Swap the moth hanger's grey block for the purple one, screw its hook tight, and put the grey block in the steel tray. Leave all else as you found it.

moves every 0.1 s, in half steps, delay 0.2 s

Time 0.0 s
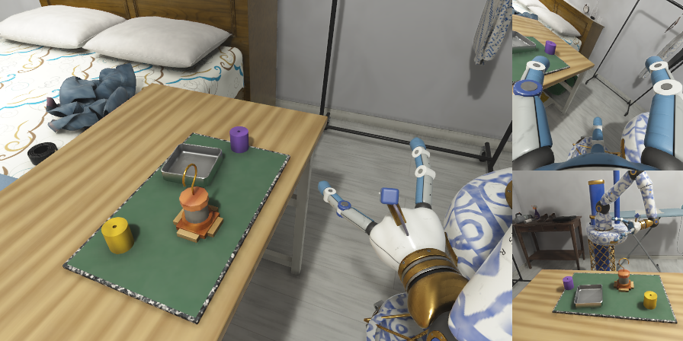C540 R542591348495510599600503505142t500418647i571541647m429541647e571510305

hold
B503500500
B511500500
B521500500
B529500500
B535500500
B538500500
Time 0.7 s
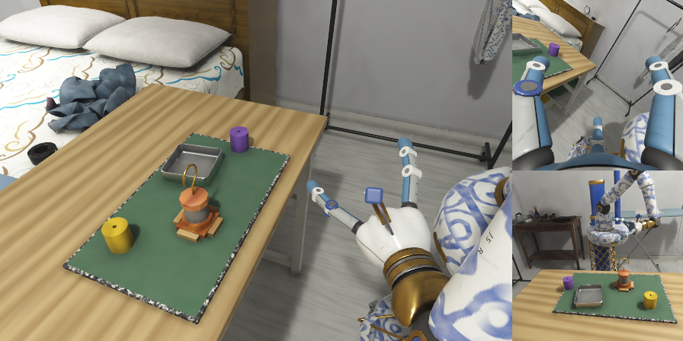C540 R536591348495510599600503505142t500418647i571541647m429541647e567510305

B538500500
B534500500
B527500500
B518500500
B508500500
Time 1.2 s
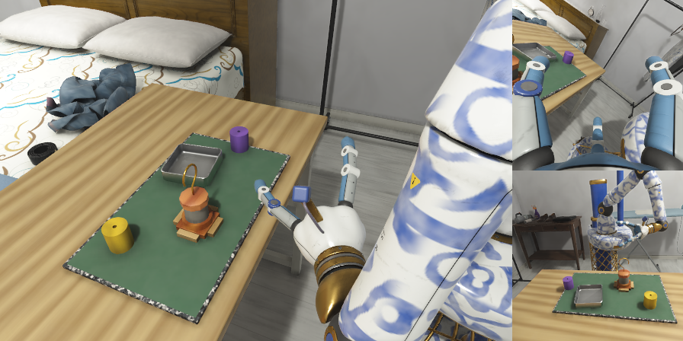C540 R517591349495510599600503505142t500418647i571541647m429541647e547510306

hold
hold
R492496503494500503500t500505500i496498500m504498500
R483490508487500506500t500510500i491495500m509495500
R473484513477502509500t500511500i490494500m510494500
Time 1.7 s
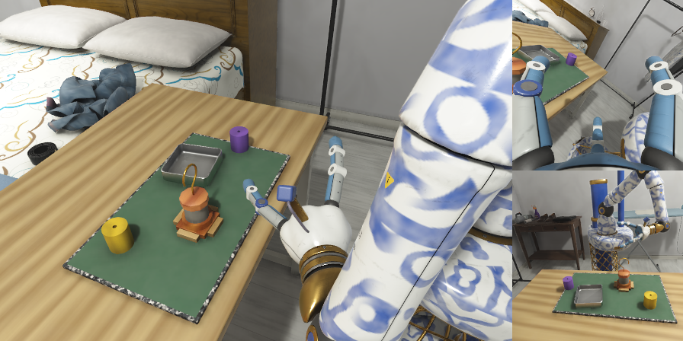C540 R513591349495511599600504505142t500419647i570540647m430540647e543509307

R465482514469504512500t500510500i491495500m509495500
R460480517465504512500t500507500i491495500m509495500
R460480517465504512500t500506500i491495500m509495500
R460480517465506514500t500505500i491495500m509495500
R462482517465506512500t500506500i491495500m509495500
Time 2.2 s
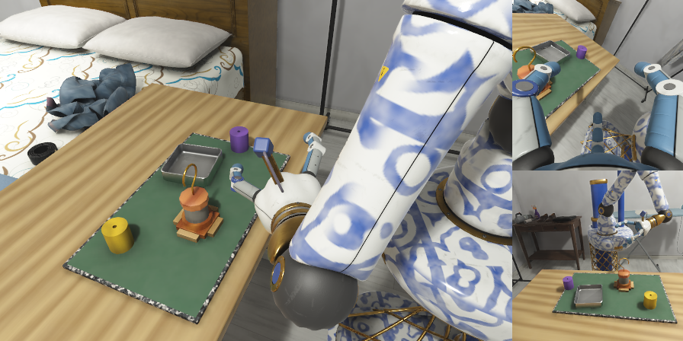C540 R504587353496537593599515498112t500435647i555532647m445532647e548497320

R462482517467508512500t500507500i491495500m509494500
R462482517467508512500t500508500i491494500m509494500
R462484517465508510500t500508500i491495500m509495500
R462484517465510510500t500508500i496498500m504498500
R462484517467512510500t500508500i497498500m503498500
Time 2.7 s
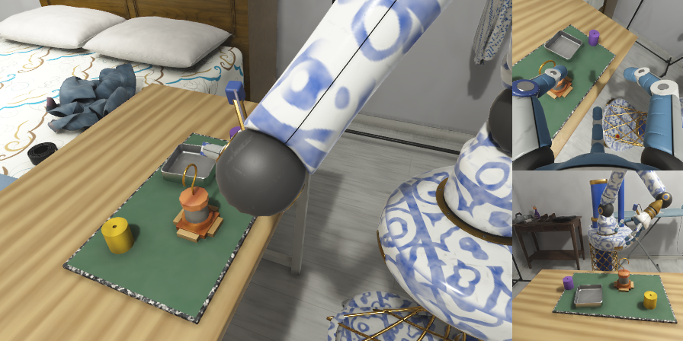C540 R493583357497564577596523485084t500445647i542524647m458524647e553490333

R464486516467510510500t500508500
R464488516467510508500t500502500i493496499m507496499
R464490516467512508500t500512498i480489495m520489495
R464492516466514506500t500504499i496498499m504498499
R466492516466514506500t500501500i506503501m494504501
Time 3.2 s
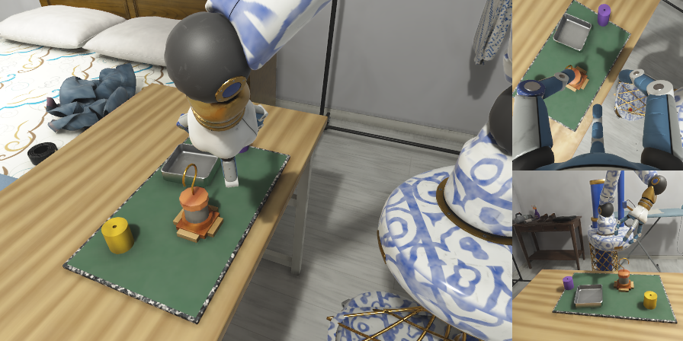C540 R484580361498583556592524469070t500454647i536521647m464520647e555487340

R468496516466514506500t500496501
R468500516466514504500m493504501
R469502514466514502500
R471504514466514502500
R473510513466516502500
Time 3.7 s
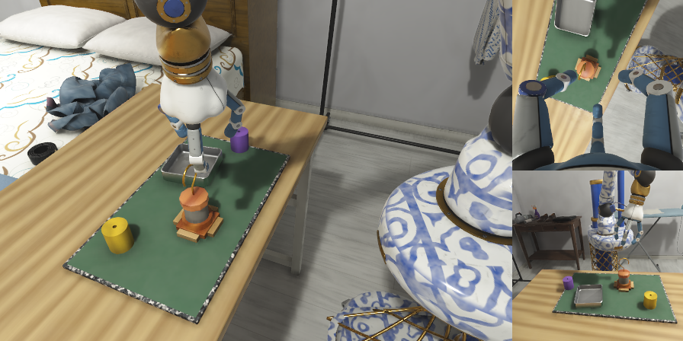C540 R474580365499597525585514449071t500456647i538521647m462522647e551489349

R477516511470514502500
R485516508478510501500
R493510505486506500500
R498504502492504501500
R500502500
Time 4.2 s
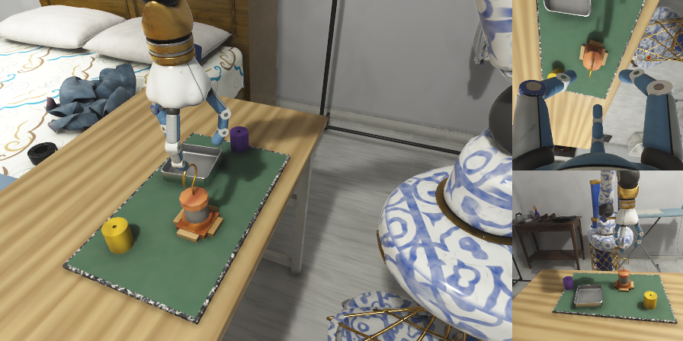C540 R469583367500600503579501438071t500456647i538522647m462522647e546492356

hold
hold
hold
hold
R497508504500504500500
R493520507500510500500
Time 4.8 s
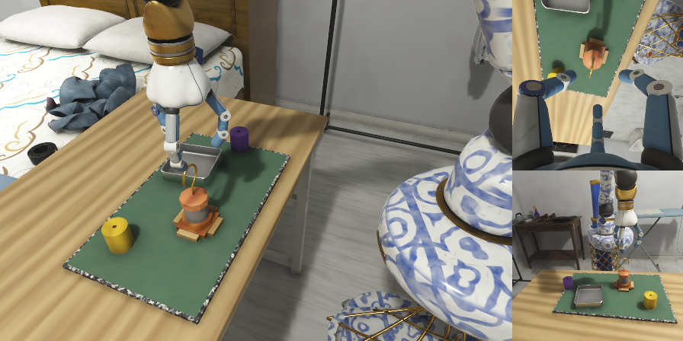C540 R469583367500600500578500437071t500456647i538522647m462522647e545492357

R487538512500518500500
R488554514500526500500
R489560509500530500500
R495562505500532500500
R500560502500534500500
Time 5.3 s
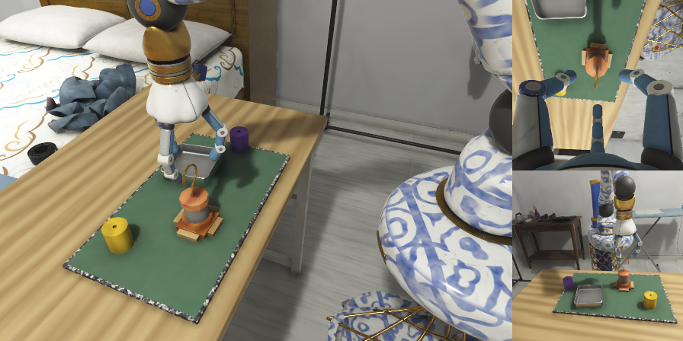C540 R466595369500600500565500424071t500456647i538522647m462522647e539497358

R502558500500532500500
R500552500500528500500
R500544500500526500500
R500532500500518502500
R500518500500516502500
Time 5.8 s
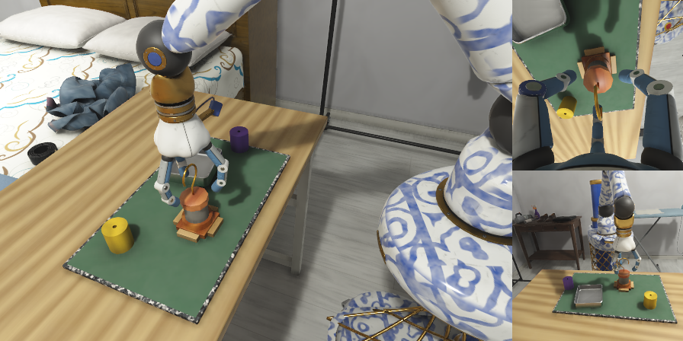C540 R466610370501600500541499409071t500456647i538522647m462522647e533502357

R502508500500532500500e494504483
R500502500500556500500
R500500498502578500500
R500498500500596500500
R500498500500602500500
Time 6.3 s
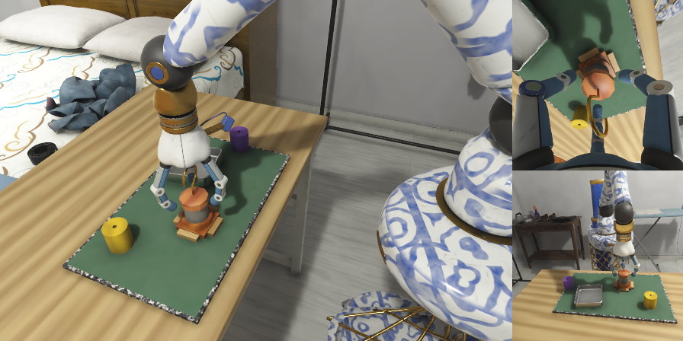C540 R466612369500600500499500400071t500456647i538522647m462522647e532503353

R500500500500604500500
R500500500500606500500
R500500500500604500500
R500500500500604498500e494510465
R500500500500604498500
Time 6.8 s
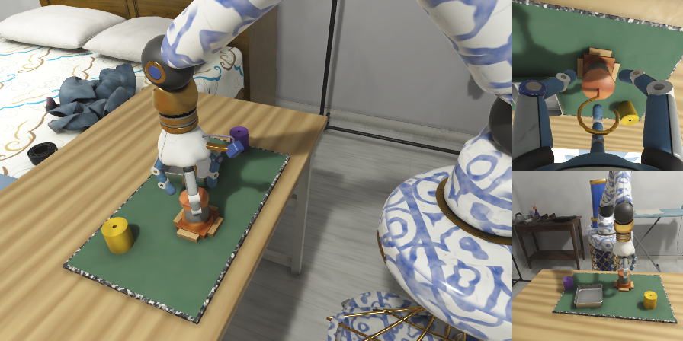C540 R466612370500600500417500445071t500456647i538522647m462522647e531504346

R500498500500604500500
R500498500500604500500
R500500500500604500500
R500500500502606500500
R500500500502606498500e494518465
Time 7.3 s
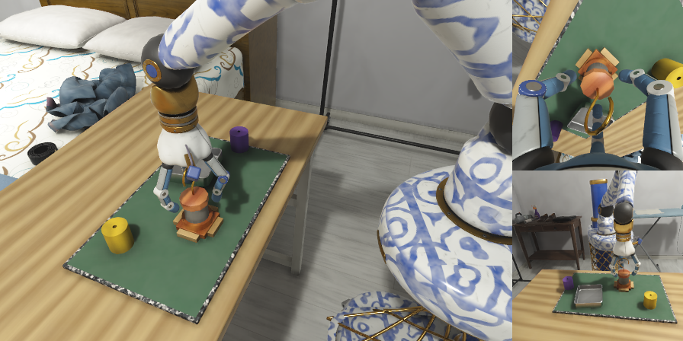C540 R466612369500600500408500538071t500456647i538522647m462522647e529507338

R500500500500604500500
R500500500500604500500
R502500502500604500500e492520469
R500500500500604500500
R500500498500604500500
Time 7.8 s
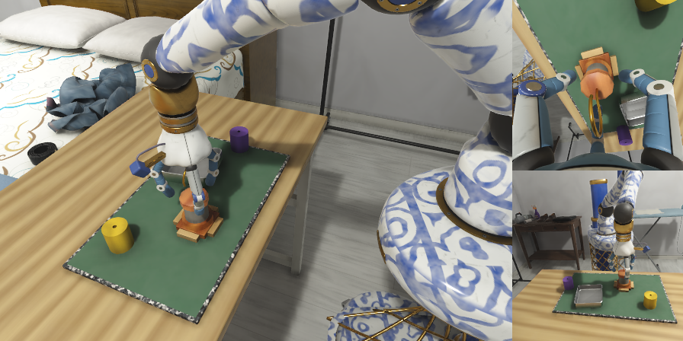C540 R466612370500600500481500598071t500456647i538522647m462522647e527512329

R500500500500604498500
R500500502500606500500
R500500500500606500500e495526472
R500500500500604500500
R498500500500604498500
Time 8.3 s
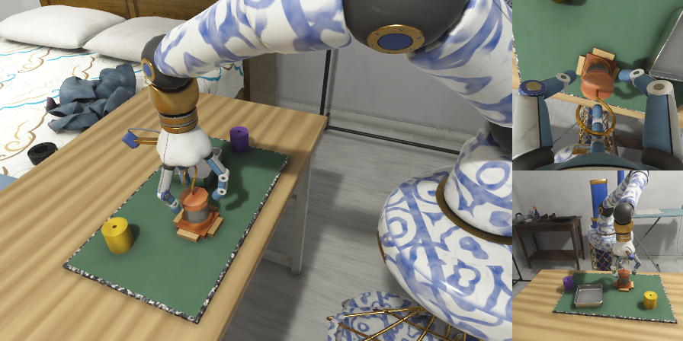C540 R466612370500600500564500577071t500456647i538522647m462522647e526516324

R500500500500604498500
R500500500500604498500e495526476
R500500500500602500500
R500500500500588500500
R500498500500570498500
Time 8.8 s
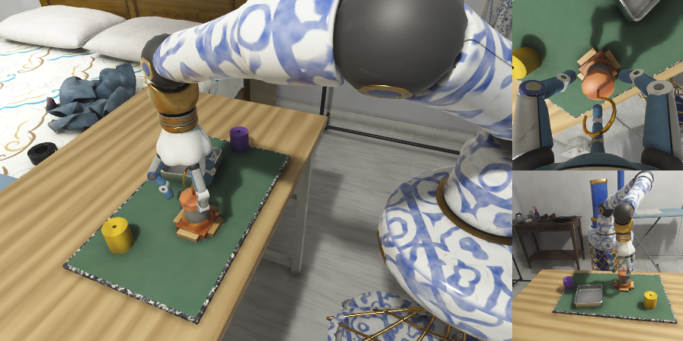C540 R466612369500600500598500480071t500456647i538522647m462522647e524524317

R500500500500546498500
R500500502500526500500
R502500500500512500500
hold
R500500500
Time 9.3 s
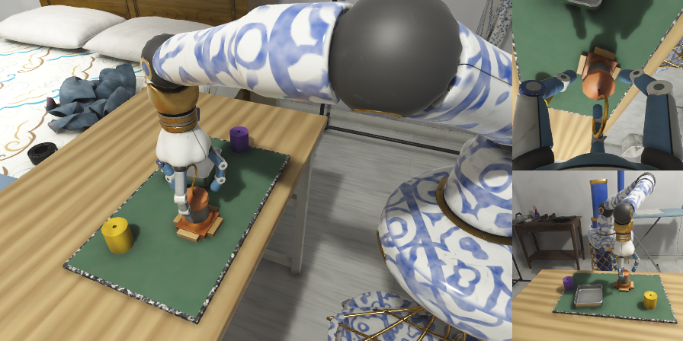C540 R466612369500600500583500444071t500456647i538522647m462522647e524526315

hold
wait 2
R500506500t500505500i495498500m504497500
R500512500
R502514500502498500500t500506500i495498500m505498500e497512494
R502510500t500506500i495497500m505498500e499508494
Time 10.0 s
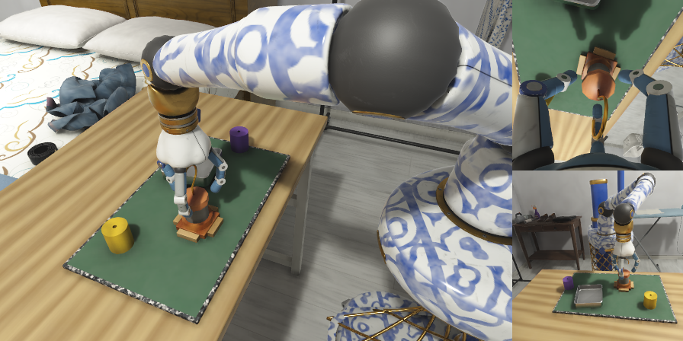C540 R466614369500600500583500444065t500460647i535520647m464520647e523527315

R500506500500498502500t500506500i495497500m505498500e500506496
Rt500506500i495497500m505497500e498502500
R500502500500498500500t500506500i495497500m505497500
R500500500500496500500t500506500i495497500m505497500
R500500500500492500500t500506498i492495498m507496498
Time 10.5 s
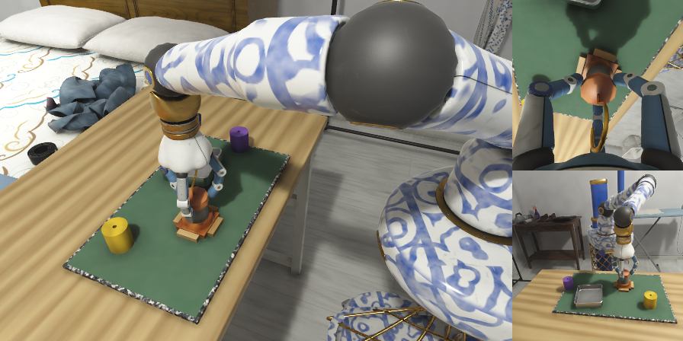C540 R466615370500600500584500445050t500468647i529517647m471517647e523528315

R500502500500488500500t500519492i477486489m523487489
R500502500500478500500t500530485i464478477m536479478
R500502500500464500500t500533483i461476473m539477474
R500502500500448500500
R500502500500432500500i462477474
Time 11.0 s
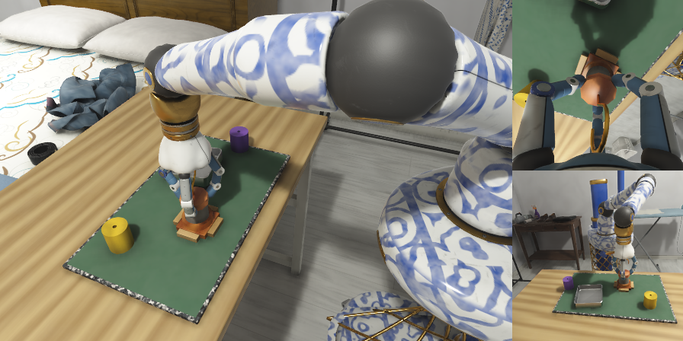C540 R466616369500600500591500457046t500471646i527516646m472516646e523528315

R502502498500414500500e503484512
R502502498500402500500m539478475
R502502500500398500500
R502502500500396500500
R502502500500396500500e504480518
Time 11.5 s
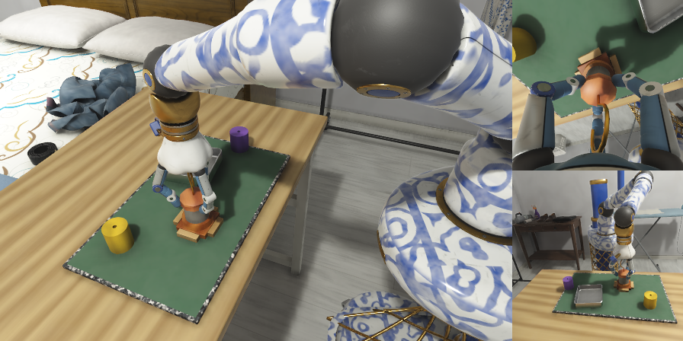C540 R466616369500600500592500540045t500471646i527516646m473516646e524522320

R502502500500396500500
R502502500500396500500
R502502502500396500500
R502502502500396500500
R502502502500396500500e505482524
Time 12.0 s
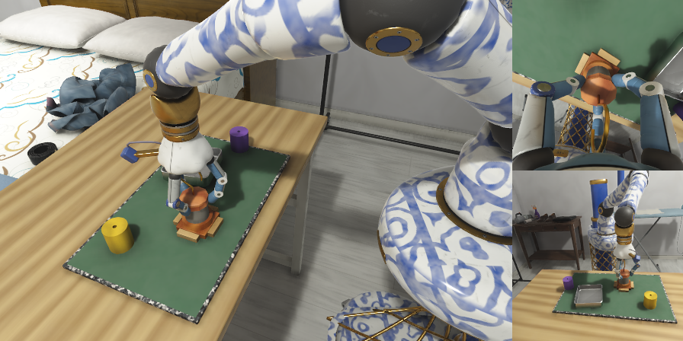C540 R466616369500600500518500598045t500471646i527516646m473516646e526515326

R502502502500396500500
R502502502500396500500
R502502502500396500500
R502502502500398500500
R500502502498398500500e503488528
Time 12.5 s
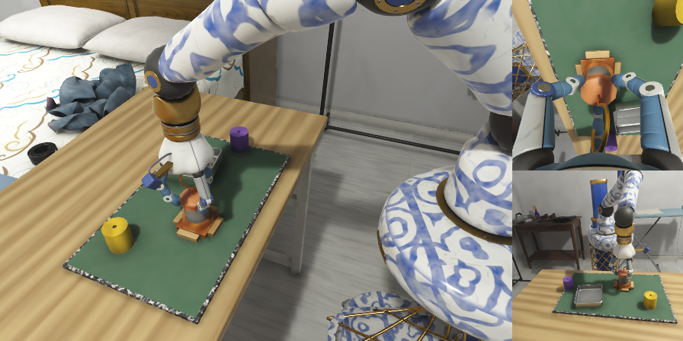C540 R466616369500600501436499577045t500471646i527516646m473516646e527511332

R500502502498396500500
R500500502500396500500
R500502502500396500500
R500502500500396500500
R500500500500396500500
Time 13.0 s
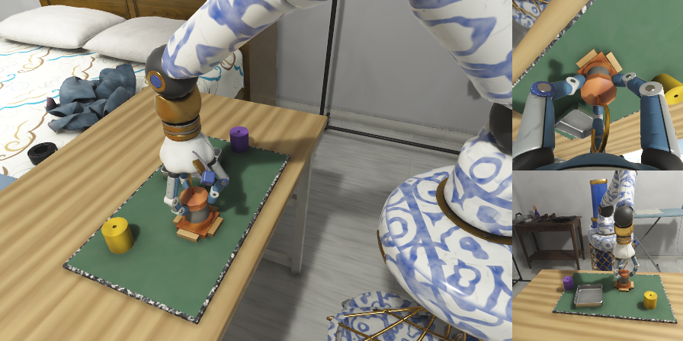C540 R467616369500600501400500490045t500471646i527516646m473516646e529507340

R500500500500396500500
R500502500500398498500e503498526
R500502500500398498500
R500500500500396500500
R500500500498396500500
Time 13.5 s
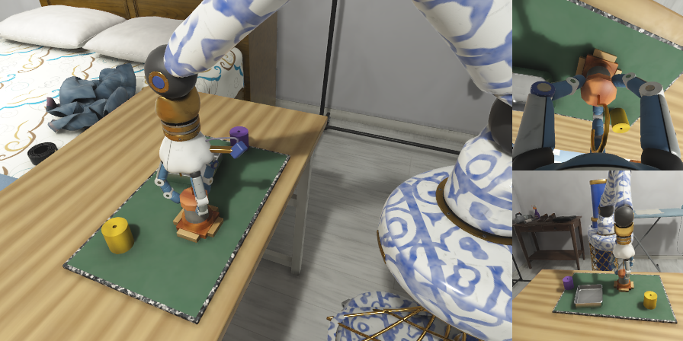C540 R466615370500600501461501408045t500471646i527516646m473516646e530505350

R500502500500396498500
R500502500500396498500e501500524
R502500498500398500500
R502500498500398500500
R502502500500400498500
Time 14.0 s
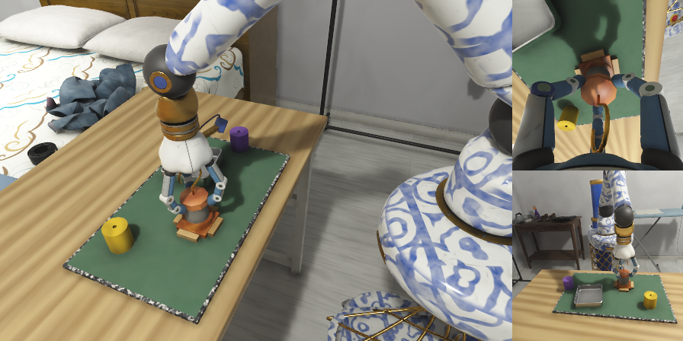C540 R466615370500600501554501416045t500471646i527516646m473516646e531504358

R500502500500414498500
R502502500500432498500e502504530
R502502500500456500500
R502502500500474500500e502502520
hold
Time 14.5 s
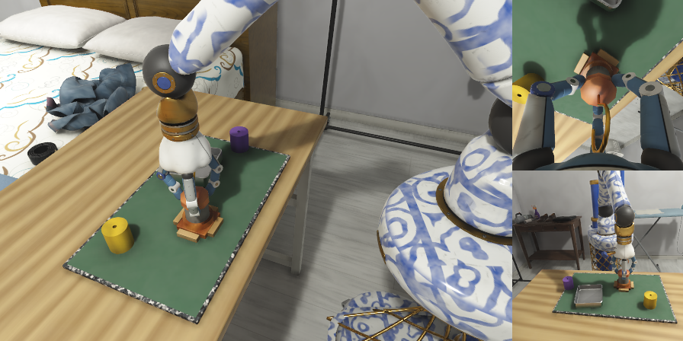C540 R466615370500600501595500469045t500471646i527516646m473516646e532504364

hold
hold
Rt500517494i478487491m521488491
Rt500501500i499500500m501500500e499502508
R502500500t500499500i501500500m499500500
Rt500499500i501501500m499501500
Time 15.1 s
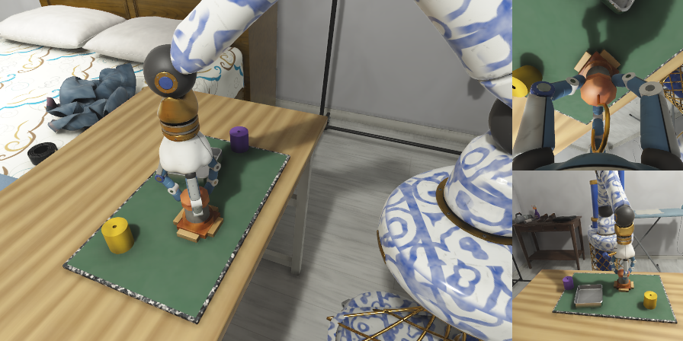C540 R466615369500600501597501477046t500470646i528516647m473516646e533504367

R502502498500504498500t500499500i501501500m499501500e501504508
R500500498500508500500t500498500i501501500m498501500e501504506
R500500500500526500500t500491499i507504499m493504500e500500496
R500498500500546500500t500490499m494503500
R500500500500574500500t500494500i504502500
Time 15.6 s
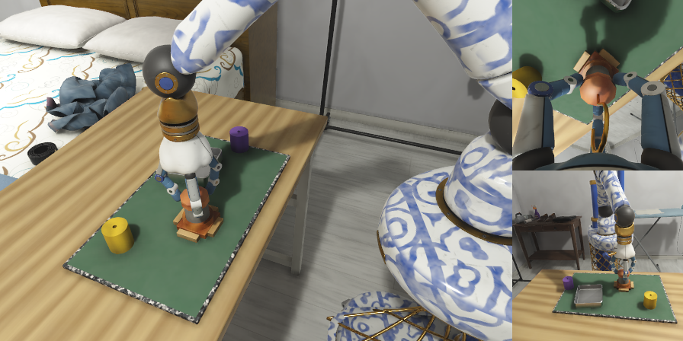C540 R466615369500600501596500474052t500467647i530518647m470518646e533505369

R500500500500598500500
R500498500500608500500
R500498500500610502500
R500498500500610500500
R500500500500608500500e493500463
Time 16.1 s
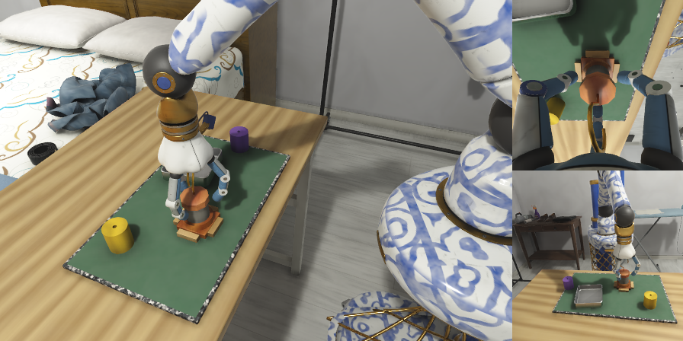C540 R466615369500600500545500411066t500459646i535520647m465521646e532504362

R500500500502608500500
R500498500502610500500
R500500500500610500500
R500500500500608500500
R500500500500610500500
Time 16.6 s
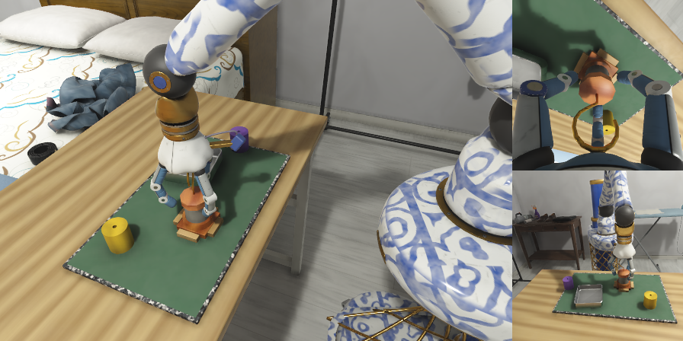C540 R466615369500600500456500410066t500459647i535520647m465521646e531504354

R500500500500610500500
R500500500500610500500
R500500500500608500500e494510465
R500498500500608500500
R500498500500610500500
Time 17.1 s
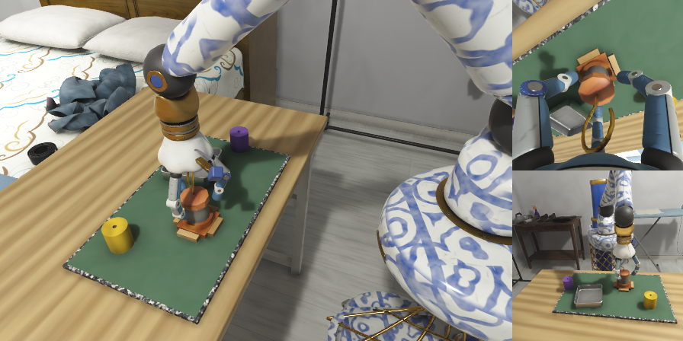C540 R466615369500600500400500502066t500459647i535520647m465521646e529506344

R500500500500610500500
R500500502502610500500
R500500500500610500500
R500500500500610500500
R500500500500610500500e494520465
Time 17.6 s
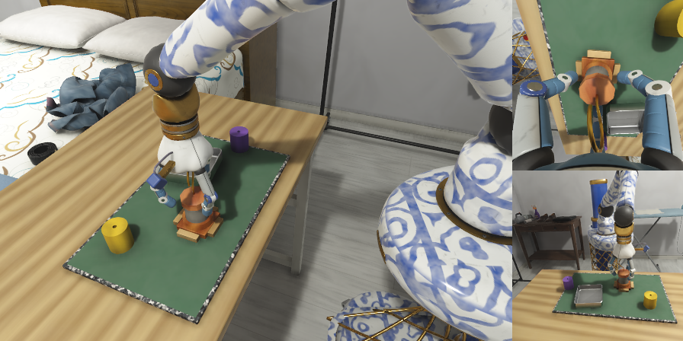C540 R466615369500600500442500581066t500459647i535520647m465521646e528508338

R500500500500608500500
R500498500500608500500
R500500500500610498500
R500500500500610498500
R500500500502610500500e494524468
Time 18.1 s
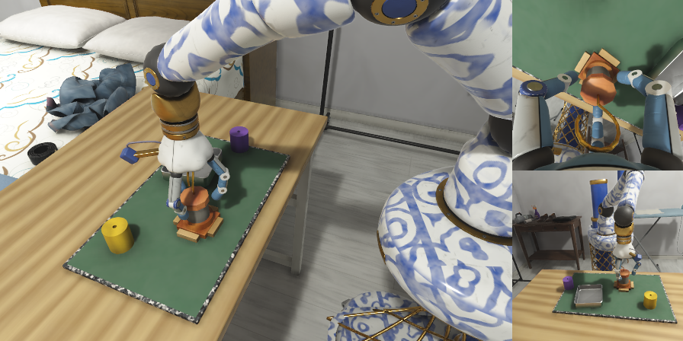C540 R466615369500600500549500587066t500459647i535520647m465521646e526514328

R502500500502610500500
R500500500500610500500
R500500502500608500500e492534469
R500500500500606500500
R500498498500592500500
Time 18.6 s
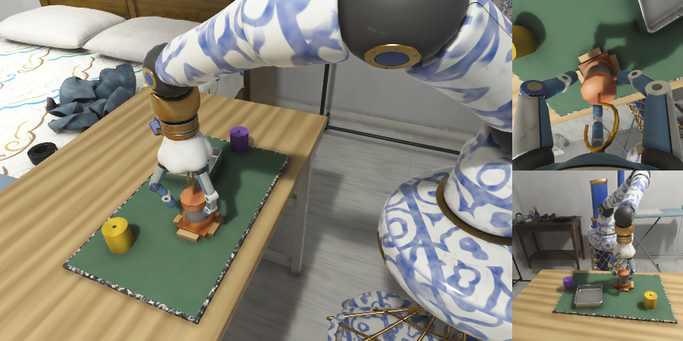C540 R466615369500600500600500502066t500459647i535520647m465521646e525521320

R500498502500572500500e494520485
R500500500500546500500
R500500498500526500500
R500500502500512500500
R500500502
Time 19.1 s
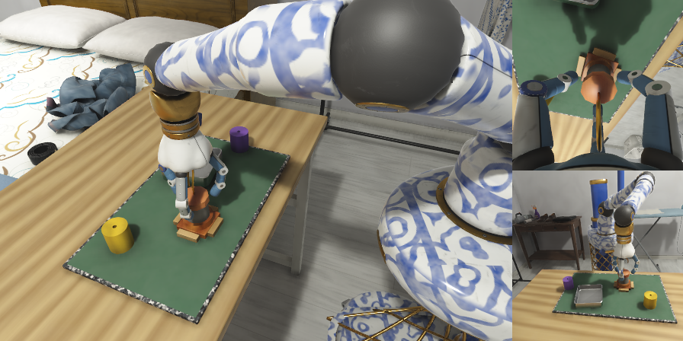C540 R466615369500600501581501441066t500459647i535520647m465521646e524526316

hold
hold
Rt500505500i496498500m504498500
R502500500500498498500
Rt500505500i496497500m504497500
R502500502500498500500t500505500i496497500m504497500
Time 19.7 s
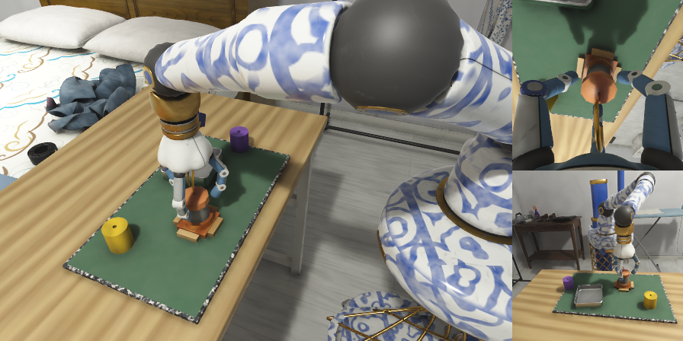C540 R466615369500600501578500437062t500461647i534520647m466520646e524526316

R500500502500496500500t500505500i496497500m504498500
R500500500498494500500t500505500i496498500m504498500
R500502500500486500500t500499500i499500500m504498500
R500502500500474500500t500501500m500500501
R500500500500452500500t500507498i492494497m508496498
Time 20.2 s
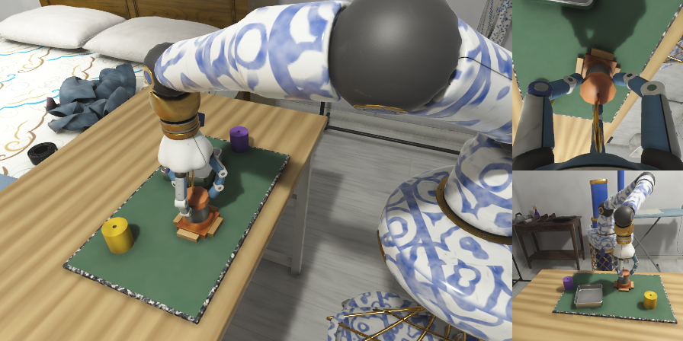C540 R466615369500600500580500440051t500467647i529517647m471517646e523526316

R500500500500432500500t500515496i484490494m515492495
R500500500500414502500t500518494i478487491m521488491e504484514
R502500500498400502500
R502500500500394500500i480487491
R502500500500392500500
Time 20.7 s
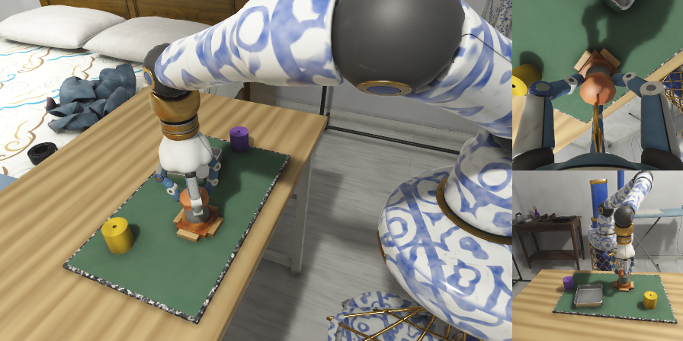C540 R466615369500600500600500496047t500468647i528516646m473516646e525521320

R502500500500392500500
R502500500500392500500e505480524
R502500500498392500500
R500500498498392500500
R500500500500392500500
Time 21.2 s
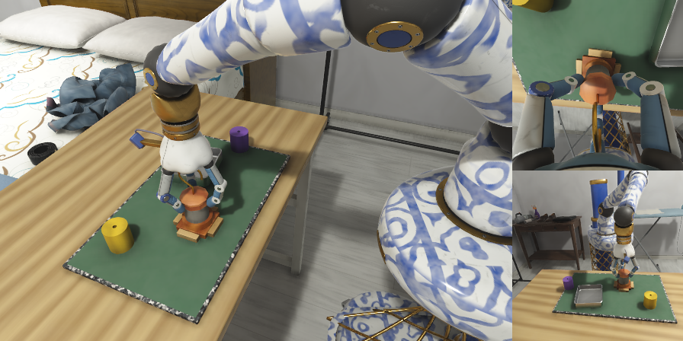C540 R466615369500600500556499583047t500468647i528516646m473516646e526515327

R502500500500392500500e505482526
R502500500498392500500
R502500500498392500500
R502500500500392500500
R502500498500392500500
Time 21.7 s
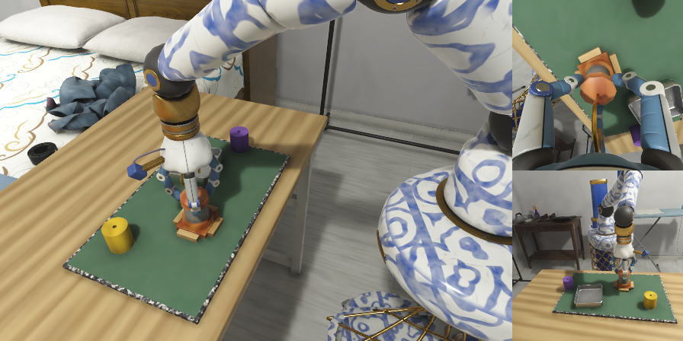C540 R466615369500600500459500591047t500469647i528516646m473516646e528509335

R502500500498392500500e505490528
R502500500498392500500
R502500500500392500500
R502500500500392498500
R500500500500392498500
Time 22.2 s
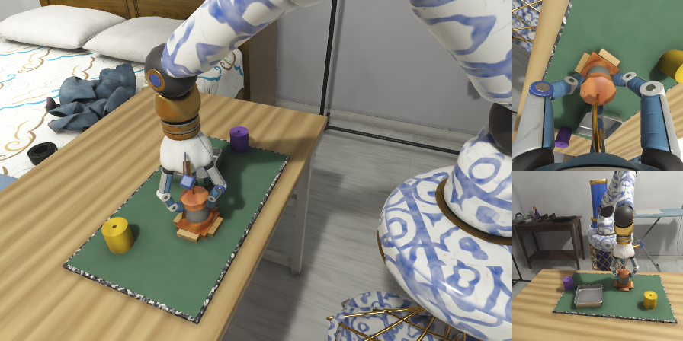C540 R466615369500600500401500513047t500469646i528516646m473516646e530506343

R500500500498392500500
R502500498498392500500
R502500500500392498500
R502500500500392498500e501498524
R502500500498392500500
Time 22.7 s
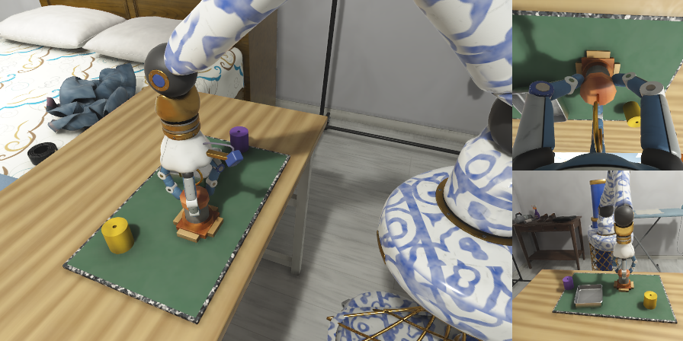C540 R466615369500600500436500423047t500469647i528516646m473516646e531504352

R502500500498392500500
R500500500500392500500
R500500500500394498500
R500500500500394498500t500517494i480488492m519488491
R502500500498392500500
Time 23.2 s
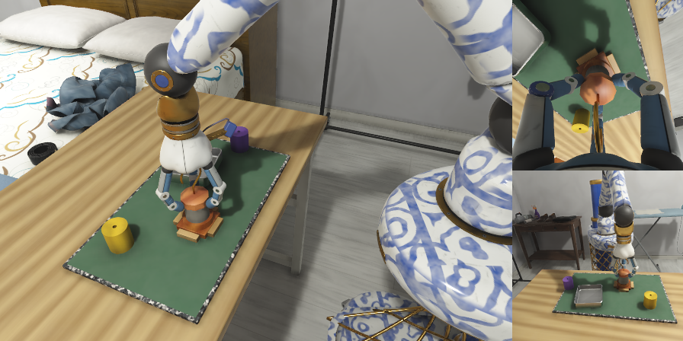C540 R466615369500600500522500403047t500468647i528516646m473516646e532504358

R502500498498394500500
R502500500500412500500e502502518
R500500500500434500500
R502500500500456498500e503504522
R502500500500474498500
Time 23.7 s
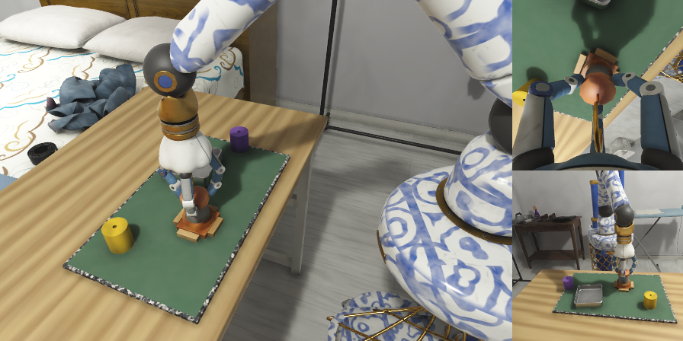C540 R466615369500600500594500467047t500468647i528516646m473516646e533504366

R500500500500488500500
hold
hold
Rt500509498i489494497m510493497e501502510
R500498500500502500500t500499500i499500500m500499500
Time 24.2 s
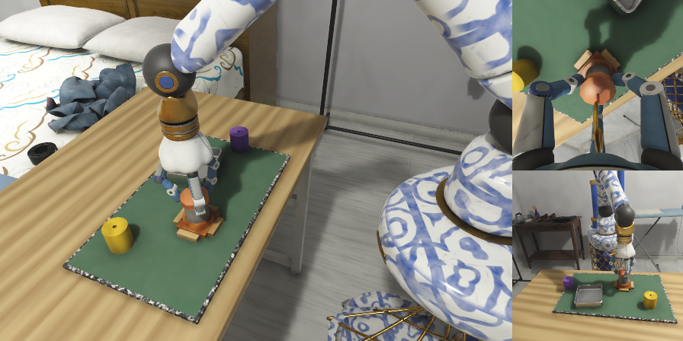C540 R466615369500600500599500484047t500468647i528516646m473516646e533505369

R500500500498504500500i501500500m499500500
R500500500500508500500t500499500i501501500m499501500e501502510
R500500500500524500500t500499500i501501500m499501500
R500500500500546500500t500498500i502502500m498501500
R500498500500574500500t500492500i506504500m494503500
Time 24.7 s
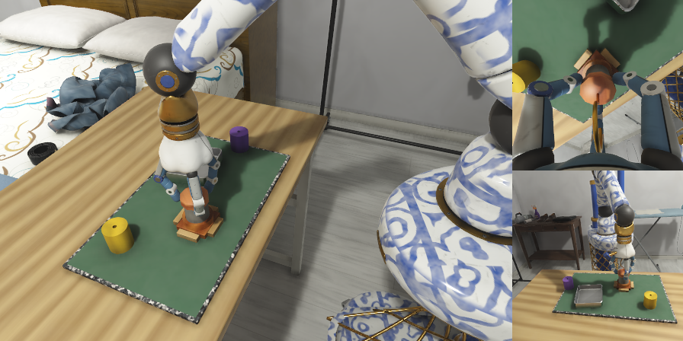C540 R466615369500600500598500479052t500466647i530517647m471517646e533505371

R500498500500598500500t500493500i505503500m494503500
R500500500500610500500
R500500500502610500500
R500498500502610500500
R500498500500612500500m499500500
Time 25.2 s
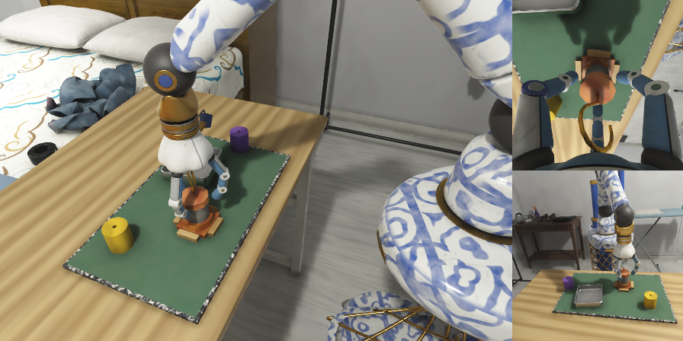C540 R466615369500600500560500420065t500459647i535520647m466520647e533504366

R500500500500610500500
R500500500500610500500
R500500500500610500500e495502462
R500498500502612500500
R500498498502610500500
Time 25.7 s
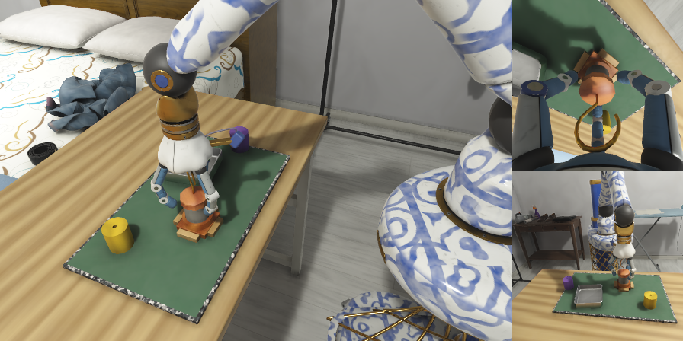C540 R466615369500600500452500412066t500459647i535520647m465520647e531504356

R500500500500610500500
R500500500500610500500
R500500500500610500500
R500500500500612500500
R500500500500612500500
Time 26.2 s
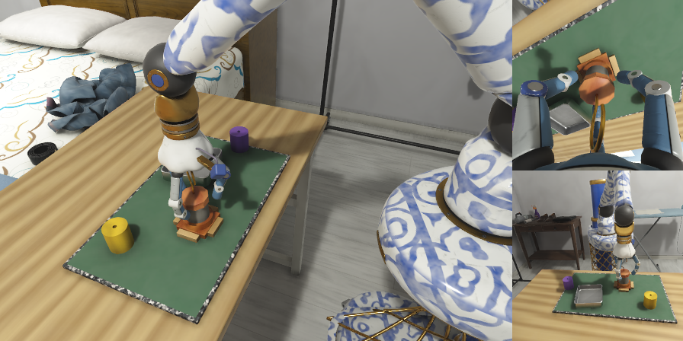C540 R466615369500600500400500497066t500459647i535520647m465520647e530505347

R500500500500610498500
R502500500500610498500
R500500500502610500500e493514463
R500500500502610500500
R500500500500610500500
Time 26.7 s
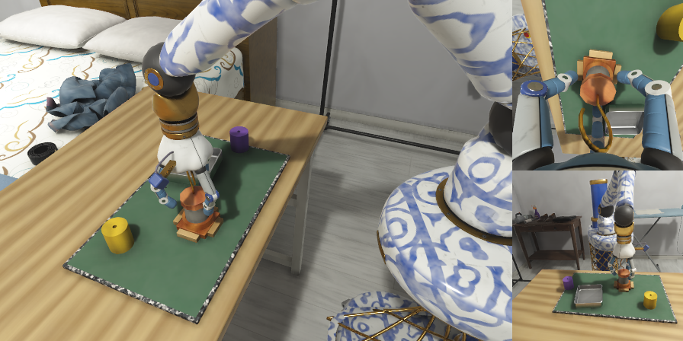C540 R466615369501600500447501585066t500459647i535520647m465520647e528508339

R500500500500610500500
R500500500502610500500
R500500500502610500500e494520465
R500500500500612500500
R500500500500612500500
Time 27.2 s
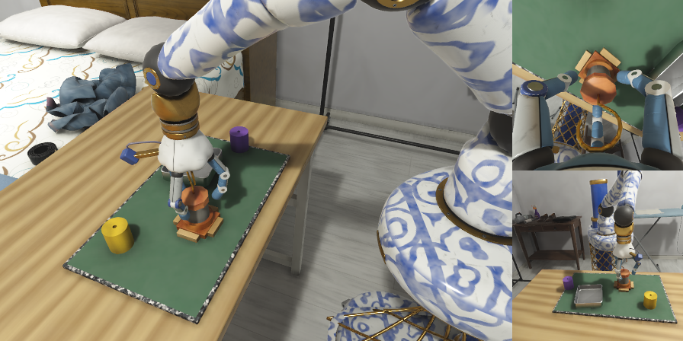C540 R466615369500600500537500593066t500459647i535520647m465520647e527511332

R500500500500610498500
R500500500500610498500e492528469
R500500500502610500500e491534461
R500500500502608500500
R500500500500592500500
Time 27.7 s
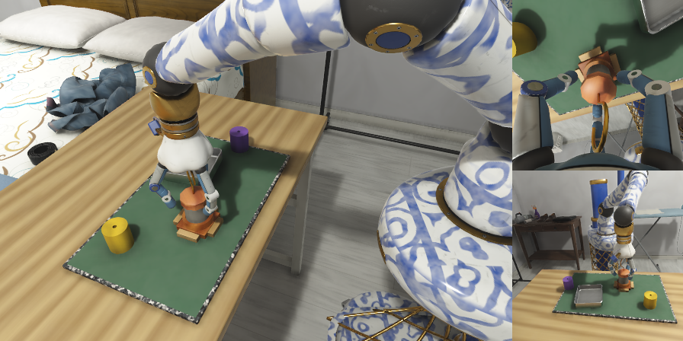C540 R466615369500600500600500504066t500459647i535520647m465520647e525519322

R500500502500570500500
R500498500500546500500e497516488
R500500500500528498500
R500500500
R500500500500502500500
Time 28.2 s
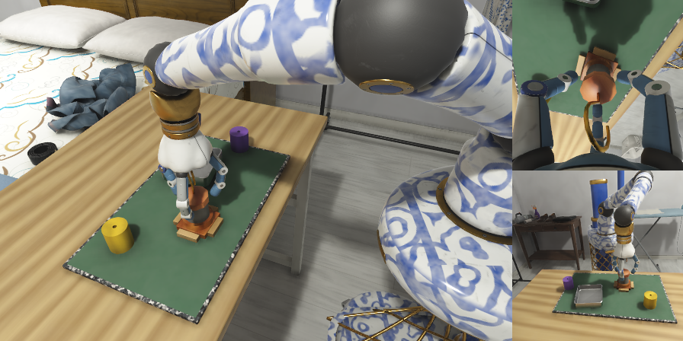C540 R466615369500600500582500443066t500459647i535520647m465520647e524523318

hold
hold
hold
Rt500503500i497499500m503499500
R502498502t500506500i495498500m504498500
R502498502500498500500i495497500m504498500
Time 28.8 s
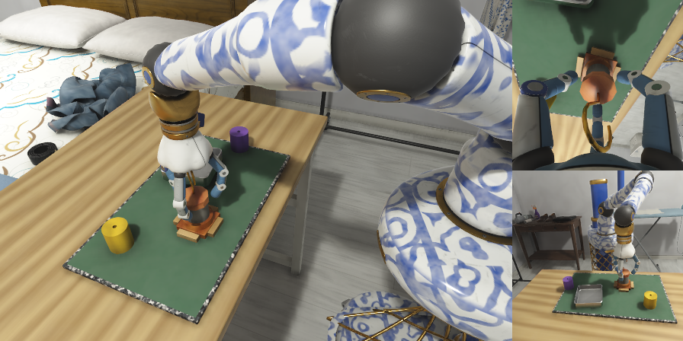C540 R466615369500600500579500439065t500459647i535520647m465520647e524524318

R500500502t500506500i495497500m504498500
R500502500500496500500t500506500i495497500m504498500
R500500500500494500500t500506500i495497500m504498500
R500500500500486502500t500501500i500500499m504497500
R500502500500474502500t500503499i498498499m501499500
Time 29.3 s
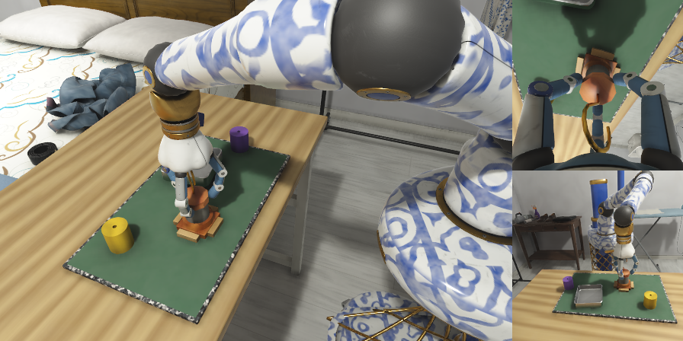C540 R466615369500600500581500441051t500467647i529517647m471517647e524523318

R500502500500454500500t500509497i490493496m508495497
R500502500500432500500t500516495i482489494m516491494
R500500500500412500500t500519493i478486491m521488491
R502500500500400500500
R502500500500392500500e505480522
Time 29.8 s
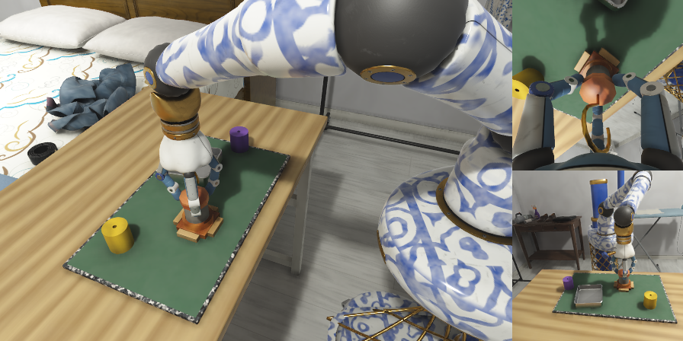C540 R466615369500600500598500479048t500468647i528517646m472516646e525521320

R502500500500392500500
R502500500500392500500
R502500500498392500500
R502500500498390500500
R500500500500390500500
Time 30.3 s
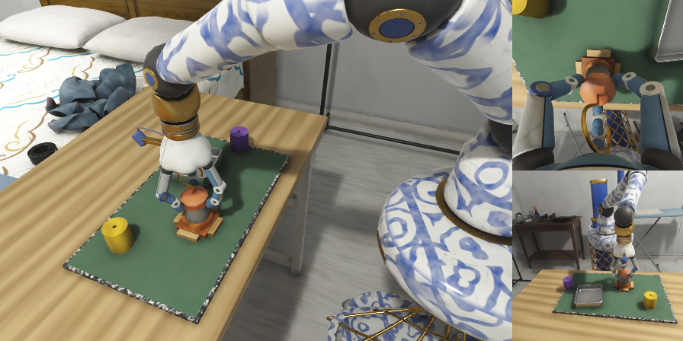C540 R466615369500600500563500578047t500469647i528516646m473516646e526514328

R500500500500392502500e505484524
R502500500498392500500
R502498500500392500500
R502500500500392500500
R502500500500392500500
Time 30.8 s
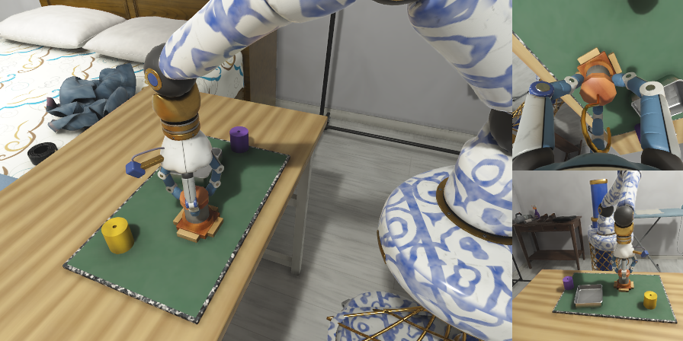C540 R466615369500600500466500594047t500469646i528516646m473516646e528509336

R500500500498392500500
R500500500498390500500
R502498500500392500500
R502498500500392500500
R500500500500392500500e503496526
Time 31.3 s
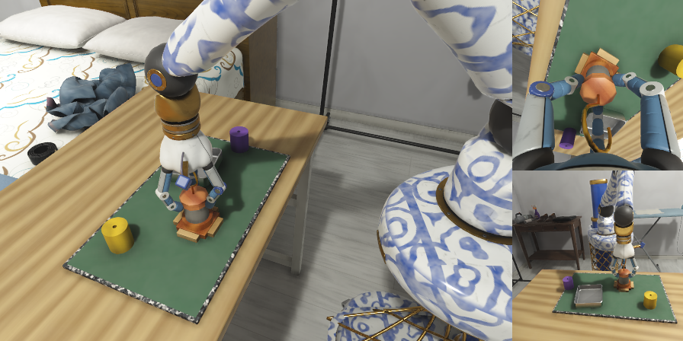C540 R466615369500600500402500520047t500469646i528516646m473516646e530505345

R500500500500392498500
R500498500500392498500
R500500500500392500500
R500500500498392500500
R502498500500390500500
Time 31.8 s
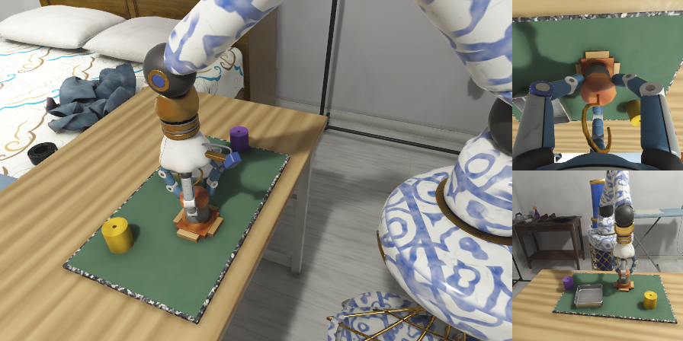C540 R466615369500600500424500434047t500469646i528516646m473516646e531504351

R500500500500390500500
R500500500500392500500
R500500500500392500500
R502500500500392500500e503502524
R502500500500392498500
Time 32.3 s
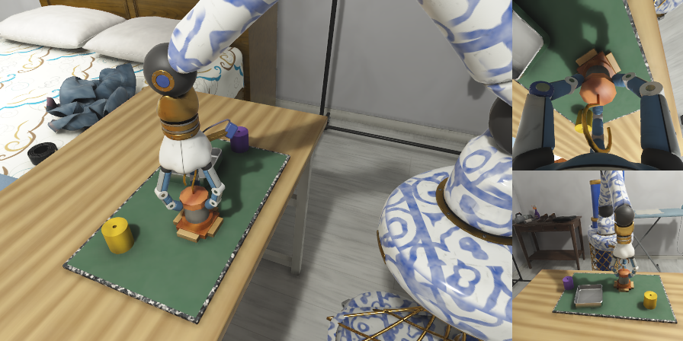C540 R466615369500600500527500404047t500469646i528516646m473516646e532504362

R500500500500392498500
R500500500500396500500
R502500498498412500500
R502500498500432500500
R500500500500456500500e503504522
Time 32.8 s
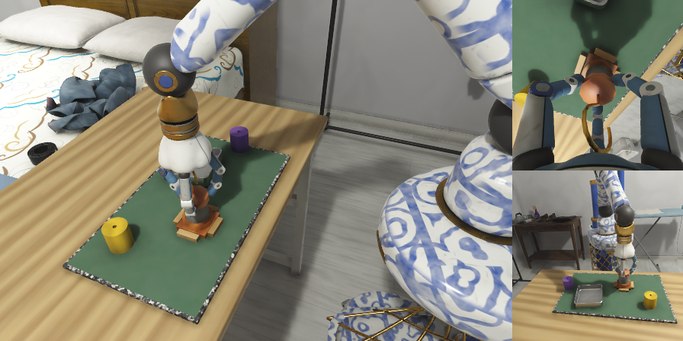C540 R466615369500600500592500460047t500469646i528516646m473516646e533504368

R500500500500474500500
hold
hold
Rt500513496i483490494m515491494e501502508
R502498500t500504499i494497499m505497499
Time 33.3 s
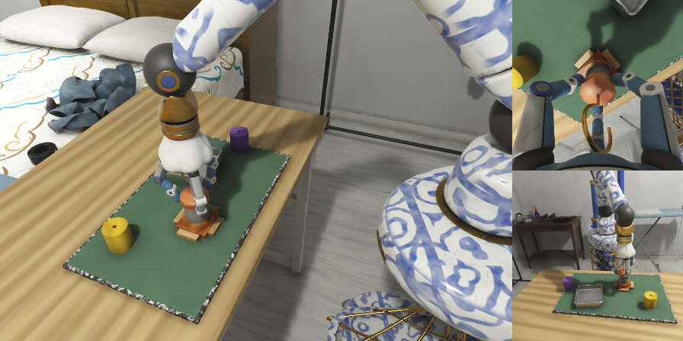C540 R466615369500600500599500489047t500469646i528516646m473516646e533505372

R502498500500502500500t500499500i500501500m499500500e501502512
R500496498500508500500t500499500i501501500e501504510
R500498500500524500500t500499500i501501500m498501500
R500498500500546500500t500498500i501501500m498501500
R500498500500572500500t500494500i504502500m495503500
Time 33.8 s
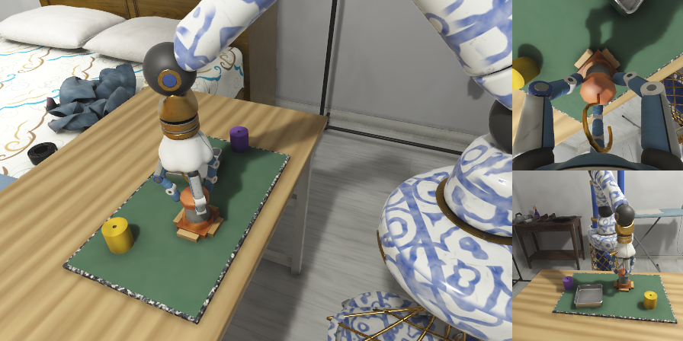C540 R466614369500600500599500484051t500467647i530517647m471517646e534506374

R500498500500594500500t500491499i506503499m494503500
R500500500500602500500t500494500
R500500500500604500500t500498500i503502500
R500498500500604500500
R500498500500604500500
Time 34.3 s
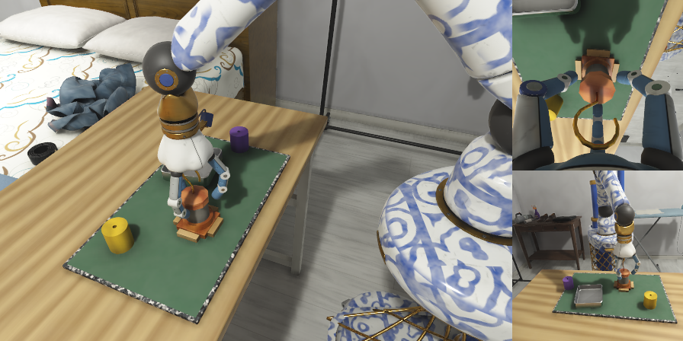C540 R466614369500600500551500414066t500458647i536520646m465520646e533504368

R500498500500604500500
R500500500500604500500
R500500500500604500500
R500500500502604500500
R500498500502604500500
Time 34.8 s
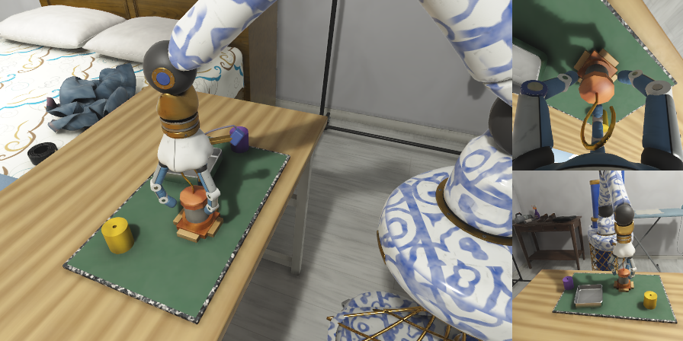C540 R466614369500600500466500406066t500459647i536521647m465520646e533503362

R502498500500606500500e494500465
R502500502500604500500
R500500500500604500500
R500500500500604500500
R500498500500604500500
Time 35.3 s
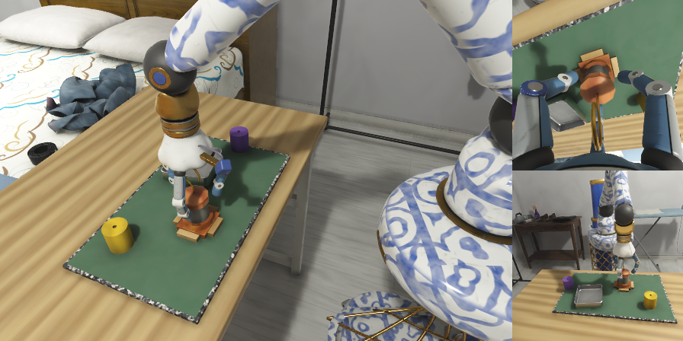C540 R466614369500600500403500476066t500459647i536521647m465520646e531503353

R500498500500604500500
R500500500500604500500
R500500500500604500500
R500500500500604500500
R500498500500604500500
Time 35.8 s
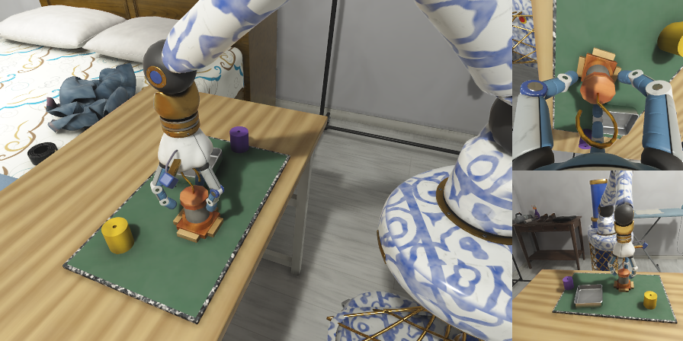C540 R466614369500600500426500567066t500459647i536521647m465520646e530505346

R500498500500604500500
R500500500500604500500e494516465
R502500500500604500500
R500500500500604500500
R500500502500604498500
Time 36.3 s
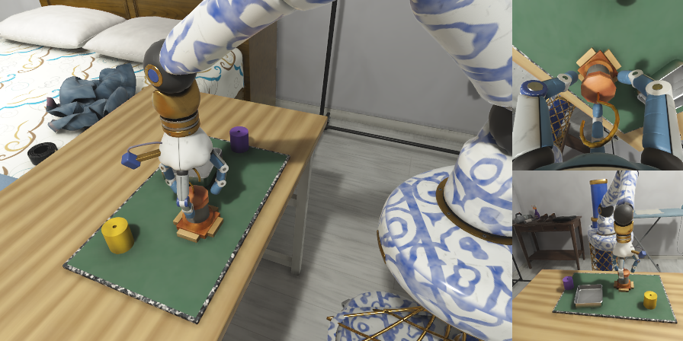C540 R466614369500600500515500599066t500459647i536521647m465520646e529508338

R500498502500604498500
R500498500500604500500
R500500500502604500500
R502500500500604498500
R500500500500604498500e491530463
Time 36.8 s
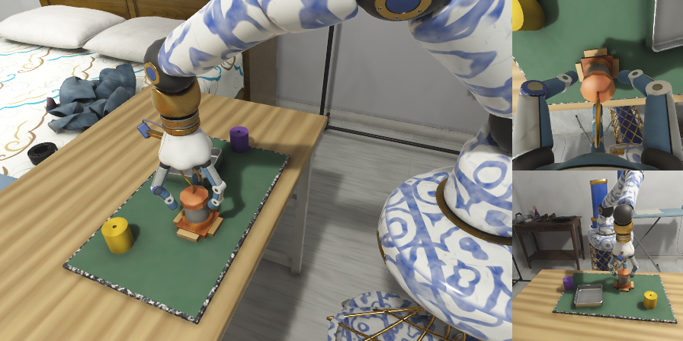C540 R466613369500600500594500533066t500459647i536521647m465520646e527513328

R500500500500600500500
R500500498500586500500
R500498500500570500500
R500498502500548498500
R500498500500526498500
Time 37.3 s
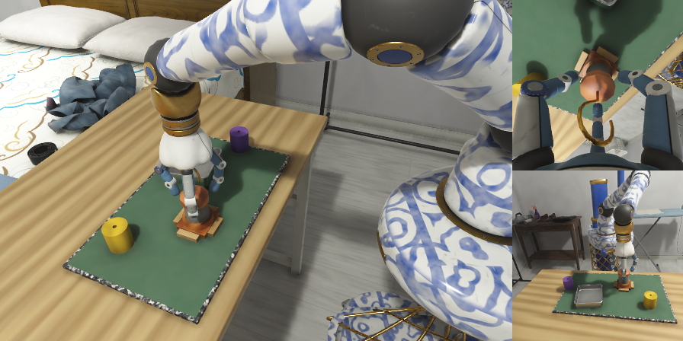C540 R467613369500600500590500456066t500459647i536521647m465520646e526518322

R500498500500512500500
hold
R500500500
hold
Rt500503500i497498500m502499500
R500500500500498500500t500505500i495497500m504498500
Rt500505500
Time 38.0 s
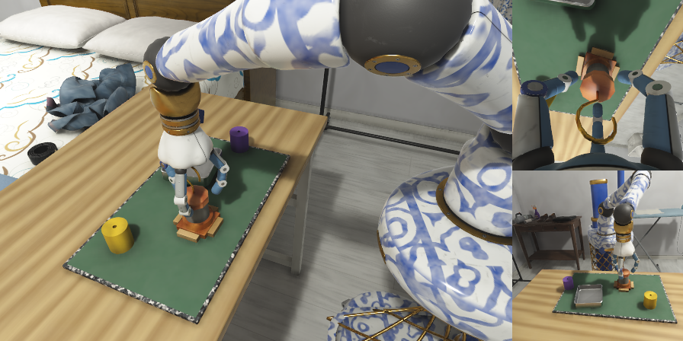C540 R466613369500600500580500440066t500459647i536521647m465520646e525519321

R500500500500498500500t500505500i495497500m504497500
R500500500500498500500t500505500i495497500m504497500
R500500502500496500500t500505500i495497500m504497500
R500502502500494500500t500501500i499499500m504498500
R500502500500484500500t500502499i498498499m501500500e500504498
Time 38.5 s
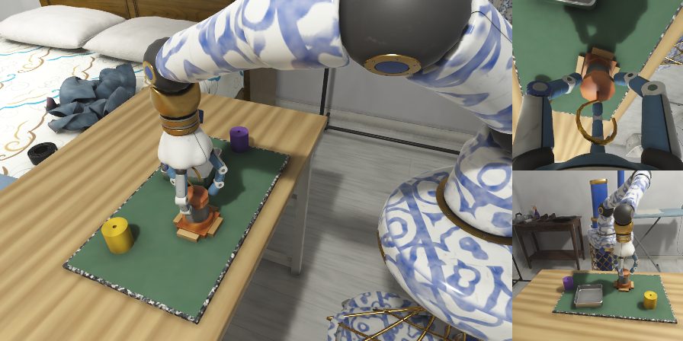C540 R466613369500600500581500442053t500466647i530517647m470517646e525519321

R500500500500470500500t500507498i491494497m508496498
R500500500500448500500t500513496i484490494m515492495
R500500500500426500500t500516495i481488492m519490492
R500500500500408500500
R500500500500400502500
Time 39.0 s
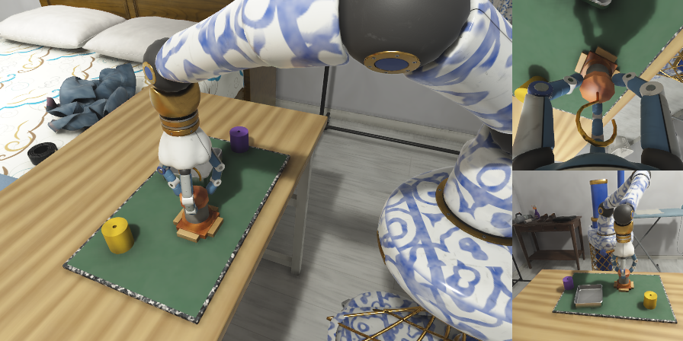C540 R466614369500600500595500470049t500468646i528516647m471516647e526518323

R502500500500396502500i482490493m517490493
R502500500500394500500
R502500500500396500500e505482524
R500500500500396500500
R502498500500394500500
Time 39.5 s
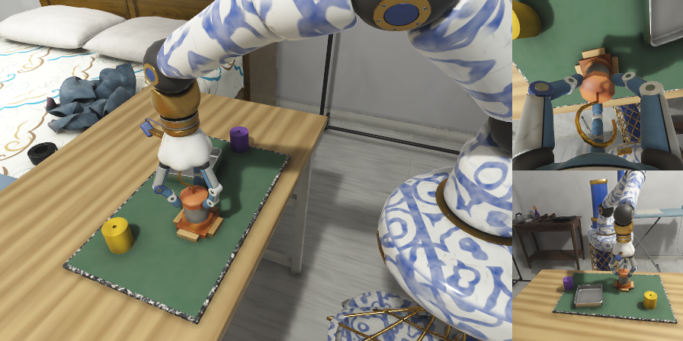C540 R466614369500600500585500552048t500468646i528516646m472516646e527513329

R502500500500396500500
R502500500498396500500
R500500500498396500500
R500500500500396500500
R502500500500396500500
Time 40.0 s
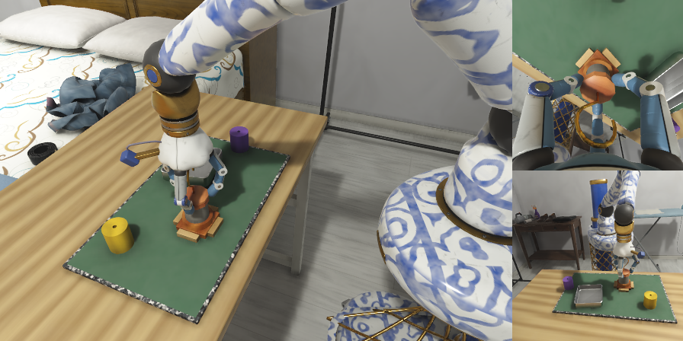C540 R466613369500600500504500600048t500468646i528516646m472516646e529508336

R502500500500396500500e505490524
R502500500498396500500
R502500500498394500500
R500500500500394500500
R500500500500396500500
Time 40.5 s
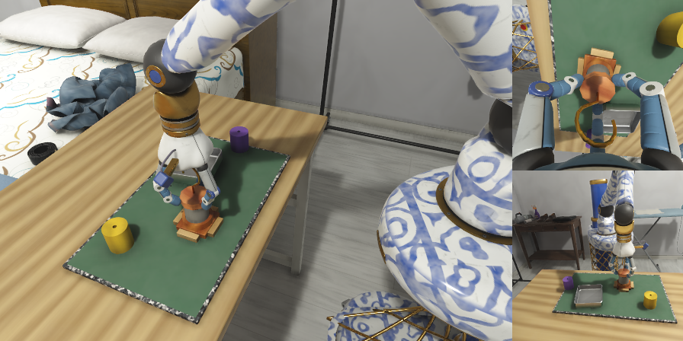C540 R466613369500600500414500551048t500468646i527516646m472516646e531504346

R500500500500396500500
R500498502500396500500
R502498500500396498500
R500500500500396498500
R500500500498396500500
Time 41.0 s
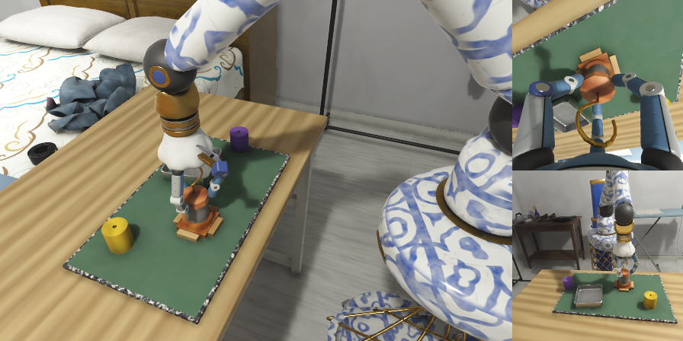C540 R466613369500600500406500465048t500468646i527516646m472516646e532503352

R500500500498394500500
R502498500500394500500e503500522
R500498500500396500500
R500500500500396500500
R500500500500396500500
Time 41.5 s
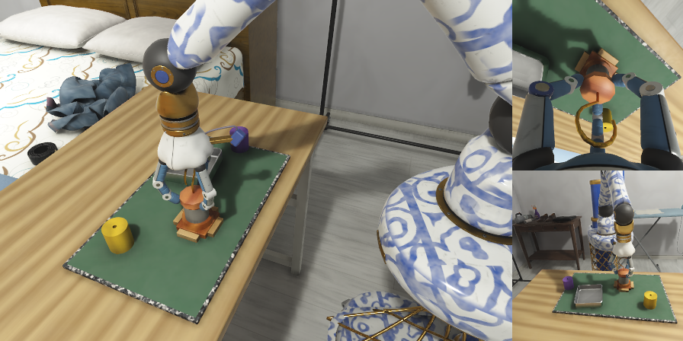C540 R466613369500600500477500403048t500468646i527516646m472516646e533503360

R500500500500396500500
R500498500500396498500
R500498500500398498500
R500500500498406500500
R500500500498418500500
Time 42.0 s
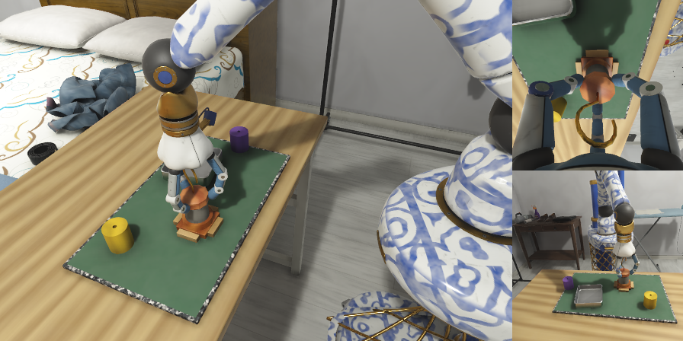C540 R466613369500600500568500427048t500468646i527516646m472516646e533504368

R500498500500438500500
R500494498500456500500
R500492498500470500500
R500492500500480500500e506502515
R500494500500490500500
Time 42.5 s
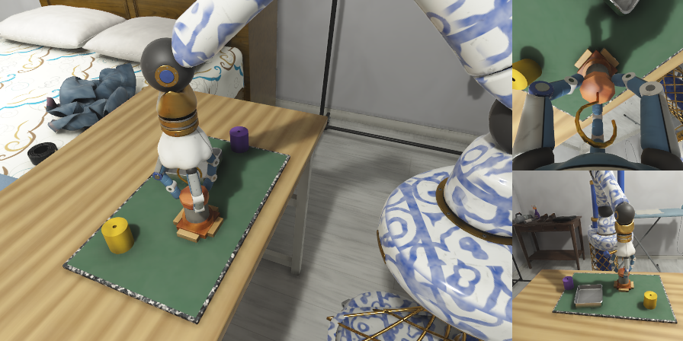C540 R466613369500600500599500487048t500468646i528516646m472516646e534505374

hold
R500498500
hold
hold
hold
R499490494500502500500
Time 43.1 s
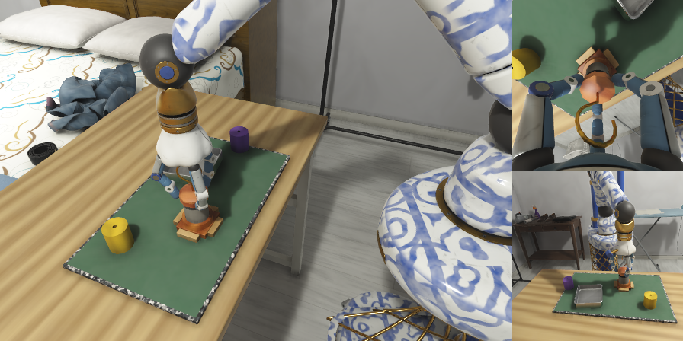C540 R466612369500600500600500496048t500468646i528516646m472516646e535505375

R498482480500506500500
R492484453500514500500
R487490425500522500500
R483496407500528500500
R482504401500530500500
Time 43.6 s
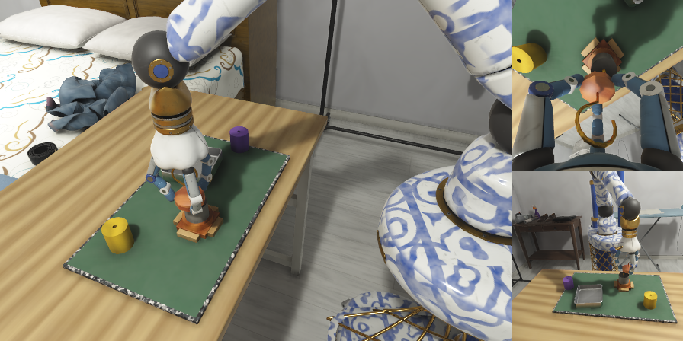C540 R465609362500600500599500488048t500468646i528516646m472516646e535504373

R483526407500528500500
R487548423500526502500
R493568457498522502500
R498576486498514500500
R500564500500508500500
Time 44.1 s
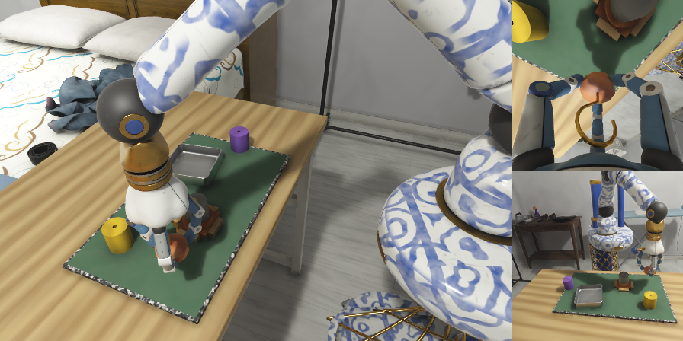C540 R460618338500600500592500461048t500468646i528516646m472516646e526511358

R500546502500506502500
R500528500
R500518500
R500508500
hold
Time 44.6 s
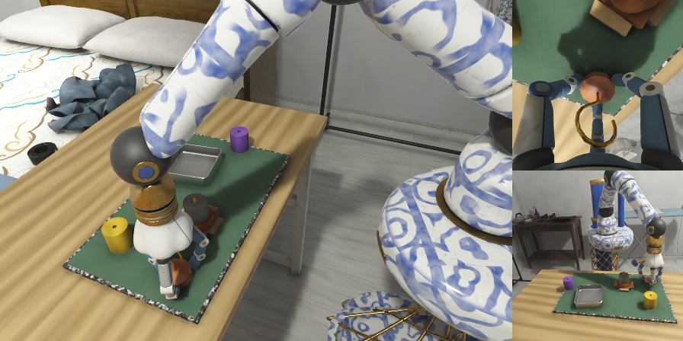C540 R460630338500600500590500457048t500468646i528516646m472516646e521516358

hold
Rt500507498i491495497m509494497
R500500500500498500500t500499500i499500500m501500500
Ri501500500m499500500
R500500502500498500500t500499500i501501500m499501500
Rt500499500i502501500m498501500
R500498500500498500500t500498500i502501500m498502500
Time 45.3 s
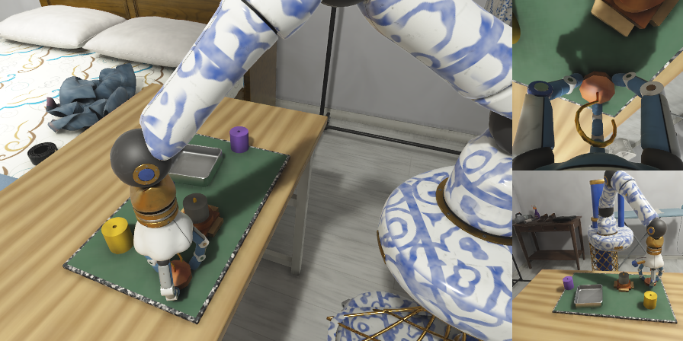C540 R460630338500600500591500458051t500466647i529517647m471516646e521516358

R502486500t500491500i509505500m492505500
R500470500t500490500i509505500m491506500
R500442500m494504500
R500420502
R503408512
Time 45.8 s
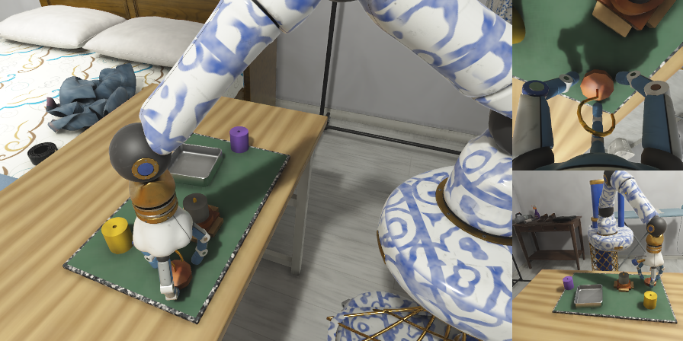C540 R460625338500600500591500459069t500457647i536521647m463521646e524513358

R505412526
R511440555
R516472585500502498500
R518494601
R516502599
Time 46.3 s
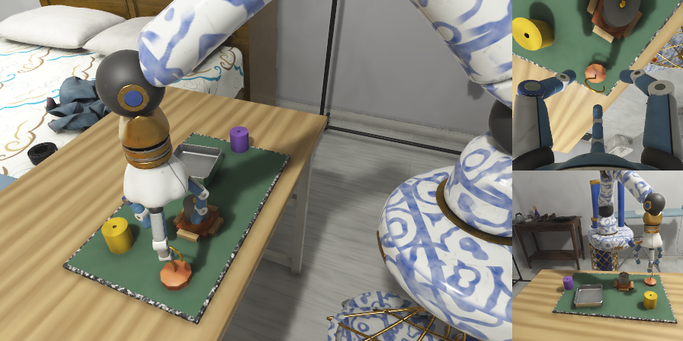C540 R461606345499600500591501459073t500456647i538522646m462522646e532504362

R516514581500502500500
R511524559
R506526532
R501522512
R500512504
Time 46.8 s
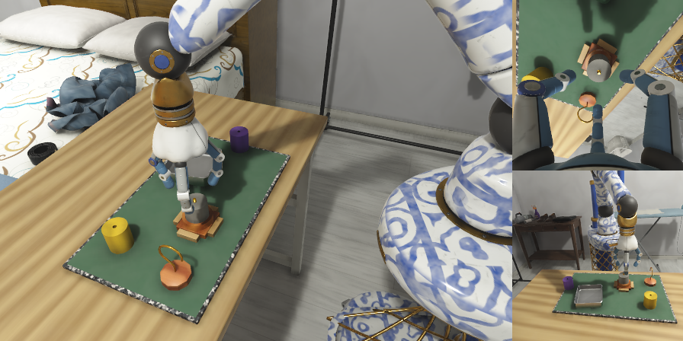C540 R466608367500600500590500457073t500456647i538522646m462522646e536503372

R500504502
hold
hold
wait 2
R500510500t500505500i496497500m504498500
R500522500
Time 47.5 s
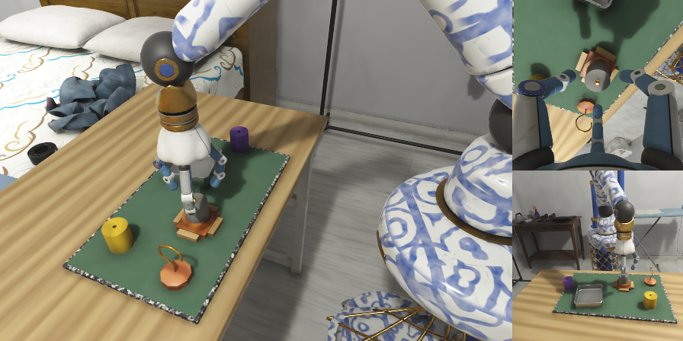C540 R466611369500600500590500457073t500456647i538522646m462522646e535504373

R500536500t500505500i496497500m504498500
R500542500t500505500i496498500m504497500
R500534498t500505500i496498500m504498500
R500520498t500505500i496498500m504498500
R500510500t500505500i496498500m504498500
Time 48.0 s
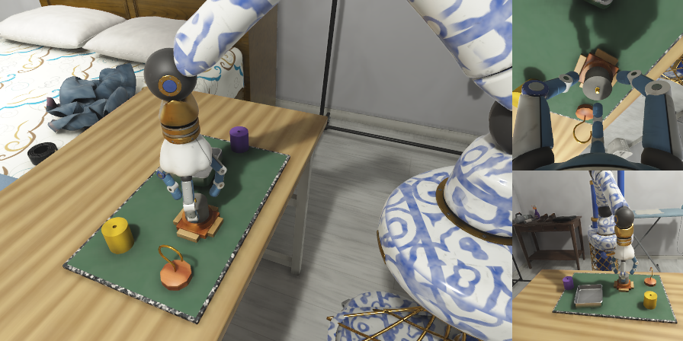C540 R466618369500600500590500457062t500461647i534520647m466520646e532507374

Rt500505500i496498500m504498500
Rt500505500i496498500m504498500
Rt500505500i496498500m503498500
Rt500505500i496498500m503498500
Rt500501500i496498500m503498500
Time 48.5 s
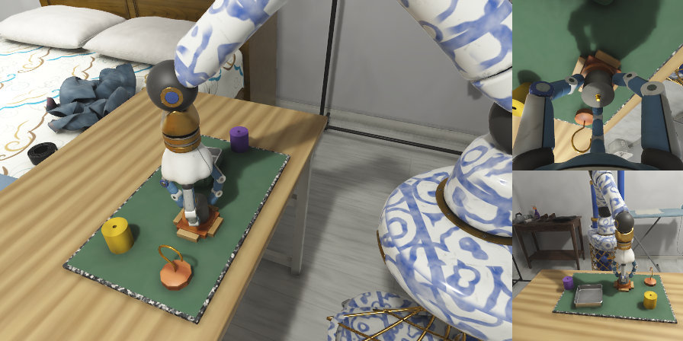C540 R466621369500600500590500457048t500469647i529517647m472517646e531509374

Ri500499500m503498501
Rt500502499i499499499m500499500
R500502500t500509497i491495497m508495497
R500500500t500516494i483490493m515491493
R500486500t500519492i479487490m520489490
R500470500t500517493m519489491
R500456500
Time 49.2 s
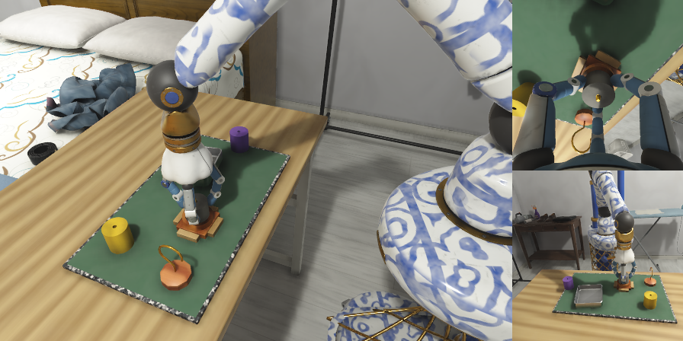C540 R466621369500600500590500457040t500473646i525515646m476514646e531508374

R500446500
R500442500
R500442504
R495448529500504498500
R489458560500508498500
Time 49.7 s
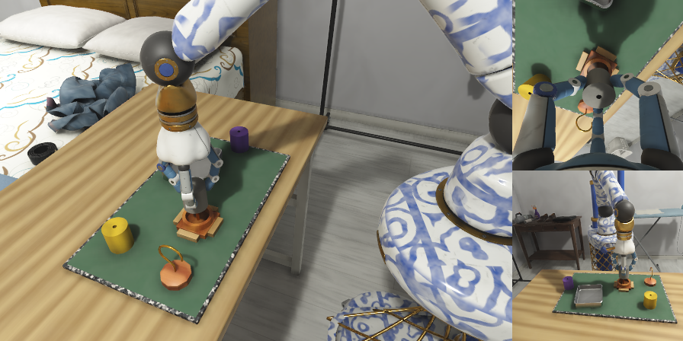C540 R466608369500600500590500457040t500474646i525515646m476515646e537502373

R484476587500510500500
R482490601500510500500
R481498607500512500500
R481502607500512500500
R482514603500510500500
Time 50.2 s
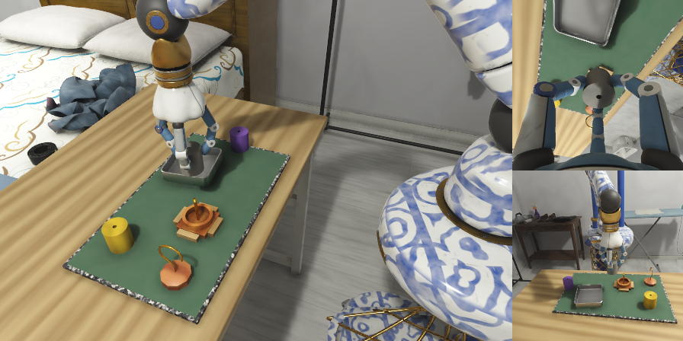C540 R463600386500600500587500451040t500474646i525515646m476515646e538504379

R483528593502510500500
R489546560502508502500
R495558527502506502500t500516494i479489491m518488492
R499548508
R500530500500502500500
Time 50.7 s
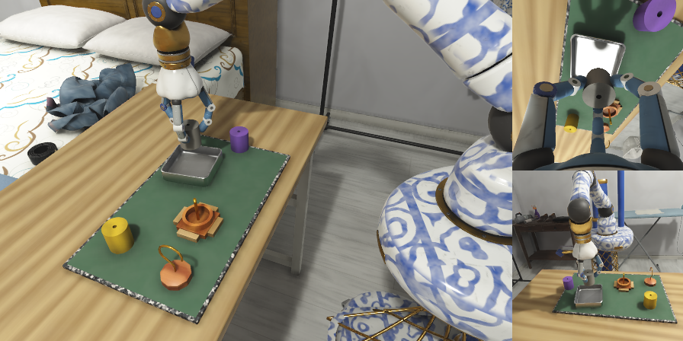C540 R459606411501600500582499443040t500474646i525515646m476515646e533516389

R502512498
R500504498
hold
R500500500
hold
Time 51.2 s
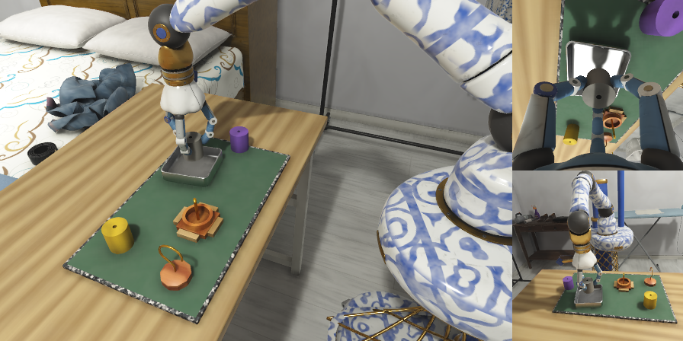C540 R459614412500600500581500442040t500474646i525515646m476514646e531519391

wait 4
R498498498i480487491m519488491
hold
R500500500
hold
hold
R500512498
R498526498
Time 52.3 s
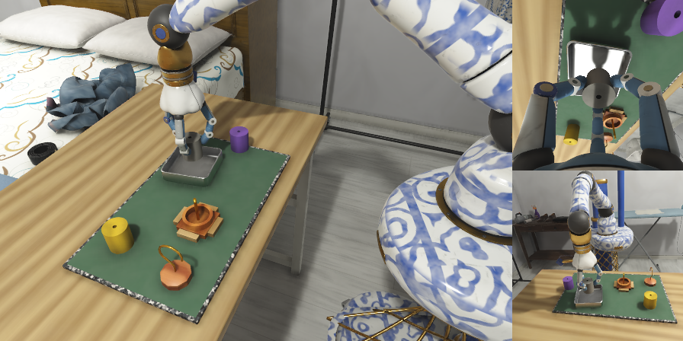C540 R459614412500600500581500442040t500474646i525515646m476514646e531519391

R496536498e487514495
R496536500
R498530500
R500518500
R500508500
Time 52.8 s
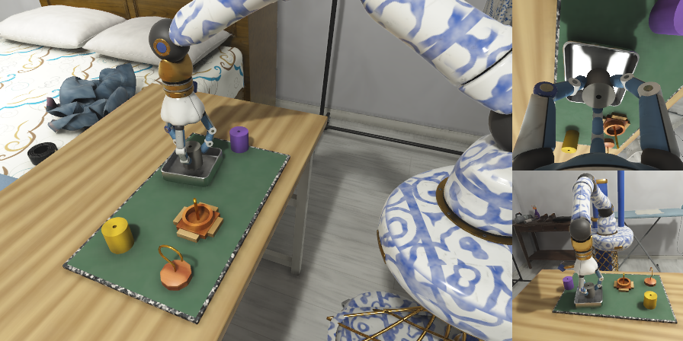C540 R458621412500600500581499442040t500474646i525515646m476514646e528523390

R500502500
R500500500500500502500
hold
hold
Rt500512496i485491494m515491494
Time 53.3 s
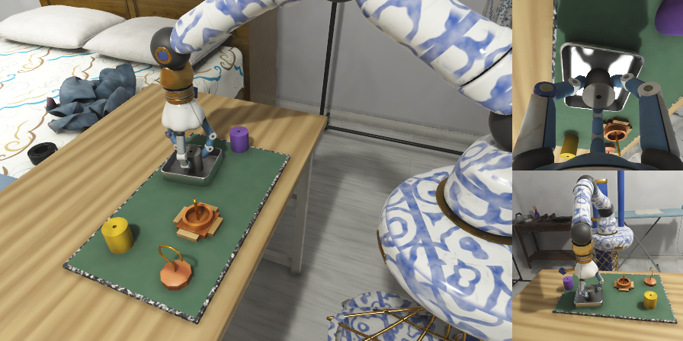C540 R458623412500600500581500442040t500474646i525515646m476514646e528524391

R500498500500502500500t500504498i495497498m505497498
Rt500499500i501500500m499500500
R500498500500502500500t500499500i501501500m499501500
Rt500499500i501501500m499501500
R500496500500502500500t500498500i501501500m498501500
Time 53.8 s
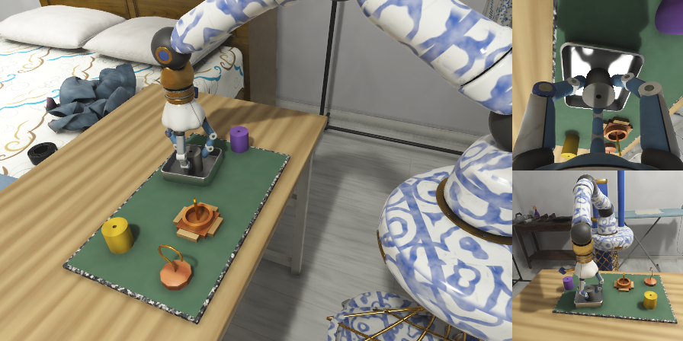C540 R458623412500600500580500441044t500472647i527516646m474515646e528523391

R500484500t500493500i505502500m495503500
R502468502t500488500i509505500m490505500
R513446510500504500500t500487500i510506500m489506500
R529432523500510500500i507504500m492504500
R553448542500514500500
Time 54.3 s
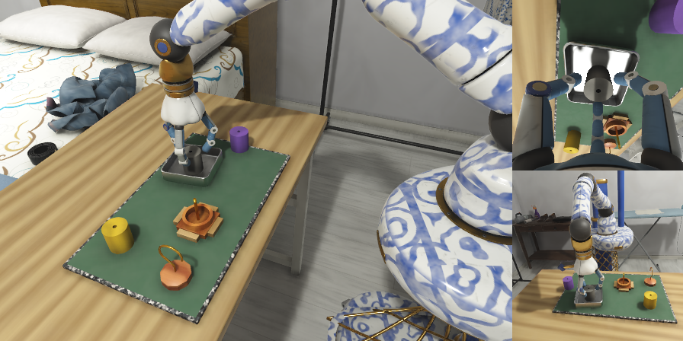C540 R459616413500600500579500439063t500460647i534520647m466520646e530520390

R576476559500516498500
R583494569500516498500t500499500
R580502565500516498500
R569514552500514500500
R551524540500512500500
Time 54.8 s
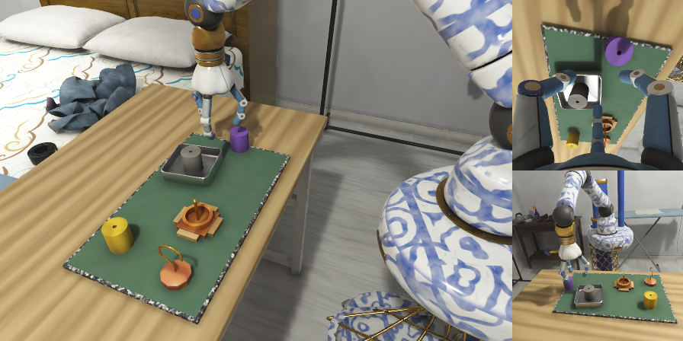C540 R476609426500600501571501429072t500456647i538522647m462522646e541511394

R529526525
R511522511500504498500
R504512502
R500504500
hold
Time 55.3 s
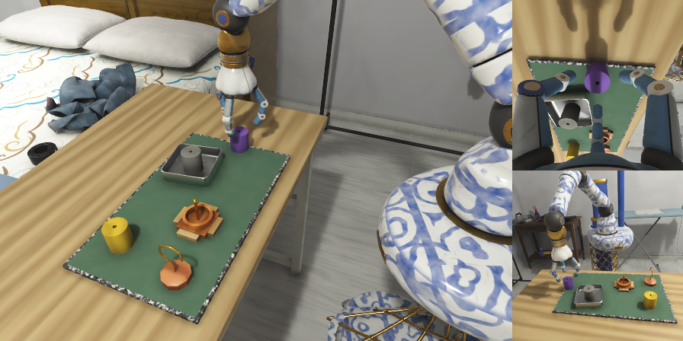C540 R486615433500600500565500424072t500456647i538522647m462522646e546510398

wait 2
R500508498t500505500i496497500m504498500
R498520496
R498530496t500505500i496497500m504498500
R498536498t500505500i496498500m504498500
R500530500500500502500t500505500i496498500m504498500
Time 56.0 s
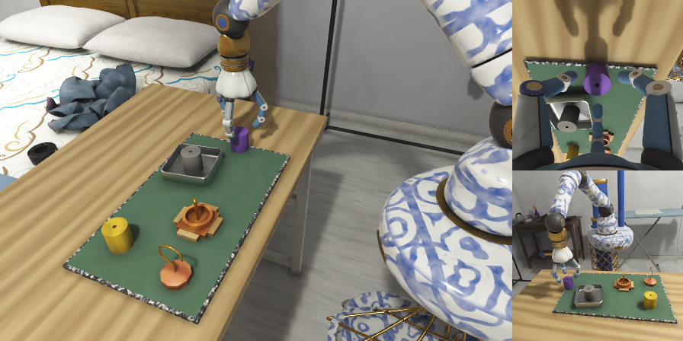C540 R485618433500600500565500424065t500460647i535520647m465521646e544512399

R500520500t500505500i496498500m504498500
Rt500505500i496498500m504498500
R500502500t500505500i496498500m504498500
Rt500505500i496498500m504498500
R500500500t500505500i496498500m504498500
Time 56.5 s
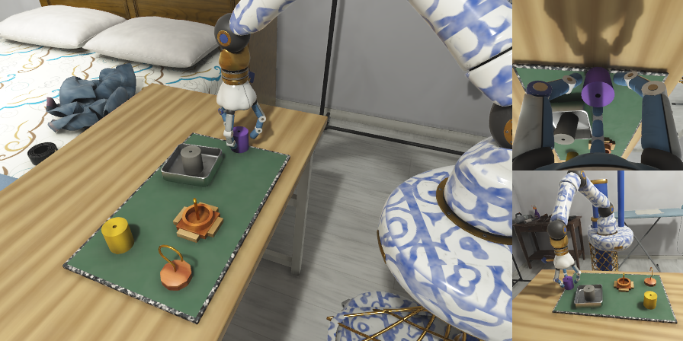C540 R485624433500600500565500424052t500467647i529517647m470518646e543514400

Rt500505500i496498500m503497500
Rt500505500i496497500m503497500
Rt500501500i499499500m500499500
Rt500506498i492495497m508496498
R500502500t500513495i484490493m516491494
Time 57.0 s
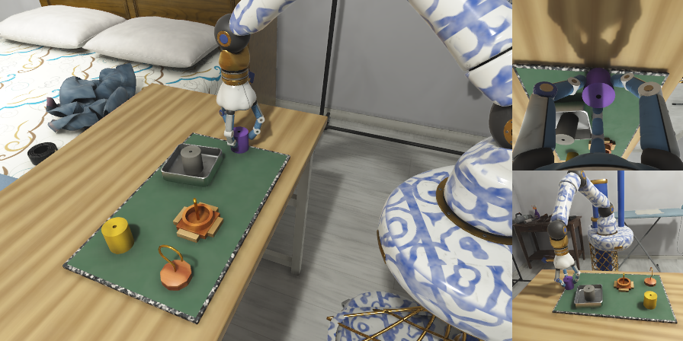C540 R485624433500600500565500424042t500473647i526515647m474515647e543514400

R500500500t500517492i479487489m521488490
R500488500i480488490
R500472500t500516493
R500444500500498500500
R500422496500496500500
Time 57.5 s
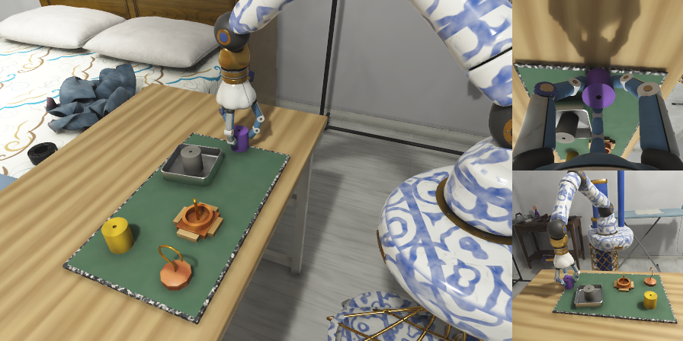C540 R485621433500600500565501424039t500474646i524515646m475514646e544512399

R496412484500492500500
R492418467500488498500
R485446439500486498500
R476474416498484500500
R472492405498484500500
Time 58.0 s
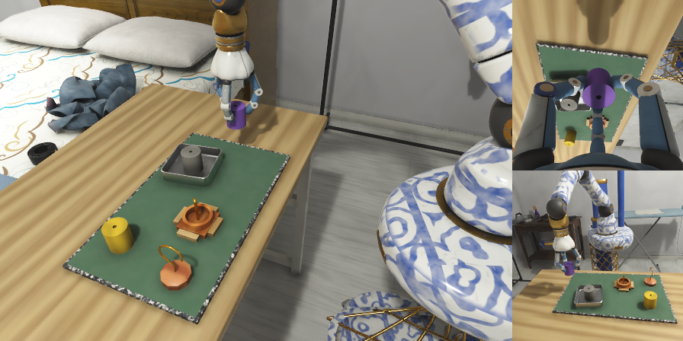C540 R484602428500600501570501429039t500474646i524515646m475514646e549504394

R472498403500484500500
R472500401500484500500
R472500401500484500500
R472500403500484500500
R472500403498484498500
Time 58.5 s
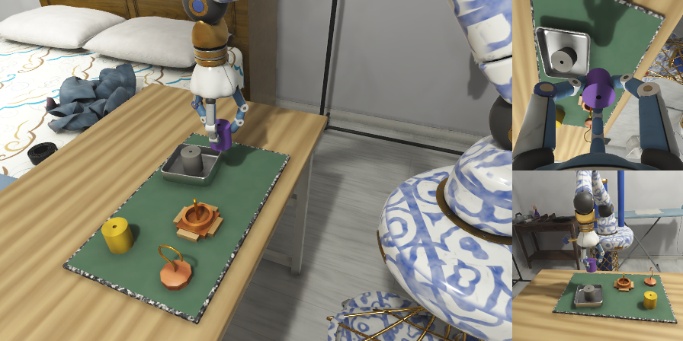C540 R476601402499600500580501440039t500474646i524515646m475514646e547500384

R472500405498484500500
R475500410500484500500t500515494i481487491m520490491
R478504422500486500500
R483510440498490500500
R490512465498494500500
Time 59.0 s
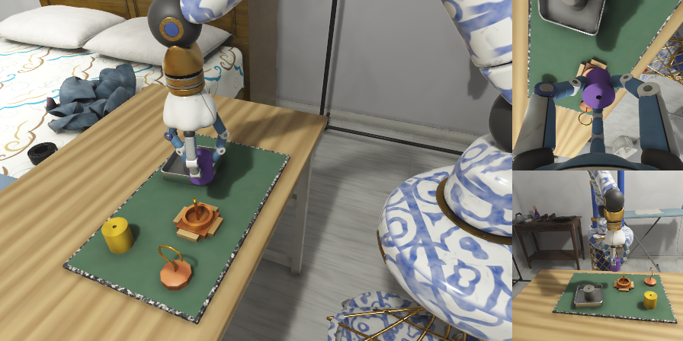C540 R468601374500600501589500454039t500474646i524514646m476515646e540500374

R496512482500496500500
R497508494
R500504498
hold
hold
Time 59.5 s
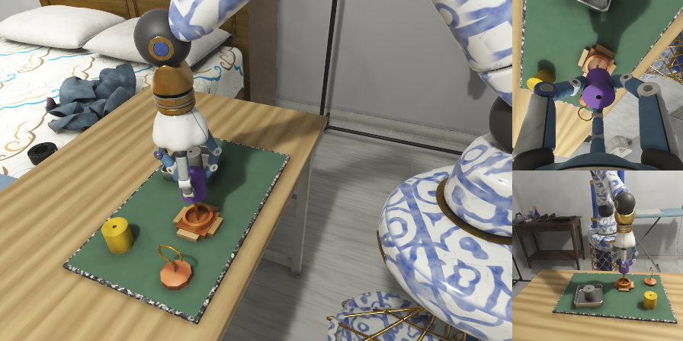C540 R466604369500600500590500457039t500474646i524514646m476515646e538501373

hold
R498506502
R498514502
R498516500
R498514500
R500512500
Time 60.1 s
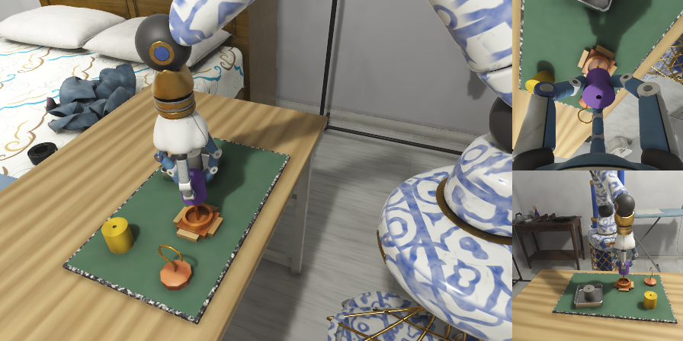C540 R466606369500600500590500457039t500474646i524514646m476515646e537503373

R500510502
R500510500
R500510500
hold
hold
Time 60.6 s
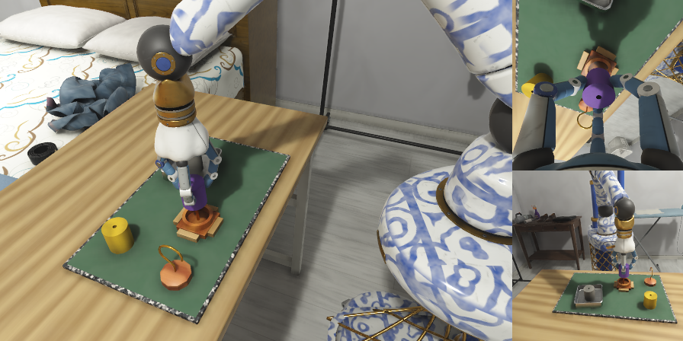C540 R466609369500600500590500457039t500474646i524514646m476515646e535504373

hold
R500510500
R500522500
R500534500
R500538500
R500534500
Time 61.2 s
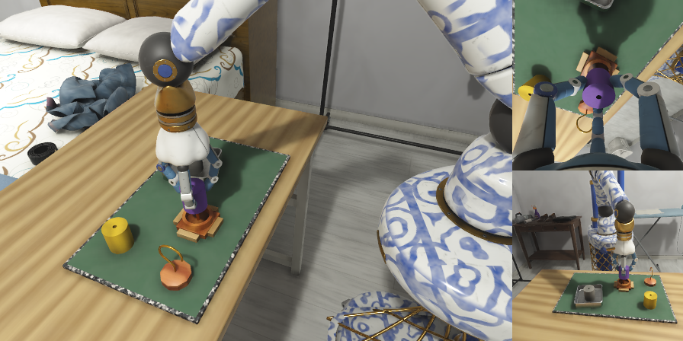C540 R466612369500600500590500457039t500474646i524514646m476515646e534505374

R500528500
R500520500
R500514500
R500506500
hold
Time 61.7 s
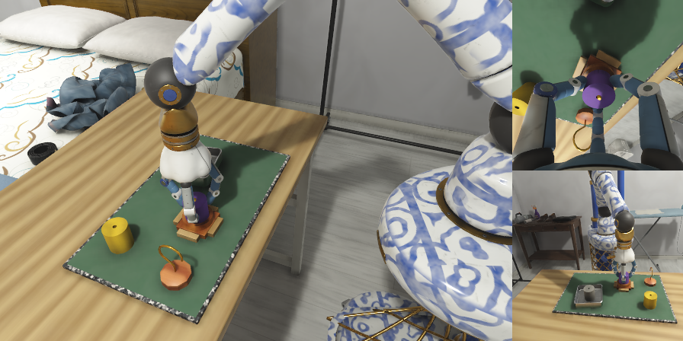C540 R466621369500600500590500457039t500474646i524514646m476515646e531509374

R500502500
hold
Rt500511496i485491494m515491494
Rt500504499i495497498m505497498
R500500500500498500500t500499500i501500500m499500500
Rt500499500i501500500m499501500
R500500500500498500500t500498500i501501500m499501500
Rt500498500i502501500m498501500
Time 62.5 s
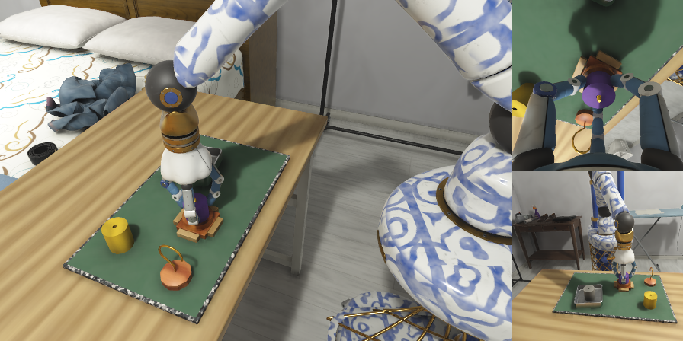C540 R466621369500600500591500458043t500472646i526515646m474516646e531509375

R500498500500498500500t500493500i505503500m495503500
R500486500t500488500i509505500m490505500
R500470500t500486500i510506500m489506500
R500444496m492504500
R498426484e526468481
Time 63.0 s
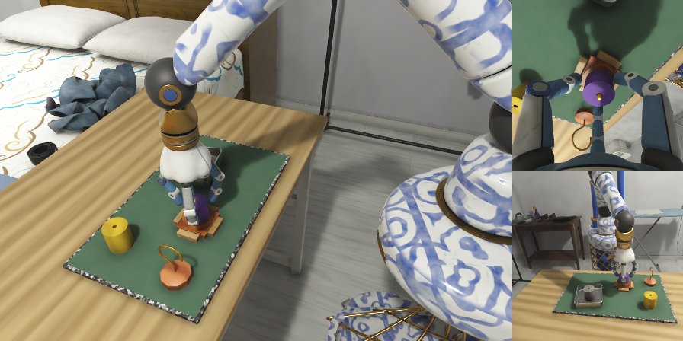C540 R466618369500600500591500459063t500460647i534520647m466520646e532508374

R494436454
R488460421500502500500
R484482405
R484496403
R486502417
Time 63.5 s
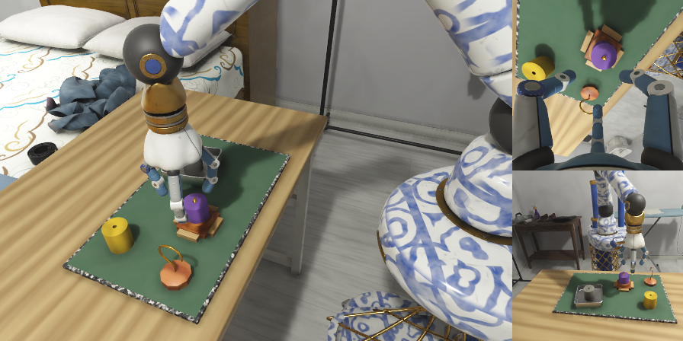C540 R463605354499600500591501458072t500456646i538522646m462522646e534503366

R488504433498502500500
R493506457
R497506476
R499504490
hold
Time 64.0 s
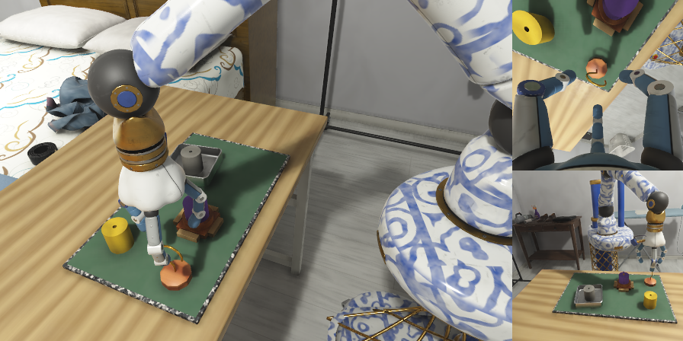C540 R460606339500600500590500457072t500456646i538522646m462522646e530505360

R500500500
R500500500
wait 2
R498514500
R498532498502500500500
R498558498
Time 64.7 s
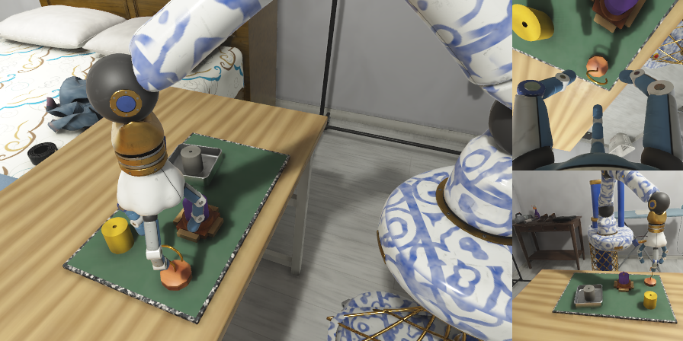C540 R460606338500600499590500457072t500456646i538522646m462522646e530506359

R500576500
R500578500
R500568500
R500548500
R500528502
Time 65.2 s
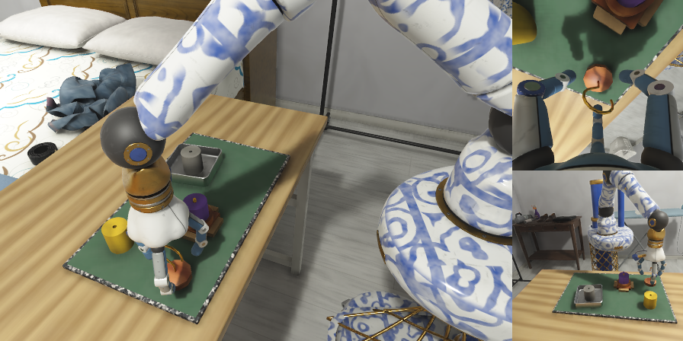C540 R460624338500600500590500457072t500456646i538522646m462522646e524513358

R500512500
R500504500
hold
hold
hold
Rt500505500i496497500m504498500
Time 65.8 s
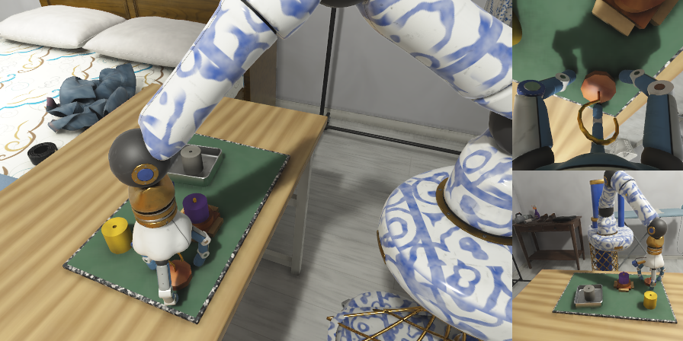C540 R460630338500600500590500457072t500456646i538522646m462522646e521517358

R502498500500498500500
Rt500505500i496497500m504497500
Rt500505500i496498500m504497500
R500500502500498500500t500505500i496498500m504498500
Rt500505500i496498500m504498500
R502500500t500505500i496498500m504498500
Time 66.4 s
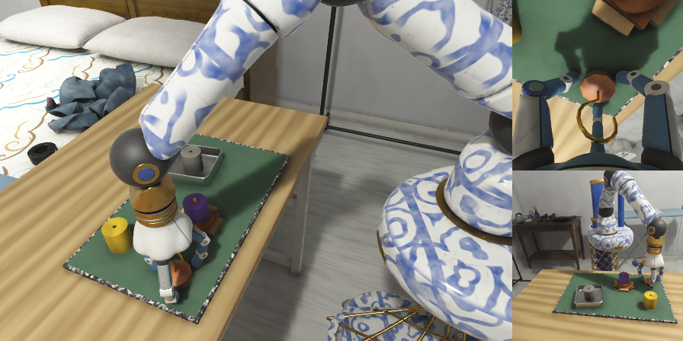C540 R460630338500600500591500458060t500462647i533519647m466519646e521516358

R502500500500498500500t500505500i496498500m504498500
Rt500505500i496498500m504498500
Rt500502499i498498499m502499499
R500500500500498498500t500506498i492495497m508495497
R500498500t500510496i486491495m513492495
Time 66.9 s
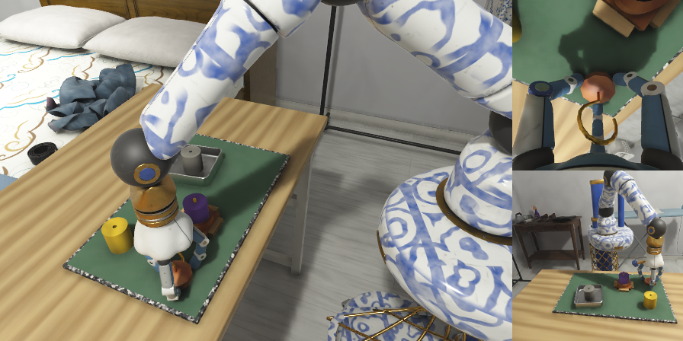C540 R460630338500600500591500460051t500468647i529517647m470518647e521516358

R500488500t500512496i484491494m515491495
R500472500
R500448500498496502500
R500428502500490500500
R504418516500486500500
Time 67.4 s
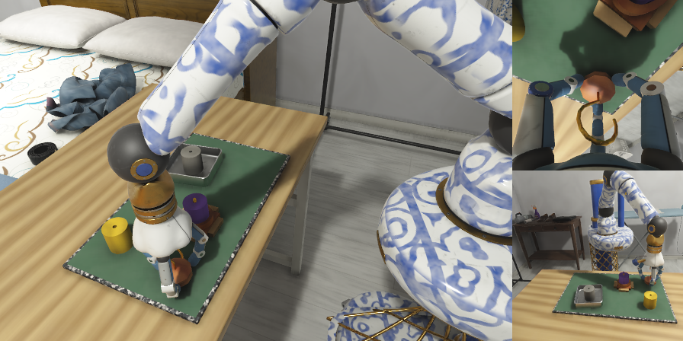C540 R460625338500600500592500461048t500469646i528516646m472517646e523513359

R506424535500482500500
R512450563500478498500
R514476583500474498500
R515494591500474498500
R517500589500478500500
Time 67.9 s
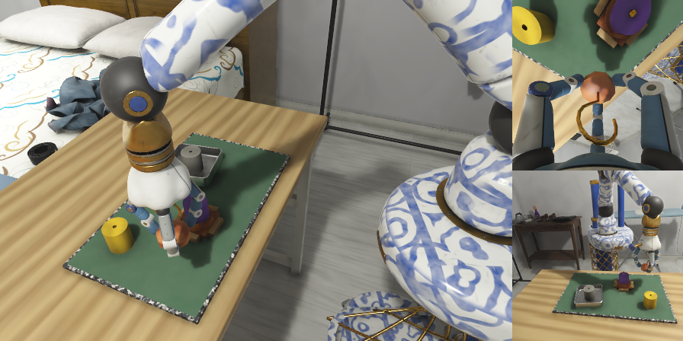C540 R462608348500600500597500476048t500469646i528516646m472517646e532505367

R515506573500482500500
R511510555500484500500
R506512534500490498500
R502512516502494500500e498510518
R501508506
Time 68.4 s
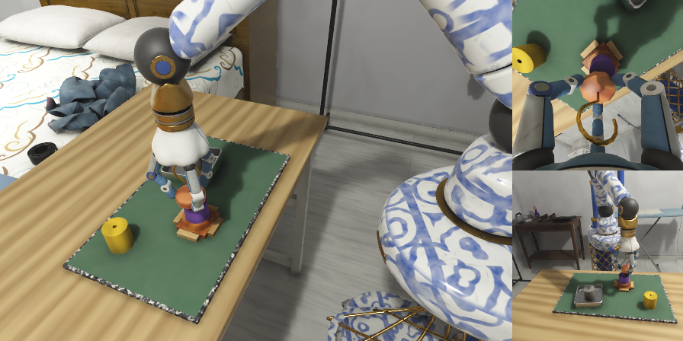C540 R466609368500600500600500495048t500469646i528516646m472517646e536505377

hold
hold
hold
R498504502
R498508502498500500500
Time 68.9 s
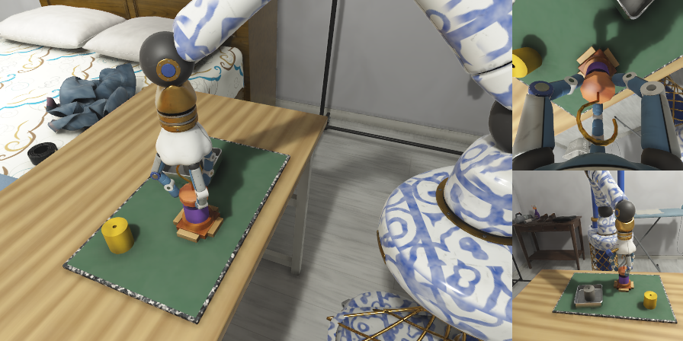C540 R466611369500600500600500496048t500469646i528516646m472517646e535506378

R498508500
R500508500
R500508500
R500506500
hold
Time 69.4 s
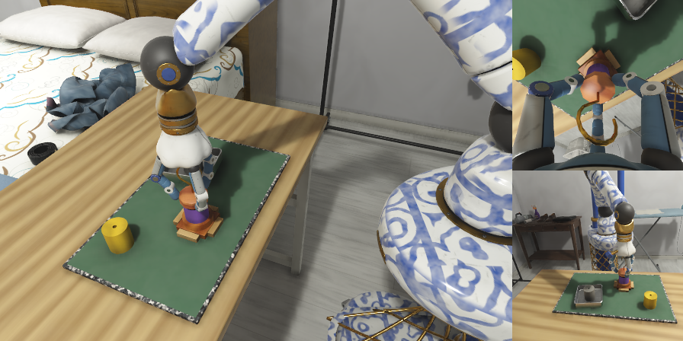C540 R466613369500600500600500497048t500469646i528516646m472517646e535507379

R500502500
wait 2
R500502500500512500500
R500502500500526500500
R500502500500546500500i486491495m514490495
R500502502500568500500
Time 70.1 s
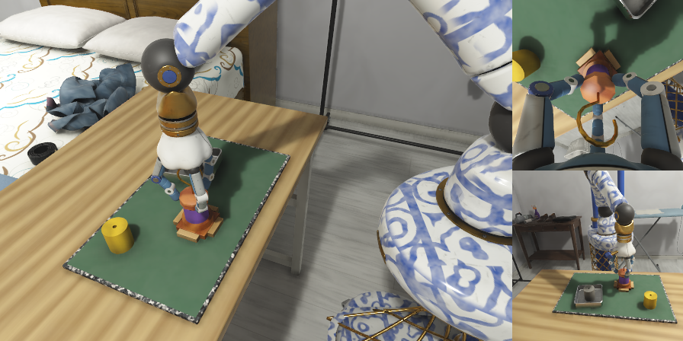C540 R466613369500600500600500493048t500469646i528516646m472517646e534507379

R502502502500588498500
R502502500500602498500
R502500500500608500500
R502500500502610500500
R502502500502610500500
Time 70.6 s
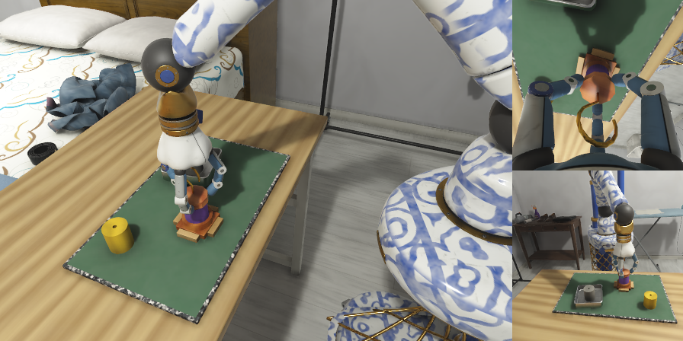C540 R466613369500600499567500425048t500469646i528516646m471516646e534505372

R502502500500610500500
R502500500500608500500
R502502500500608500500
R502502498500608500500
R504500498500608498500
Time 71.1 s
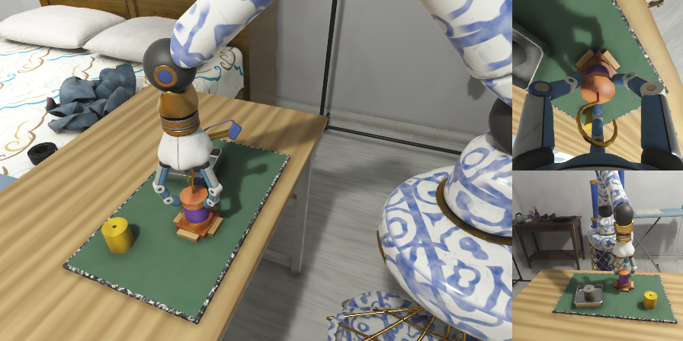C540 R466613369500600500471500404048t500468646i528516646m471516646e533503364

R502502498500608498500
R502502498500610500500
R502502498500610500500
R502502498500608498500
R500502498500608498500
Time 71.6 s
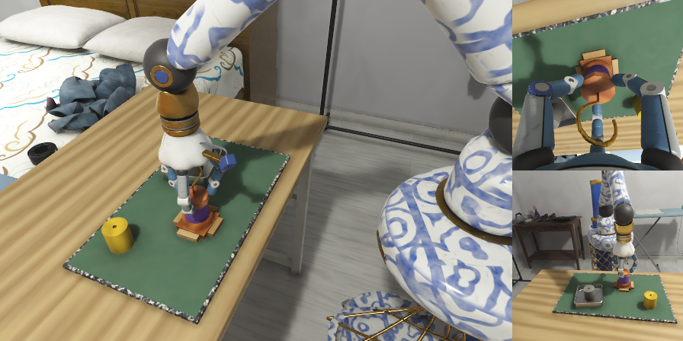C540 R466613369500600500406500466048t500469646i528516646m471516646e532503357

R500502498500608498500
R500502498500608500500e493508463
R500502498502608500500
R500502498502608498500
R500502500500608498500
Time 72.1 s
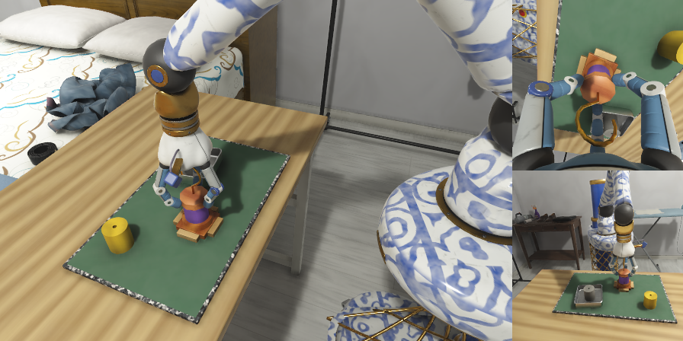C540 R466614369500600500428500569048t500469646i528516646m471516646e531504347

R500502500500608500500
R500502498500608500500
R500502500500608498500
R500502500500608498500
R498502500502608500500
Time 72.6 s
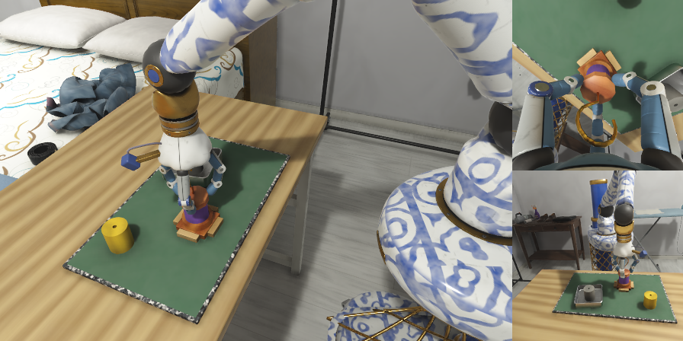C540 R466614369500600499521501598048t500469646i528516646m472516646e529507339

R500502500500608498500
R500502500500608498500
R500502502500610498500
R500500502500610500500
R500502502500604500500
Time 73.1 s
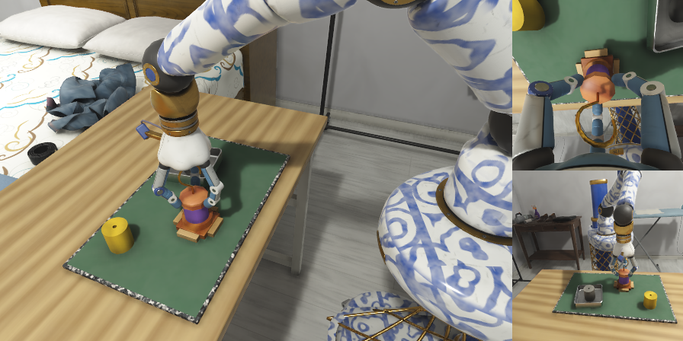C540 R466614369500600499594500533048t500468646i528516646m472516646e527512331

R500502500500588498500
R500502500500568498500e493520477
R500500500500544498500
R500500500500524500500
R500502500500512500500
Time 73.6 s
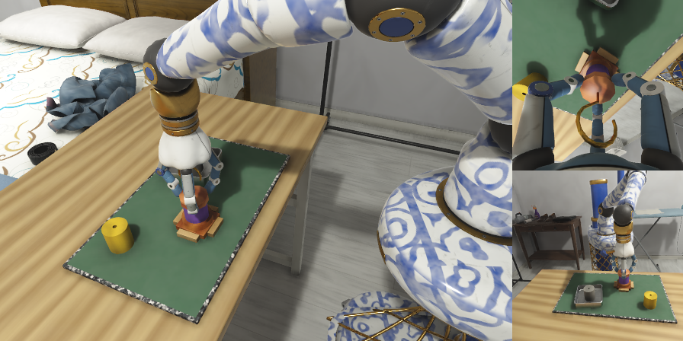C540 R466614370500600499589500454048t500468646i528516646m472516646e526516325

hold
R500500500
hold
Rt500509498i490494497m510493497
R500502500500498500500t500503499i496498499m504498499
Rt500499500i501500500m499500500
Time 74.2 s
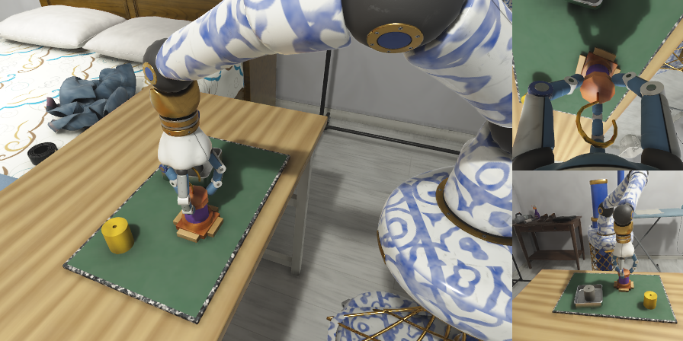C540 R466614370500600500585500447048t500468646i528516646m471516646e526516325

R500502500500496500500t500499500i501500500m499501500
R500504500500492500500t500498500i501501500m499501500
R500502500500476500500t500498500i502501500m498501500
R500500500500454500500t500494500i505503500m495503500
R500500500500428500500t500493500i506503500m495503500
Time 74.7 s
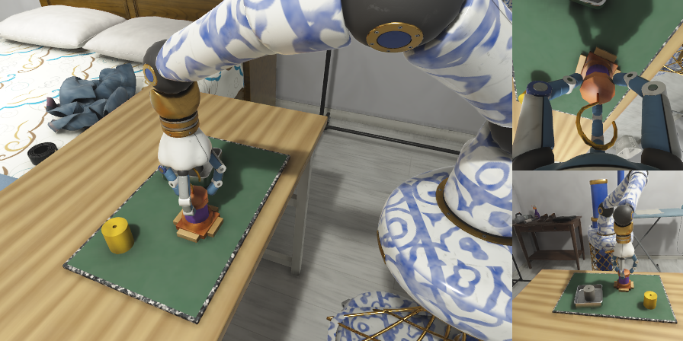C540 R466614369500600500588500452053t500466646i530517646m469517646e526516325

R500500500500408502500t500495500i504502500
R502500500500398502500
R502498500500396500500
R500498500500396500500
R500500500498396500500
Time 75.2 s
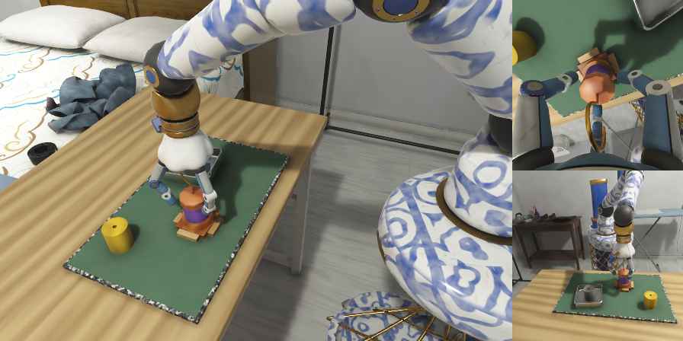C540 R466614369500600500593500537065t500459646i535520646m464520646e527511332

R500500500498396500500
R500500500500396502500
R500500500500396502500
R500500502500396500500
R500498500498396500500
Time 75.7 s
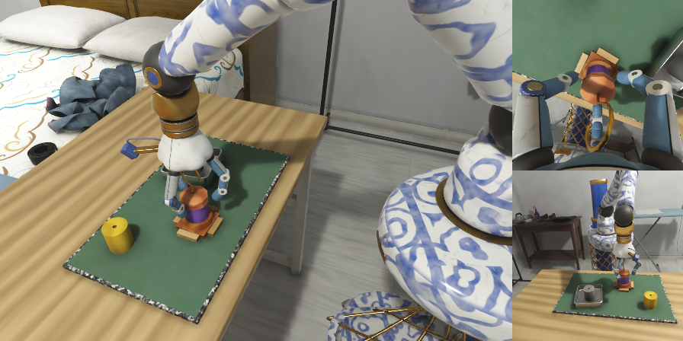C540 R466614369500600500521500598065t500459646i535520646m464520646e529507340

R500500500498396500500
R500500500500396500500
R500500500500396500500
R500500500498396500500e505494524
R500500500498396500500
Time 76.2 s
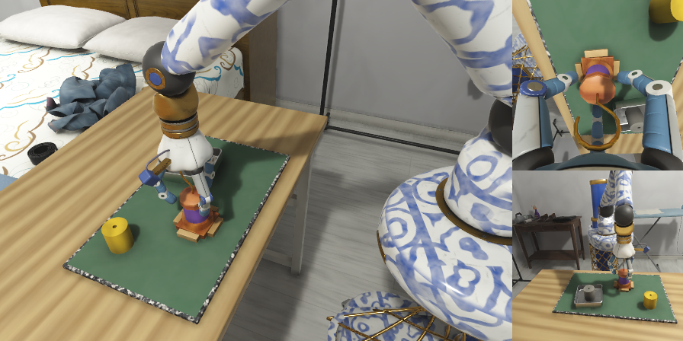C540 R466614369500600500431500572065t500459646i535520646m464520646e530505348

R500500498500398500500
R500500500500398500500
R500498500498396500500
R500498502498396500500
R502500500500396500500
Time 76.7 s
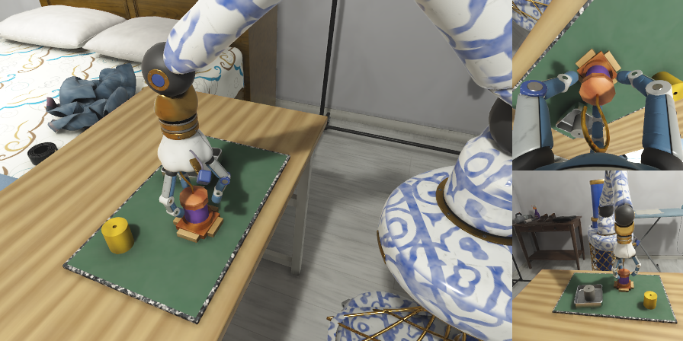C540 R466614369500600500401500483065t500459646i535520646m464520646e531504355

R502500500500396500500
R500500500498396500500
R500500500498396500500
R500500500500396500500
R500500500500400500500
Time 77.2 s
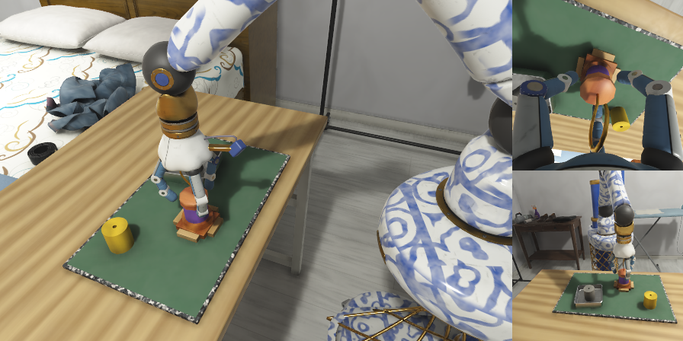C540 R466614369500600499459500409065t500459646i535520646m464520646e532504364

R500500500500414500500
R500500500498430500500
R500500498498454500500
R500502498500474500500
hold
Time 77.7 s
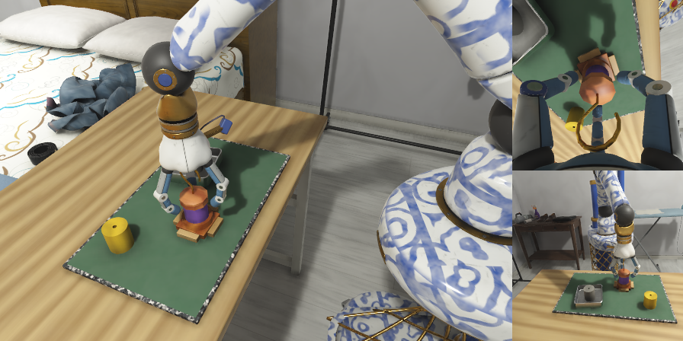C540 R466614369500600499530499405065t500459646i535520646m464520646e533505370

hold
R500498500500500500500
hold
Rt500502500i498499500m502499500
R500500502t500505500i496498500m504498500
R500500502500502502500
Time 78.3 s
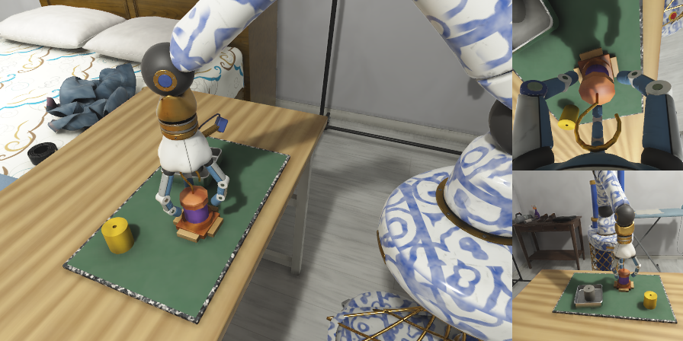C540 R466615369501600500535500406065t500460646i535520646m465520646e533505370

Rt500505500i496498500m504498500
R500498500500502500500t500505500i496498500m504498500
R500500500500504500500t500505500m504498500
R500500500500506500500t500505500i496498500m504498500
R500500500500514500500t500499500m504498500
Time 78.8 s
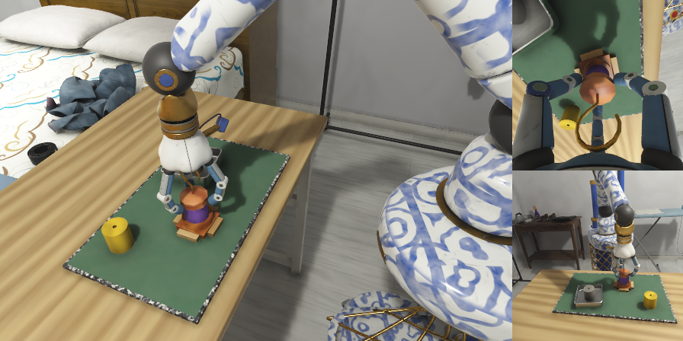C540 R466614369500600500533500406052t500467646i530517646m470517646e533505370

R500502500500526500500t500501500i499500500m501499500
R500502500500546500500t500508498i492495498m508495498
R500502500500566500500t500515495i484491494m515491494
R500502500500588500500t500518493i479488491m520488491
R502500500500602500500t500517494
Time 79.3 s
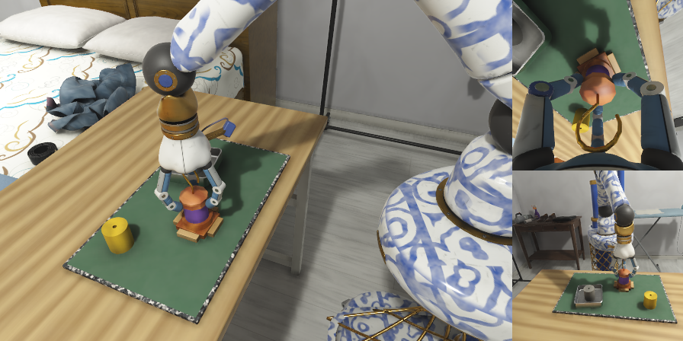C540 R466615369500600500506500400048t500468647i528516646m472516646e533505368

R502500500500608500500
R500500500500608500500
R500500500500608500500
R500500500500608500500
R500500500500610500500
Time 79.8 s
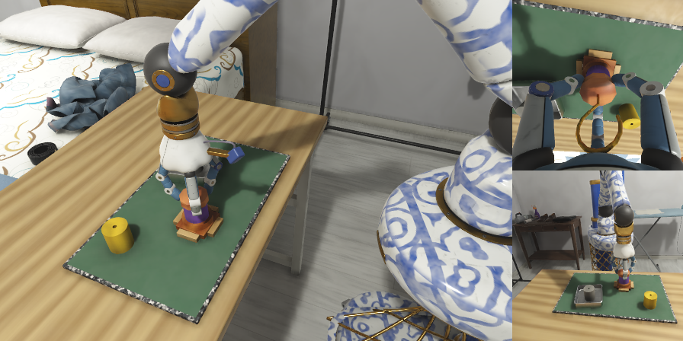C540 R466615369500600500422500438047t500469646i528516646m473516646e532504361

R500500498500610500500
R500500498500608500500e493504463
R500500500500608500500
R500500500500608498500
R500500500500608498500
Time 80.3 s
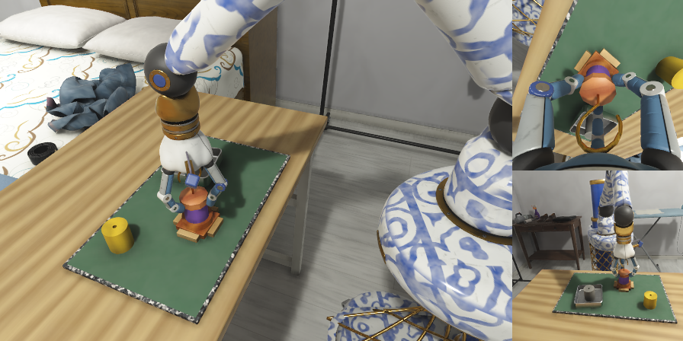C540 R466615369499600500410500544047t500469646i528516646m473516646e530504350

R500500500500608500500
R500500500500608500500
R500500500500610500500
R500500500500608500500m518487492
R500500500500608498500
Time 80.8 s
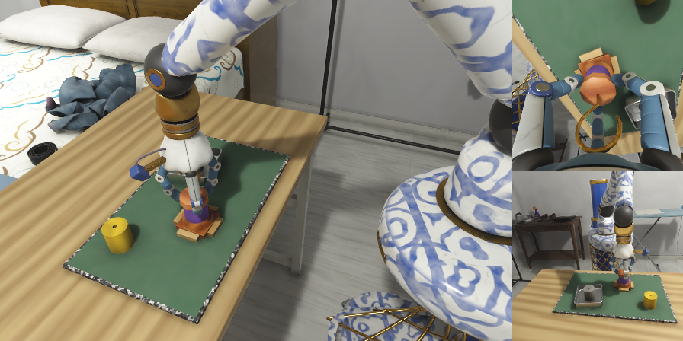C540 R466615369500600499491500600047t500469646i528516646m473516646e529506342

R500500500500608498500
R500500500500608500500
R500500500500610500500
R500500500500608498500e491522463
R500500500500608498500
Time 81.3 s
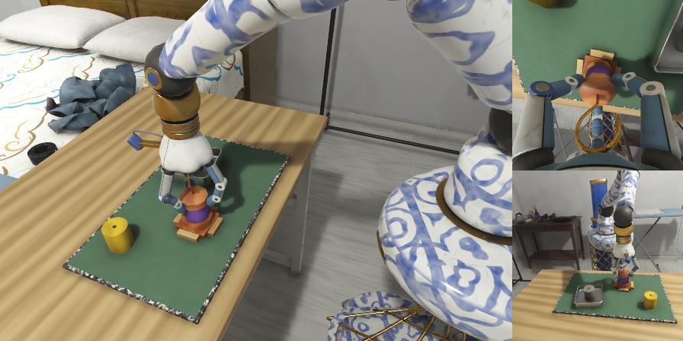C540 R466615369499600499574501568047t500469646i527516646m473515646e528509336

R500500500500608498500
R500500500500606500500
R500500500500588500500
R500500500500568498500
R500500500500544498500
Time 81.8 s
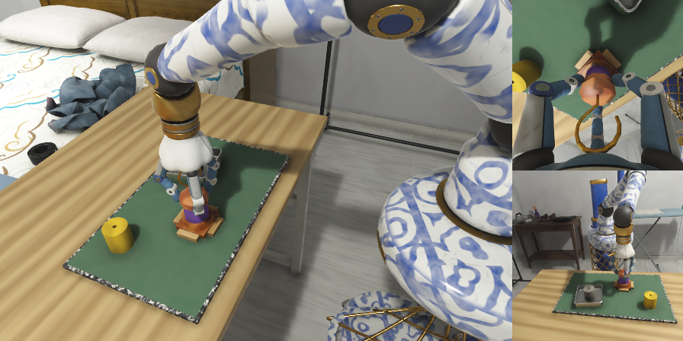C540 R466615369499600500595501469047t500469646i527516646m473515646e526515326

R500500500500524500500
R500500500500512500500
hold
hold
Rt500512496i486491495m514491495
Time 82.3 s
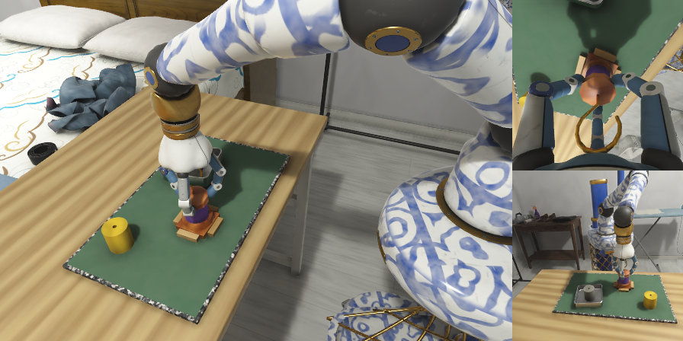C540 R466615369500600500585500447047t500469646i527516646m473515646e525517325

R500500500500498500500t500504499i495497499m505497499
R500500500500496500500t500499500i501500500m499500500
R500500500500492500500t500499500i501500500m499500500
R500500500500476500500t500498500i501501500m499501500
R500500500500454500500t500498500i502501500m499501500
R500500500500428500500t500494500i505503500m495503500
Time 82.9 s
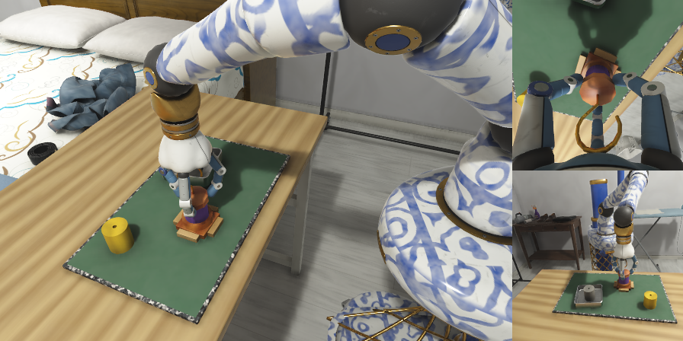C540 R466615369500600500588500452051t500467646i529517646m471516646e526517325

R500498500500408502500t500493500i507504500m494504500
R500498500500400502500i505502500
R502498500500398500500
R500500500500396500500
R500500500498398500500
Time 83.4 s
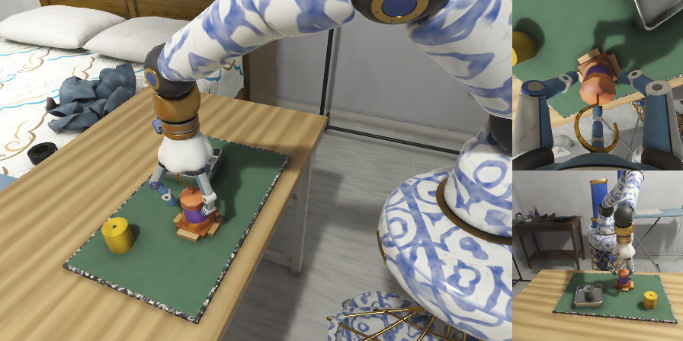C540 R466615369500600500593500536065t500459646i535520646m465520647e527511332

R500498500500398502500e505488524
R500498500500398502500
R500500500500396500500
R500500502500396500500
R502500500500398500500
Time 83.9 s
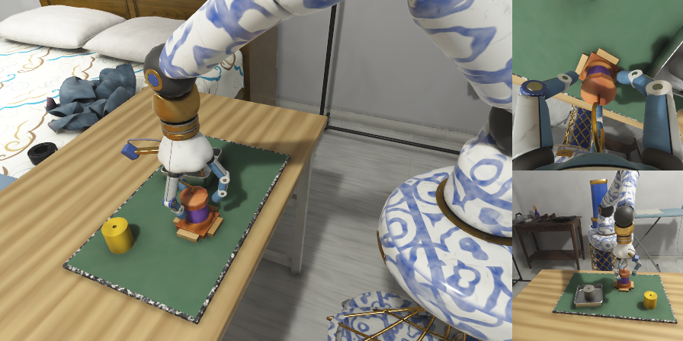C540 R466615369500600500523500597066t500459646i535520646m464521647e528508339

R500498500500398500500
R500498500500398500500
R500498500498398500500
R500498500498398500500
R500500500500398500500
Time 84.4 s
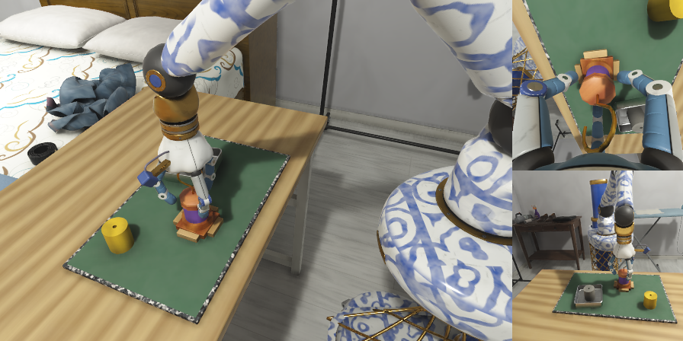C540 R466615369500600500433500575066t500459646i535520646m464521647e530505347

R500500500500398500500
R500500500500398500500
R500500502500398500500
R502500500500398500500
R500498500498398500500
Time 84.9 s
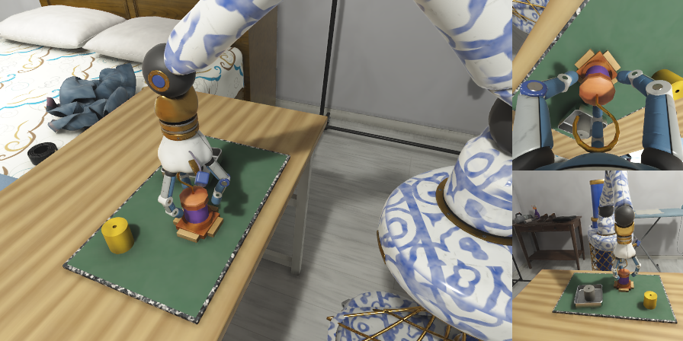C540 R466615369500600500400500497066t500459646i535520646m464521647e531504353

R500498500498396500500
R500500500500396500500
R500500500500398500500
R500500500500398500500
R500500500500400500500
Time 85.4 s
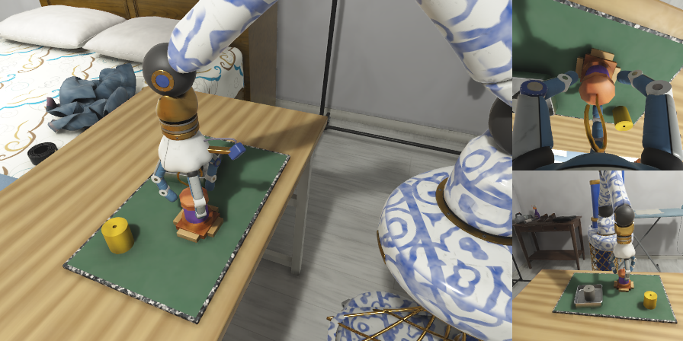C540 R466615369500600500446500416066t500459646i535520646m464521647e532504362

R502500498500414500500
R500498500500432500500
R500498500500454500500
R500500500500474500500
R502500500500488500500
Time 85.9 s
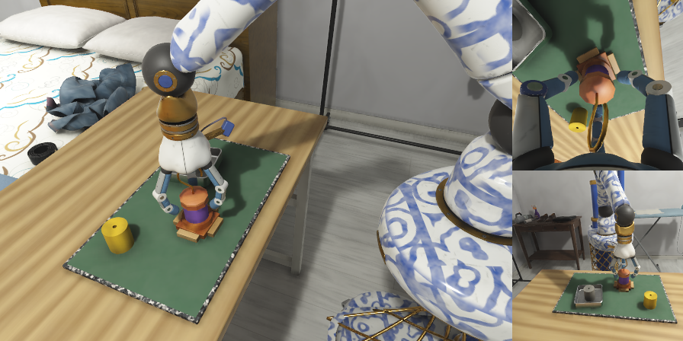C540 R466615369500600500521500402066t500459646i535520646m464521647e533505368

hold
R500500500
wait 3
Rt500505500i496498500m504498500
R500500502498502500500
Rt500505500i496498500m504498500
R498500502500502500500t500505500i496498500m504497500
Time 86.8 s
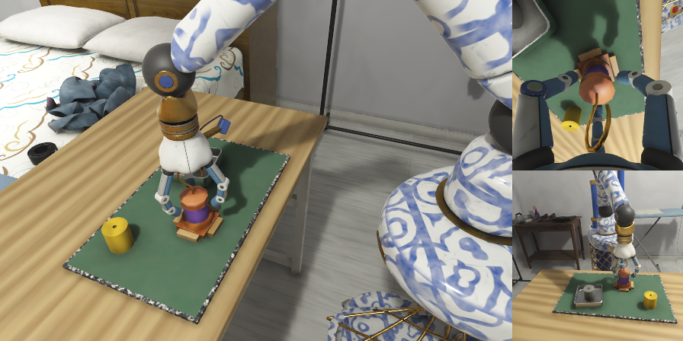C540 R466615369500600500529500404062t500461647i534519646m466520647e533505370

R498500500500504500500t500505500i496498500m504497500
R500500500500506500500t500505500i496498500m504497500
R500500500500514500500t500499500i501500500m504498500
R500500500500526500500t500503499i496498499m504498499
R500502500500546500500t500510497i488493496m511494496
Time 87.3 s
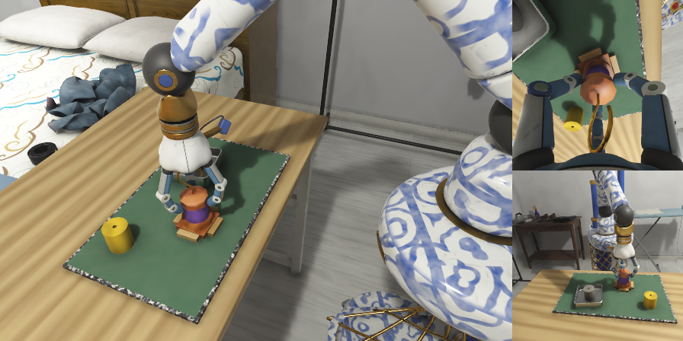C540 R466615369500600499526499403052t500467647i530517647m471517647e533505370

R502502500500566500500t500517494i480489492m518489492
R502500500500586500500t500518494i479488492m520488491e496494466
R502500500500600500500t500517494i480489492
R500500498500606500500m519488492
R500500498500608498500
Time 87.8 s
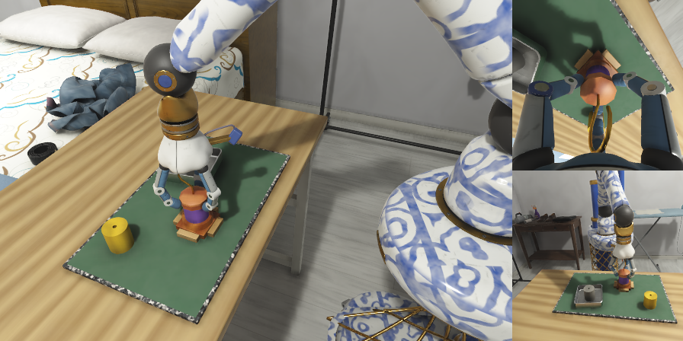C540 R466615369500600499475499403048t500468646i529516646m473516646e532504365

R500500498500608498500m519487492
R500500500500608500500
R500500498500608500500
R500500498500606500500
R500500498500606500500
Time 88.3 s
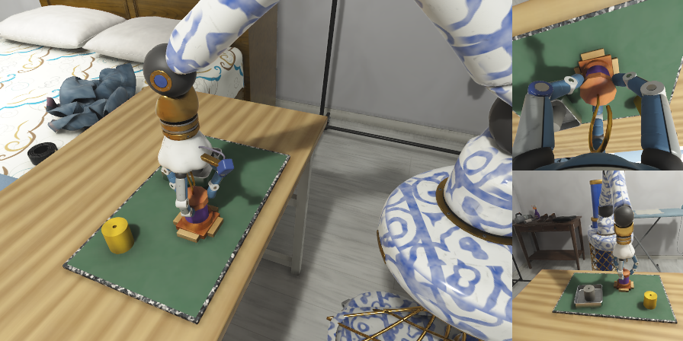C540 R466615369500600499402500479048t500468646i528516646m473516646e531504355

R500500500500606498500
R500500500500608498500
R500500498500608500500
R500500498500608500500
R500500500500608500500
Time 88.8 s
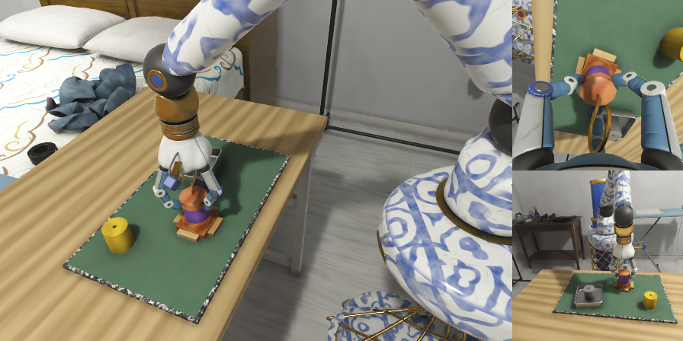C540 R466615369500600500423500564048t500468646i528516646m473516646e530505348

R500500500500606500500
R500500500500606498500
R500500500500608498500
R498500498500608500500
R500500500500606500500
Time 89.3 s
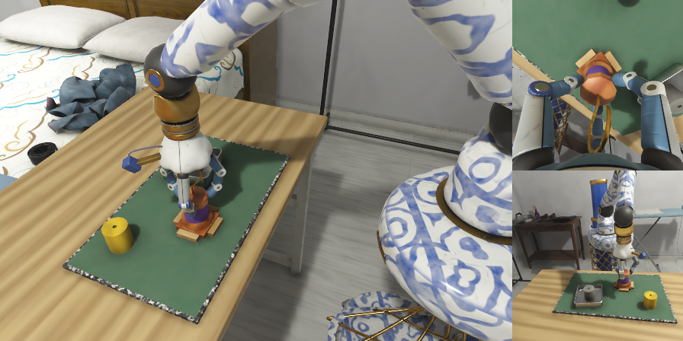C540 R466615369500600500523500597048t500468646i528516646m473516646e528508339

R500500500500606500500e494518465
R500500500500608498500
R500500500500608498500
R500500500500606500500
R500500500500604500500
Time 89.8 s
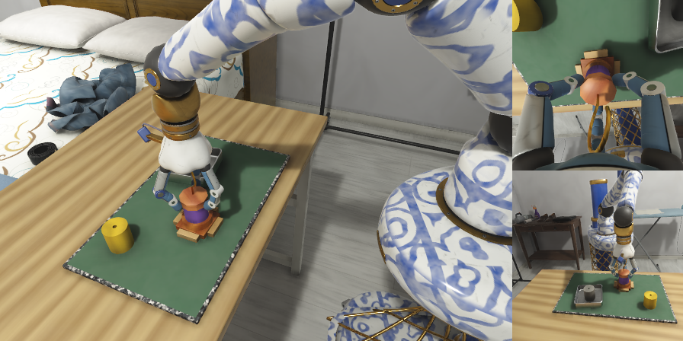C540 R466615369500600500595500532048t500468646i528516646m473516646e526513330

R500500500500588498500
R498500500500566498500
R500500500500544500500
R500500500500526500500m518486491
R500500500500512500500
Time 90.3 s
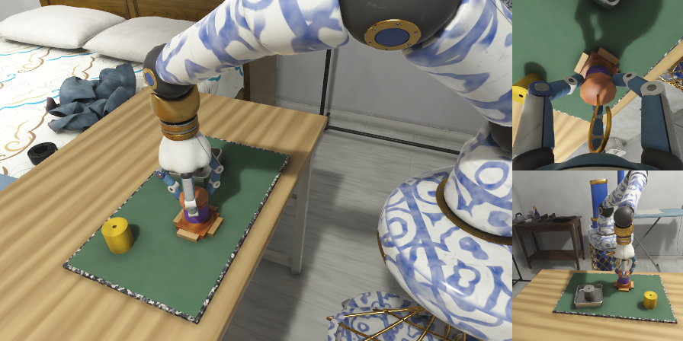C540 R466615369500600500589500455048t500469646i528516646m473516646e525517325

hold
hold
Rt500512496i485492495m514490494
R500500500500498500500t500504499i495497499m505496499
R500500500500496500500t500499500i501500500m499500500
R500500500498492500500t500499500i501500500m499501500
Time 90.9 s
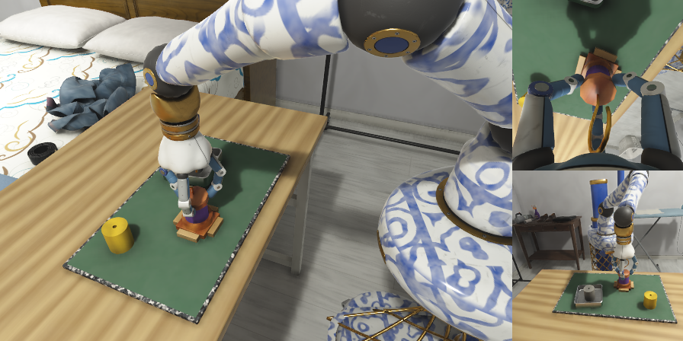C540 R466615369500600500585500448048t500468646i528516646m472516646e525517325

R500500500498476500500t500499500i501501500m499501500
R500500500500454502500t500498500i502501500m499501500
R500500500500426502500t500494500i505503500m495503500
R500498502500404500500t500493500i507503500m494503500
R500500502500394500500i504502500m495503500
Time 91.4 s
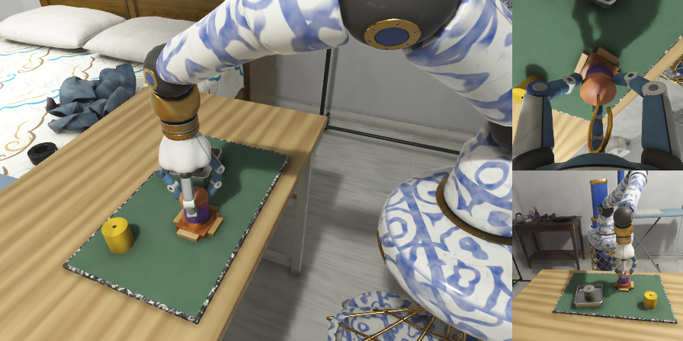C540 R466615369500600500596500472054t500465646i531518646m470517646e526515327

R502498500500390502500e507482523
R502498498500390502500
R500500498500392502500
R500500502500392502500
R500498502500390500500
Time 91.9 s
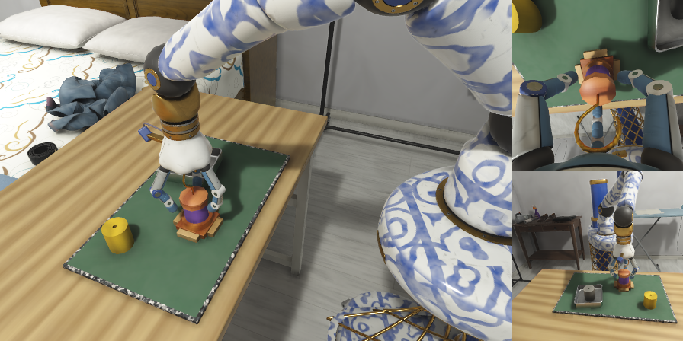C540 R466615369500600500575500566066t500459646i536520646m465520646e528510335

R500498500500390500500
R500500498500392500500
R500500500500392500500
R500498500498390500500
R500498500498392500500
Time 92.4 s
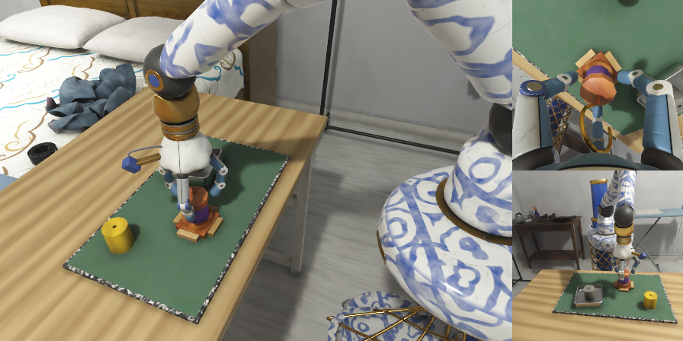C540 R466615369500600500483500599066t500459646i536520646m465520646e529506343

R500500500500392502500
R500500500500392502500
R502500500500390500500
R502500500500390500500
R500498500500392500500
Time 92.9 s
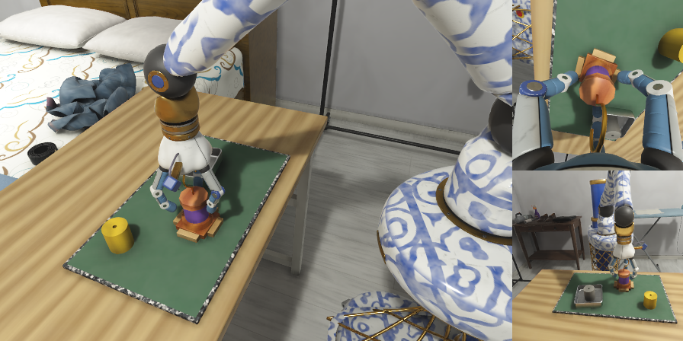C540 R466615369499600500411499546066t500459646i536520646m465520646e530505350

R500498500500392500500
R500500500500392500500
R500500500500392500500
R500500500500390500500
R500500500500390500500
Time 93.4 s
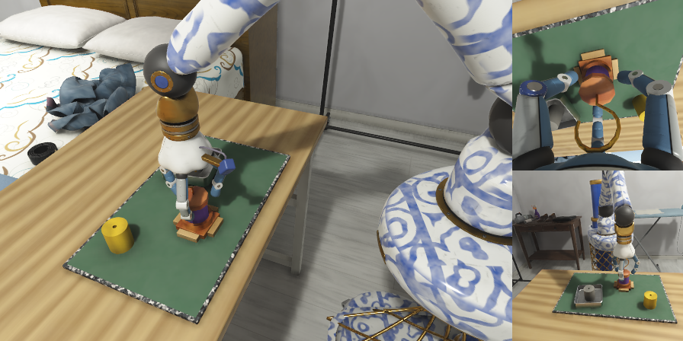C540 R466615369500600500420500440066t500459646i536520646m465520646e532504360

R500498500500396500500
R500498500500410500500e502502518
R500500500500430500500
R500500500500454500500
R502500500500474500500
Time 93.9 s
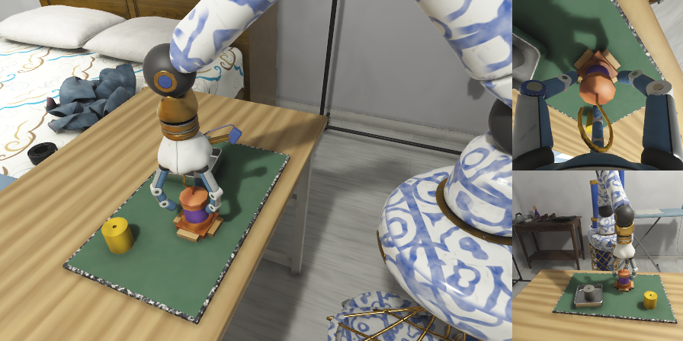C540 R466615369500600500495500400066t500459646i536520646m465520646e533504366

R502500500500488500500
hold
hold
Rt500502500i498499500m502499500
R500500500500502500500t500505500i496498500m504498500
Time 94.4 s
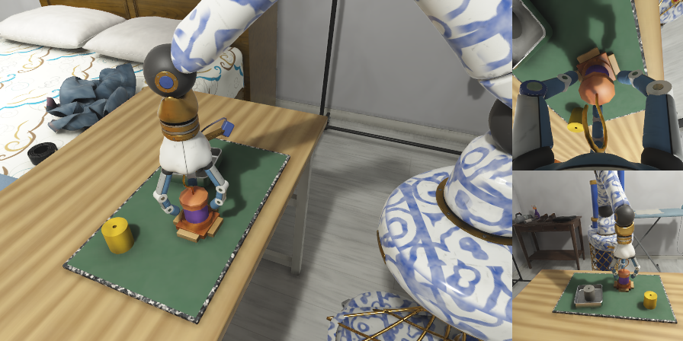C540 R466615369500600500519500402066t500459646i536520646m465520646e533504368

hold
R500498502500502498500t500505500i496498500m504498500
R500498502500504498500t500505500i496498500m504497500
R498500500500506500500m504497500
R500502500500514500500t500504500i496498500m504498500
R500502500500526500500t500499500i500500501m499500500
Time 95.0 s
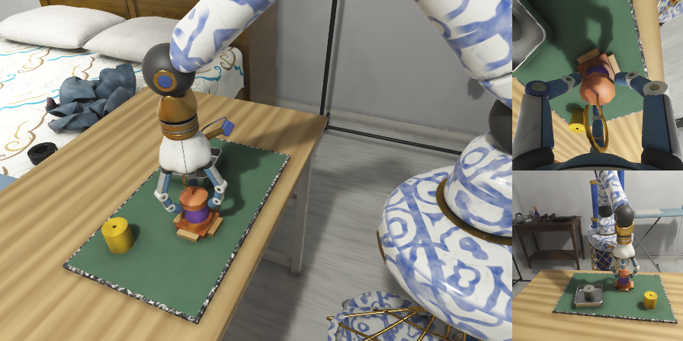C540 R466615369500600500516500401053t500466646i530518646m470518647e532505368

R500502500500546500500t500506498i493496498m507495497
R500502500500568500500t500512496i485492495m515491494
R500500500500586500500t500517494i479488491m521488491
R502498500500598500500
R502498500500604500500m519489493
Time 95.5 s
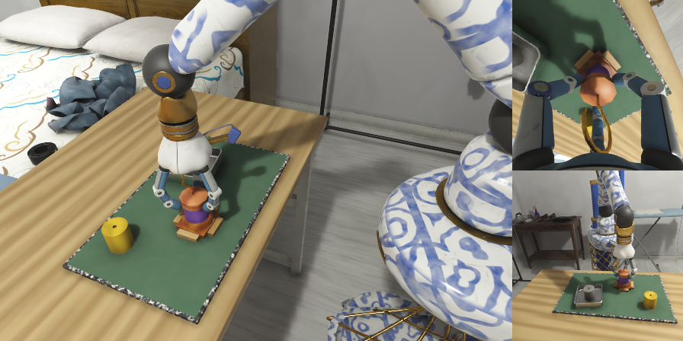C540 R466616369500600500474500403048t500468646i528516646m473516646e532504364

R500498498500606500500
R500498498500606500500i481490492m518488493
R500500500500606500500
R500500500500606498500
R500500500500604498500
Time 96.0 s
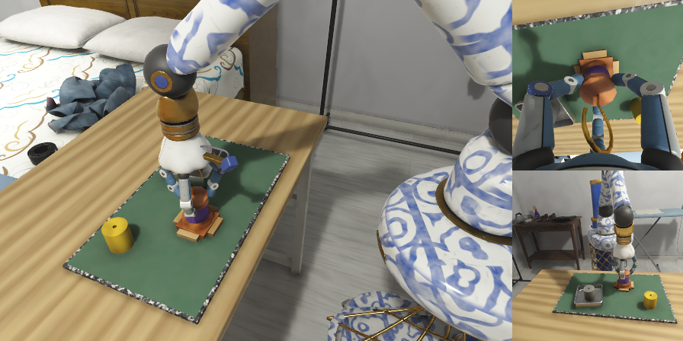C540 R466615369500600499405500468047t500468646i528516646m473516646e531504356

R500498498502604500500
R502498498502606500500
R500500500500606500500
R500500500500606500500
R500500500500606498500
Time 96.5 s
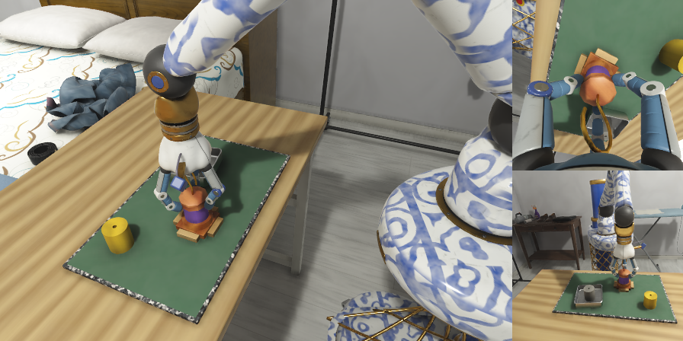C540 R466615369500600500421500562047t500468646i528516646m473516646e530505348

R500500500500604500500e494510465
R500500500500604500500
R500500498500606500500
R500500500500606500500
R500500500500604498500
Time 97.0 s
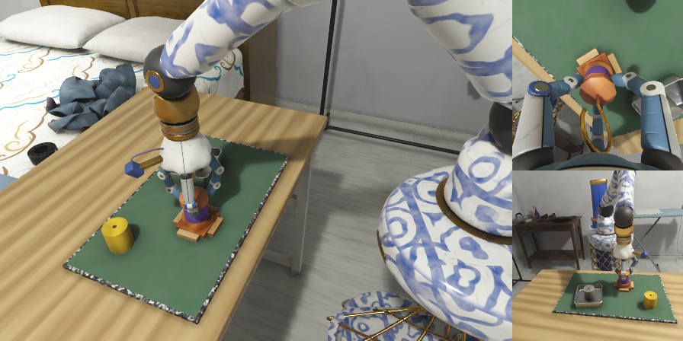C540 R466616369500600500508500600047t500468646i528516646m473516646e528508339

R500498500500604498500
R500500500500606500500
R500500500500606500500
R500500500500604498500
R500500500500606498500
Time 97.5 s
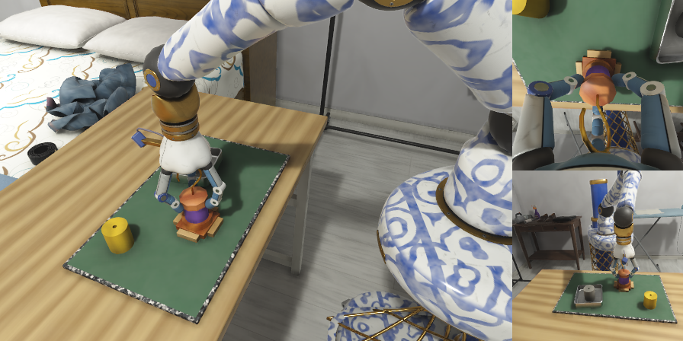C540 R466616369500600499583500556047t500468646i528516646m473516646e527511333

R500498500502602500500
R500498500502586500500
R500500500500566498500e493520479
R500500500498544498500
R498500500500526500500
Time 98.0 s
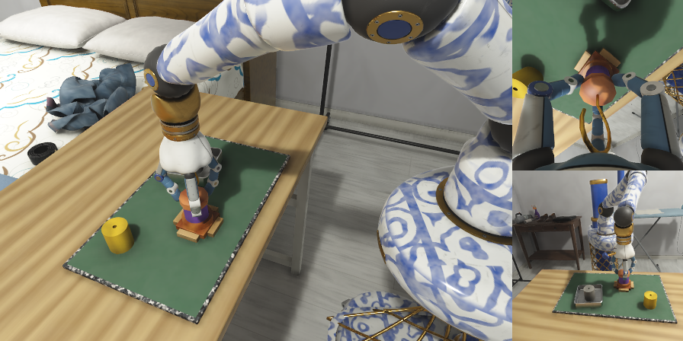C540 R466616369500600500592500462047t500468646i528516646m473516646e525517325

R500500500500512500500
hold
R500500500500500500500
hold
Rt500512497i486492495m514491495
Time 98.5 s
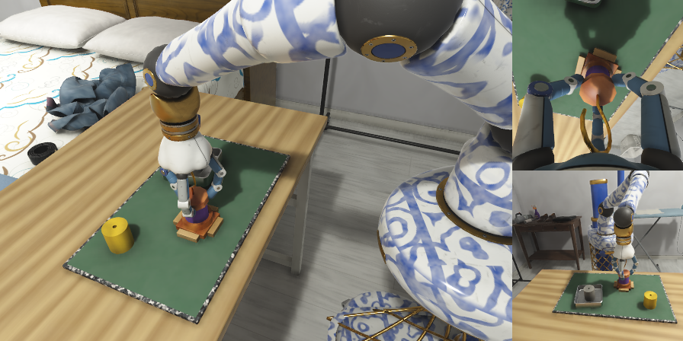C540 R466616369500600500584500446047t500468646i528516646m473516646e525518324

Rt500504499i495497499m505497499
R500498500500498500500t500499500i501500500m499500500
R500498500500496500500t500499500i501501500m499500500
R500500500500492500500t500498500i501501500m499501500
R500500500500476500500t500498500i501501500m498501500
R500498500500456500500t500494500i505502500m494503500
R502498502500426502500t500493500i506503500m494503500
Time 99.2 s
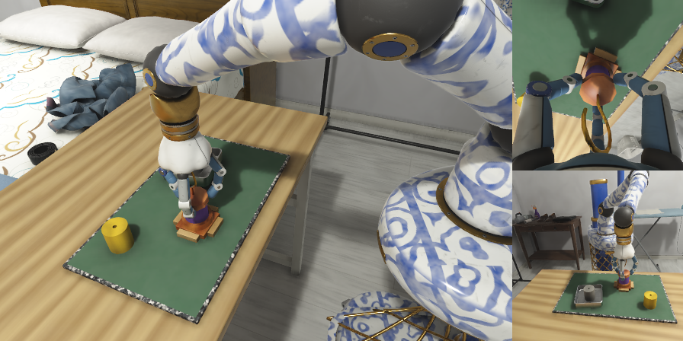C540 R466616369500600500589500454053t500465646i530518646m470517647e525517325

R502500500500404502500t500495500
R500500500500394500500
R500500500500392500500m499501500
R500498500498392500500
R500498500498392502500
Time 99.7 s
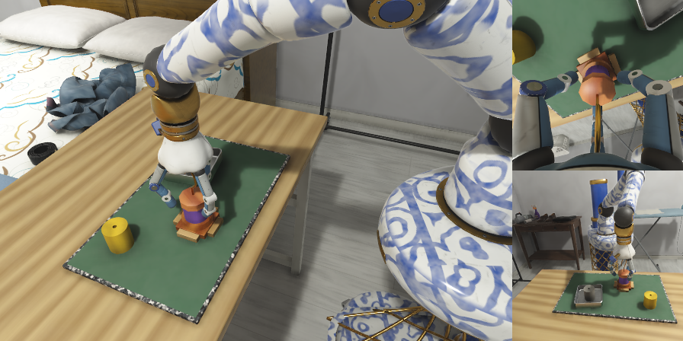C540 R466616369500600500596500528065t500459646i536520646m465520647e526513330

R500500500500390502500
R502498500500392500500
R500498500500392500500
R500498500498392500500
R500500500498392500500
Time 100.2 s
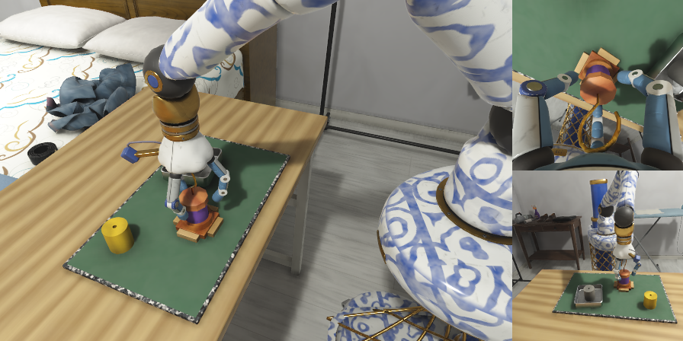C540 R466615369500600500516500599066t500459646i536520646m465520647e528508340

R500500502498392502500e505492526
R500500500500390502500
R500500498500392500500
R500498500500392500500
R500498502500392500500
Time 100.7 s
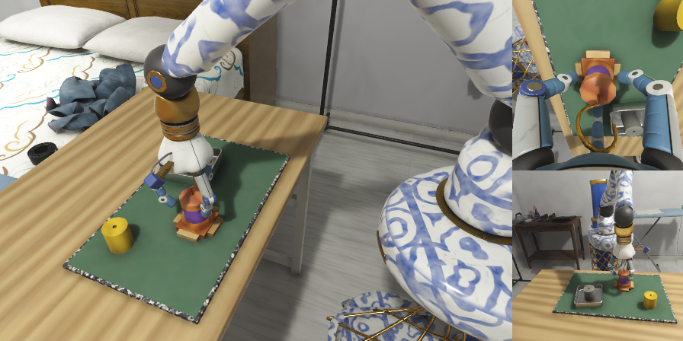C540 R466616369500600500431500573066t500459646i536520646m465520647e529506346

R502500500498392500500
R500500500498392500500
R500498500500390500500
R500498500500392500500
R500500500500392500500
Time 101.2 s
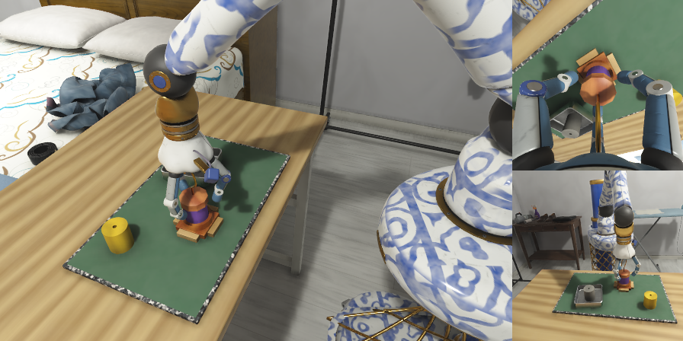C540 R466615369500600500405500469066t500459646i536520646m465520647e531504356

R500500500500392500500
R500500500498392500500
R500500500498396500500
R500500500500410500500
R502498500500428500500
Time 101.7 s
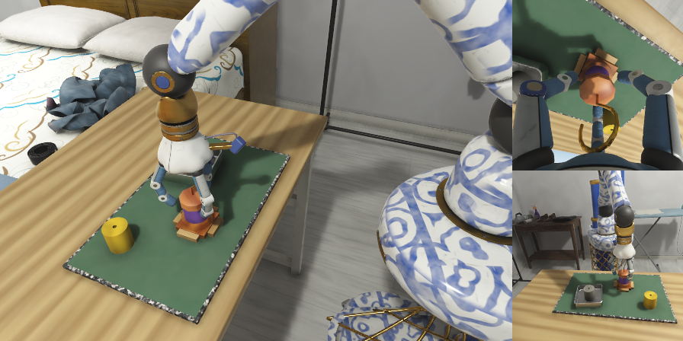C540 R466615369500600499466500406066t500459646i536520646m465520647e532504363

R502498500500452500500
R500500502500474500500
R500500500500490500500
hold
hold
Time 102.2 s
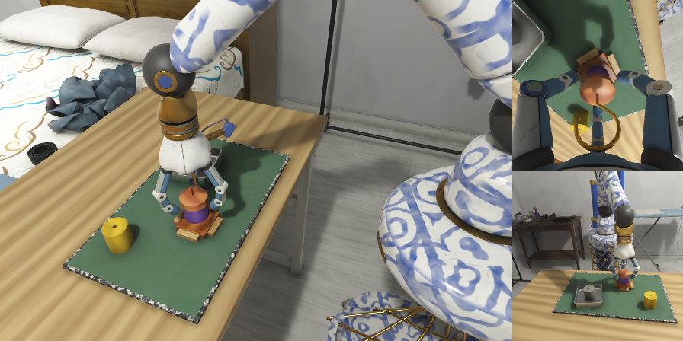C540 R466615369500600500515500401066t500459646i536520646m465520647e533505368

R500500500t500504500i496498500m504497500
hold
R498500500500502500500t500504500m504498500
Rt500504500i496498500m504498500
R500500500500502500500t500504500i496498500m504498500
R500500500500504500500t500504500i496498500m504498500
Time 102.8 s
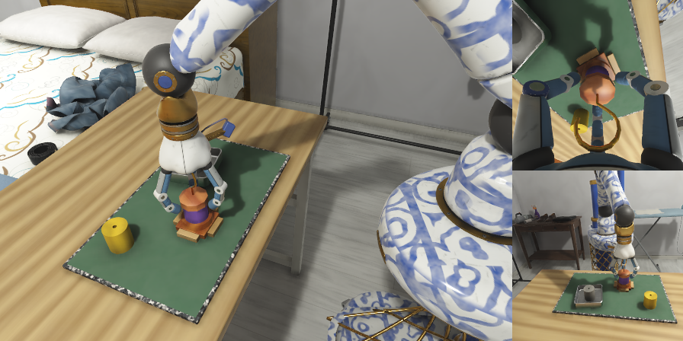C540 R466615369500600500514500401058t500463646i533519646m468518647e532505368

R500500500500510500500t500504500i496498500m501500500
R500500500500520500500t500505499i494496498m507496498
R500502500500540500500t500517494i478487491m523486490
R500502500500562500500t500528487i465480479m536478478
R502502500500580500500t500532484i461479475m538477474
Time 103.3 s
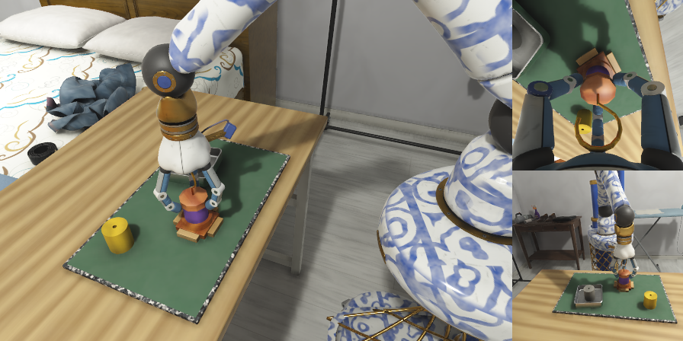C540 R466615369500600500502500400050t500467646i529516646m471517647e532505366

R502502500500588500500t500531485m537477476
R502500500500590500500i462480476
R500500498500592500500
R500502498500592500500i462480476
R502502498500592500500
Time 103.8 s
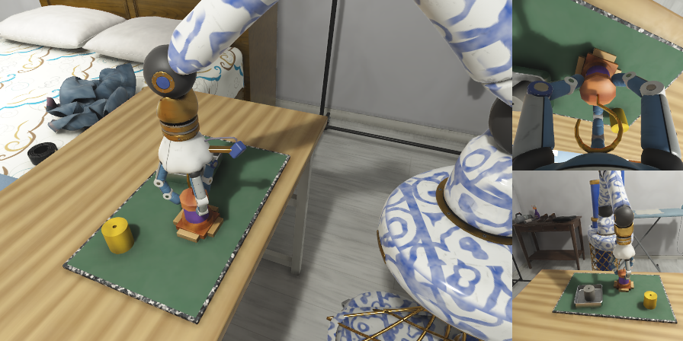C540 R466616369500600500438500422047t500469645i528515645m474516646e532504362

R502500498500590500500
R500500498500588498500
R500502498500580498500
R500502498500568500500e497504472
R502500498500548500500
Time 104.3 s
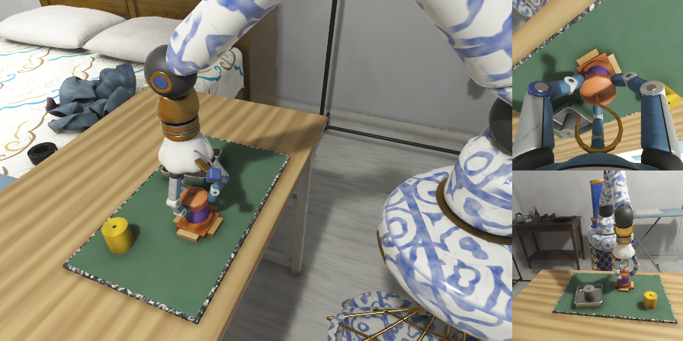C540 R466616369500600500400500503047t500469645i528515645m473516646e530504354

R500500498500530500500
R500502498500514500500
hold
hold
R500502500500538500500
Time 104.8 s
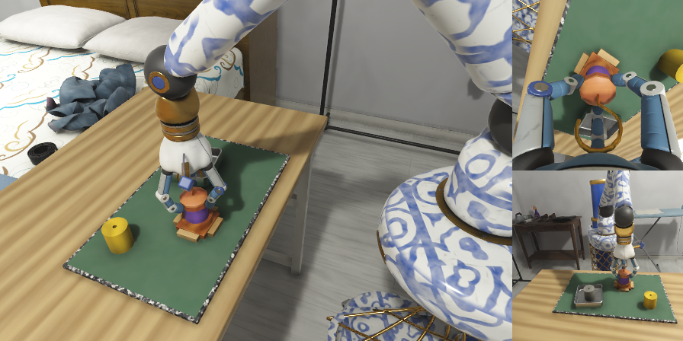C540 R466616369500600500406500535047t500469645i528515645m473516646e530505350

R500502500500580500500
R500502498500596498500m536476476
R500502498500594498500
R500500498500572500500i461481477
R500500498500544500500
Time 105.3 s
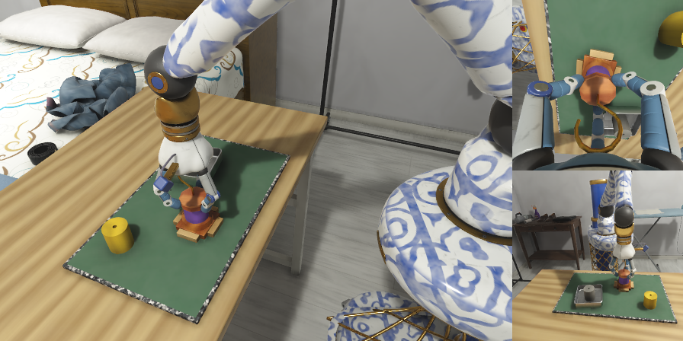C540 R466616369500600500439500580047t500469645i528515645m473516646e529506345

R500502500500520500500
hold
hold
R500502500498522500500
R500502498498546500500
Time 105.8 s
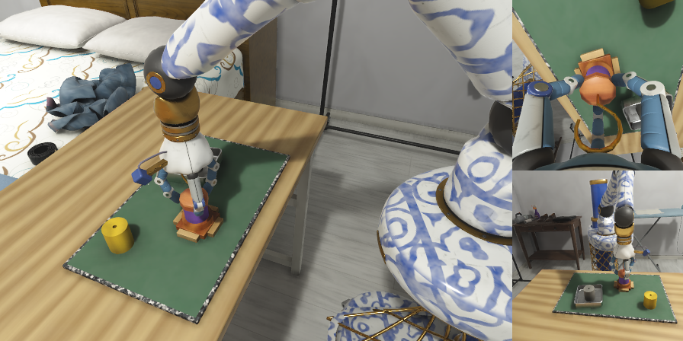C540 R466616369500600500464500593047t500469645i528515645m473516646e529506343

R500502498500554500500
R500502498500552498500
R500500498500540498500i460482476m535474476
R500500498500526500500
Ri459485476m533471476
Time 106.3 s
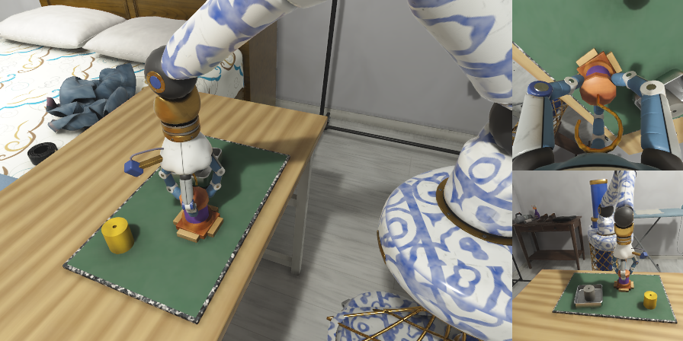C540 R466616369500600500499500600046t500470645i529514645m475518646e529507341

hold
hold
R500502498498518500500
R500502500498532500500i458486476m532470475
R500500498500538500500
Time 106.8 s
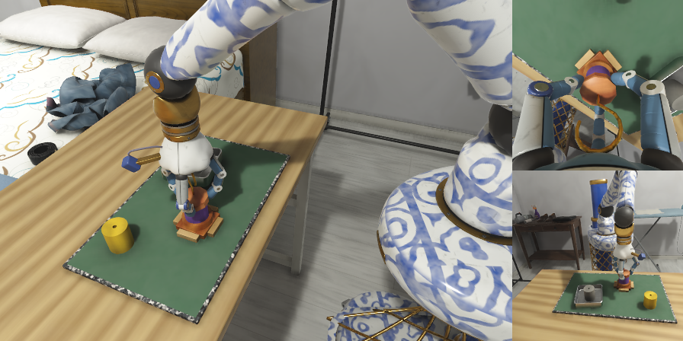C540 R466616369500600500510500599046t500470645i529514645m475518646e528508340

R500500498500538500500
R500502498500530500500
R500502500500520498500i457488475m532469475
hold
Rm531468475
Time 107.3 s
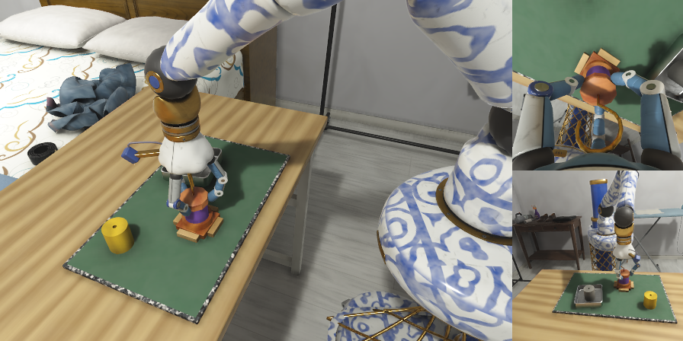C540 R466616369499600500538500593046t500470645i529513645m475519645e528509337

hold
Ri456489475m531467475
R500500500498506500500
R500500500498514500500
R500500500500524500500
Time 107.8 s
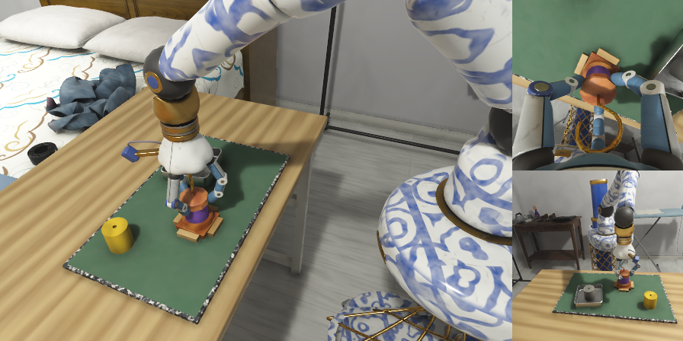C540 R466616369500600500541500591046t500470645i528514645m474518646e528509337

R500500498500532500500
R500500498500532500500
R500500500500524500500
R500500500500518500500i457489475
hold
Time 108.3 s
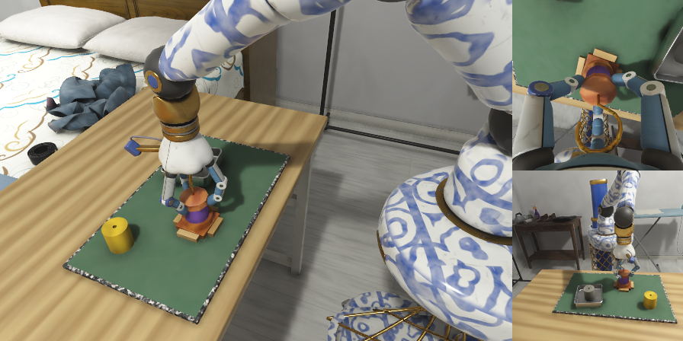C540 R466616369500600500559500581045t500470645i528515645m474516646e528510336

hold
R502500500500502500500t500522491i465488482m529477482
R500500500500500500500t500508498i487496497m509491497
R500500500500500500500t500499500i500500501m500500501
Rt500499500i501501500m499500500
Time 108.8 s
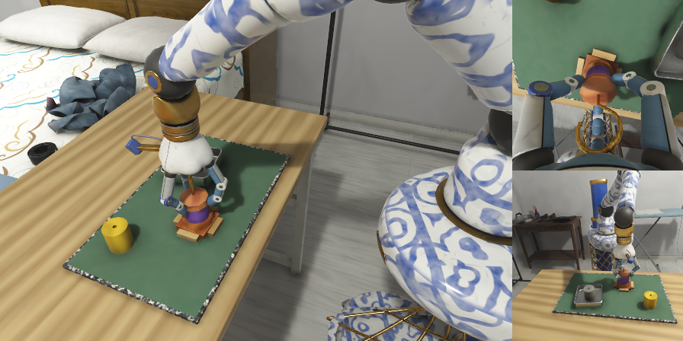C540 R466616369500600500559500580046t500470645i528515645m474517646e528510336

Rt500499499m498500499
R500498500500500500500t500498499i501501499m498500499
R500488500t500494500i504503500m494502500
R502472500t500488501i510507500m489505500
R502446500i508506501
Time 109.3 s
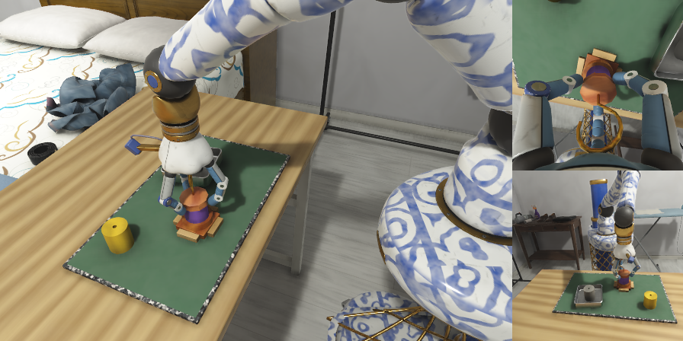C540 R466615369500600500559500581054t500466645i532517646m470518646e528509336

R500424500498502500500t500493501m494503500
R500410500
R502406502500502502500m499500501
R512420499503498512500
R522438497505494522500e570446494
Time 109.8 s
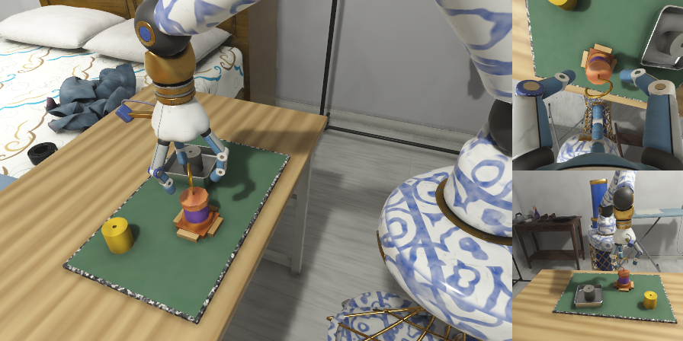C540 R466595369498600500560501580074t500455646i539522647m461523646e536501336

R528454497503492528500
R528466497506492532500
R528474497506492534500
R530476496508492531500
R528480497508492529500
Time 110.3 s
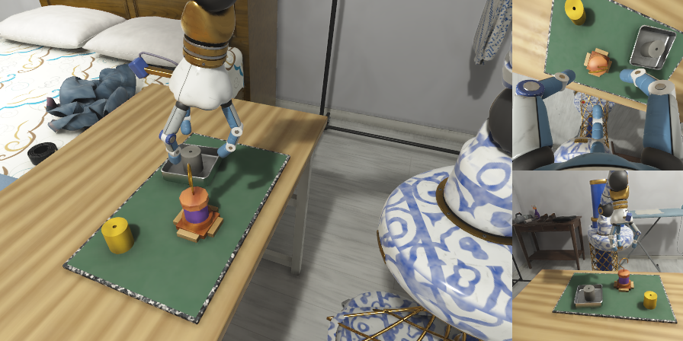C540 R472582368472596504553512584074t500455646i540522647m461523647e558486338

R524482497507494527500
R518488496505496522500
R512492497504498514500
R504496500503498506500
hold
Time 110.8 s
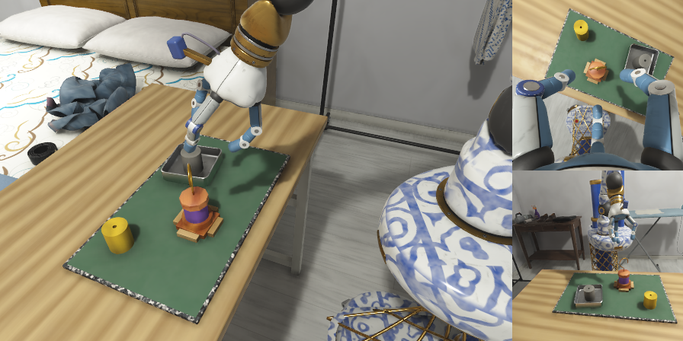C540 R477577367451587507545518587074t500455646i540522647m461523647e576480346

R500500502
hold
hold
hold
hold
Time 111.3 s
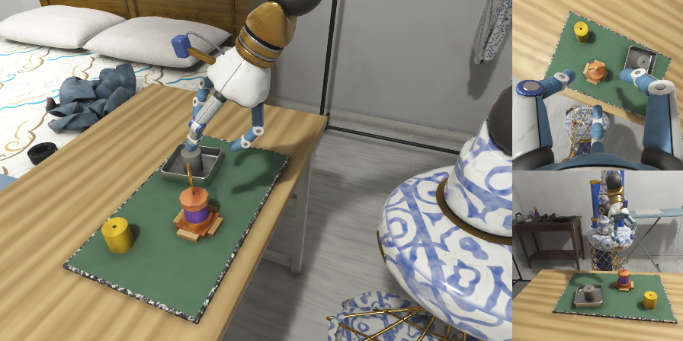C540 R477577368450587507544518588074t500455646i540522647m461523647e576480347

hold
hold
hold
hold
hold
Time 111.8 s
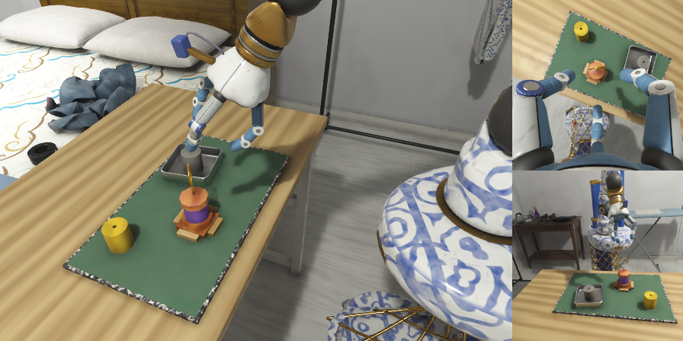C540 R477577368451587507544518588074t500455646i540522647m461523647e576480347

done
